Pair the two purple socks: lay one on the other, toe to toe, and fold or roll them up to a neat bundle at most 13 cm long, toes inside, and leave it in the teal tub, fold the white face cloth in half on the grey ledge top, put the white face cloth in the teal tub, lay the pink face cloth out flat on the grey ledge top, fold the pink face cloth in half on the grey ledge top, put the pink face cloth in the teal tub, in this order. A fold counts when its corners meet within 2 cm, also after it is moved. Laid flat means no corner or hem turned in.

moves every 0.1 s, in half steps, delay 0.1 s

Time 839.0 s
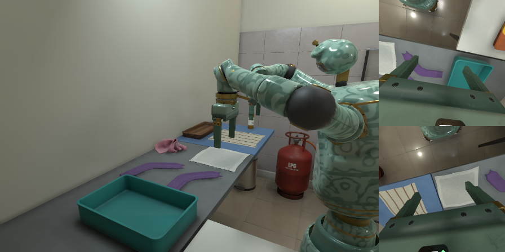C515 R582565534500600500447500415110e638511579 L527563430500600501448501415110e560522368

hold
R500506500 L500506500e496512501
R498520501e494522505 L500520503e490536503
R498540501499500498500e488542511 L500538503499500498500e482562503
R498550501e486552515 L497550502e481574501
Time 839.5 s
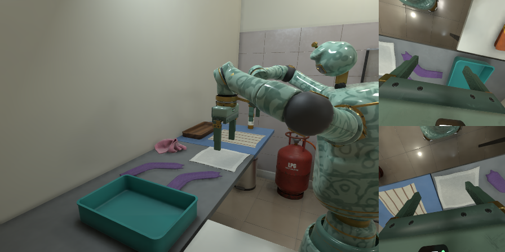C515 R582568534500600500447500415110e637513579 L527567431500600500448500415110e559526368

R500552500e486552515 L498554501e483574500
R502546499e488548514 L503548500e486570501
R502538499e489544513 L503540498e487566499
R504528499e491538511 L503528498e488562501
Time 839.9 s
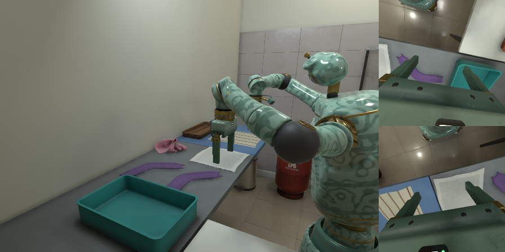C515 R581578534500600500447500415110e635524583 L527576431500600500448500414110e555541368

R506512498501500502500e496522508 L504512499501502502500e491544501
R503498498 L504500499
L504496499500500500500
L502500499
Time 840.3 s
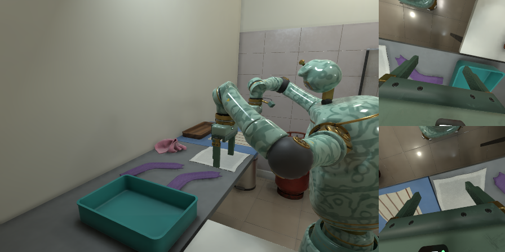C515 R582581534499600501447500415110e634529584 L527580430499600501448500415110e553550369

hold
hold
B501501500
B503502501
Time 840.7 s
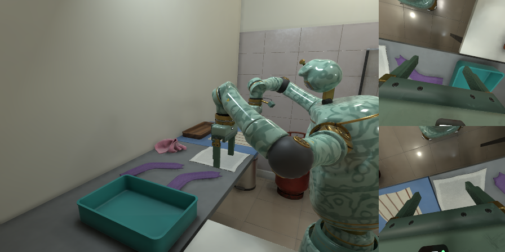C515 R582581534500600500447500415110e633529584 L527580430500600500448500415110e553550369

B505503502
B508505503
B510507504
B512508505
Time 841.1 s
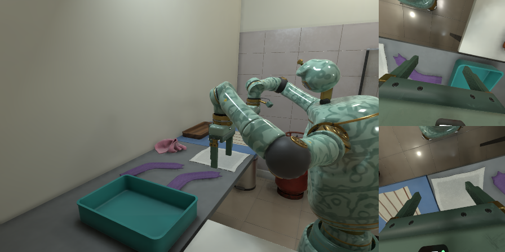C515 R578581533500600500448500415110e630529584 L525580429500600500449500414110e551550368

B514510506
B516511507
B518512507
B520513508
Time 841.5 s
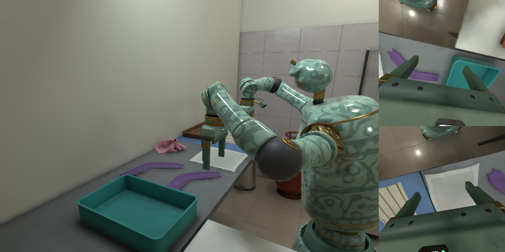C515 R569581531500600500449500414110e621529583 L517580426500600500450500413110e546550366

B521514508
B522515509
B523516509
B524516509
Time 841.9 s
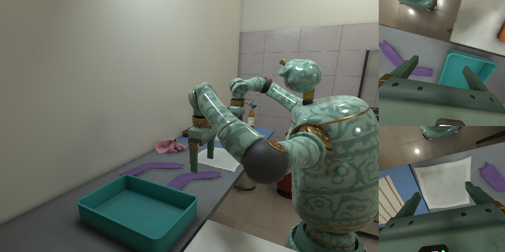C515 R557581528500600500451500413110e607529581 L507580422500600500452500412110e538550362

B524516510
B525517510
B525517510
B524517510
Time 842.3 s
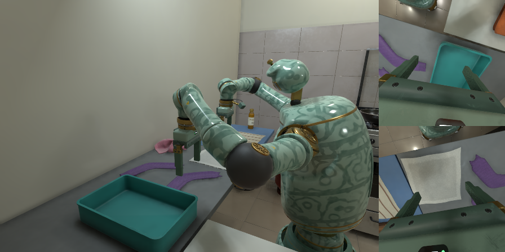C515 R542581525500600500454500411110e591529579 L496580417500600500455500411110e528550358

B524516510
B523515509
B522515509
B521515508
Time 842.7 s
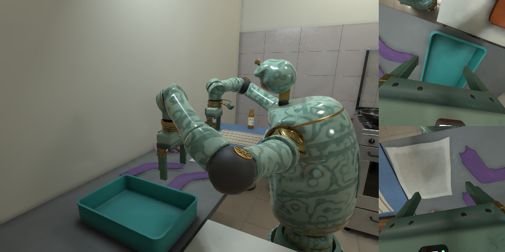C515 R528581520500600500456500410110e575529576 L485580411500600500458500409110e518550353

B520514508
B518512507
B516511506
B515510506
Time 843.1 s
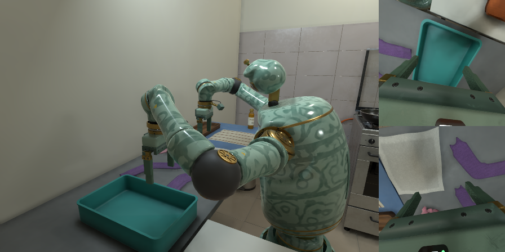C515 R516581517500600500458500409110e562529573 L476580407500600500460500409110e511550349

B513508505
B511507504
B508505503
B505504503
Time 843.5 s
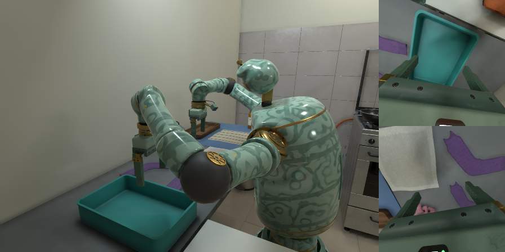C515 R509581514500600500460500408110e554529571 L470580404500600500461500408110e505550347

B503502502
hold
hold
hold
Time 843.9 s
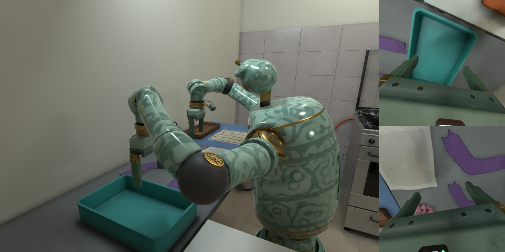C515 R508581514500600500460500408110e551529571 L469580403500600500461500408110e504550346

hold
hold
hold
R500500500500504500500 L496500508500510500500
R496502498500508500491 L491504519500522500492
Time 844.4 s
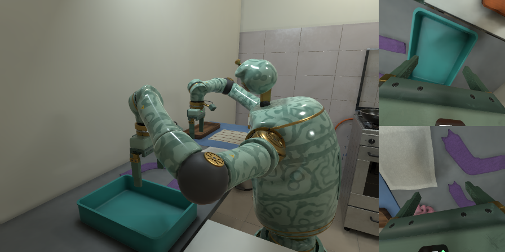C515 R508581514500600500460500408110e551529571 L469580403500600500461500408110e504550346

R492508499500514500500 L485508533500540500500
R489510498500520500493 L478510545500554500492
R486510498500522500500 L473512554500562500500
R486512498500524500492 L472512557501566502493
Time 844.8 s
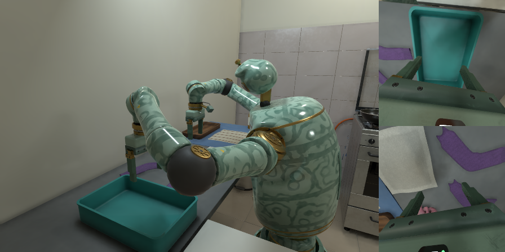C515 R506583513500600500449500414094e550530570 L465582411500600500433500425095e499549350

R486512498500524500500 L470514558501570502500
R486512498500524500493 L470514558501570502494
R486512498500524500500 L470512558500568500500
R486512498498524501492 L472512557502568499493
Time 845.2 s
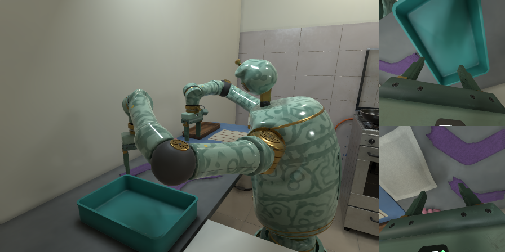C515 R502586513500600500435501424079e548532569 L458585423500600500406500467082e490549360

R486510498500526503500 L470512558503570500500
R486510498500526500493 L470512558501570502493
R488512497500524500500 L472512557501568502500
R488512497500524500493 L472512557501568502493
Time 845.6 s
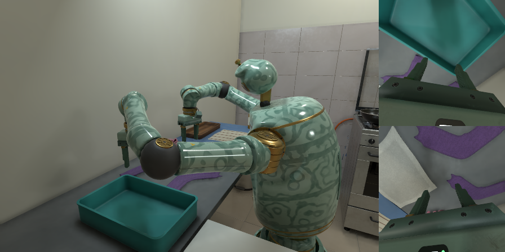C515 R499588512500600500422500438064e545534568 L452588436501600500402501518068e482552372

R486510498500524500500 L469512557501568502500
R486512498500524500492 L470512558501570502494
R486512498500524500500 L470512558501570502500
R486512498500524500493 L472512557501568502493
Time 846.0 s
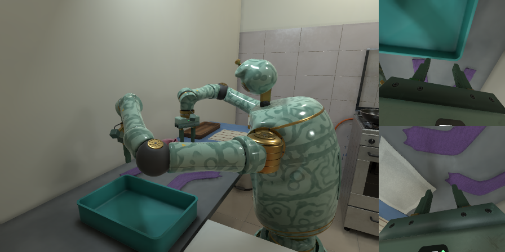C515 R496591512500600500412500453049e543536566 L445591448501600500423501564055e476557386

R486512498501524502500 L471512555501568502500e488516565
R486512498501526502494 L469512557501570502495e492512565
R488514497500526500500 L469514557502570503500
R488520497500524500500 L470520558502568503500
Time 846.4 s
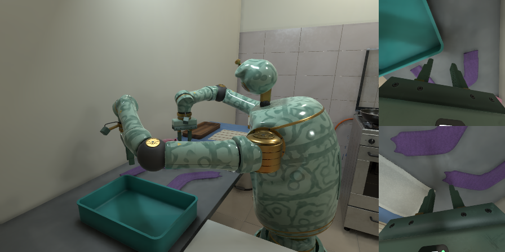C515 R493594511500600500404500471036e541538565 L438594460501600500464500593043e473561400

R485528496500524500500 L470526558500568503500
R485536496498524501500 L468532558500570503500e510530582
R486540498498524501500 L468538558502570503500e515530583
R486542498500524500500 L469542557502568503500e519524585
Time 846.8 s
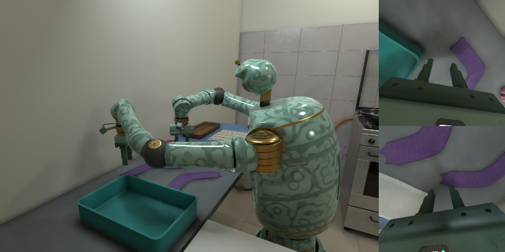C515 R489601511500600500401500488036e538542564 L431601472501600500515500599043e474567418

R488540497501524502500 L473540554501564504500
R490538497501522502500 L475536550501560504500
R492528499500516500500 L478526538501546504500
R494518499500510500500 L483514524501530504500
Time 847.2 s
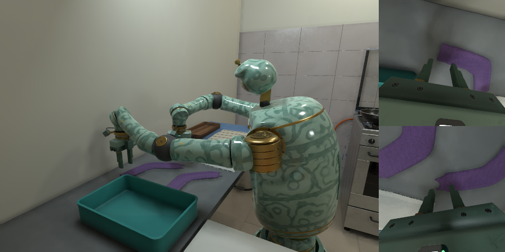C515 R486609510500600500400500505036e536548562 L426610483501600500557499582043e479569436

R499508498 L491504511500514503500
hold
hold
L499498498501500502500
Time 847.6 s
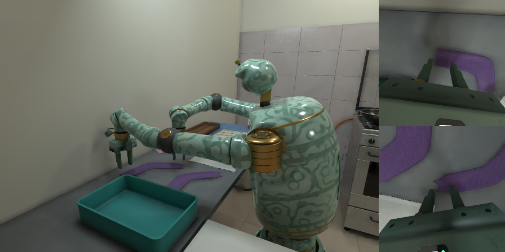C515 R486611510500600500400500508036e535550562 L425611486501600500565500576043e482565443

L499498498
hold
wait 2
R502496499
hold
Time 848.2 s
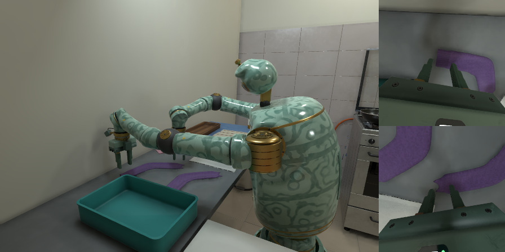C515 R486611510500600500400500508036e535550562 L424611486500600500565500576043e481566442

hold
hold
R503506500 L502506499
R504518502 L500516497
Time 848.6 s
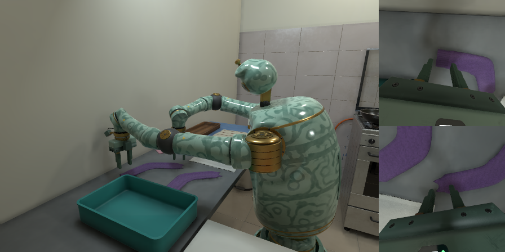C515 R486611510500600500400500508036e535549562 L424611486500600500565500576043e481566442

R505534504500502500500 L498532497
R506548505 L498546497
R509548506 L499548496
R506540505 L499540496
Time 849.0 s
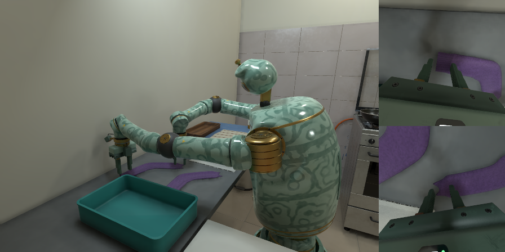C515 R487619511500600500400500509036e535553563 L424619485500600500565500576043e481569442

R504524502 L498524497
R504518502 L499514498
R504514502 L497510500
R504510502
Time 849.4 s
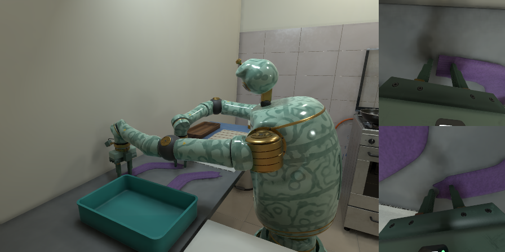C515 R487622512498600500400498509036e536556564 L424623484500600500565500576043e482572442

R503508500 L499508498
R503506500 L499506498
R503506500499500496493 L500506500498500501492
R501506502
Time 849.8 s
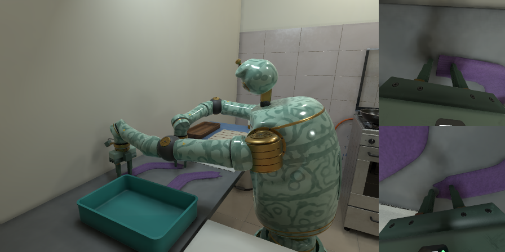C515 R487621512499600500400499509036e536556564 L424623484500600501565499576043e482572441

R500504500500500497494 L500504500498498501493
R498504501 L502504503
R496504501500500497494 L504504505498500501492
R494506502 L506504505
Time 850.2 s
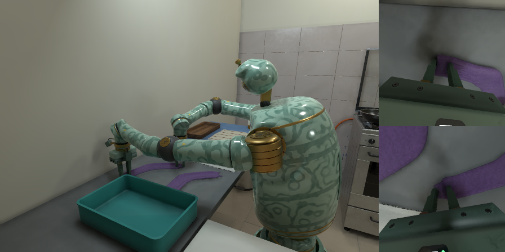C515 R487621512499600500400499509017e536556564 L424623485500600501565499576020e482572441

R496504501500500500494 L506504505500500500493
R496504501 L506506505
R494504499499500498497 L505506506500500500495
R493506500 L505504506
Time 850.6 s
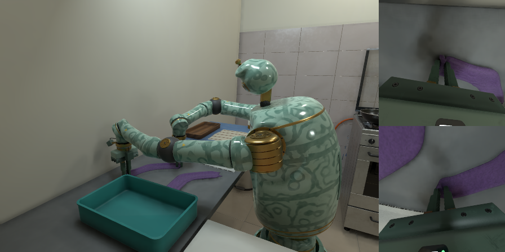C515 R486621512499600500400499509007e535556563 L426623487500600501565500576006e482573441

R493504500502500499495 L505504504499500498495
R494504502 L506504505
R496504501500500500500 L506504505
R496502501 L505502506
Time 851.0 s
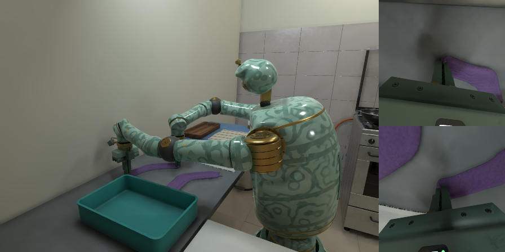C515 R484621512500600500400500509003e534555562 L426623487500600500565500576003e482573442

L504502505
hold
hold
hold
R506492498 L508492497
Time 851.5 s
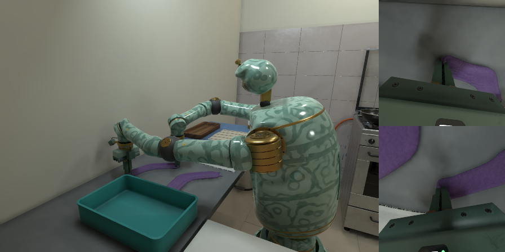C515 R484621512499600500400499509003e534556562 L427623488500600500565500576003e482573443

R512480496 L516482491
R520462493 L528464485
R529448492 L539450479
R537442490 L547442476
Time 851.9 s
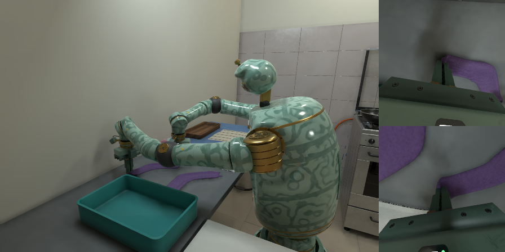C515 R486617512499600500400499509003e535553563 L430619487500600500565500576003e480577437

R542442490499498498500 L550440474499496498500e478484439
R551448488500492497500 L560448467499492498500e474466423
R560454484500486497500 L572456460499486498500e476454412
R569462483500482500500 L585464454498482497500e483454411
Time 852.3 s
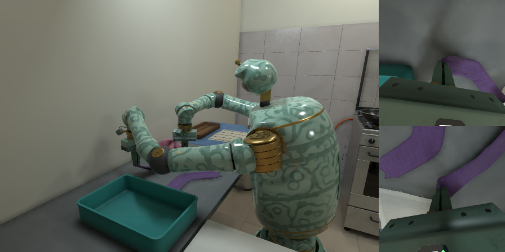C515 R495606510500600500400500506003e539546566 L440607481498600501563501578003e476575423

R573468482500478500500 L593470451499478496500
R574474479499478498500 L591476449499478496500
R568482475500480497500 L584484449499480496500
R559500470500486497500 L571500451498484497500
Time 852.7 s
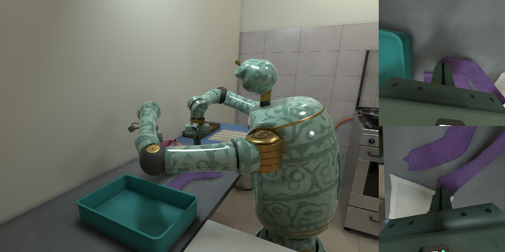C515 R510599506499600500400499492002e543541569 L458601472498600501551500586003e473567405

R549516462499492498500 L557516452498490497500
R541530458 L543530454
R536538457 L534538455
R529542462500498500500 L528542463
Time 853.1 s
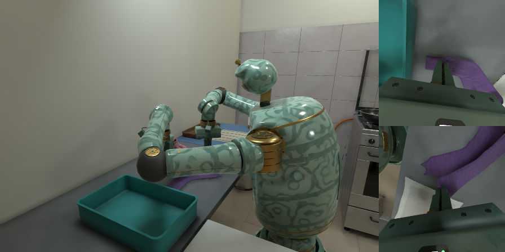C515 R520601498500600500401500485002e541542567 L471604462499600500545500589003e474567393

R525544470 L522544469
R520544476 L518542477
R516540481 L514540482
R511530487 L511530487
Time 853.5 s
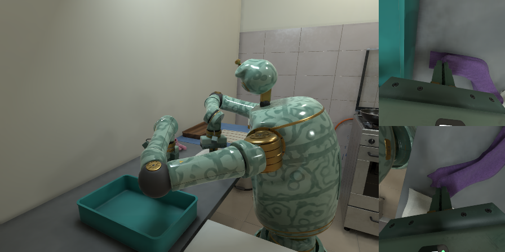C515 R525611491500600500401500484002e536548562 L476613455500600500545500590003e477573386

R506518491 L506518491
R504508495 L502508496
hold
hold
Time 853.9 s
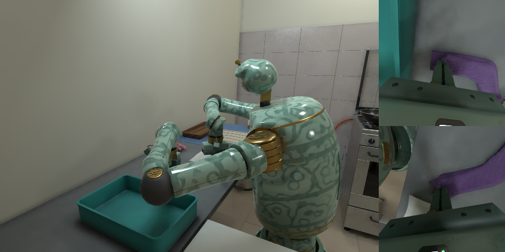C515 R527616489500600500401500484002e534551560 L477618453500600500545500590003e478576383

hold
R501500502500500500510 L502498499500500500510
R500500500500500500505 L502498499500500500505
R503500500500500500511 L502498499500500500506
R506498501 L500498497
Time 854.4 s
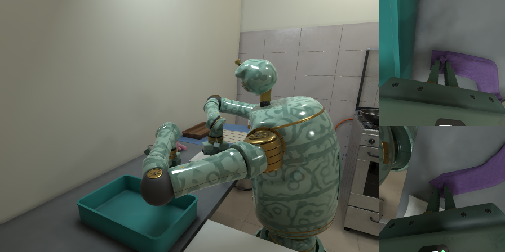C515 R527616489500600500401500484011e534551560 L477618453500600500545500590007e478576383

R508496501500500500522 L497496492500500500520
R514494502 L493494487
R517488503500500500509 L494486485500498500509
R517476503 L495474486
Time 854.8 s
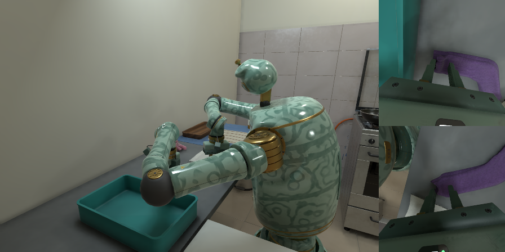C515 R529615490500600500401500484032e534551561 L477617452500600500545500589031e478576382

R511462509 L498460494500502500500
R502448523 L505450506500506500500e493474510
R490448547 L514454522500512500500
R481458573 L522470541500518500500
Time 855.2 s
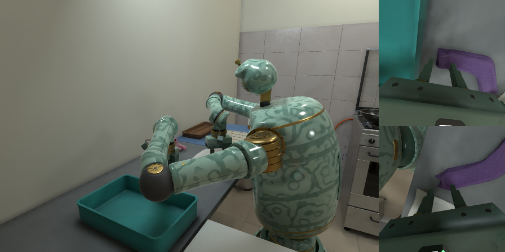C515 R531608492500600500401500484041e537546564 L476610451500600500546500589040e478571381

R477468591 L527484552500522500503
R474474600 L532490558500526500500
R472478601 L532494558500526500500
R472480604 L532494558500526500500
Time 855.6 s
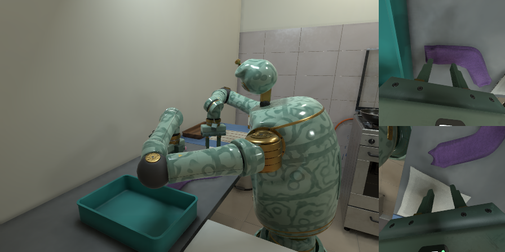C515 R526600510500600499401500484041e552542577 L481605461500600500559500581043e475568392

R472478604 L532494558500526500500
R472478604 L533494560500526500500
R472480601503502500500 L537496558501526502500
R476480596503506500500 L541498554501526502500
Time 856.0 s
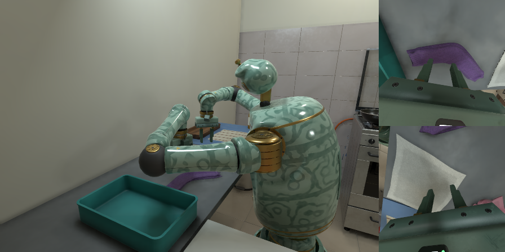C515 R520595532500600499401500484041e567541587 L488604474500600499574500568043e473567407

R482482584503514500500 L554502545502528499500e506514560
R488486573503526500500 L572508535502532499500e509518557
R496490562503538500500 L588516523500534500504e512518558
R501490553503544500500 L599520517500536500500
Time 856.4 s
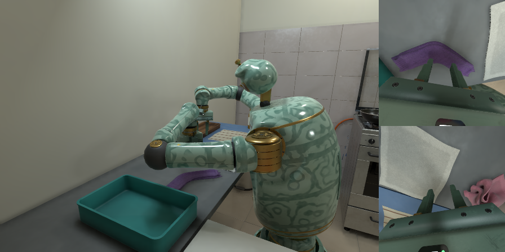C515 R516592548500600499400500491041e576541590 L497604483500600500585500553043e474569420

R506492545502546499500 L602520515500536500500
R505492541502546499500 L598518513500534500500
R503494535500538500500 L581516510502528499503
R503496525501526502500 L557512508502520499500
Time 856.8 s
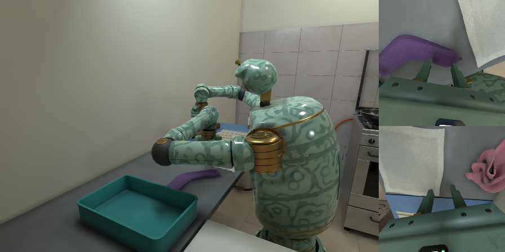C515 R516590561500600500404501528041e581542592 L520609488499600500597501526047e478572434

R502496513503514500500 L532506504500512500500
L514502499
R500498500 L504498499
R500500500500500500500
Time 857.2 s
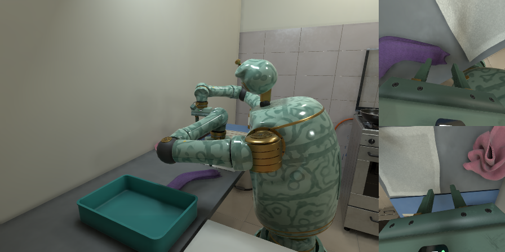C515 R517589564500600500408500540041e582542592 L529611489499600500599501516050e481573440

hold
hold
L500502500
L499512498
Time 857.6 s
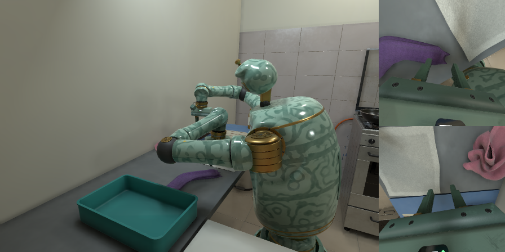C515 R517590564500600500408500540041e582542592 L529611489499600500599501516050e481573440

R502498499 L499526498
L497544500
L497554500
L497548500
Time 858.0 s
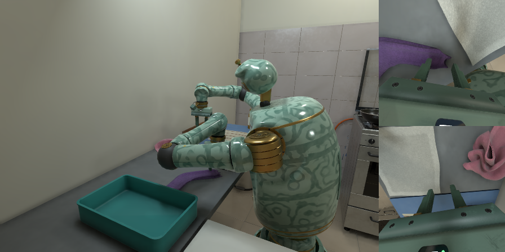C515 R517590564500600500408500540041e582542592 L528618489499600500599501516050e481578439

L499534498502500499500
L499520498
L499516498
L499510498
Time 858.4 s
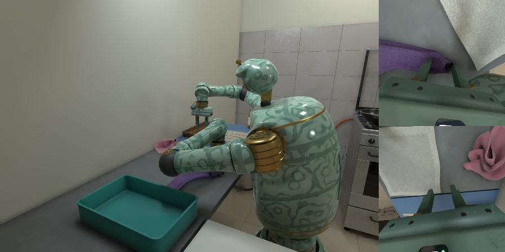C515 R517589564500600500408500540041e583542592 L528622489499600501599501516050e482584437

L499506498499500496492
L499504498
L499504498500500497491
L496504498
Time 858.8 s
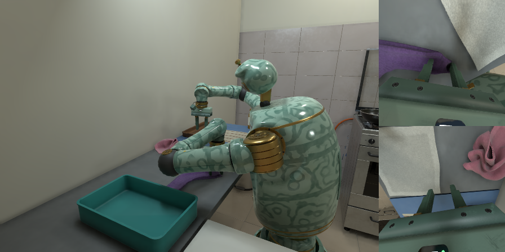C515 R517590564500600500408500540041e582542592 L527622489499600500599501516041e482584437

L495502496499500498490
L492502496499500498490
L493504497500500497493
L492504499
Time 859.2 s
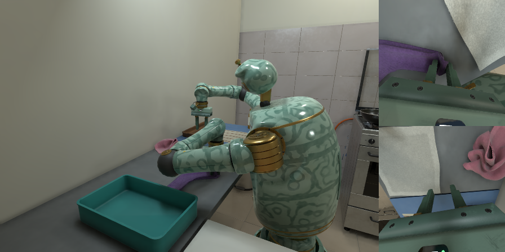C515 R517589564500600500408500540041e582542592 L526622489499600500599501516016e482584436

L490504497500500500493
L490502497
L490502497499500498495
L490502497
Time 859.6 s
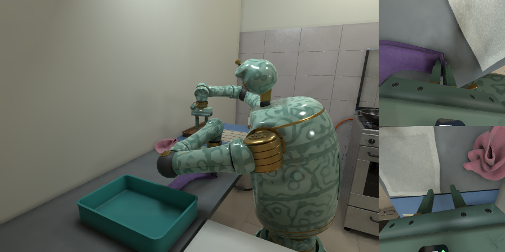C515 R517589564500600500408500540041e582542592 L524622488499600500599501516005e481584434

L492502499500500500500
L493502497
L494500499
hold
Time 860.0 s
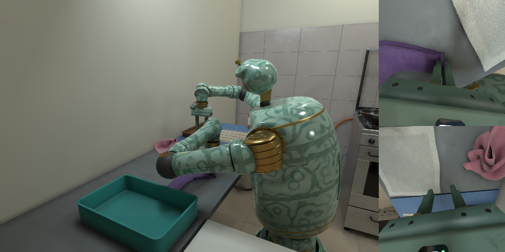C515 R517589564500600500408500540041e582542592 L522622488500600500599500516005e481584433

hold
hold
hold
L495492496500496500500
L484484492500492500500
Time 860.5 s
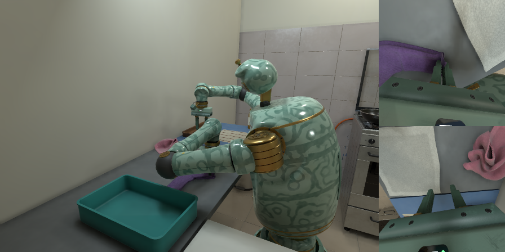C515 R517589564500600500408500540041e582542592 L522622488500600500599500516005e481584433

L471474487500484500500
L461466484500478500500
L456458480500472500500
L452454478500470500500
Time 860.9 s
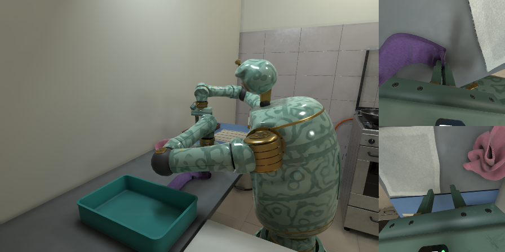C515 R517589564500600500408500540041e582542592 L515616485500600500596500529005e478579428

L449458477500470500500
L446466477500470500500
L444480477500468500500
L444494477498468501500
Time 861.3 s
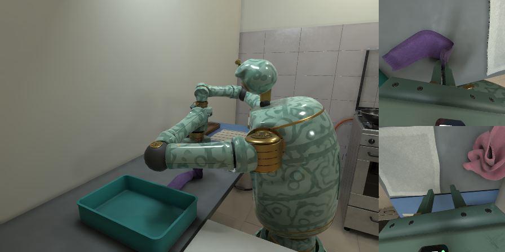C515 R517589564500600500408500540041e583542592 L504608480500600501587500549005e474570419

L449508477498470501500
L454518481500474500500e500520466
L462522485500478500500e502526472
L468524486500482500500
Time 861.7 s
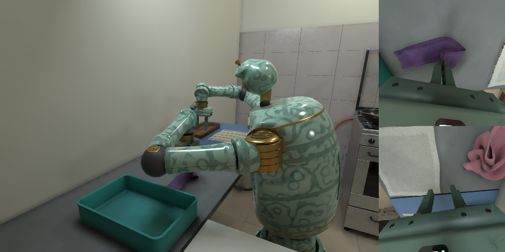C515 R517590564500600500408500540041e582542592 L493610476500600500575500566005e473570410

L475526489500484500500
L479526491500486500500
L485520493501492502500
L492512496501496502500
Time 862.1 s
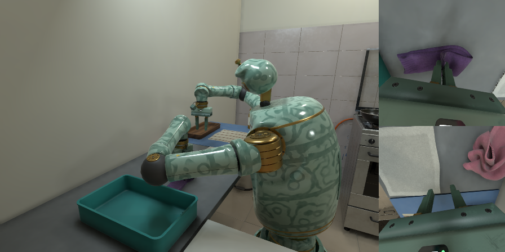C515 R517590564500600500408500540041e582542592 L488616473500600500567500574005e474575405

hold
L500500500500498500500
hold
hold
hold
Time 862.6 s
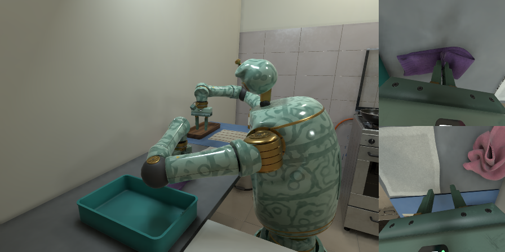C515 R517589564500600500408500540041e582542592 L487617473500600500566500575005e474576404

hold
hold
L502498499
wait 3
L502500499500500500510
L502500499500500500503
L502498499500498500512
L500496497
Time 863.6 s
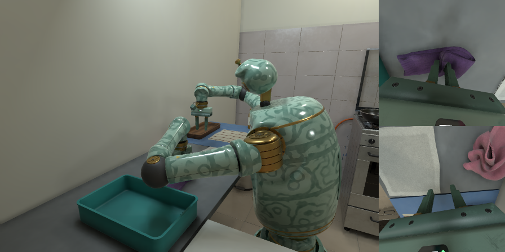C515 R517590564500600500408500540041e582542592 L487617473500600500566500575006e474576404

L497496492500500500514
L495494489
L493492483500500500510
L489490478
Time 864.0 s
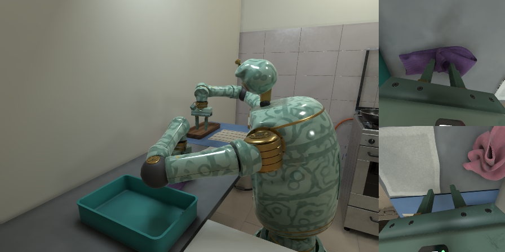C515 R517590564500600500408500540041e582542592 L486616472500600500566500575034e474576403

L488482477
L492470481500498500500
L504462502500494500503
L522464534498488501500
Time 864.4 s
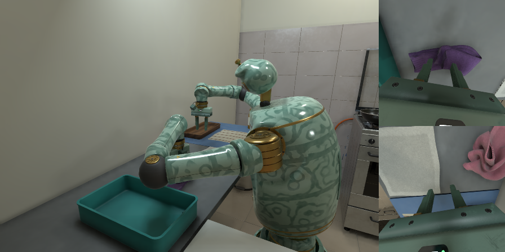C515 R517590564500600500408500540041e582542592 L484613467500600500565500576044e474573398

L537476562498482501500
L546488578500476500500
L541496571500478500500e504488581
L532498551500484500500
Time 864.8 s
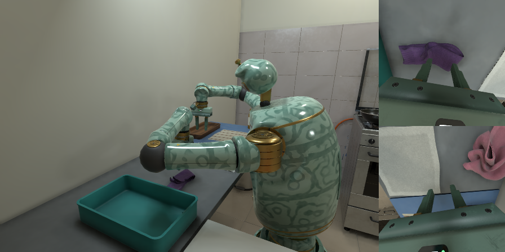C515 R517590564500600500408500540041e582542592 L489607477500600500558500582047e473565411

L519500530
L508500511502496499500
hold
hold
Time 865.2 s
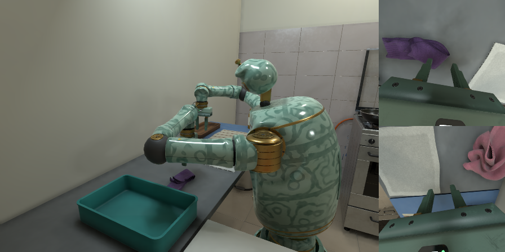C515 R517590564500600500408500540041e582542592 L495607487500600500549500587047e474564420

hold
hold
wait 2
L501506502
L502522503500498500500
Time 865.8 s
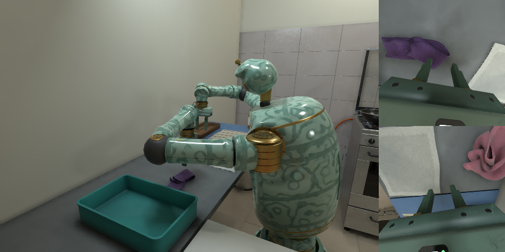C515 R517589564500600500408500540041e582542592 L495607486500600500549500587047e474565419

L504542505500496500500
L505558506501492502500
L503560508501492502500
L503552508500494500500
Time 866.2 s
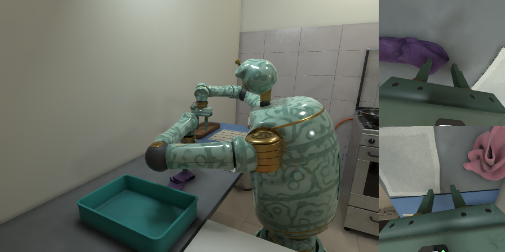C515 R517590564500600500408500540041e582542592 L495617488500600500545500589047e475571420

L502536503500496500500
L503518500
L503514500
L503508500
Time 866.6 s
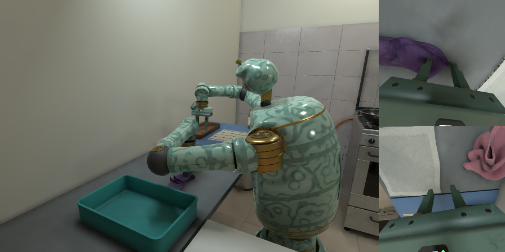C515 R517589564500600500408500540041e582542592 L495622488499600499543501590048e475575421

L502504499502500499493
hold
L500504497503500498487
L498504494
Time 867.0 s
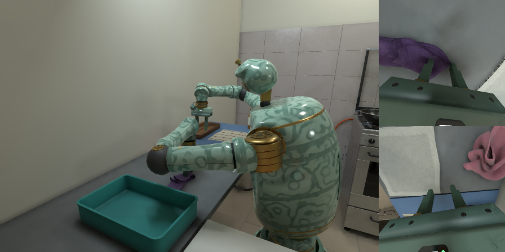C515 R517590564500600500408500540041e582542592 L495621488499600499543502590041e475574421

L499504491502500499490
L497504490502500499490
L497504490502500499492
L496502491
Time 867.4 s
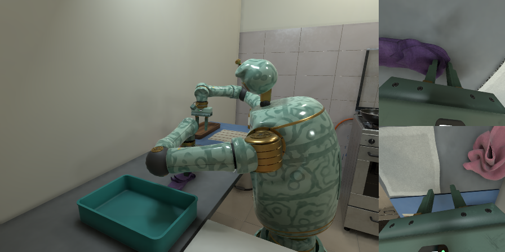C515 R517589564500600500408500540041e583542592 L495621487499600500543500590016e475575419

L496504491500500500493
L496504491
L497502490
L497502490
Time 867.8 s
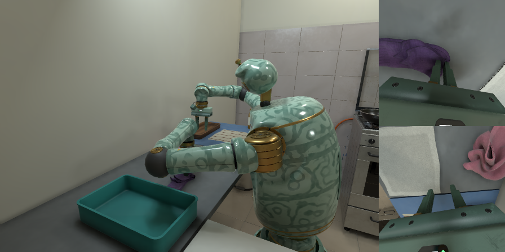C515 R517589564500600500408500540041e582542592 L494621485499600500543500590008e475575417

L496502491
L497502492
L498502494
L499502496
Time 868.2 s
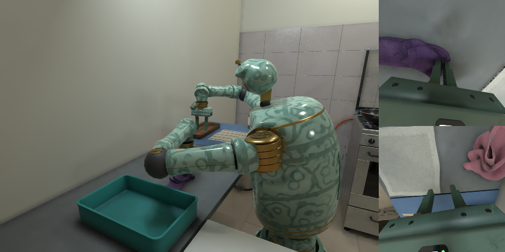C515 R517589564500600500408500540041e582542592 L493621484499600500543500590008e474575416

hold
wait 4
L497492492
L494484485496500501500
L490472473492500503500
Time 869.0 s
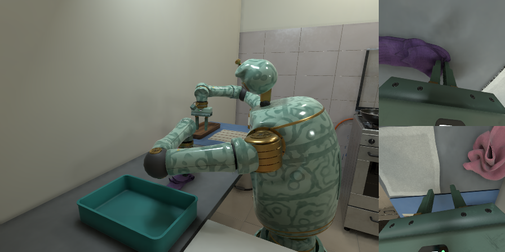C515 R517590564500600500408500540041e582542592 L493620483499600500543500590008e474574415

L485462462491500504495
L481456457491502504500
L480454455490502503500
L478452456488502504500
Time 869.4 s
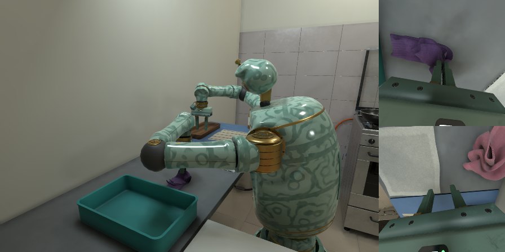C515 R517589564500600500408500540041e582542592 L489612475497600494543507590005e473566411

L477452455489500505500
L478462452489500505500
L478474449487500507500
L477490448486500505500
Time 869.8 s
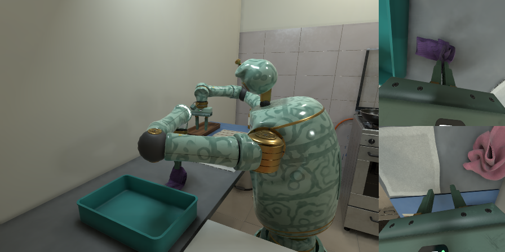C515 R517589564500600500408500540041e582542592 L485603465493599486543515589005e473555404

L474506447489502505500
L478516452492502503500
L482522458494500502500
L485526466
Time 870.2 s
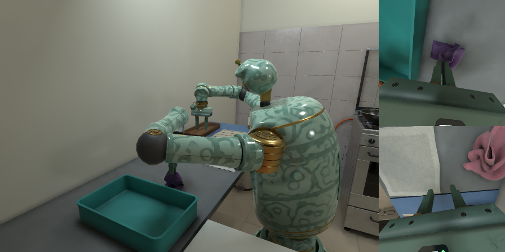C515 R517589564500600500408500540041e582542592 L480605455491598480543522587005e474554396

L486530471e503534470
L488530474500502500500
L490528480
L495522486
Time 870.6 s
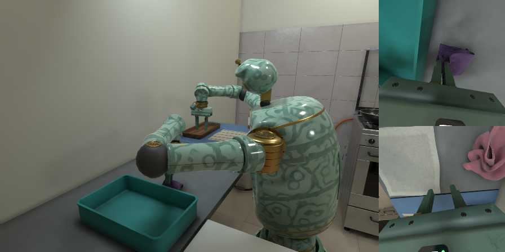C515 R517589564500600500408500540041e583542592 L477611448490597479543523587005e475560390

L497514492
L499506496
hold
hold
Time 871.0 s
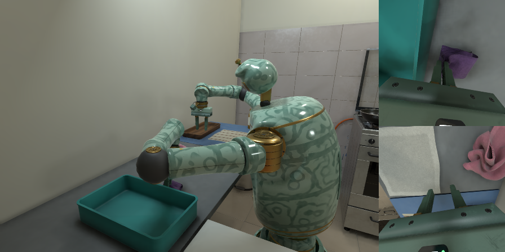C515 R517589564500600500408500540041e583542592 L476614447490597479543523587005e476563387

L500500500500500500510
L500500500500500500503
L502498499500500500511
hold
L502496499500500500524
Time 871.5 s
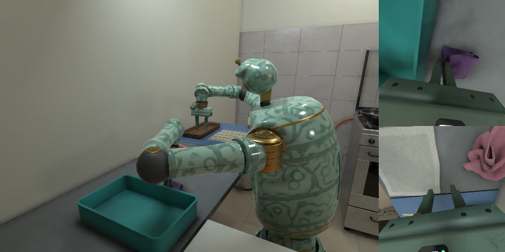C515 R517589564500600500408500540041e582542592 L476614447490597479543523587007e476563387

L500490500
L501482502501500502531
L506466508501496502500
L509454516501488502510
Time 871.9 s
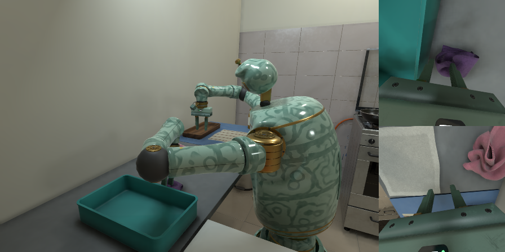C515 R517590564500600500408500540041e582542592 L476612447490597479543523587038e476562387

L511456519506468505500
L511466519512448506513
L509480516515434507500
L508490511516424508514
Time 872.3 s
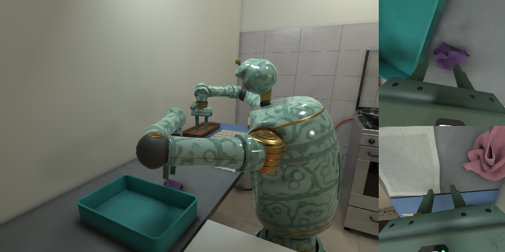C515 R517590564500600500408500540041e582542592 L478604451491598482522520595061e476553390

L506494508516420508500
L506494508516418506513e505490486
L505494511517418503500
L504494509516418501512
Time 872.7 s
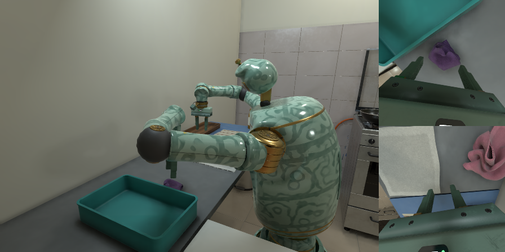C515 R517589564500600500408500540041e582542592 L479602453495599489465508593088e477549388

L506494508512420499500
L506496508510426497505
L505496506509446499500
L502496503506464498500
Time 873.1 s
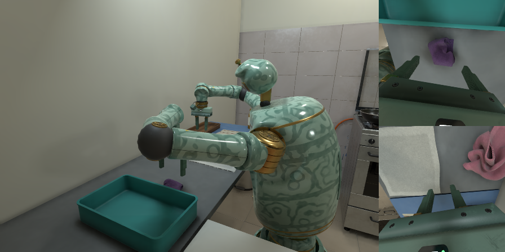C515 R517589564500600500408500540041e582542592 L480601455499600497419501559105e478546385

L503498500502482499500
hold
hold
hold
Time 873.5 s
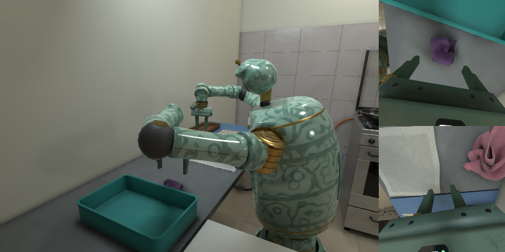C515 R517589564500600500408500540041e582542592 L481601456500600500410500544105e478545385

L500506500
L500520500
L500540500
L499556498
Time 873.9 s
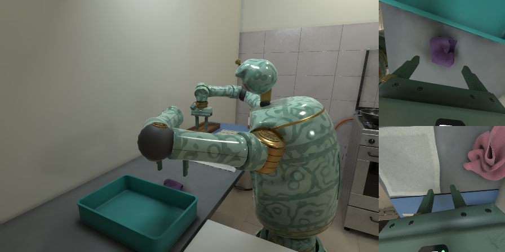C515 R517589564500600500408500540041e582542592 L480604456500600500410500545105e478546385

L499564498
L500566497
L500560497
L500546500
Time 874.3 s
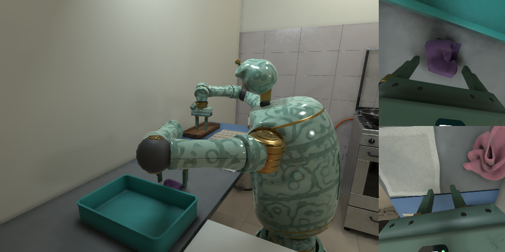C515 R517590564500600500408500540041e582542592 L480618455500600499410500545105e477554385

L500526500503500500474
L500506500
L502496499
hold
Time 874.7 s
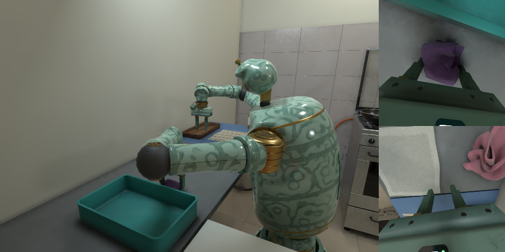C515 R517589564500600500408500540041e582542592 L480623455500600500410500545079e476559384

hold
L502500499
L502502499
hold
L500502500
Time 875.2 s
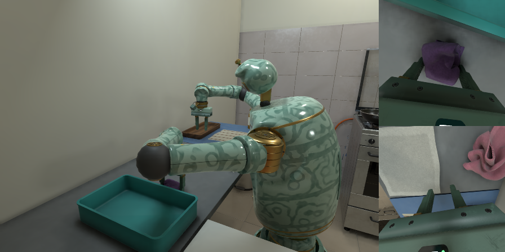C515 R517589564500600500408500540041e582542592 L480623455500600500410500545079e476559384

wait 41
L502500499500500500490
L502500499500500500490
L502500499500500500490
hold
L500502500500500500490
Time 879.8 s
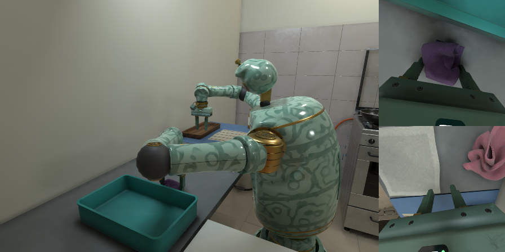C515 R517589564500600500408500540041e582542592 L480623455500600500410499545071e476559384

L500502500500500500490
L500502500500500500490
L502500499
hold
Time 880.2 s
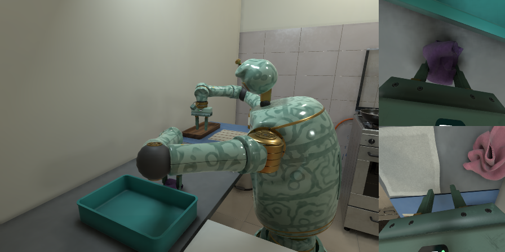C515 R517589564500600500408500540041e582542592 L480623455500600500410500544051e476559385

hold
L500502500500500500490
L500500500500500500490
L500500500500500500490
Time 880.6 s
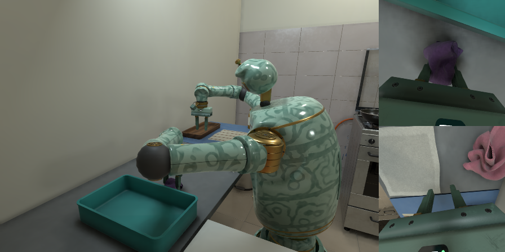C515 R517589564500600500408500540041e582542592 L480623455500600500410499544041e476559384

L500502500500500500490
L503502500500500500494
hold
L500500500
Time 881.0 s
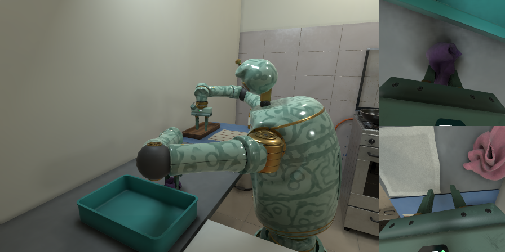C515 R517589564500600500408500540041e582542592 L480623455500600500410499544026e476559385

hold
L500500500500500500490
L503500500500500500490
L503498500500500500491
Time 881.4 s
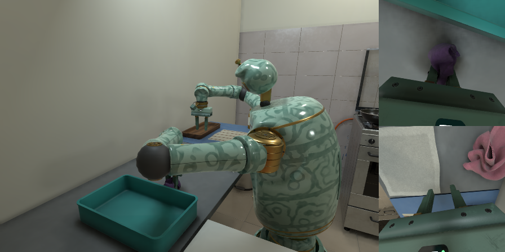C515 R517589564500600500408500540041e582542592 L480623455500600500410500544017e476559385

L500498500500500500491
L500500500500500500493
L502500499500500500493
L502500499500500500494
hold
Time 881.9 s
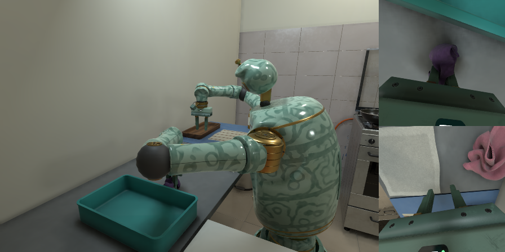C515 R517589564500600500408500540041e582542592 L480623455500600500410500544013e476559385

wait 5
L501488502
L501474502
L504454502
L504436502
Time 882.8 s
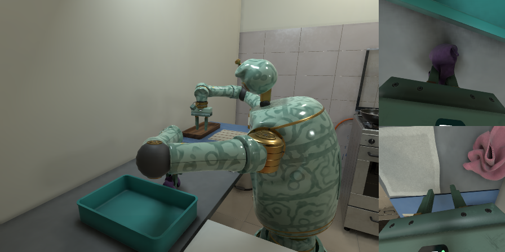C515 R517590564500600500408500540041e582542592 L480620456500600500410500544013e476557385

L500420497
L495412494500502500500
L489412481500508500500
L483422466497518500500
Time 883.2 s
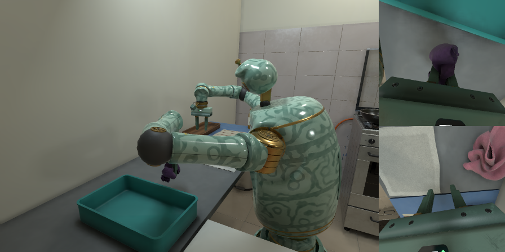C515 R517590564500600500408500540041e582542592 L480605455500600501411499545013e478547384

L470444448499538498500
L462468434500556500500
L454486422500570500500
L451494415500578500500
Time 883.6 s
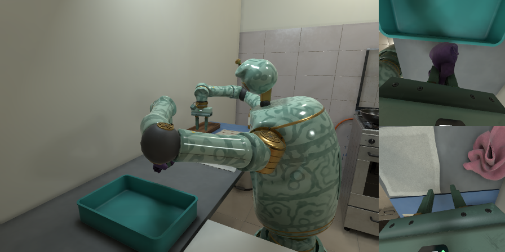C515 R517590564500600500408500540041e582542592 L474592445500600501425500566013e482545374

L450496413500582500500
L450498413500582503500
L448500414500582503500
L449504416498580501500
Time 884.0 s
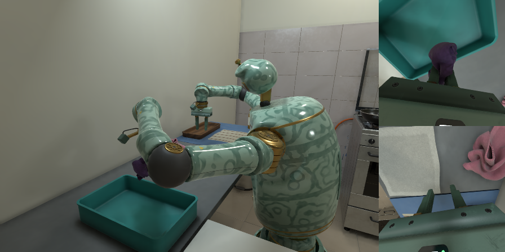C515 R517589564500600500408500540041e583542592 L463591427500600501474499596012e488553361

L454518422500576500500
L460536430500570500500
L469556446500556503500
L478570462500544503500
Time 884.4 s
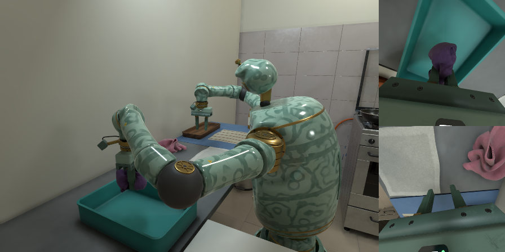C515 R517589564500600500408500540041e583542592 L455594411500600501522499598012e494559354

L489572478501528502500
L496568491501514502500
L500560497
L500552500500502500500
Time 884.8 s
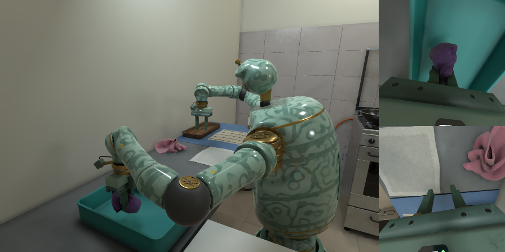C515 R517589564500600500408500540041e582542592 L450610404500600500548500588012e497565351

L500538500
L501524502
L503510500
hold
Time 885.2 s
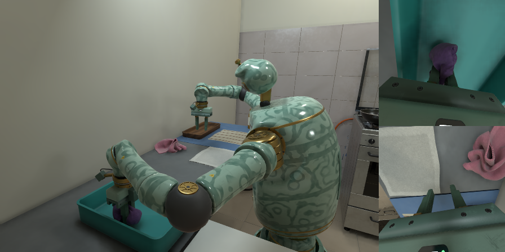C515 R517589564500600500408500540041e582542592 L450619404500600500549500587012e498568350

hold
hold
L500500500
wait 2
L500498500500502500507e498494501
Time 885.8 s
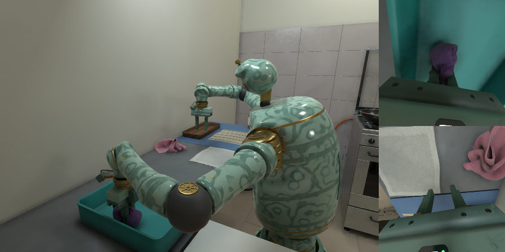C515 R517589564500600500408500540041e582542592 L450620404500600500549500587012e498568350

Le498494501
L503496500500500500519
hold
L502494499500500500522
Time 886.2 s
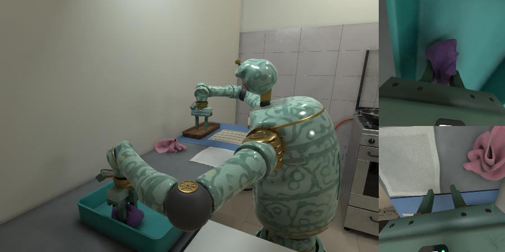C515 R517589564500600500408500540041e582542592 L450619404500600500549500587032e497567350

L500486500
L501470502500500500506
L504442505
L506420508
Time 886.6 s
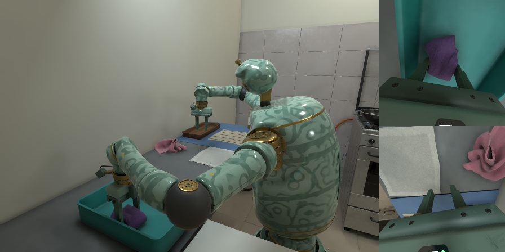C515 R517590564500600500408500540041e582542592 L451615404500600500549500587060e497567351

R499500498 L507406510500498500500
R493500493 L508408521500490500500
R481502487 L507428544500474500500
R469506481 L508452569497460500500
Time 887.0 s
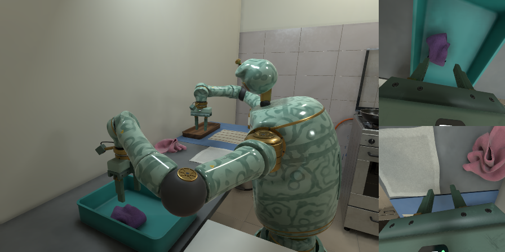C515 R515590563500600500408500540041e582542592 L452596408499600501544500590060e495561353

R459510473 L508476590499446498500
R449510467 L510492603500436500500
R448508466 L511496608500432500500
R448508466 L510496609500430500500
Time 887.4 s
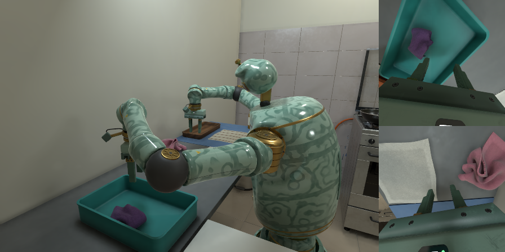C515 R506592557501600500408500540041e572541589 L453592428500600500504500600060e486556365

R448508466 L510496609500432500500
R447510464 L511498608500432500497
R449512463 L508504607501432502500
R449516460 L507514606501434502492
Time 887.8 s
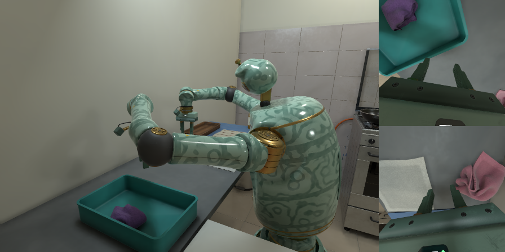C515 R494594550501600500408501540041e560541583 L455591451500600499455501590057e478549383

R448520456 L505526603501436502500
R448524451 L501536598503438500492
R449524450 L501544593503442500500
R456522456 L501542580501450502497
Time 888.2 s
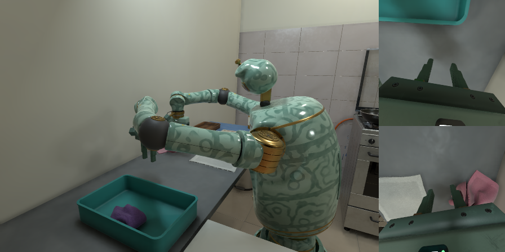C515 R483598541501600500408501540041e548544575 L455597473500600499420500560043e475546402

R469516468 L500530559501464502500
R482510481 L501516536503478500500
R493502490 L501508514
hold
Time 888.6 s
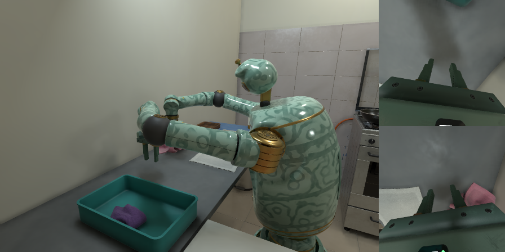C515 R477602535500600500408500540041e541546568 L455603484500600500408500540040e475548415

hold
L502498499
B499499499
B496493498
B490483495
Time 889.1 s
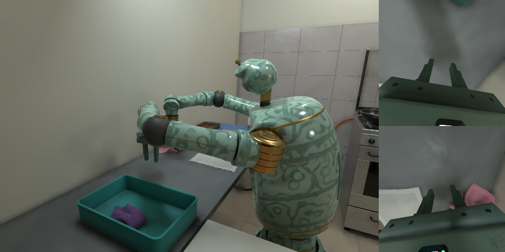C515 R477602535500600500408500540041e541546568 L455603484500600500408500540040e475548416

B483473491
B478466488
B475460486
B472456485
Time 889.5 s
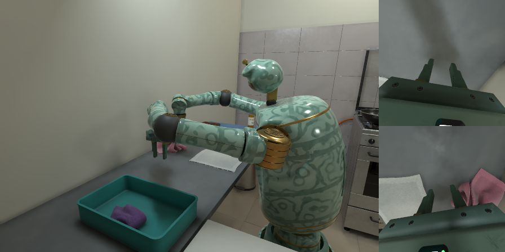C515 R489602545500600500409500542041e553546576 L466603495500600500409500542040e484548425

B471454485
B472454485
B474458485
B477463487
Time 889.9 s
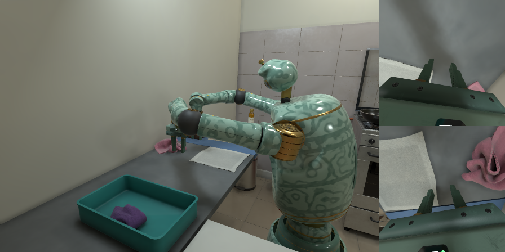C515 R512602562500600500411500546041e578546591 L487603514500600500411500546040e502548444

B481470490
B487479493
B493490496
hold
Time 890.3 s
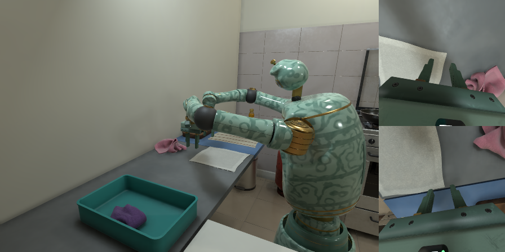C515 R529602574500600500413500549041e595546601 L502603526500600500413500549040e514548456

hold
hold
hold
hold
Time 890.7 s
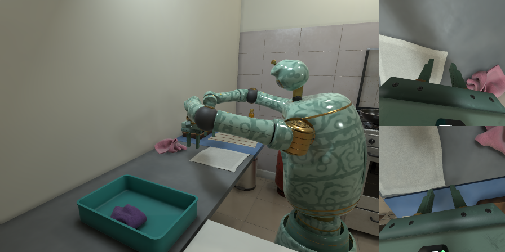C515 R529602574500600500413500549041e596546601 L502603527500600500413500549040e515548456

hold
hold
R502508499 L501508502
R503522500 L501522502
R503540500500502500500 L501540504500502500500
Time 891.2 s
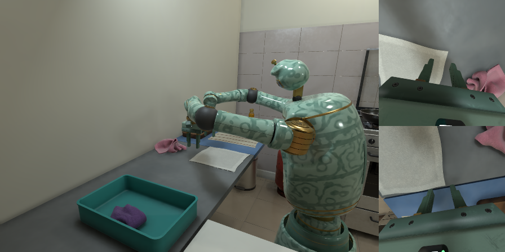C515 R529602574500600500413500549041e596546601 L502604527500600500413500549040e515548456

R504554502 L499554506
R506564501500504500500 L500564507500502500500
R506566501 L500566507500504500500
R504558499 L500558507
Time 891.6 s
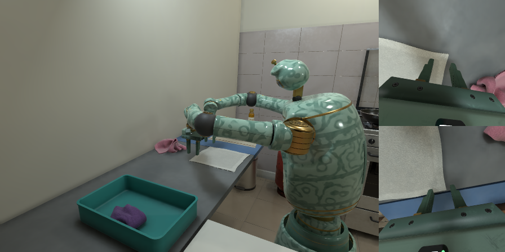C515 R530613575500600500414500550041e596553602 L502615528500600500413500550040e514555458

R504544499500502500500 L501546504
R503528500 L501528502
hold
R500514500 L500516500
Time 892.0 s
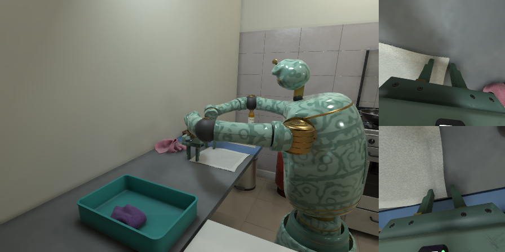C515 R530621575500600500414500552040e596557603 L502623529500600500414500551039e515560459

R500510500500500500493 L500512500500500500494
R502508499 L500508500501500502500
R501506502501500502493 L503506500501500502487
R503506500 L502504499
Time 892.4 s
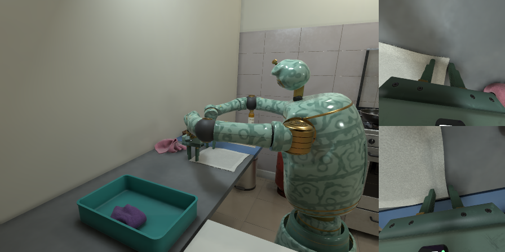C515 R530621575500600500414501552033e596557603 L502623529501600500414501552034e514560459

R504504499501500502492 L503504498501500502492
R506504498 L505504496
R506504498502500499495 L506504495501500502495
R508504497 L508502494500500500500
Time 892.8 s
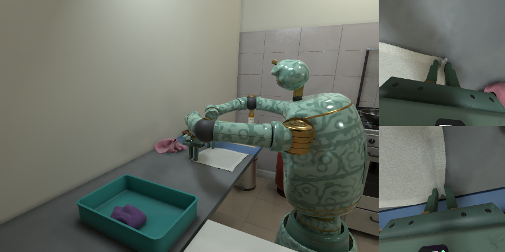C515 R531621574500600500414500552019e596557604 L503622529500600500414500552018e514560458

R508504497500500500494 L506504495500500500495
R509504496 L506504495
R508504497 L508504494500500500495
R506504495 L508504494
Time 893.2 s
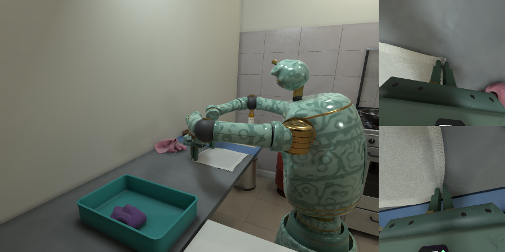C515 R532621574500600500415500552007e597557604 L504622528500600501414499552007e514560457

R506502495 L508502494
R509502496 L508502494
R508502497 L506502495
hold
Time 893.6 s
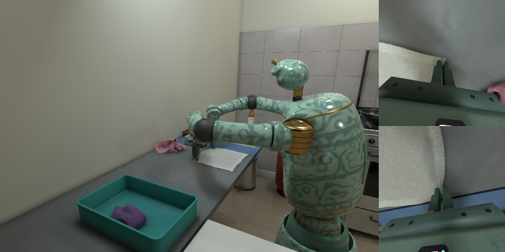C515 R534621573500600500415500552007e598557605 L506622527500600501415499552004e514560456

L502502496
R502502499
hold
hold
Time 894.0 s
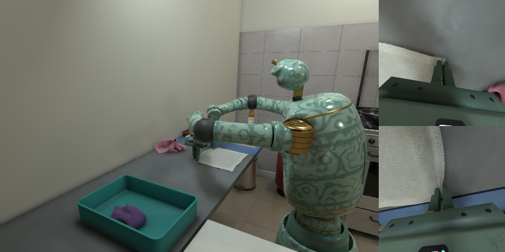C515 R534621573500600500415500552007e598557605 L506622527500600501415499552004e514560456

R505496496 L505496496
R513488493 L511490492
R522476486 L521476485
R534462478 L534462478
R543454474 L543454474
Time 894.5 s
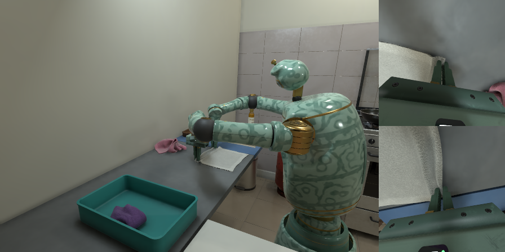C515 R536619571500600500414500552007e599556606 L508620525500600501415499552004e513558454

R546450472 L547452469497498500500
R548452471 L548452468
R549454469 L549452469
R551462468 L553462467
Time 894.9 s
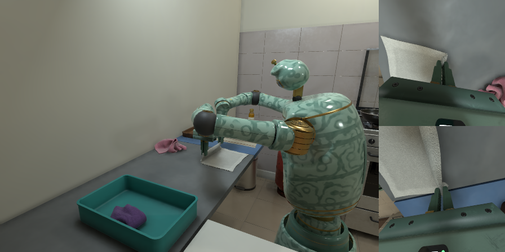C515 R546609565500600500414499552007e603550608 L518610520499600501414499551004e513550448

R554474466 L556474465499500498500
R554490466 L556492465
R555506467 L554506466
R551518471 L548516468
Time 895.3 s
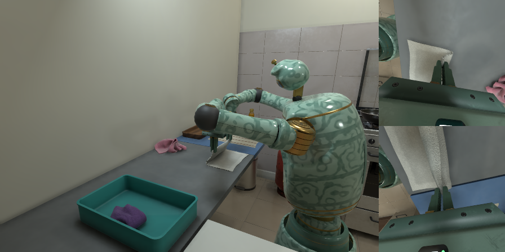C515 R555603559499600500415499552007e607547610 L527605514499600501414499552004e514544443

R541522475 L540522474
R535524477 L535526477
R530526481 L530526481
R527528483 L527528483
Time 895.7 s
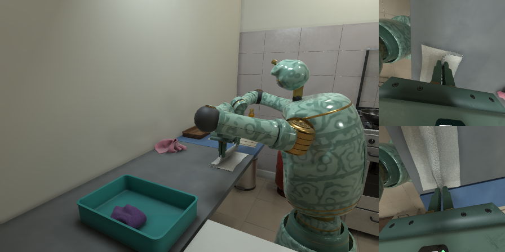C515 R566608553500600500415500552007e608550611 L538609507500600500414499552004e514545441

R524530485 L524528485
R519526489 L518524487
R513516493 L511518492
R508508497 L506510495
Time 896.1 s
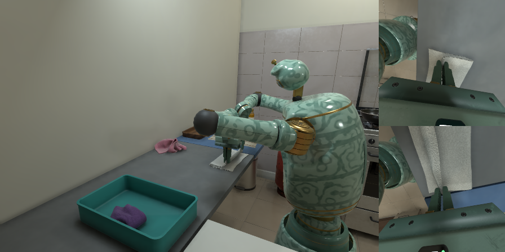C515 R570613550500600500415500552007e607553612 L543614505500600500414500552004e513548440

R503504498
R502500499
hold
hold
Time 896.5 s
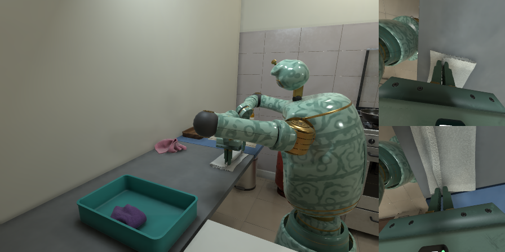C515 R572615550500600500415500552007e607554612 L544616504500600500414500552004e513549440

R502502499 L502502499
R502506499 L503506498
R503512498 L505514496
R503518498 L506520495500500500510
R505518496500500500503 L506518495500500500506
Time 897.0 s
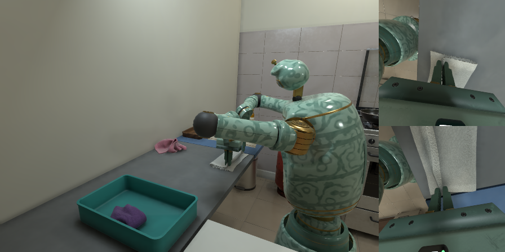C515 R572617549500600500414500552007e607555612 L544618503500600500414500552004e513550440

R506514498500500500516 L505512496500500500508
R508508497 L506508495
R509502496500500500513 L510504493500500500524
R511500492 L511500492
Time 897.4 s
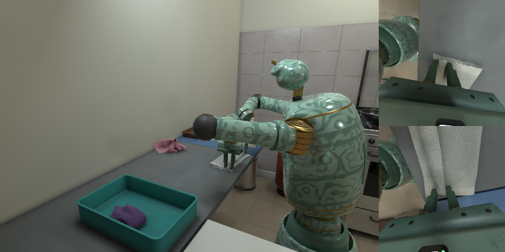C515 R573620549500600500414500552023e607557612 L545621503500600500414500552022e513552440

R514498492500500500507 L513500491500500500507
R514498492 L514500492
R513500493 L513500493
R508492494 L508492494
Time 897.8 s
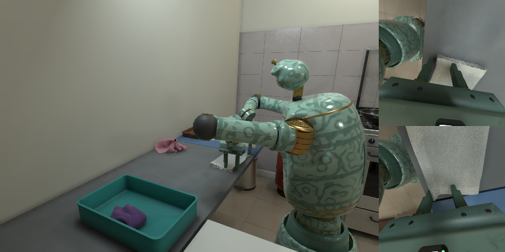C515 R575620547500600500414500552043e607557612 L548621501500600501414499552043e513552440

R503478498 L505480496
R500460500500508500500 L502462499500508500500
R497448502498522501505 L500448503500522500505
R494454505497544500500 L495454506502544499500
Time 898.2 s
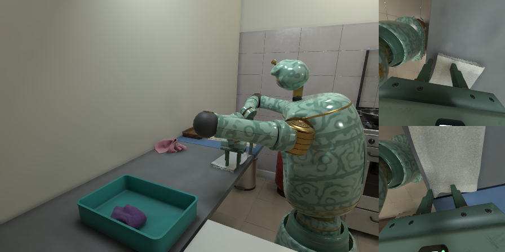C515 R576615547500600500416500554043e607555612 L549617501500600501415499553043e513549440

R489472505496568501503 L490472510503568498503
R486488508496584501500 L485488511505584496500
R484494509494590499503 L485494511506590498503
R486496508493592497500 L487496512507594500500
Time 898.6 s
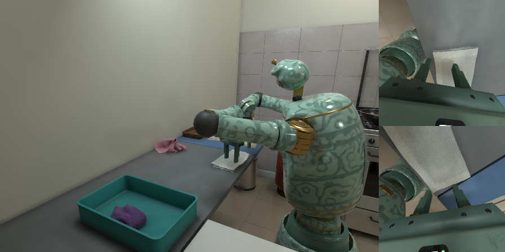C515 R574609548498600498448501585051e609555613 L547610502502600502447499585051e513550438

R486498508493592497503 L487498512508594501503
R487498509493592497500 L487498512508592501500
R487498509493588497500 L487496509510588503500
R489498508494572499500 L491496509508572501500
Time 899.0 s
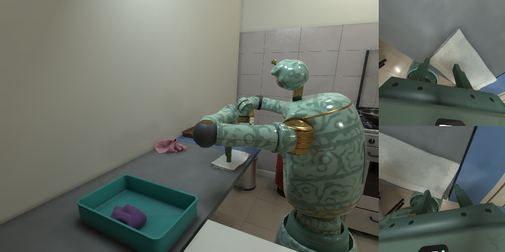C515 R571608550497600494505506600057e611560614 L544610504504600505505494600057e512558436

R492498503496550498500 L494498505507550503500
R496498501497528500500 L497500502504528502500
L498500501
L501498502500502500500
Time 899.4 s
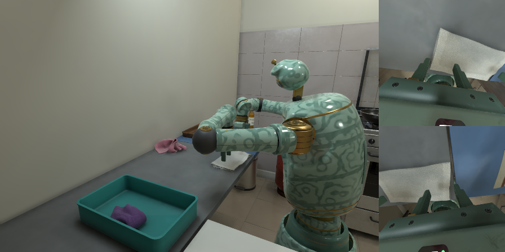C515 R569608551495600491551510586057e612563615 L542609506505600508551490586057e512563436

hold
hold
R503508498502500499500 L500508497
R506522495502502499500 L500522497500502500500
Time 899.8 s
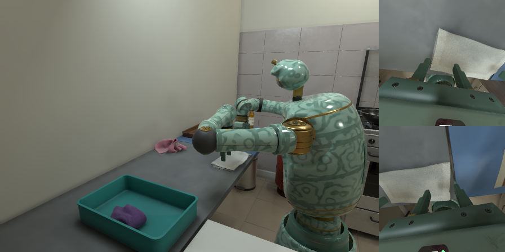C515 R569608551495599491551510585057e612563615 L542609506505600508551490585057e512563436

R510540490500506500500 L500538497500506500500
R513554488500508500500 L502552499501508502500
R515552487500508500500 L503552498501508502500
R512542489500508500500 L502544496500506500500
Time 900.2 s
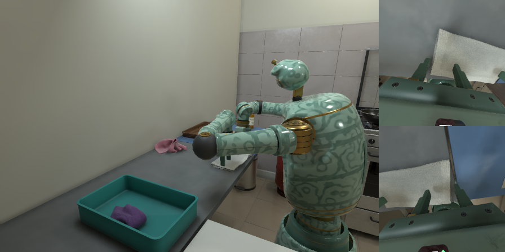C515 R571616550495600492554509583057e612568614 L541617506505600508554490583057e512569435

R507528493 L500526497500504500500
R505514496 L502512499
R502510499
R502508499499500498493 L500508500502500499493
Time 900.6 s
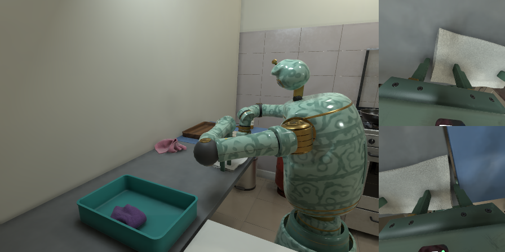C515 R572621548494600493557510581057e612572614 L542622505505600508557491582057e513573435

R502506499 L500504500
R499504496499500498490 L501504502499500498491
R498502494 L502502503
R498502494500500500490 L504502505500500500490
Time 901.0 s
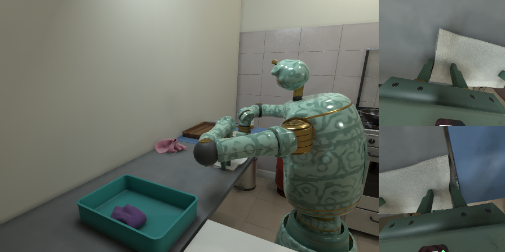C515 R572621548494600492557509582043e611572614 L542622505505600508557490582043e513573435

R497502492 L506502508
R497502492500500500492 L505502506500500500492
R495502494 L506502508
R495504494502500499492 L505502506498500501490
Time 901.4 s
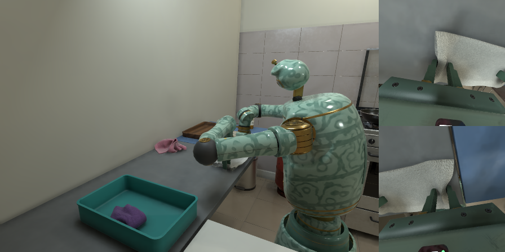C515 R571621546494599492557510581025e610572613 L543622507506599509557490581025e513573436

R495502494 L507502507498500501490
R495502494500500497491 L506504505498500501493
R494504492 L506502508
R495504494500500500495 L506502508500500500494
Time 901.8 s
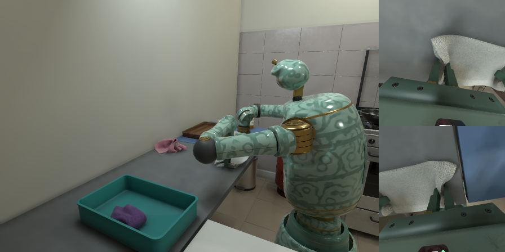C515 R570621545495600492557510581011e608572612 L544622508506600508557490581013e513573439

R495502494500500500495 L506502508500500500494
R494502492500500500495 L506502508500500500494
R494500492500500500495 L505500506500500500494
R495500494 L505500506500500500495
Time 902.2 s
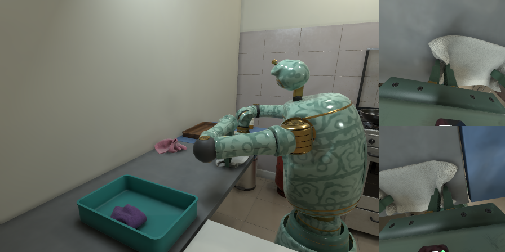C515 R569621543495600492558510581009e606572611 L545622510506599508557490581010e513573441

hold
hold
hold
hold
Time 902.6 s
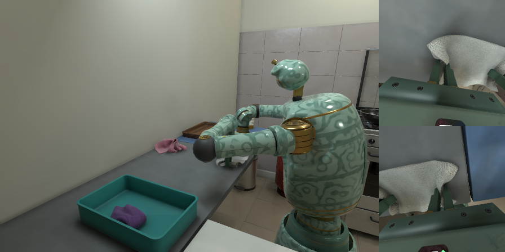C515 R568621542495600492558510581008e605572610 L546621511506599508557490581010e513572442

hold
R498490501 L500490500
R498478501 L500478500
R500462500 L502462499
R500448500502498499500 L502450499
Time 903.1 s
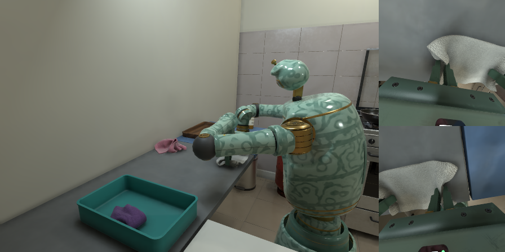C515 R568618543495600492558510581008e605571610 L545619511506599508557490581009e512571442

R493440507502494499500 L498442504498496501500
R483440517500492500500 L494442512498490501500
R467446533500484500500 L489446523498484501500
R454450546500478500500 L483452532500478500500
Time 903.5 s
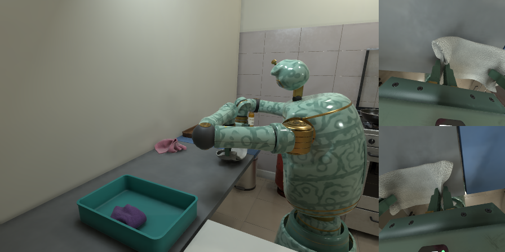C515 R566605545495600492553510584008e605563610 L545607513505600508553490584009e512561443

R447452553500474500500 L480454537500472500500
R444454555501472502500 L481454538500470500500
R442458557501470502500 L480456541501470502500
R439462556501468502500 L479462542501470502500
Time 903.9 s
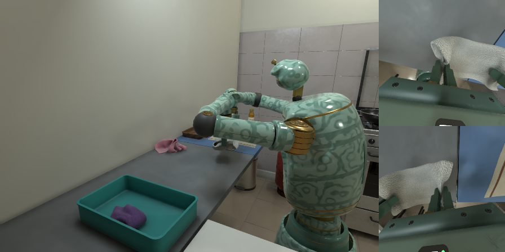C515 R556596555497600491539510592008e606554611 L541598520504600509538490592009e513552449

R438466557501468502500 L478466545500470500500
R435470557501468502500 L478470548500468500500
R433474558501466502500 L477472551501468502500
R433478558501466502500 L479476552501468502500
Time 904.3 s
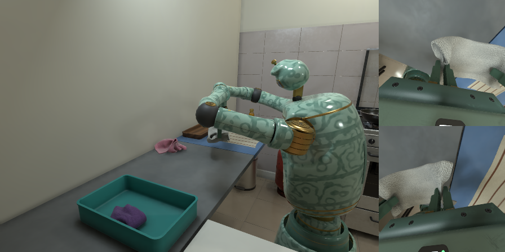C515 R540588568500599490514510599008e604547608 L535590531502600509513490599009e516545456

R432484556501466502500 L478484555501466502500
R429492556501464502500 L478490558501464502500
R431498555503464500500 L478496558501466502500
R436500551504468502500 L480498554501468502500
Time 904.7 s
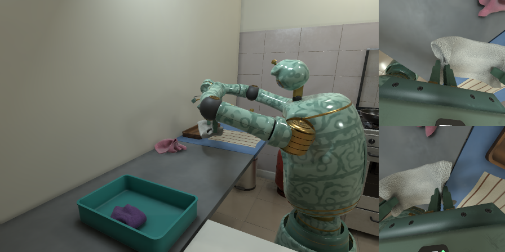C515 R526585581503599489489511599008e596542600 L530587543499600509488491599009e520540466

R451500538502474503500 L486500542501476502500
R469500522501482502500 L490500527501484502500
R485500511 L495500514501492502500
L500498503
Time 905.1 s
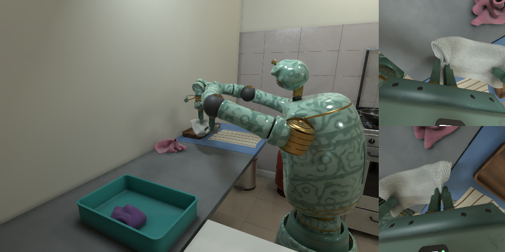C515 R517585588503599490473510596008e586541588 L527587551497600509473490596009e524540474

R502500499501498502500
hold
hold
hold
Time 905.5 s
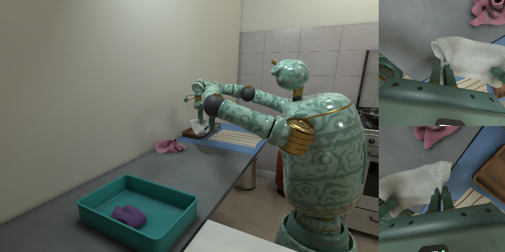C515 R516585588503600491473510596008e586542587 L527587551497599510473490596009e524540475

hold
B500501502
B502502507
B504505514
R499500498502498499500 B506508522
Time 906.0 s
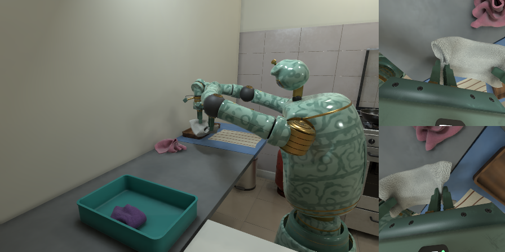C515 R514585586503600491472510595008e585542587 L525587549496599509472490595009e523540473

B508511530
B510513537
B511516544
R500498497 B512518549
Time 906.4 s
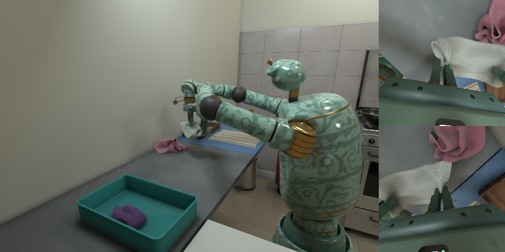C515 R499585570504600492462509592008e570542578 L514587534496599509463490592009e519540461

B513520554
B514521558
B515522561
B516523563
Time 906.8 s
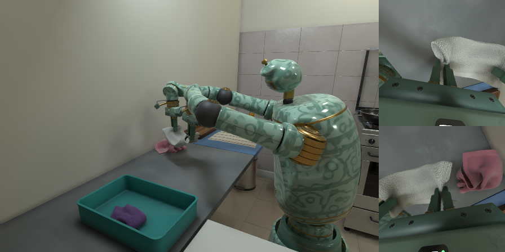C515 R479585544505600492450509586008e547542560 L499587510494599508450490586009e515540436

B516524564
B516524565
B516524564
B515523563
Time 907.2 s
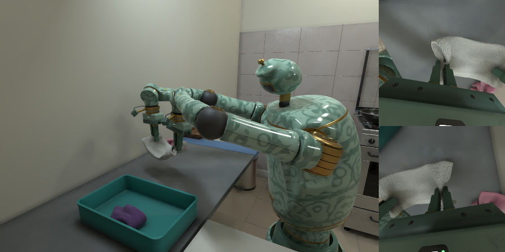C515 R457585500507600494432509573007e522542533 L483587471493599507433490573009e514540406

B515522560
B514520556
B513518551
B511517546
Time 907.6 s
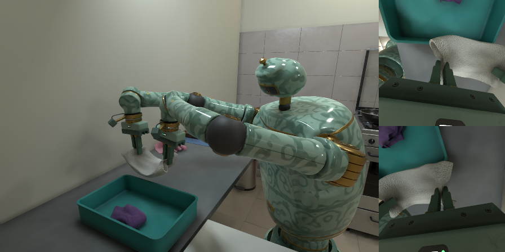C515 R446585461508600495421509560007e504542505 L477587437492599506421490561008e519540378

B510515540
B509512533
B507509526
B505507518
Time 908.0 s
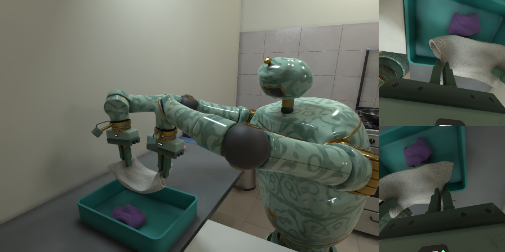C515 R443585435508600496414509551007e495542484 L477587415491599505415490551008e526540359

B503504511
hold
hold
hold
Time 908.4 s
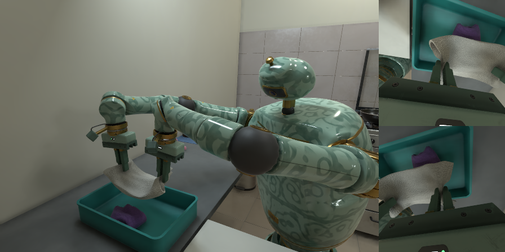C515 R443585429508600496413509549007e493542477 L477587410491599505413490549008e528540354

hold
hold
R502508503500500500500 L501508502
R504520505 L502520503500502500500
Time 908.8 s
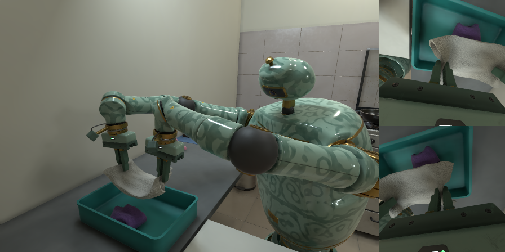C515 R443585429508600496413509549007e493542477 L477587410491599504413490549008e528540354

R503540508500502500500 L502538503500504500500
R504554509500504500500 L502552503500504500500
R505566506 L502564503
R504568505 L502568503500502500500
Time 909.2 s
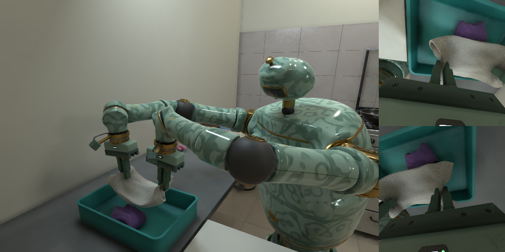C515 R443595431508600496414509551007e491546482 L477596411491600505415490551008e527545353

R504566502498500501500 L503566500
R503560500 L502560499
R501552502500500500500 L500552500
R501542502 L501540502
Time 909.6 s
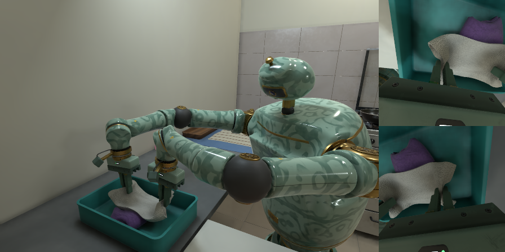C515 R444609431508600496415509551007e489554485 L477610411491600505415490552008e526554352

R502528499 L501526502
R503514500 L503516500
R503506500
L502502499
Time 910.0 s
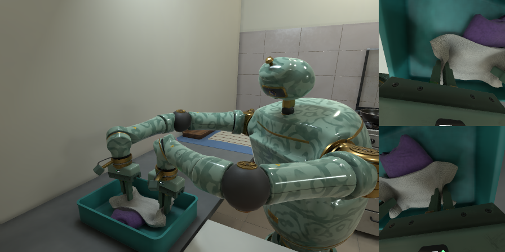C515 R444614431508600496415509551007e489557485 L477616411491600505415490552008e525558352

hold
hold
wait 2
R500498500500500500508
hold
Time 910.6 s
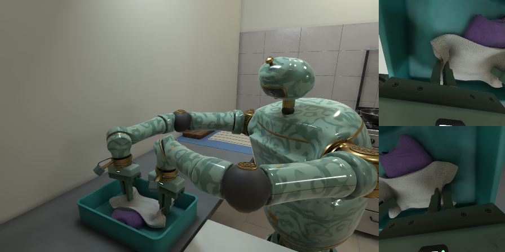C515 R444615431508600496415509551007e489558485 L477616411491600505415490552008e525558352

R500498500500500500512 L501498502500500500513
R500498503501500502500 L504498499
R496496505501500504517 L508496497498500497524
R490496507502500506500 L513496493495500494500
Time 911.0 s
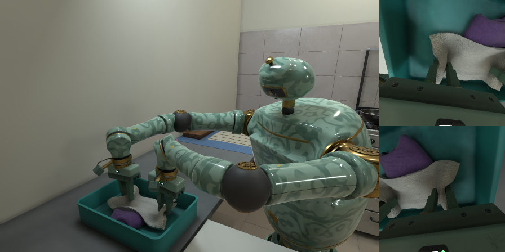C515 R443615431508600496415509551021e489557485 L477616411491600505415490552021e525558352

R487492509503500508512 L514494492496500491512
R487482509504500509500 L514482492496500491500
R490466507504500509500 L513466493495500494500
R495438504 L509440499496500495500
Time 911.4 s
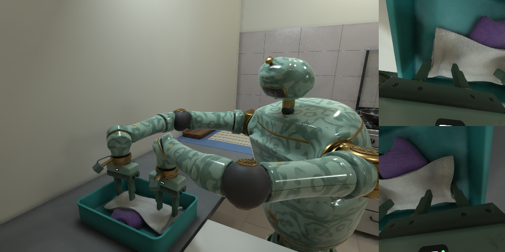C515 R441614433504600498414504552050e489556486 L479615409497600502415496552049e525556352

R502416499501498502500 L503418498
R508412497501490502500 L503412490499498498500
R513422501501478502500 L509420479499494498500
R515446507500458500500 L522444452500488500500
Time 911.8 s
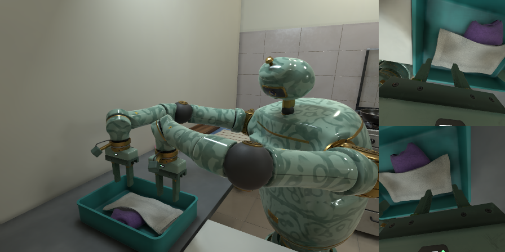C515 R440600433500600500414500550050e490547485 L481601409499600500415499552049e527546353

R515470511499440498500 L535466428500484500500
R518490512502426499500 L543482412502482499500
R518496512500420500500 L545490406499482498497
R519498513500418500500 L549494403499480498500
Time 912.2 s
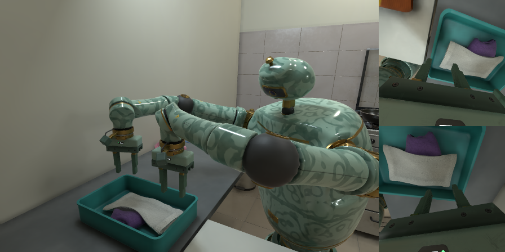C515 R444590435500600500401500510050e492541489 L487590395499600501410499543049e534540340

R521498515500418500497 L549494403499480498495
R522498514500418500500 L550492402500480500500
R519498513500418500500 L550492402500480500500
R519498513502418499500 L549494401499480498500
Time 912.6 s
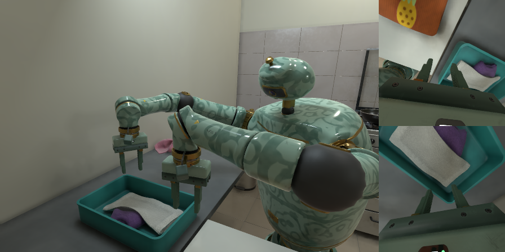C515 R447590437500600500409500458047e492539495 L496589377499600500405499531044e547539323

R521498515500420497500 L547494402500480497496
R519498513499422498500 L547492407499480498500
R517500513500428500497 L542494415499482498500
R514500509500446500500 L532496435499486498500
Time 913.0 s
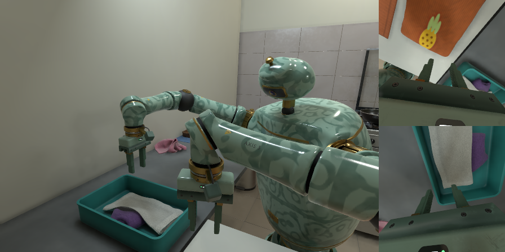C515 R452590440500600500455500411047e493538500 L507588354499600501401499515040e564540310

R509498506500464500500 L523498456499492498500
R505498504500482500500 L510498480
hold
hold
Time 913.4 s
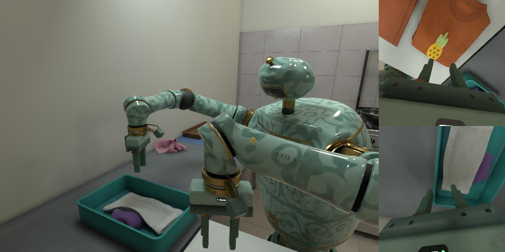C515 R454590442500600500484500401044e494537502 L512587344500600501400500508040e572542306

hold
L503500500 B500500499
B501499493
B502498482
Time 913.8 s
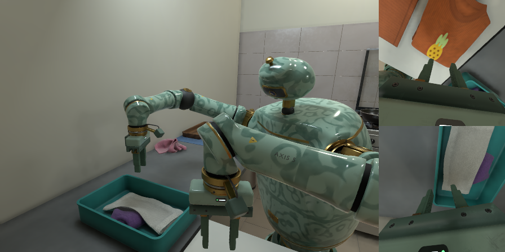C515 R454590442500600500483500401044e494537502 L512587344500600500400500508040e572542306

B504498468
L500498503 B506497455
B507495445
B508494437
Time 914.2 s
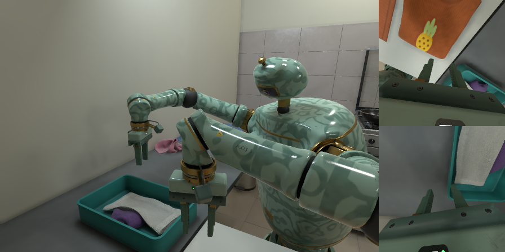C515 R453590460500600500473500404044e497537513 L500587356500600500402500519040e558542310

B509494430
B509494425
B509493423
B509493424
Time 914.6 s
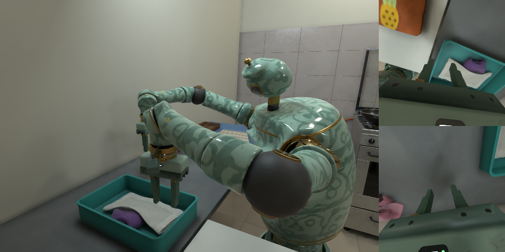C515 R455590495500600500453500412044e510537536 L480587384500600500408500539040e529542326

R501498502 B509494428
B508494433
B507495441
B506496452
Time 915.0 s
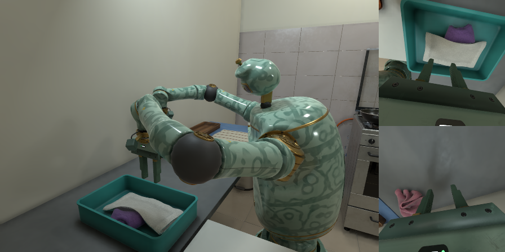C515 R465590529500600500436500423044e528537558 L467587415500600500418500557040e501542349

B505497464
B503498476
hold
hold
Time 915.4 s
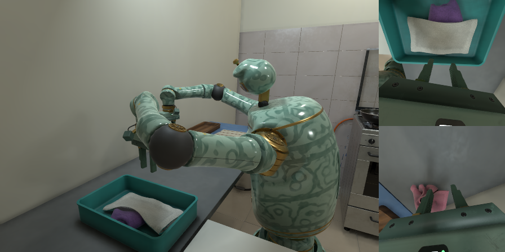C515 R473590543500600500429500430044e540537568 L463587430500600500424500565040e489541363

hold
hold
hold
hold
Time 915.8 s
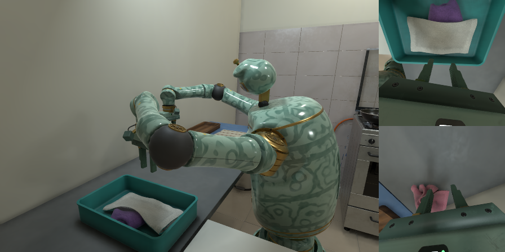C515 R473590543500600500429500430044e540537568 L463587429500600500424500565040e489542363

hold
R493510507501496502500
R482524516504490505503
R465544527507484510500
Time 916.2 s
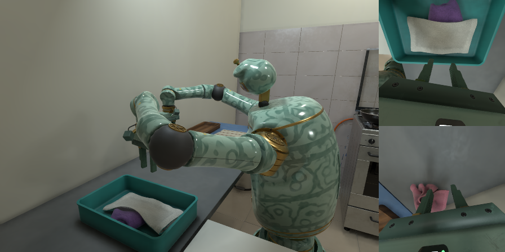C515 R471592544499600501430500428044e540537568 L463587429500600500424500565040e489542363

R454558538509478513500
R448566545509474513500
R450564543509474513500
R460550534508480511500
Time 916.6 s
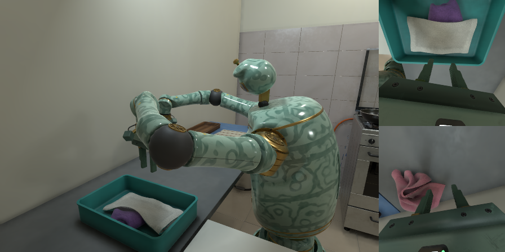C515 R461604552490599506443499418047e537544568 L463587429500600500424500565040e489542363

R474532522506486508500
R488514511504494505500
hold
hold
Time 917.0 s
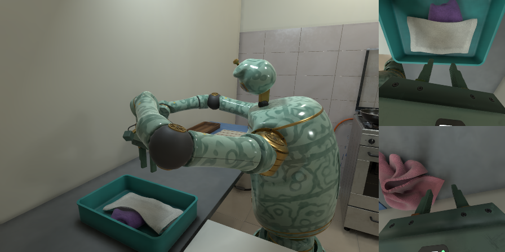C515 R456610556485599508450500413047e534549567 L463587429500600500424500565040e489542363

hold
R501506502
R501516502
R501532504
R499546506
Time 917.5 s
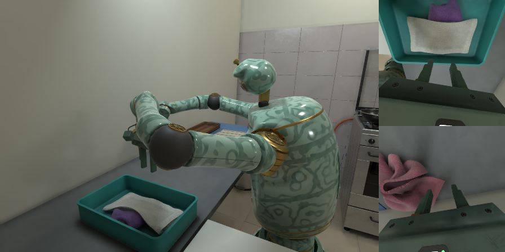C515 R456612556485599508450500414047e535550567 L463587429500600500424500565040e489542363

R499548506
R501538504501500502500
R501524502
R501518502
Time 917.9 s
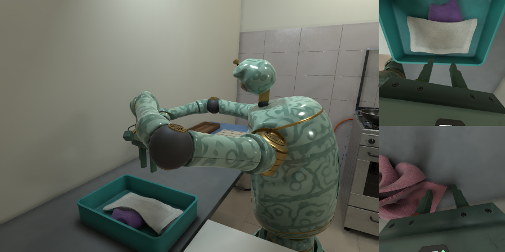C515 R456621558485599509450500414047e534555568 L463587429500600500424500565040e489542363

R503512500
R503510500
R503508500497500500493
R504506502
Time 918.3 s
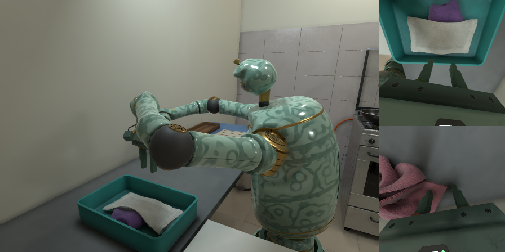C515 R456621558484598510450501414047e534555567 L463587429500600500424500565040e489542363

R505506504497500500489
R506506505
R506504505500500500491
R506504508
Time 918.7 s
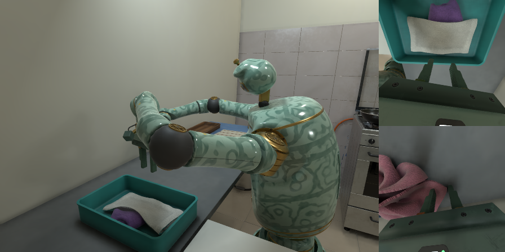C515 R457621558485598509450500413031e534555568 L463587429500600500424500565040e489542363

R506504508498500501493
R507504510
R506506508499500498494
R506504508
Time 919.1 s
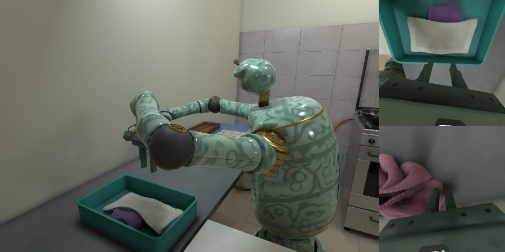C515 R458621560484598509450500413015e536555570 L463587429500600500424500565040e489542363

R506504508500500500495
R507504510
R506504508
R505502506
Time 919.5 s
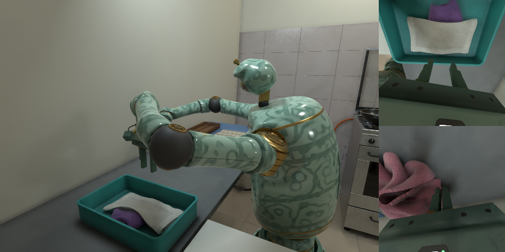C515 R458621562485598509450500413005e537555571 L463587429500600500424500565040e489542363

R504502505
hold
hold
hold
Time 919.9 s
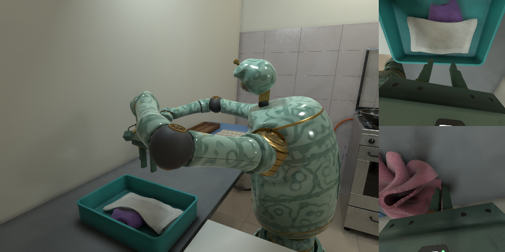C515 R459621562485598509450500414005e537555571 L463587429500600500424500565040e489542363

R503494498497500500500
R505486496496500498500
R506474491492500496500
R506462488489498495500
R509450486485498493500
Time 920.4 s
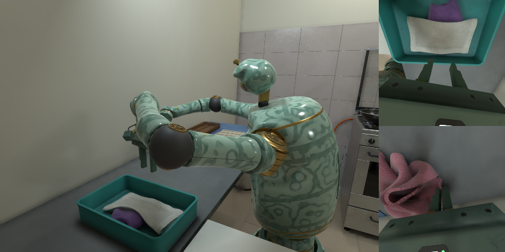C515 R460618562486599506450498414004e537553571 L463587429500600500424500565040e489542363

R513442481483500493500
R515434477483500493500 L501498502502500499500
R517430473483498493500 L502498503505498496500
R521430468484498494500 L505496506509496496500
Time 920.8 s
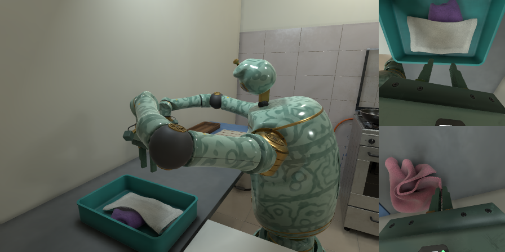C515 R462606558491599495450491414004e538548571 L463587430500600501424500565040e489542363

R525430462485500496500 L505496511513494493500
R527430459486500501500 L506494515517494490500
R529430455487500502500 L504492516518492487500
R529430452490500503500 L507492517519492486500
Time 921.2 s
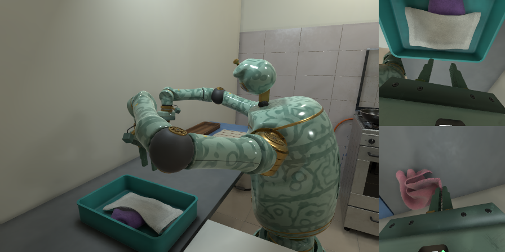C515 R467591550493598484451482415004e541542572 L464586432505599510422498562040e489543362

R531428451490500503500 L508492519522492486500
R531428451490500503500 L507492520523490484500
R531430451488500504500 L507492520523490484500
R529430452489498505500 L507492520521492485500
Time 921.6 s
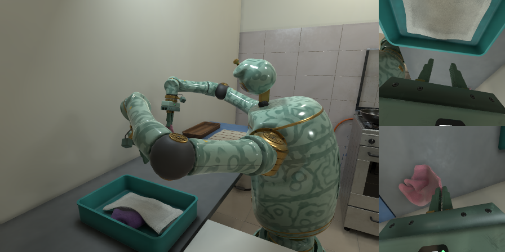C515 R473576540491597477451475417004e546536574 L465585436515596525417498556040e490546360

R530432453491498504500 L510492520521494485500
R530434453492496503500 L512490523521494485500
R529438455495494504500 L516490526521494485500
R529440455496490505500 L518488529519496486500
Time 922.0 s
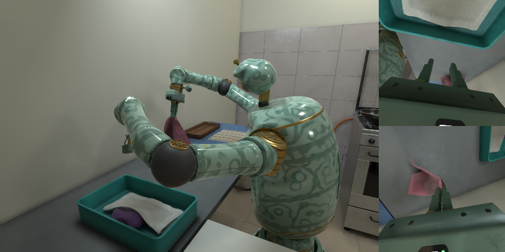C515 R480562530488595470453468418004e549530574 L466583440524588541414499552040e490549358

R529442455499488506500 L521486532521496488500
R527446456499486506500 L522486534521496488500
R526448457501484504500 L525486534521498488497
R526448457501482504500 L525486534521498488497
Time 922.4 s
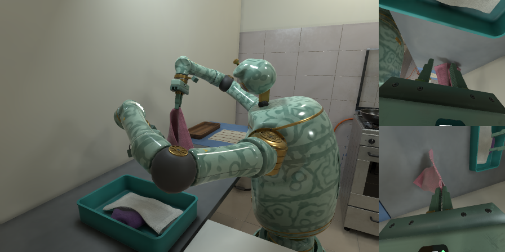C515 R485550520487594469461466414004e551525571 L470580447530579554413500549040e490552358

R528448457501484504500 L525484534520498490500e502506496
R527450459502484506500 L523486532520498490500
R525454462502486506500 L522486531519498489500
R521462468501488504500 L519488526516500491500
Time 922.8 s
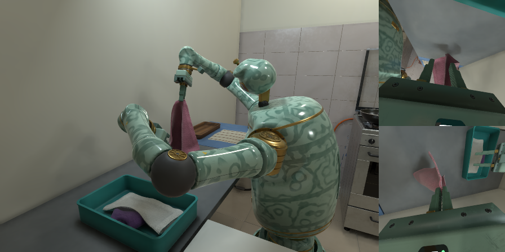C515 R491539511487594468473466410004e551518566 L475578455535567565412499548037e490554357

R517468473500490503500 L515490521513500493500
R513476481501492502500 L512492516508500494500
R509484489 L507496510506500495500
R504494495501498502500 L504498505
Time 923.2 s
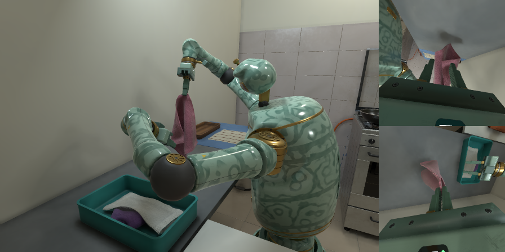C515 R495532505487594468480466408004e551514563 L478576459538559571412500548037e489556358

hold
hold
hold
hold
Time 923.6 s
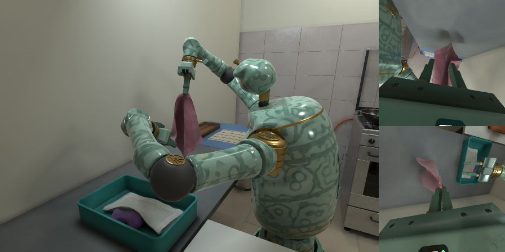C515 R495532505487594469481467408004e551514562 L479576460539557572412500547037e489557358

hold
hold
hold
hold
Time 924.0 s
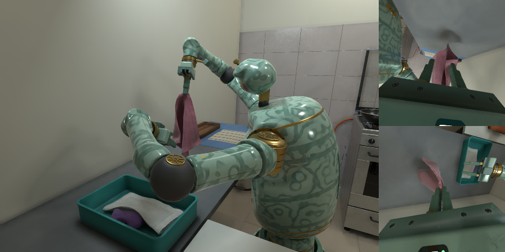C515 R495532505487594469481467408004e551514562 L479576460539557572412500547037e489557358

hold
hold
hold
hold
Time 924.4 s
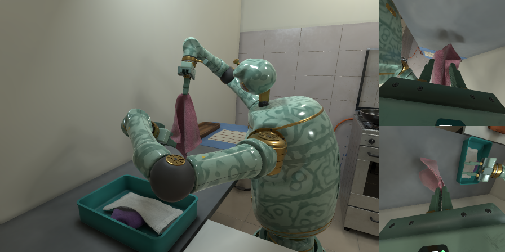C515 R495532505487594469481467408004e551514562 L479576460539557572412500547037e489557358

hold
hold
hold
hold
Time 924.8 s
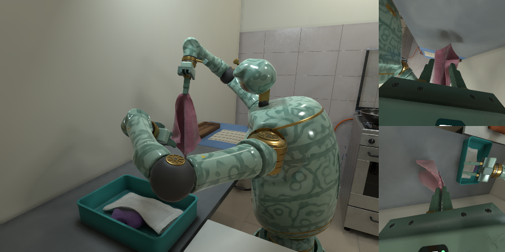C515 R495532505487594469481467408004e551514562 L479576460539557572412500547037e489557358

hold
hold
hold
hold
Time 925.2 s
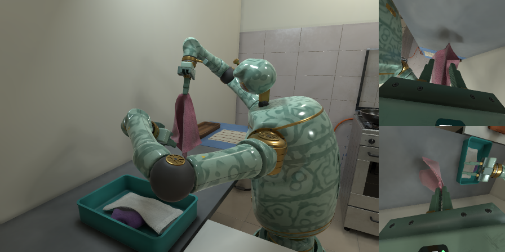C515 R495532505487594469481467408004e551514562 L479576460539557572412500547037e489557358

hold
hold
hold
hold
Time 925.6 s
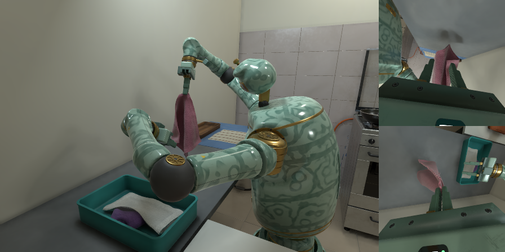C515 R495532505487594469481467408004e551514562 L479576460539557572412500547037e489557358

hold
hold
hold
hold
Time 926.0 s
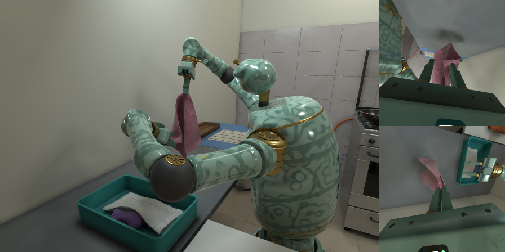C515 R495532505487594469481467408004e551514562 L479576460539557572412500547037e489557358

hold
hold
hold
hold
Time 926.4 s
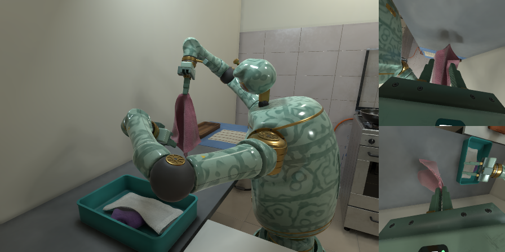C515 R495532505487594469481467408004e551514562 L479576460539557572412500547037e489557358

hold
hold
hold
hold
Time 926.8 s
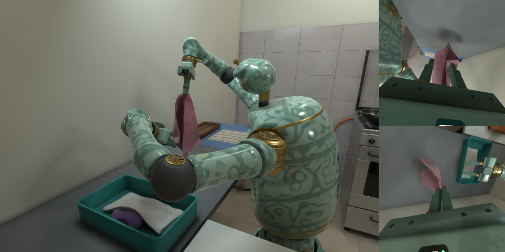C515 R495532505487594469481467408004e551514562 L479576460539557572412500547037e489557358

hold
hold
hold
hold
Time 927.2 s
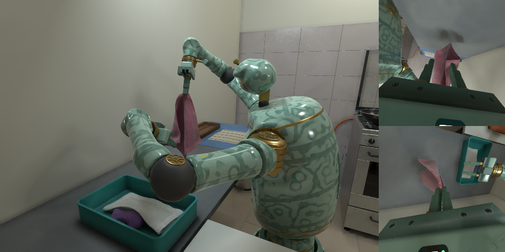C515 R495532505487594469481467408004e551514562 L479576460539557572412500547037e489557358

hold
hold
hold
hold
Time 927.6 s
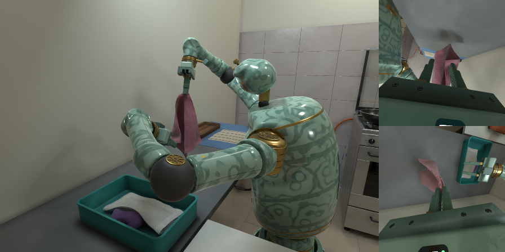C515 R495532505487594469481467408004e551514562 L479576460539557572412500547037e489557358

hold
hold
hold
hold
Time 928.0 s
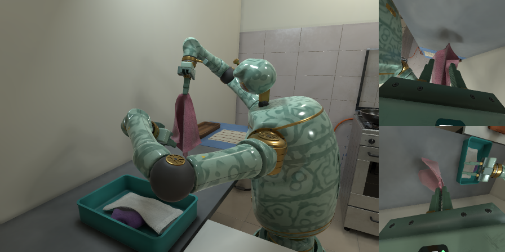C515 R495532505487594469481467408004e551514562 L479576460539557572412500547037e489557358

hold
hold
hold
hold
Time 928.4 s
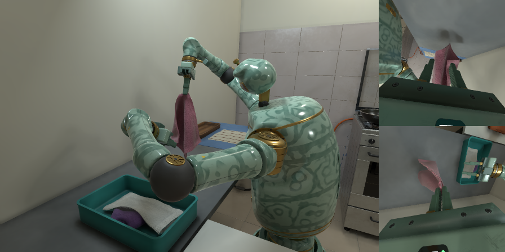C515 R495532505487594469481467408004e551514562 L479576460539557572412500547037e489557358

hold
hold
hold
hold
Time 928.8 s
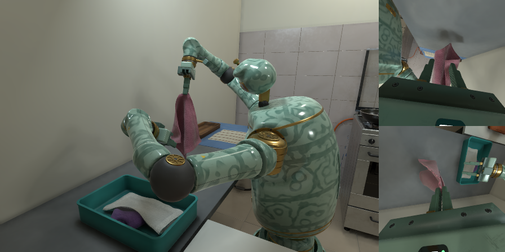C515 R495532505487594469481467408004e551514562 L479576460539557572412500547037e489557358

hold
hold
hold
hold
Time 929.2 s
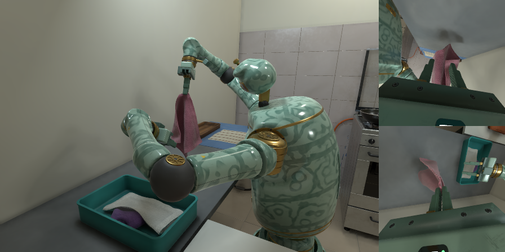C515 R495532505487594469481467408004e551514562 L479576460539557572412500547037e489557358

hold
hold
hold
hold
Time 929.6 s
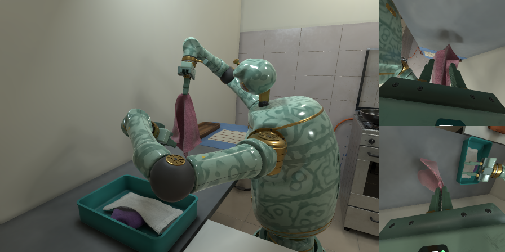C515 R495532505487594469481467408004e551514562 L479576460539557572412500547037e489557358

hold
hold
hold
hold
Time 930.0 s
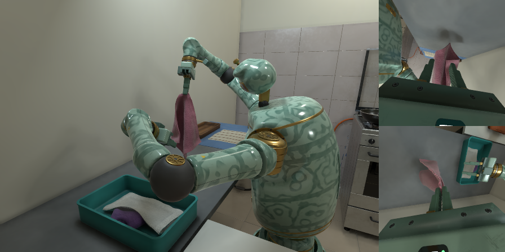C515 R495532505487594469481467408004e551514562 L479576460539557572412500547037e489557358

hold
hold
hold
hold
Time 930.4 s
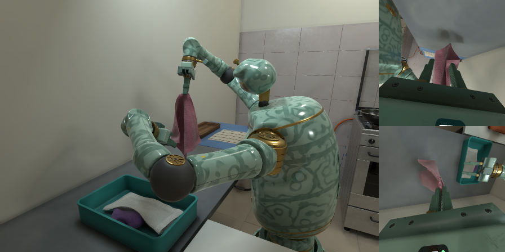C515 R495532505487594469481467408004e551514562 L479576460539557572412500547037e489557358

hold
hold
hold
hold
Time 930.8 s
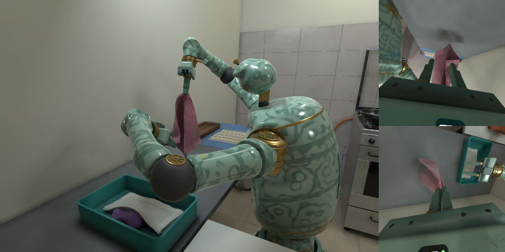C515 R495532505487594469481467408004e551514562 L479576460539557572412500547037e489557358

hold
hold
hold
R502498499499502498500
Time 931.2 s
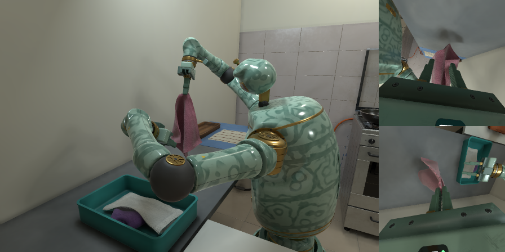C515 R495532505487594469481467408004e551514562 L479576460539557572412500547037e489557358

R502498499498506497500
R502498499498512497500
R501498502498518494500
R501498502497524492500
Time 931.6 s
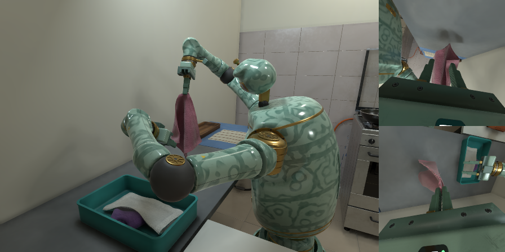C515 R495532505487594468476466409004e551514562 L479576460539557572412500547037e489557358

R502500499496528491500
R502500499495534489500
R502498499495538486500
R503498500494544485500
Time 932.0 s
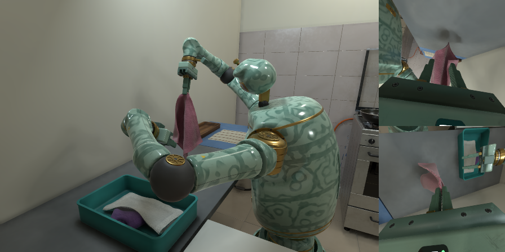C515 R495532505487594468456466417004e551514562 L479576460539557572412500547037e489557358

R502498499494550485500
R500498500494556482500
R500498500492562479500
R502498499491566477500
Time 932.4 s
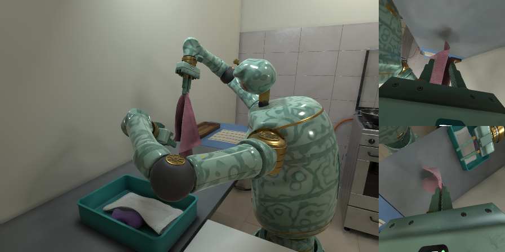C515 R495532505487594468426470440004e551514562 L479576460539557572412500547037e489557358

R503500500491570477500
R503498500490576475500e506492498
R503498500488580474500
R502498499490582473500
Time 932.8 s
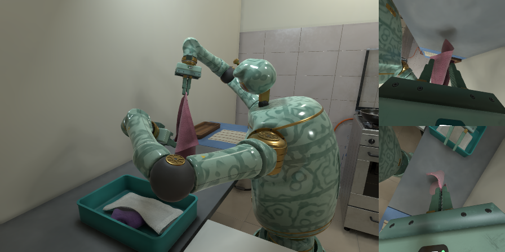C515 R495532505487594468402483488004e552513562 L479576460539557572412500547037e489557358

R502500499490582473500
R502500499488578474500
R503498500490574475500
R501498502491568477500
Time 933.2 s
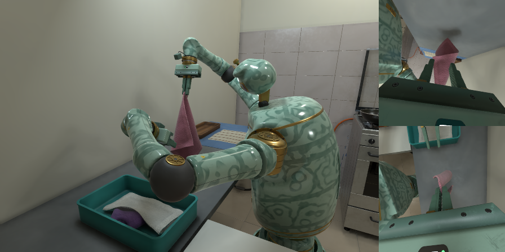C515 R495532505487594468408501539004e553512562 L479576460539557572412500547037e489557358

R500498500492564479500
R502498499493558480500
R502498499494554482500
R502498499493548483500
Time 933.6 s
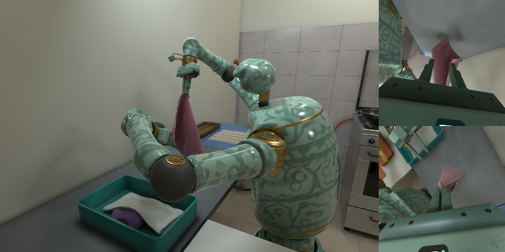C515 R495532505487594468443519580004e553512562 L479576460539557572412500547037e489557358

R502500499492542486500
R501500502495536489500
R503498500497532490500
R502498499497526490500e506492495
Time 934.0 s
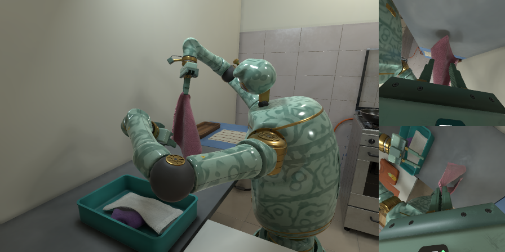C515 R495532505487594468473528592004e553512562 L479576460539557572412500547037e489557358

R502498499497522492500
R500500500498516497500
R503498500499510498500
R503498500499506498500
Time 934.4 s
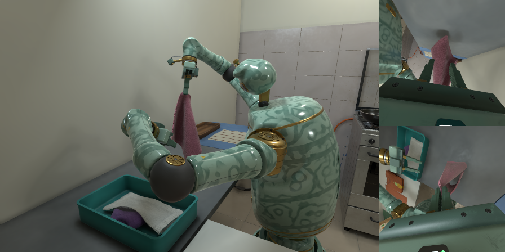C515 R495532505487594468490531595004e554511561 L479576460539557572412500547037e489557358

hold
hold
hold
hold
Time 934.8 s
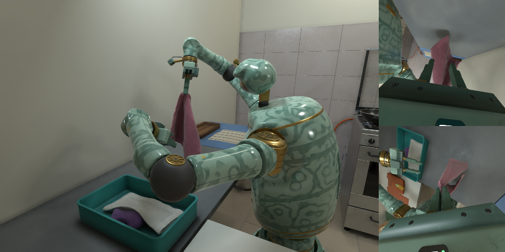C515 R495532505487594468493531595004e554511561 L479576460539557572412500547037e489557358

hold
hold
hold
hold
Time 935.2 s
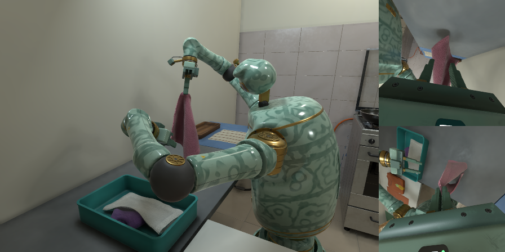C515 R495532505487594468493531595004e554511561 L479576460539557572412500547037e489557358

hold
hold
hold
hold
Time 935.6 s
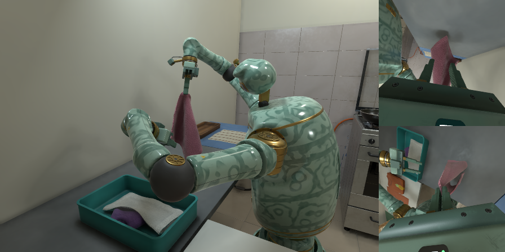C515 R495532505487594468493531595004e554511561 L479576460539557572412500547037e489557358

hold
hold
hold
hold
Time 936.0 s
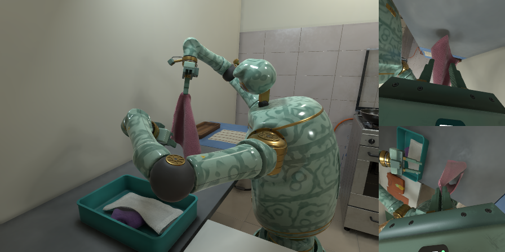C515 R495532505487594468493531595004e554511561 L479576460539557572412500547037e489557358

hold
hold
hold
hold
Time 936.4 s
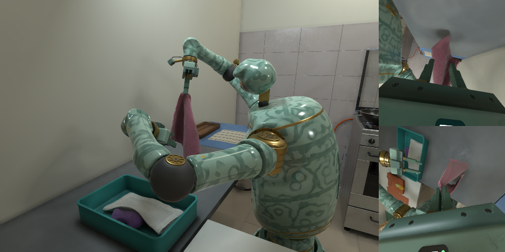C515 R495532505487594468493531595004e554511561 L479576460539557572412500547037e489557358

hold
hold
hold
hold
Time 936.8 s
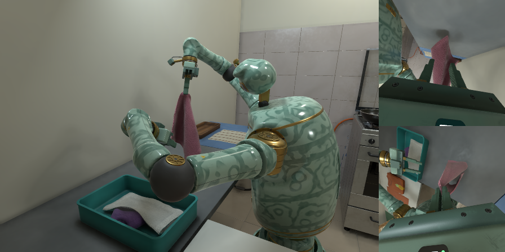C515 R495532505487594468493531595004e554511561 L479576460539557572412500547037e489557358

hold
hold
hold
hold
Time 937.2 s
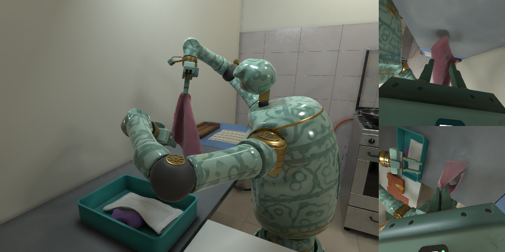C515 R495532505487594468493531595004e554511561 L479576460539557572412500547037e489557358

hold
hold
hold
hold
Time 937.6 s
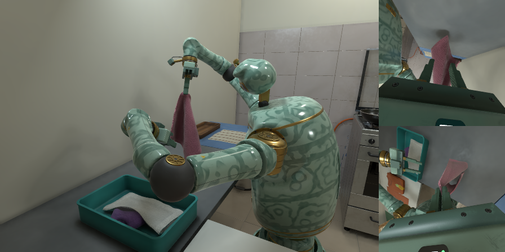C515 R495532505487594468493531595004e554511561 L479576460539557572412500547037e489557358

hold
hold
hold
hold
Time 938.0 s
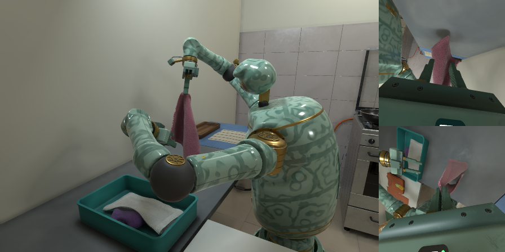C515 R495532505487594468493531595004e554511561 L479576460539557572412500547037e489557358

hold
hold
hold
hold
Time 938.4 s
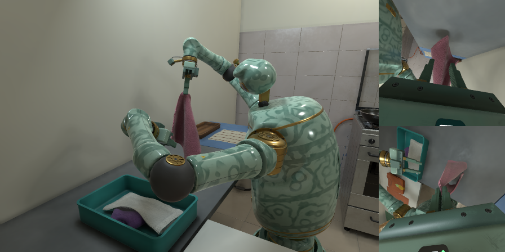C515 R495532505487594468493531595004e554511561 L479576460539557572412500547037e489557358

hold
hold
hold
hold
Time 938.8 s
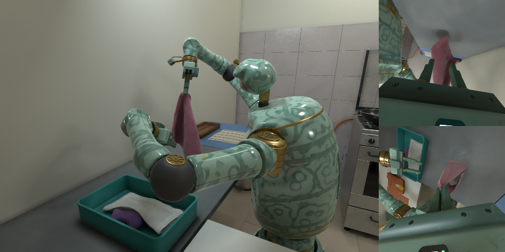C515 R495532505487594468493531595004e554511561 L479576460539557572412500547037e489557358

hold
hold
hold
hold
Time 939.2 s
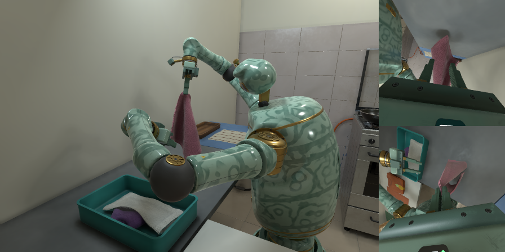C515 R495532505487594468493531595004e554511561 L479576460539557572412500547037e489557358

hold
hold
hold
hold
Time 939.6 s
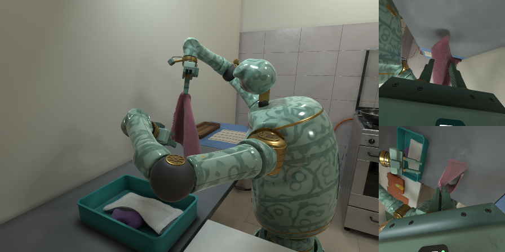C515 R495532505487594468493531595004e554511561 L479576460539557572412500547037e489557358

hold
hold
hold
hold
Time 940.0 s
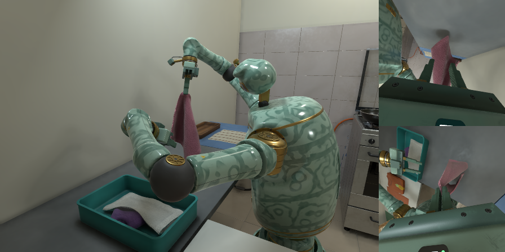C515 R495532505487594468493531595004e554511561 L479576460539557572412500547037e489557358

hold
hold
hold
hold
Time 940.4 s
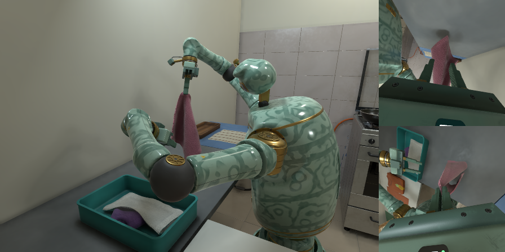C515 R495532505487594468493531595004e554511561 L479576460539557572412500547037e489557358

hold
hold
hold
hold
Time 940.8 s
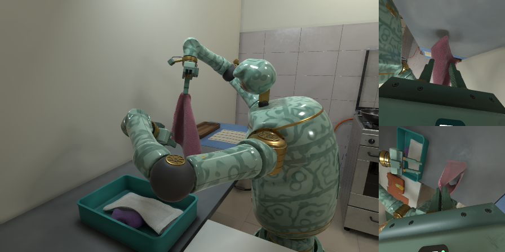C515 R495532505487594468493531595004e554511561 L479576460539557572412500547037e489557358

hold
hold
hold
hold
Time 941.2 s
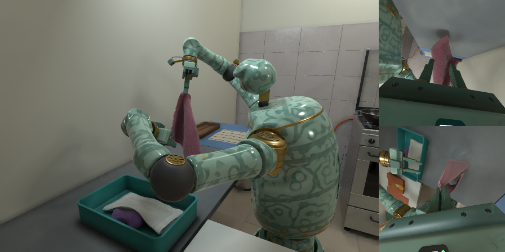C515 R495532505487594468493531595004e554511561 L479576460539557572412500547037e489557358

hold
hold
hold
hold
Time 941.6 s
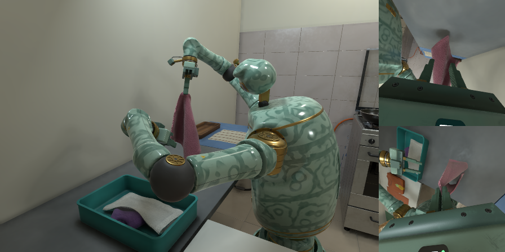C515 R495532505487594468493531595004e554511561 L479576460539557572412500547037e489557358

hold
hold
hold
hold
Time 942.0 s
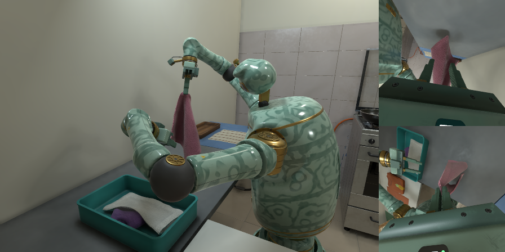C515 R495532505487594468493531595004e554511561 L479576460539557572412500547037e489557358

hold
hold
hold
hold
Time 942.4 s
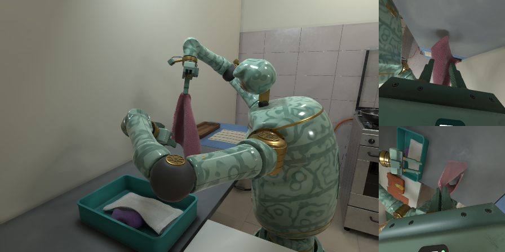C515 R495532505487594468493531595004e554511561 L479576460539557572412500547037e489557358

hold
hold
hold
hold
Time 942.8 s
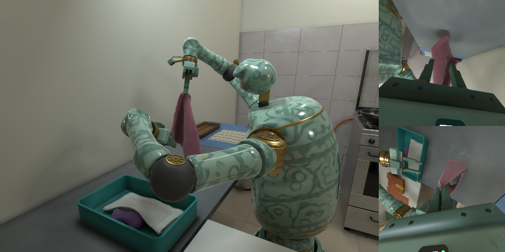C515 R495532505487594468493531595004e554511561 L479576460539557572412500547037e489557358

hold
hold
hold
hold
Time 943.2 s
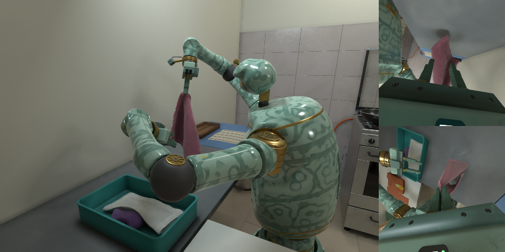C515 R495532505487594468493531595004e554511561 L479576460539557572412500547037e489557358

hold
hold
L500500510500498500500
L498500521
L494502539502496499500
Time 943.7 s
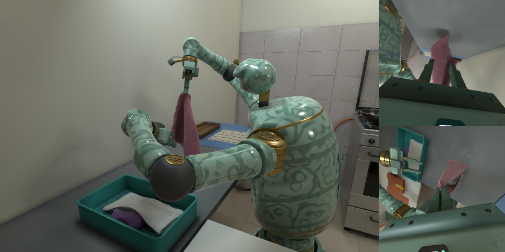C515 R495532505487594468493531595004e554511561 L478576461539557572412500547037e489557358

L487504554503494500500
L486506562503492500500e474494543
L486506567503492500500
L486504569503492500500
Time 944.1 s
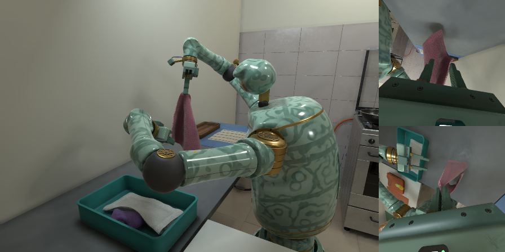C515 R495532505487594468493531595004e554511561 L476577471536556574410500544037e484556366

L486506569504492499500
L488508568504494499500
L490510564502494499500
L498514558502494499500e486498545
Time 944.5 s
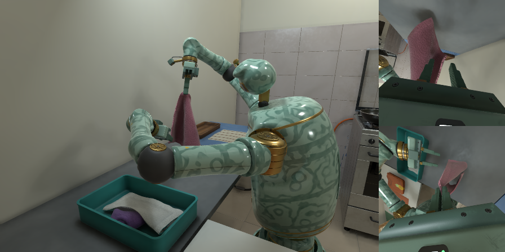C515 R495532505487594468493531595004e554511561 L472579488533554577408500539037e479557377

L506518553
L513522545
L515526541
L516524536
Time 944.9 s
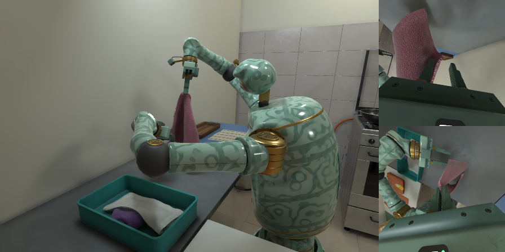C515 R495532505487594468493531595004e554511561 L474583498532553578407500538037e476558386

L515520531501498502488
L511514522
L507506513500500500500
L502502503
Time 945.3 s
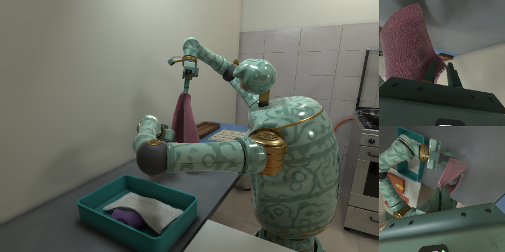C515 R495532505487594468493531595004e554511561 L476587505531553579407500537025e475560392

hold
hold
L503498500500500500483
hold
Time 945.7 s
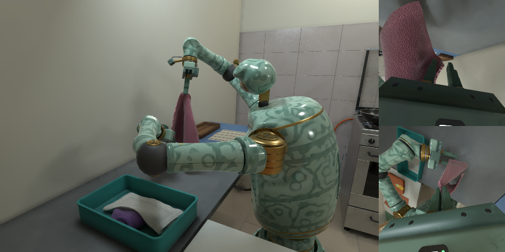C515 R495532505487594468493531595004e554511561 L476588505531553579407500537025e475560392

hold
L500498500501500502497
hold
L502498499500500500505
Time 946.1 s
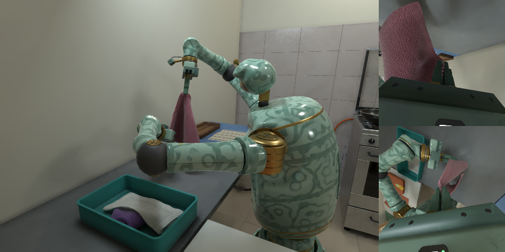C515 R495532505487594468493531595004e554511561 L476587505531553579407500537003e475560392

L502498499500500500495
hold
hold
hold
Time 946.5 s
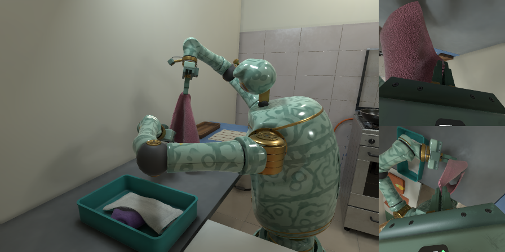C515 R495532505487594468493531595004e554511561 L476587505531553579407500537003e475560392

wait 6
R506500501502496499500 L504496495498500501500
R510504503503490500500 L508492487494500502500
R515506507504484505500 L512486479489498505500
R520508510506478508500 L516480471486498508500
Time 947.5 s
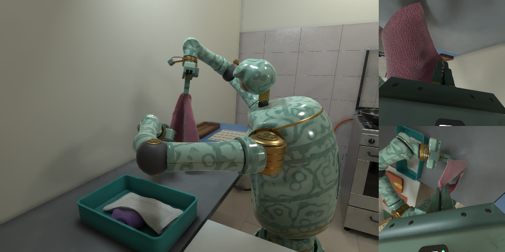C515 R496532505488594469489530595004e554511562 L477587504531555578407500537003e475558391

R527512513509470509500 L522474459483498510500e512438476
R533516515511460509500 L528468450478498514500
R538520519513452511500 L534460441473496517500
R544524520512448513500 L538456436468496518500
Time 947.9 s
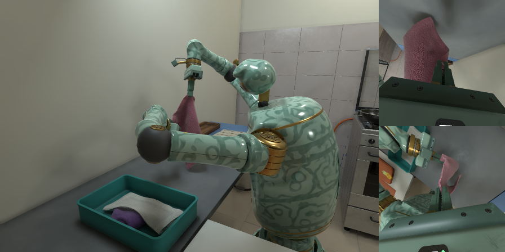C515 R501535508489595472467523592004e557512566 L481581496525566571406497535003e478546386

R547532520513448515500 L541454431467496519500
R548536519514448517500 L546452430465496520500
R548540519514448519500 L546452430464496521500
R549544517512452521500 L547452432464496521500
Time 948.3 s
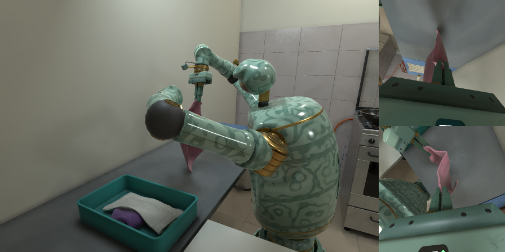C515 R510542512487597477433509574004e564516573 L490572482512583555406492533003e485529380

R544544513511458519500 L546456437465496520500e540440501
R539540509510464517500 L542460445470496519500e527458507
R533534508509470516500 L534466455474496516500e518470512
R527528507508476511500 L530474466479496512500e514478512
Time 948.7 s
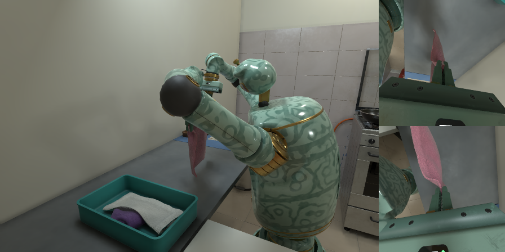C515 R519552515480596481413492549004e571522581 L499562469498594534407486533003e494517379

R518520504506484508500 L522482476484498509500e508486511
R511512502504490505500 L513486483489500505500e506490508
L506492491e502494503
Le501498502
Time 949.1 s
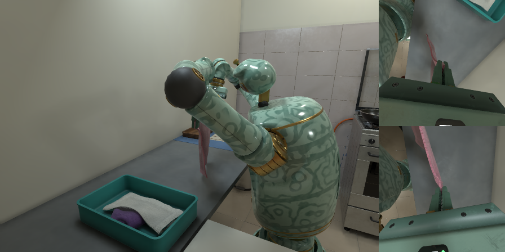C515 R523556516476595482408484537004e575525584 L503558463490597522407483533003e496513381

hold
hold
hold
hold
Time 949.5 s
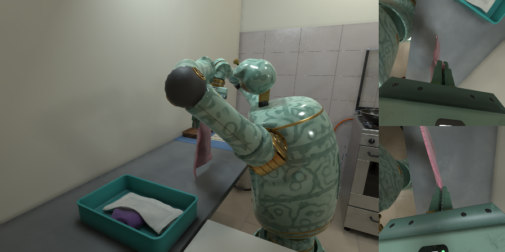C515 R523556516476595482408484536004e575525584 L504558463490597522407484533003e496513381

hold
hold
hold
hold
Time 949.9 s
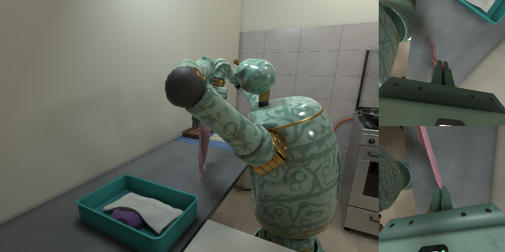C515 R523556516476595482408484536004e575525584 L504558463490597522407483533003e496513381

hold
hold
hold
hold
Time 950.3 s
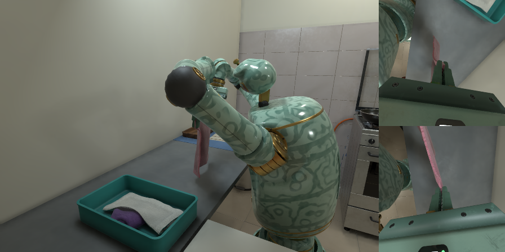C515 R523556516476595482408484537004e575525584 L504558463490597522407484533003e496513381

hold
hold
hold
hold
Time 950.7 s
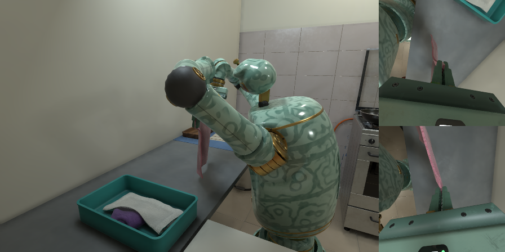C515 R523556516476595482408484537004e575525584 L504558463491597522407484533003e496513381

hold
hold
hold
hold
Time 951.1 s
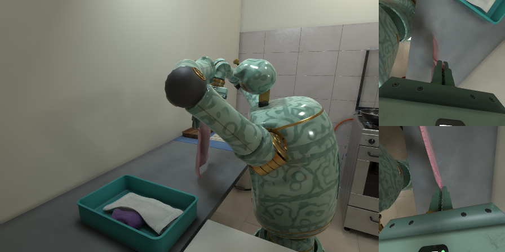C515 R523556516476595482408484537004e575525584 L504558463491597522407484533003e496513381

hold
hold
hold
hold
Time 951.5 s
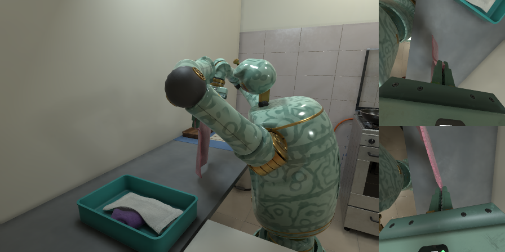C515 R523556516476595482408484537004e575525584 L504558463491597522407484533003e496513381

hold
hold
hold
hold
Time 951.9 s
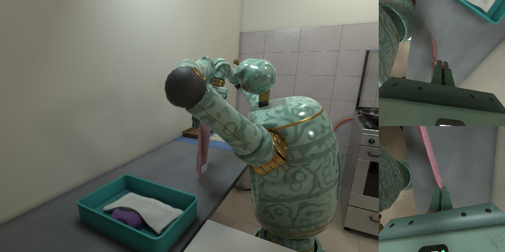C515 R523556516476595482408484537004e575525584 L504558463491597522407484533003e496513381

hold
hold
hold
hold
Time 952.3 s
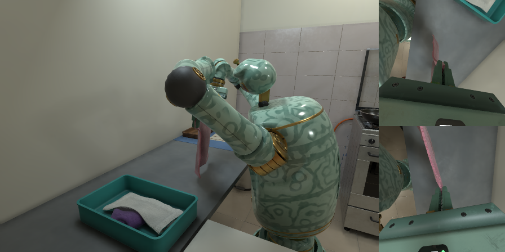C515 R523556516476595482408484537004e575525584 L504558463491597522407484533003e496513381

hold
hold
hold
hold
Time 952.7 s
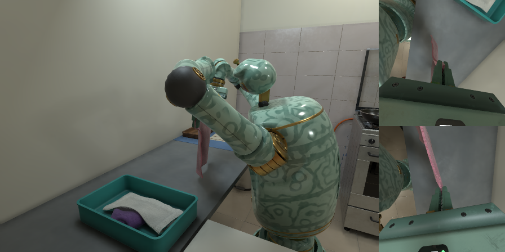C515 R523556516476595482408484537004e575525584 L504558463491597522407484533003e496513381

hold
hold
hold
hold
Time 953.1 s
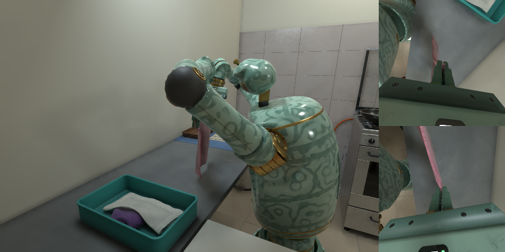C515 R523556516476595482408484537004e575525584 L504558463491597522407484533003e496513381

hold
R492508503 L492506503e486514505
R480516507 L481514508e473528510
R462530512 L464528516e469534515
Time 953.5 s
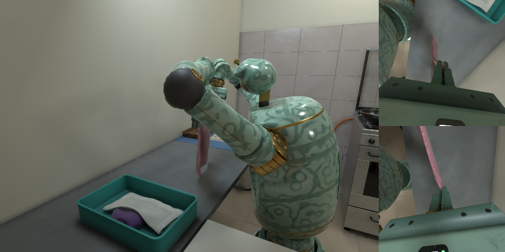C515 R523557516476595482408484537004e575525584 L503558463490597522407483533003e495514382

R450540519 L450540519
R442548522 L442548522
R438552523504500499500e472514498 L440550523498500501500
R438556523506500495500e464510491 L439552524496500501500
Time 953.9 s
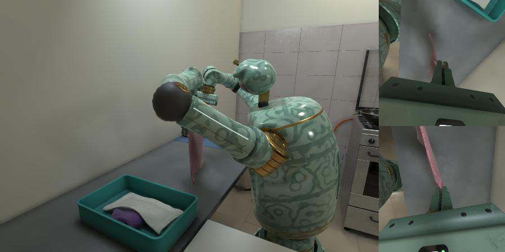C515 R511566521477596482408485536004e570529584 L492568468491597521407484533003e488522385

R438556523507498493500e456512487 L438554523494500499500
R438558523507500493500e454512484 L438556523493500497500
R439558524509500491500e453514482 L439556522493500497500
R440558523509500491500e449514477 L440558523492500499500
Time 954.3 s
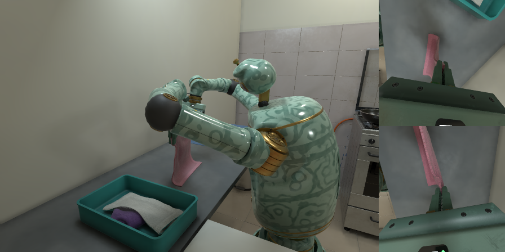C515 R499577525482597486407488536004e561531582 L480578472493598517407487534003e482529392

R439558522509500491500 L440558523490500497500
R442560522509500491500 L440558523490500497500
R444562521509500491500 L442558522493500497500
R444562521509500491500 L442560522494500499500
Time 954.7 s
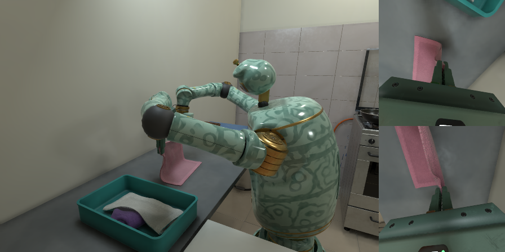C515 R485591530490599492407493535004e550535577 L465593477496600509406493534003e478538401

R444562521509500491500 L444560521493500497500
R444562521507500493500 L445562523492500499500
R445560520508498494500 L445560523492500499500
R447556519506498495500 L448556520494500499500
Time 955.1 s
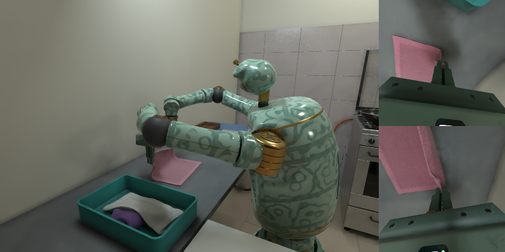C515 R473604535497600497406498535004e539541570 L453606482499600503406498535003e476547410

R451550518505500496500 L451548518497500500500
R457540516503500498500 L457538516
R463530514 L464528516
R474520509 L474518512
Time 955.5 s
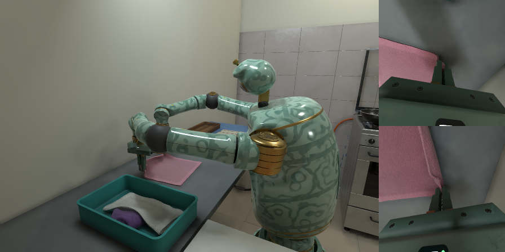C515 R463614538500600500406500534004e531548562 L443616485500600500406500534003e476555420

R484512504 L483510507500500500500
R492504503 L492504503
R498500501
hold
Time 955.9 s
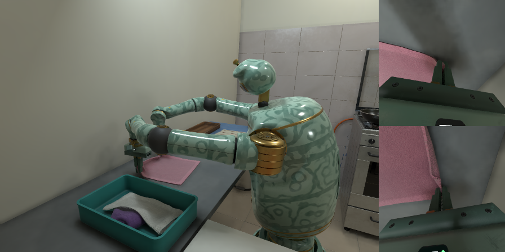C515 R459617540500600500406500534004e528551559 L440618487500600500406500535003e477558425

hold
R502498499500500500510 L502498499500500500510
R502498499500500500503 L502498499500500500505
R502498499500500500508 L500498500500500500505
R500498500
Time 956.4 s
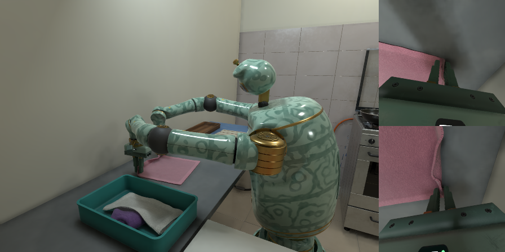C515 R459617539500600500406500534006e528551559 L440618486500600500406500535006e477558425

R498496501500500500520 L498496501500500500520
R495496504 L496494501
R492492503500500500510 L494492502500500500510
R492486503 L492486503
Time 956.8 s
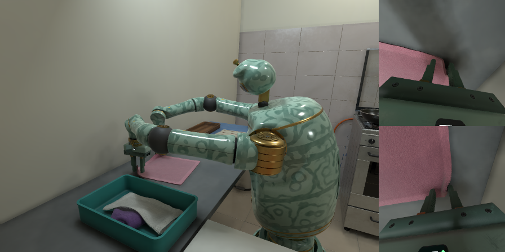C515 R459617540500600500406500535031e528551558 L439618487500600500406500535030e477558426

R492474503 L492474503
R494456499 L495456506
R494442495 L497442507
R495446494 L500446507
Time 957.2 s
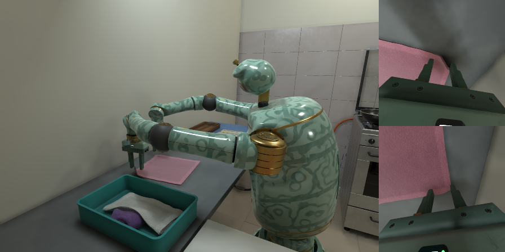C515 R457611540500600500406500535041e527548556 L438613488500600500406500535040e478556428

R495462494500500500503 L503462508500500500503
R498480497 L501480504
L501492502
R502498499
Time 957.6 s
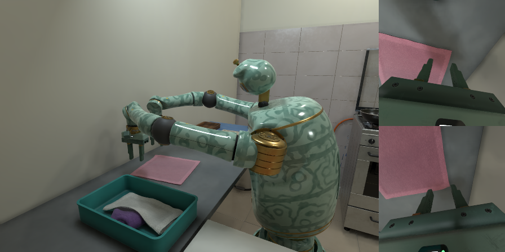C515 R456603539500600500406500535044e527544554 L437604489500600500406500535043e479552430

hold
hold
hold
R501506502 L500506500
R500520503 L497520500
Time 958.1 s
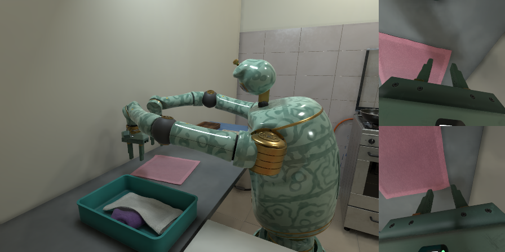C515 R456603539500600500406500535044e527544554 L437604489500600500406500535043e479552431

R497536507500500500497 L492536503500502500497
R495550511500502500500 L489550505
R495558514 L487560507
R497562512501502502500 L485562506501502502500
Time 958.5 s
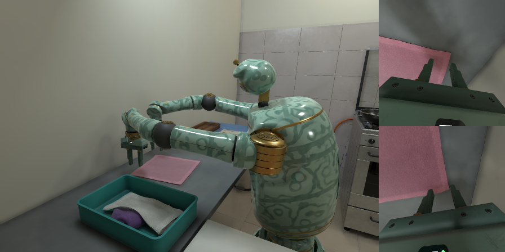C515 R455612541500600500406500535041e526549554 L436613490500600500406500535040e479557433

R497556510 L486554505
R499544508500502500500 L491542504
R499528506 L497528502
L498518501
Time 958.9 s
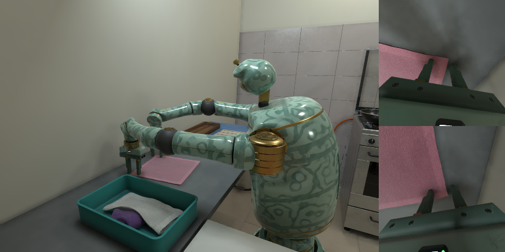C515 R454621543500600500407500536040e525555554 L433623491500600500407500536040e481564437

R500514503 L497514502
R500512503 L498510501
R500508503503500500493 L498508501500500503493
L498506501
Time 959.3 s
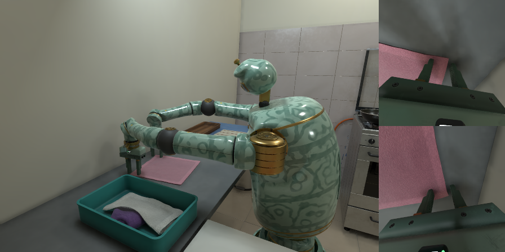C515 R454621543500600500407500537041e524556553 L433623491500600500407500536040e482564438

R502506503501500502490 L500506500501500502492
R504504502 L503506498
R506504501501500502493 L506504498500500500493
R508504497 L508504497
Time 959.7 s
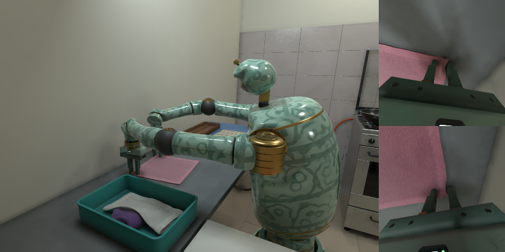C515 R455621543500600500407500537020e525555554 L434623490500600500407500536019e481564436

R508504497500500500493 L508504497500500500494
R509504499 L508504497
R509506499500500500496 L508504497500500500495
R509504496 L508504497
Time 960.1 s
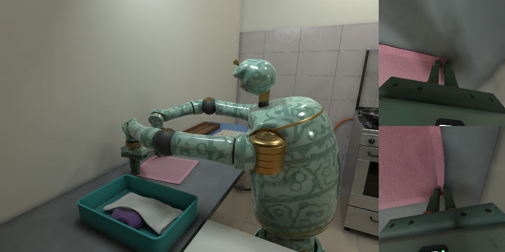C515 R456621543500600501407499537008e526554556 L435623490500600500407500537007e480563434

R508504497 L508504497
R508504497 L509502496
R509502499 L508502494
R509502499 L506502495
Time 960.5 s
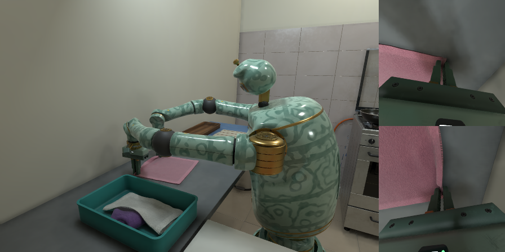C515 R458621542499600501407499537008e527554557 L437623490500600500407499537007e479563432

hold
hold
R502502499
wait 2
R509492496 L509494496
R520482493 L519482492
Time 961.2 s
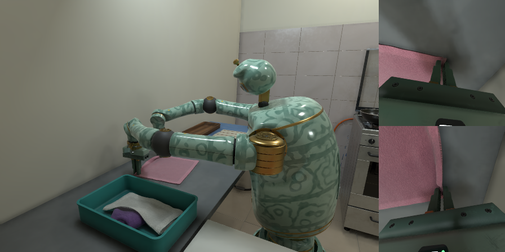C515 R458621542499600501407499537008e527553558 L437623489500600500407500537007e478563430

R533466488500500500495 L534466485
R547454483 L548456480500500500495
R554446479 L554450476
R556446479499500498500 L556448475
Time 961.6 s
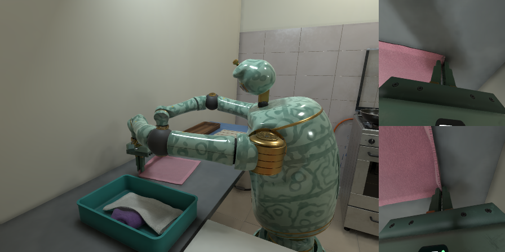C515 R465615539499600501407499536005e532548563 L443616487499600501407499537004e476558423

R558448478 L558448475
R560452477 L560454477
R564464476 L562466473
R566480475 L563480472
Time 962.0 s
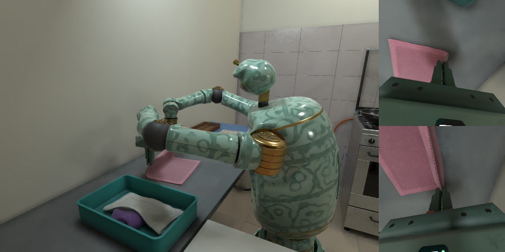C515 R477604535499600501407499536005e539540569 L455606482499600501407498537004e475550413

R566498475 L566498472
R564512476 L563514474
R556522479 L552522477
R547526483 L545526480
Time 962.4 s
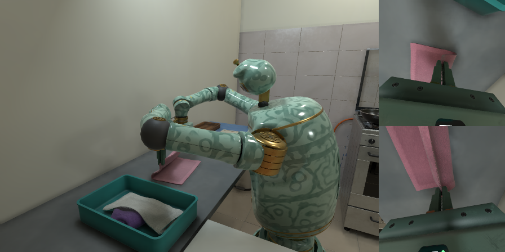C515 R490603530499600501407499536005e545538574 L468605477499600501407498537004e475547405

R541528485 L539528482
R535530487 L536530484499500498500
R531530488 L528530487
R527530490 L525530490
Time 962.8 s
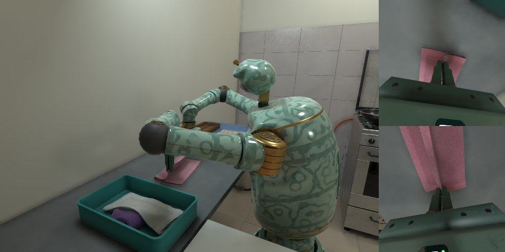C515 R499609526499600501407499537005e548541577 L477611474499600501407499537004e475550402

R520524493 L519524492
R512516496 L514516495
R506508498
L502502499
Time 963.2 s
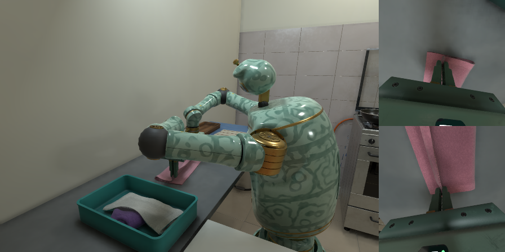C515 R503614525500600501407499536005e548544578 L481616472500600501407499537004e475552401

hold
hold
R504502499 L505502496
R508506497 L509504496
R514510495 L515510494
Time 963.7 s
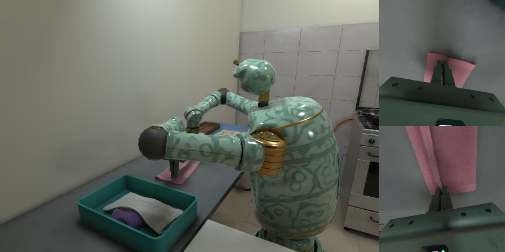C515 R503615524500600500407500536005e548544578 L481617472500600501407499537004e475553401

R518514494500500500508 L519514492498500501509
R516516496 L519516492
R512516496500500500510 L513514493500500500510
R509510496 L509510496499500498508
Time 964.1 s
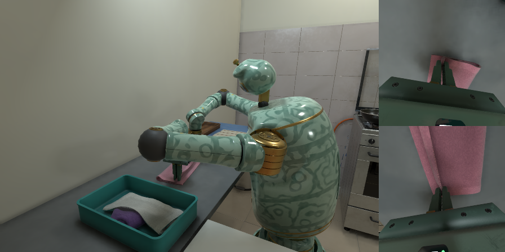C515 R506618523500600500407499536005e548546579 L485620471499600500407499537005e474554401

R506506495500500500522 L508506497499500498511
R509502496 L511502495
R514500495500500500512 L514502492500500500524
R515498494 L515502494
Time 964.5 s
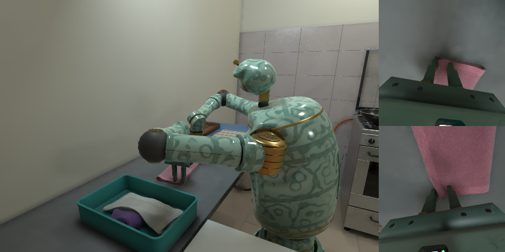C515 R507620523500600500407499537027e548547579 L486621470500600500407500537026e474554401

R515498494500500500505 L515502494500500500505
R512498496 L511500495
R508496497 L509496496
R505480496 L506482498
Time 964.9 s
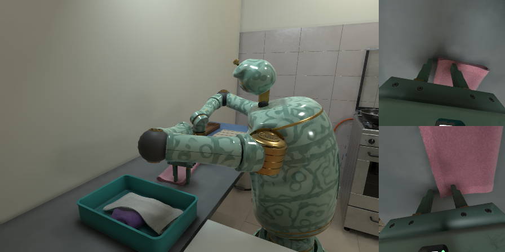C515 R511620522499600500407499537044e549547580 L489621469499600500407499537044e474554400

R502464499500504500500 L502466499500504500500
R497452502498520501500 L497452502502520499500
R492452503497538500505 L492452503502538499504
R486468505496560498500 L487466507502560499500
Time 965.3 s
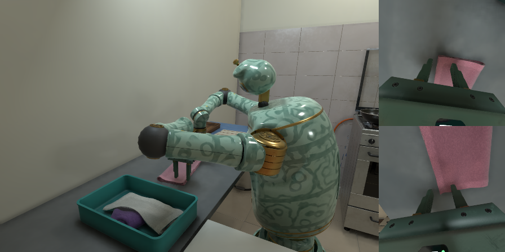C515 R511615521499600500408499539044e550544580 L490616469499600501408499539044e475550399

R480484507494578499504e505502504 L481484508504578499504
R479494508494586499500 L480494510507586500500
R480496507494588499503 L480496510507590500503
R480498507493590497500 L480496510507590503500
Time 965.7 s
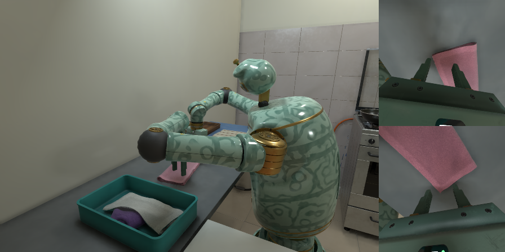C515 R508609523499600497436502577051e552544581 L486610470501600503436498577052e475554398

R479498508493590497503 L480496510507590503503
R480498507493586497500 L481498508507586503500
R483496507495580496500 L483498507508580504500
R489498505495560496500 L487498507508560504500
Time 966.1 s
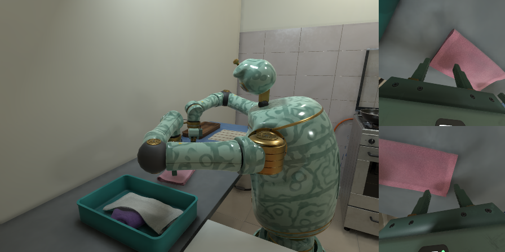C515 R503608524497600493497507600057e552548582 L482610472503600506497494600058e474562398

R492498503496538498500 L492498503504538502500
R497498500499518498500 L498498501501518502500
hold
R502498499500500500500
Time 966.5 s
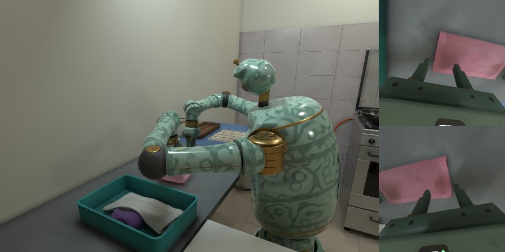C515 R501608525497600491536510593057e552549583 L479610473504600509536491593058e474566398

hold
R500502500 L500502500
R502514499 L500514500
R503528498 L503528500
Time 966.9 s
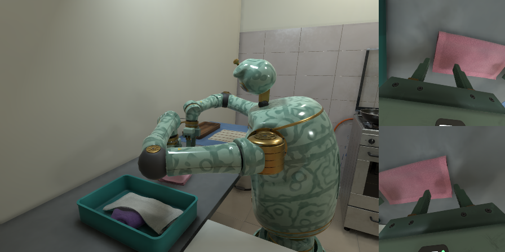C515 R501608525497599491536510593057e552549583 L479610473503600509536491593058e474566398

R503546498 L506546501
R504556499 L506556501
R504550499 L506550501
R503536498 L503536500503502500500
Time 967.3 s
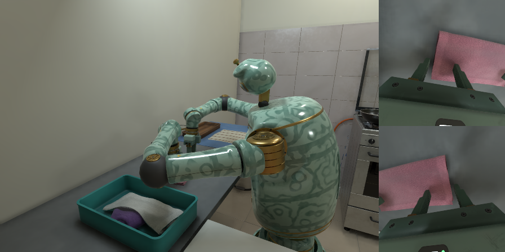C515 R501618525497600491536510593057e551554583 L480620473504600508536491593058e475572398

R503522498 L503520500
R502512499 L503516500500500500500
R502510499 L502512499
R502508499497500500493 L502508499500500497492
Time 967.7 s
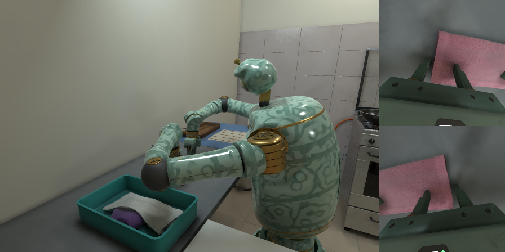C515 R501621525496600491536509593057e551556583 L480622473502600509536491593057e475575398

R500506497 L503506500
R499504496498500501491 L502504503502500499491
R500504493 L502504506
R499502491500500500490 L502502506500500500490
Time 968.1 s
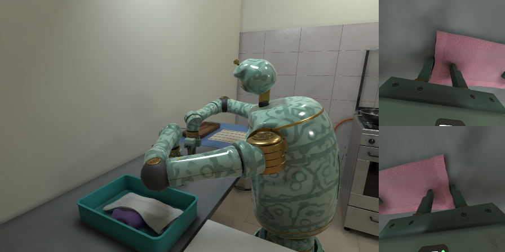C515 R501621525496599491536510593043e551557583 L480622474503600509536490593042e475575398

R497502490 L504502509
R497502492499500498490 L503502508500500500492
R497502492 L504502509
R498504494502500499493 L503504508498500501490
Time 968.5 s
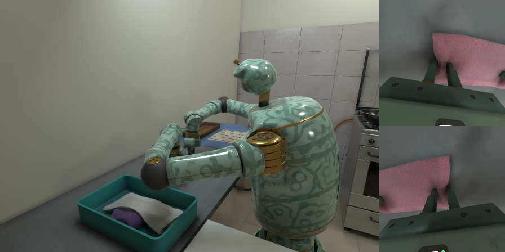C515 R500621523496599490536511593023e549557582 L481622475503599510537490593024e475575399

R499504491 L506504508497500500490
R499502491500500500491 L505504506499500498494
R497502490 L504502509500500500500
R497504490500500500495 L504502509500500500494
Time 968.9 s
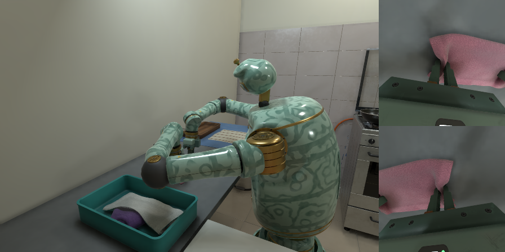C515 R500621521496599490536511593010e548557581 L482622477504599509536490593011e475575401

R496504491502500499495 L504502509500500500494
R499504491 L504502509
R499500491 L503502508
L504500505
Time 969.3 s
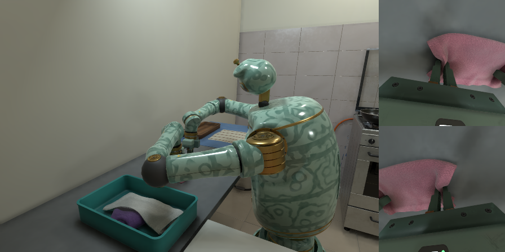C515 R499621519496600491536510593007e546557580 L482622479504599510537490592008e475575403

R499500496 L502500503
hold
hold
hold
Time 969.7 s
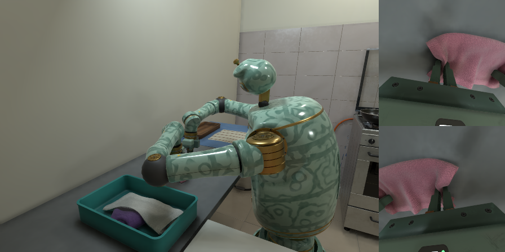C515 R499620518496600491536510593007e545556579 L483622480504599510537490592008e475575404

hold
hold
hold
R501492502 L500492500
R501480502 L502480499
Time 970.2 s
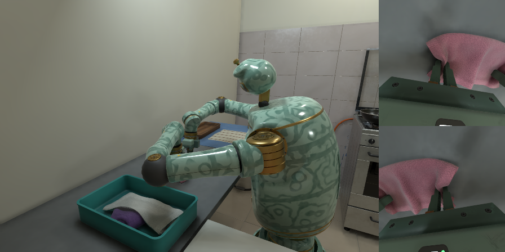C515 R499620518496600491536510593007e545556579 L483622480504599510537490592008e475575404

R500464500 L502466499
R500450500 L503454500
R494444505500498500500 L500444503498496501500
R487442509500492500500 L497442507498492501500
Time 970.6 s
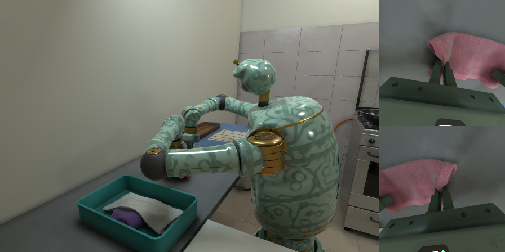C515 R499612519496600491536510593007e546553579 L483614480503599510536490593008e474570404

R473442517500484500500 L495442511500484500500
R459442525500478500500 L492444516500476500500
R449444532500472500500 L490444520500472500500
R444446535500468500500 L490446524500468500500
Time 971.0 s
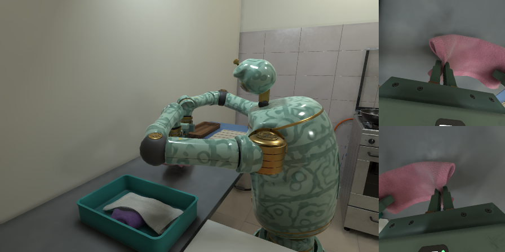C515 R492600523497600490524510597007e546546578 L481602483502600510524490597008e474559407

R442452537500466500500 L490450527500466500500
R439456534501466502500 L489456530500466500500
R436462534501464502500 L486462532500464500500
R436468534501462502500 L487468534500462500500
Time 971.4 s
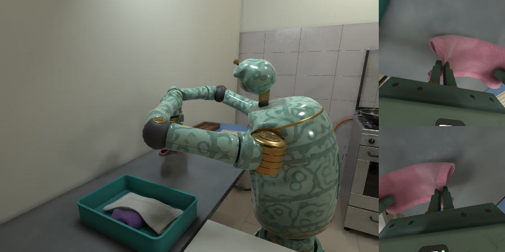C515 R479590531500599490499510599007e542540572 L479592489500600510499490600008e475549412

R436478531500462503500 L487478537501462502500
R435486530500462503500 L488486538501464502500
R438494527501464502500 L488492538501466502500
R445500523503468500500 L490496534501468502500
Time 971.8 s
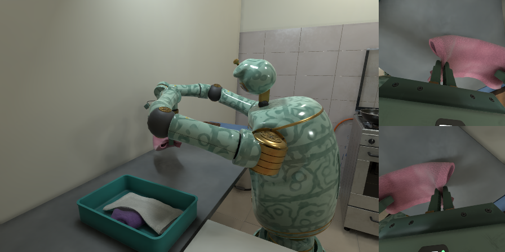C515 R467585537502599489476511596007e535537562 L476587496498600509476490596007e478543420

R458502518501476502500 L492498526501476502500
R474502512501484502500 L494500516500486500500
R487500507 L499498508500492500500
R496500501501496502500
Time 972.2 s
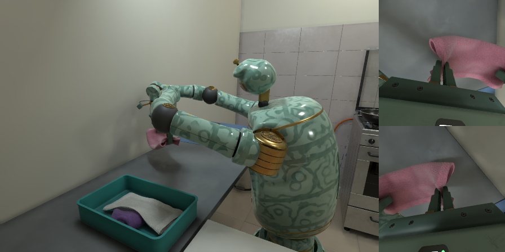C515 R457585541504599490458511590007e527539551 L474587502496600509458490590007e480541426

L502498499
hold
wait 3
B500500501
B499501508
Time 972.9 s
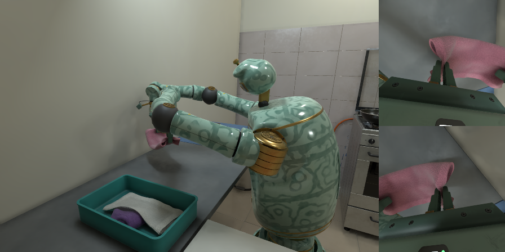C515 R457585541503599490458510590007e526539550 L474587502496600509458490590007e480541426

B498502520
B496502533
B494503545
B493504556
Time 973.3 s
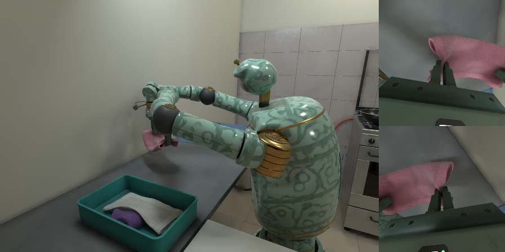C515 R454586535504599490454510588007e522539545 L472587496495600509454490588007e482541419

B492505565
B492505572
B491506576
B491506577
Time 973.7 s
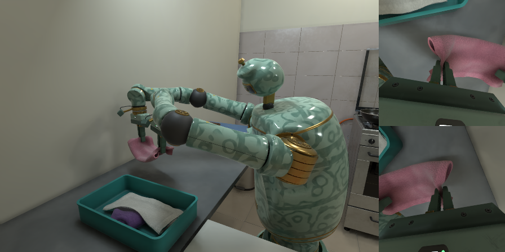C515 R443586500506599491438510577007e508539526 L468587466494600508438490578007e493541394

B490505576
B491505573
B492505567
B493505559
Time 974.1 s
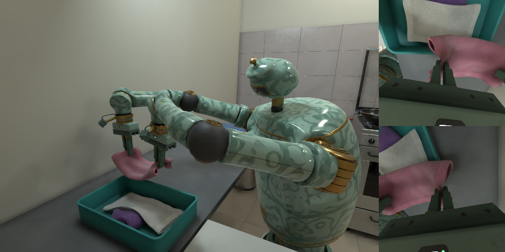C515 R439586459507599493422510561007e497539499 L471587432492600506422490562007e511541367

B494504549
B496503536
B497501523
B499501511
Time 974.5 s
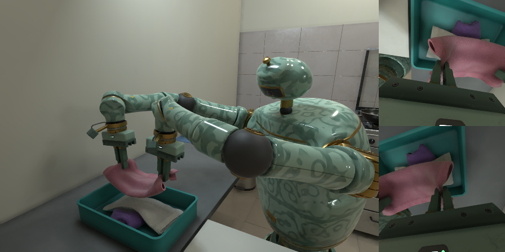C515 R441585432508600494413510549007e492539480 L477587410491599505414490549007e526541352

hold
hold
hold
hold
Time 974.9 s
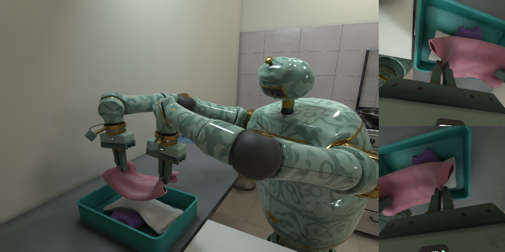C515 R441586429508599494413510547007e492539478 L478587407491600505413490548007e528541350

R503498500
hold
hold
R502506503 L502508503
R504518505 L501520504500500500500
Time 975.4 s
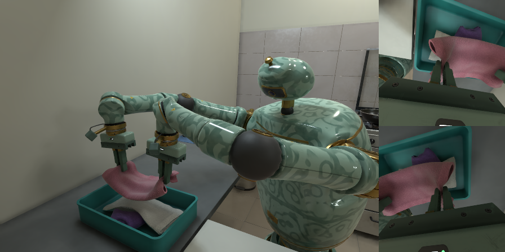C515 R442586429508599494413510547007e492539478 L478587408491600505413490548007e528541350

R501536509500500500500 L500536507
R503550510500502500500 L501550509500502500500
R504560509 L503560508
R503564508 L504564505
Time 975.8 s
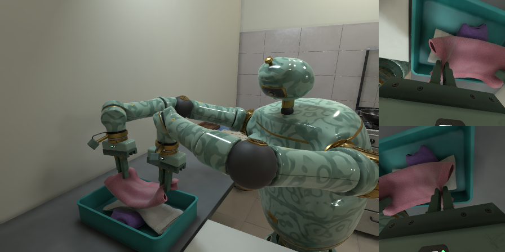C515 R442595431508599494413510548007e490542482 L478596409491600505413490549007e527545351

R502562503 L501562502
R501556502 L500556500
R502546499 L501546502
R502536499 L503538500
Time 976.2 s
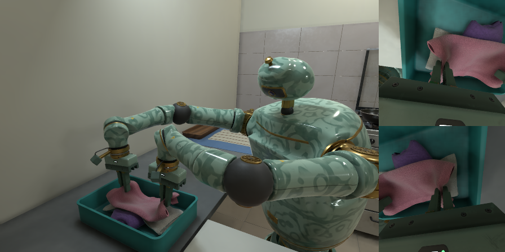C515 R442608431508599495413510548007e489549485 L478609410492600504413490549007e526554350

R502524499 L503526500
R501516502 L502514499
R501506502 L502506499
hold
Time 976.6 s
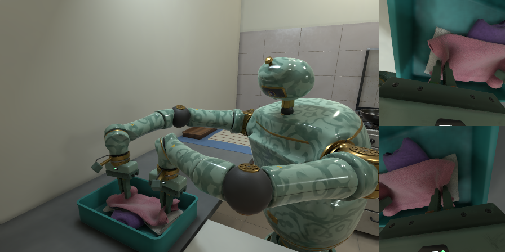C515 R442613431508599495413510548007e488553485 L478614410491600504413490549007e526558350

hold
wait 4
R500498500500500500513 L501498502500500500513
R498498501 L503498500
R497498502502500503517 L506496498499500498517
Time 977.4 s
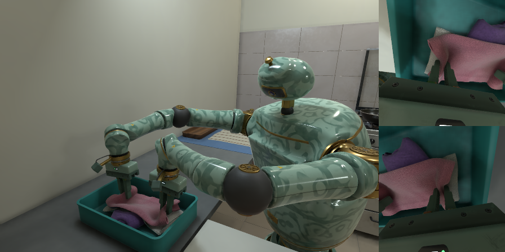C515 R442613431508600494413510549020e488553485 L478615409491600504413490549020e526558350

R492496506505500506500 L510496493498500494500
R489492508504500509512 L516492491496500491512
R487484509504500509500 L516482491494500492500
R489470508506500508503 L514470495494500492503
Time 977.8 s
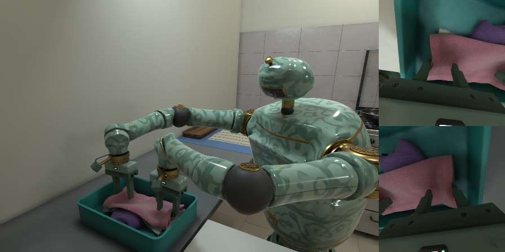C515 R440612432504600497413505549049e488552485 L480614408495600503413494549049e526557350

R495444504 L508446497
R503420500502500503500 L502422499498500497500
R514412509 L507412493
R525418524 L517418483
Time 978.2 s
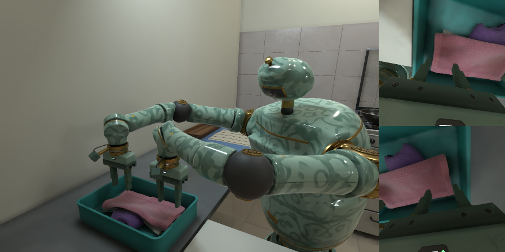C515 R439601433500600500413500549052e489545485 L482603407499600500413499549052e526549351

R537436545 L533436464
R550452565 L550452447
R559464578 L562464436
R562468583 L567470429
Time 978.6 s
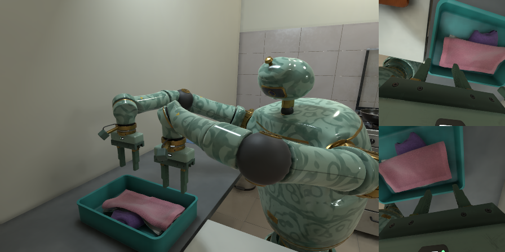C515 R444588440500600500413500549052e492536498 L486590402499600500413499549052e532540344

R562470586 L569472428
R562470586 L569472428
R560470583 L565472433
R556474578 L560474437
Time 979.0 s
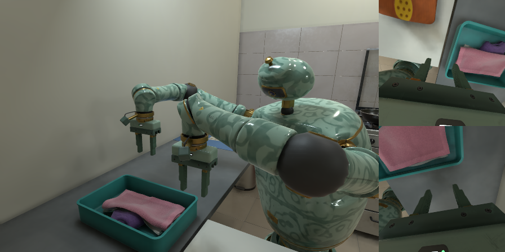C515 R459581460499600499413500549052e499532520 L502583386499600500413499549052e544535327

R543480560 L548480451
R529486541 L533486467
R515494521 L516494484
L505498494
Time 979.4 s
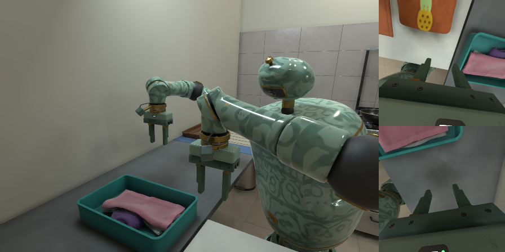C515 R468577472499600499413500549052e507531533 L513578375499600500413499549052e555533318

hold
hold
hold
hold
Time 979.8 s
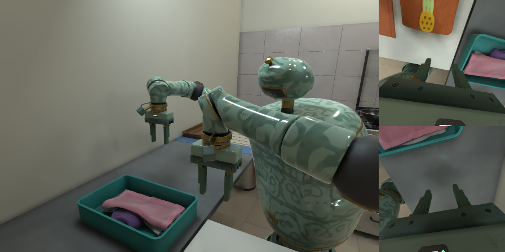C515 R469577473500600500413500549052e507531534 L513578374499600500413499549052e555533317

hold
hold
hold
hold
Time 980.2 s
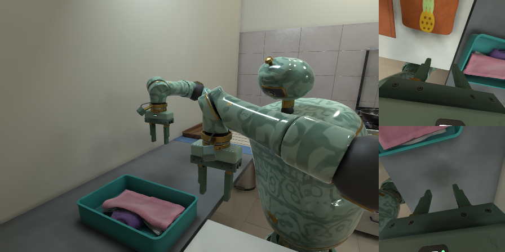C515 R469577473500600500413500549052e507531533 L513578374499600500413499549052e555533318

hold
hold
hold
hold
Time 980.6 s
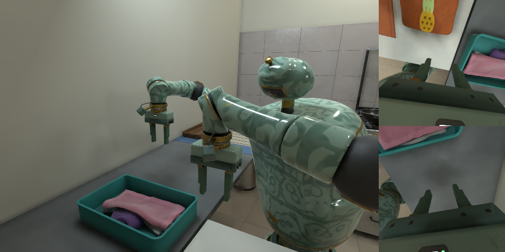C515 R469577473500600500413500549052e507531533 L513578374499600500413499549052e555533318

done
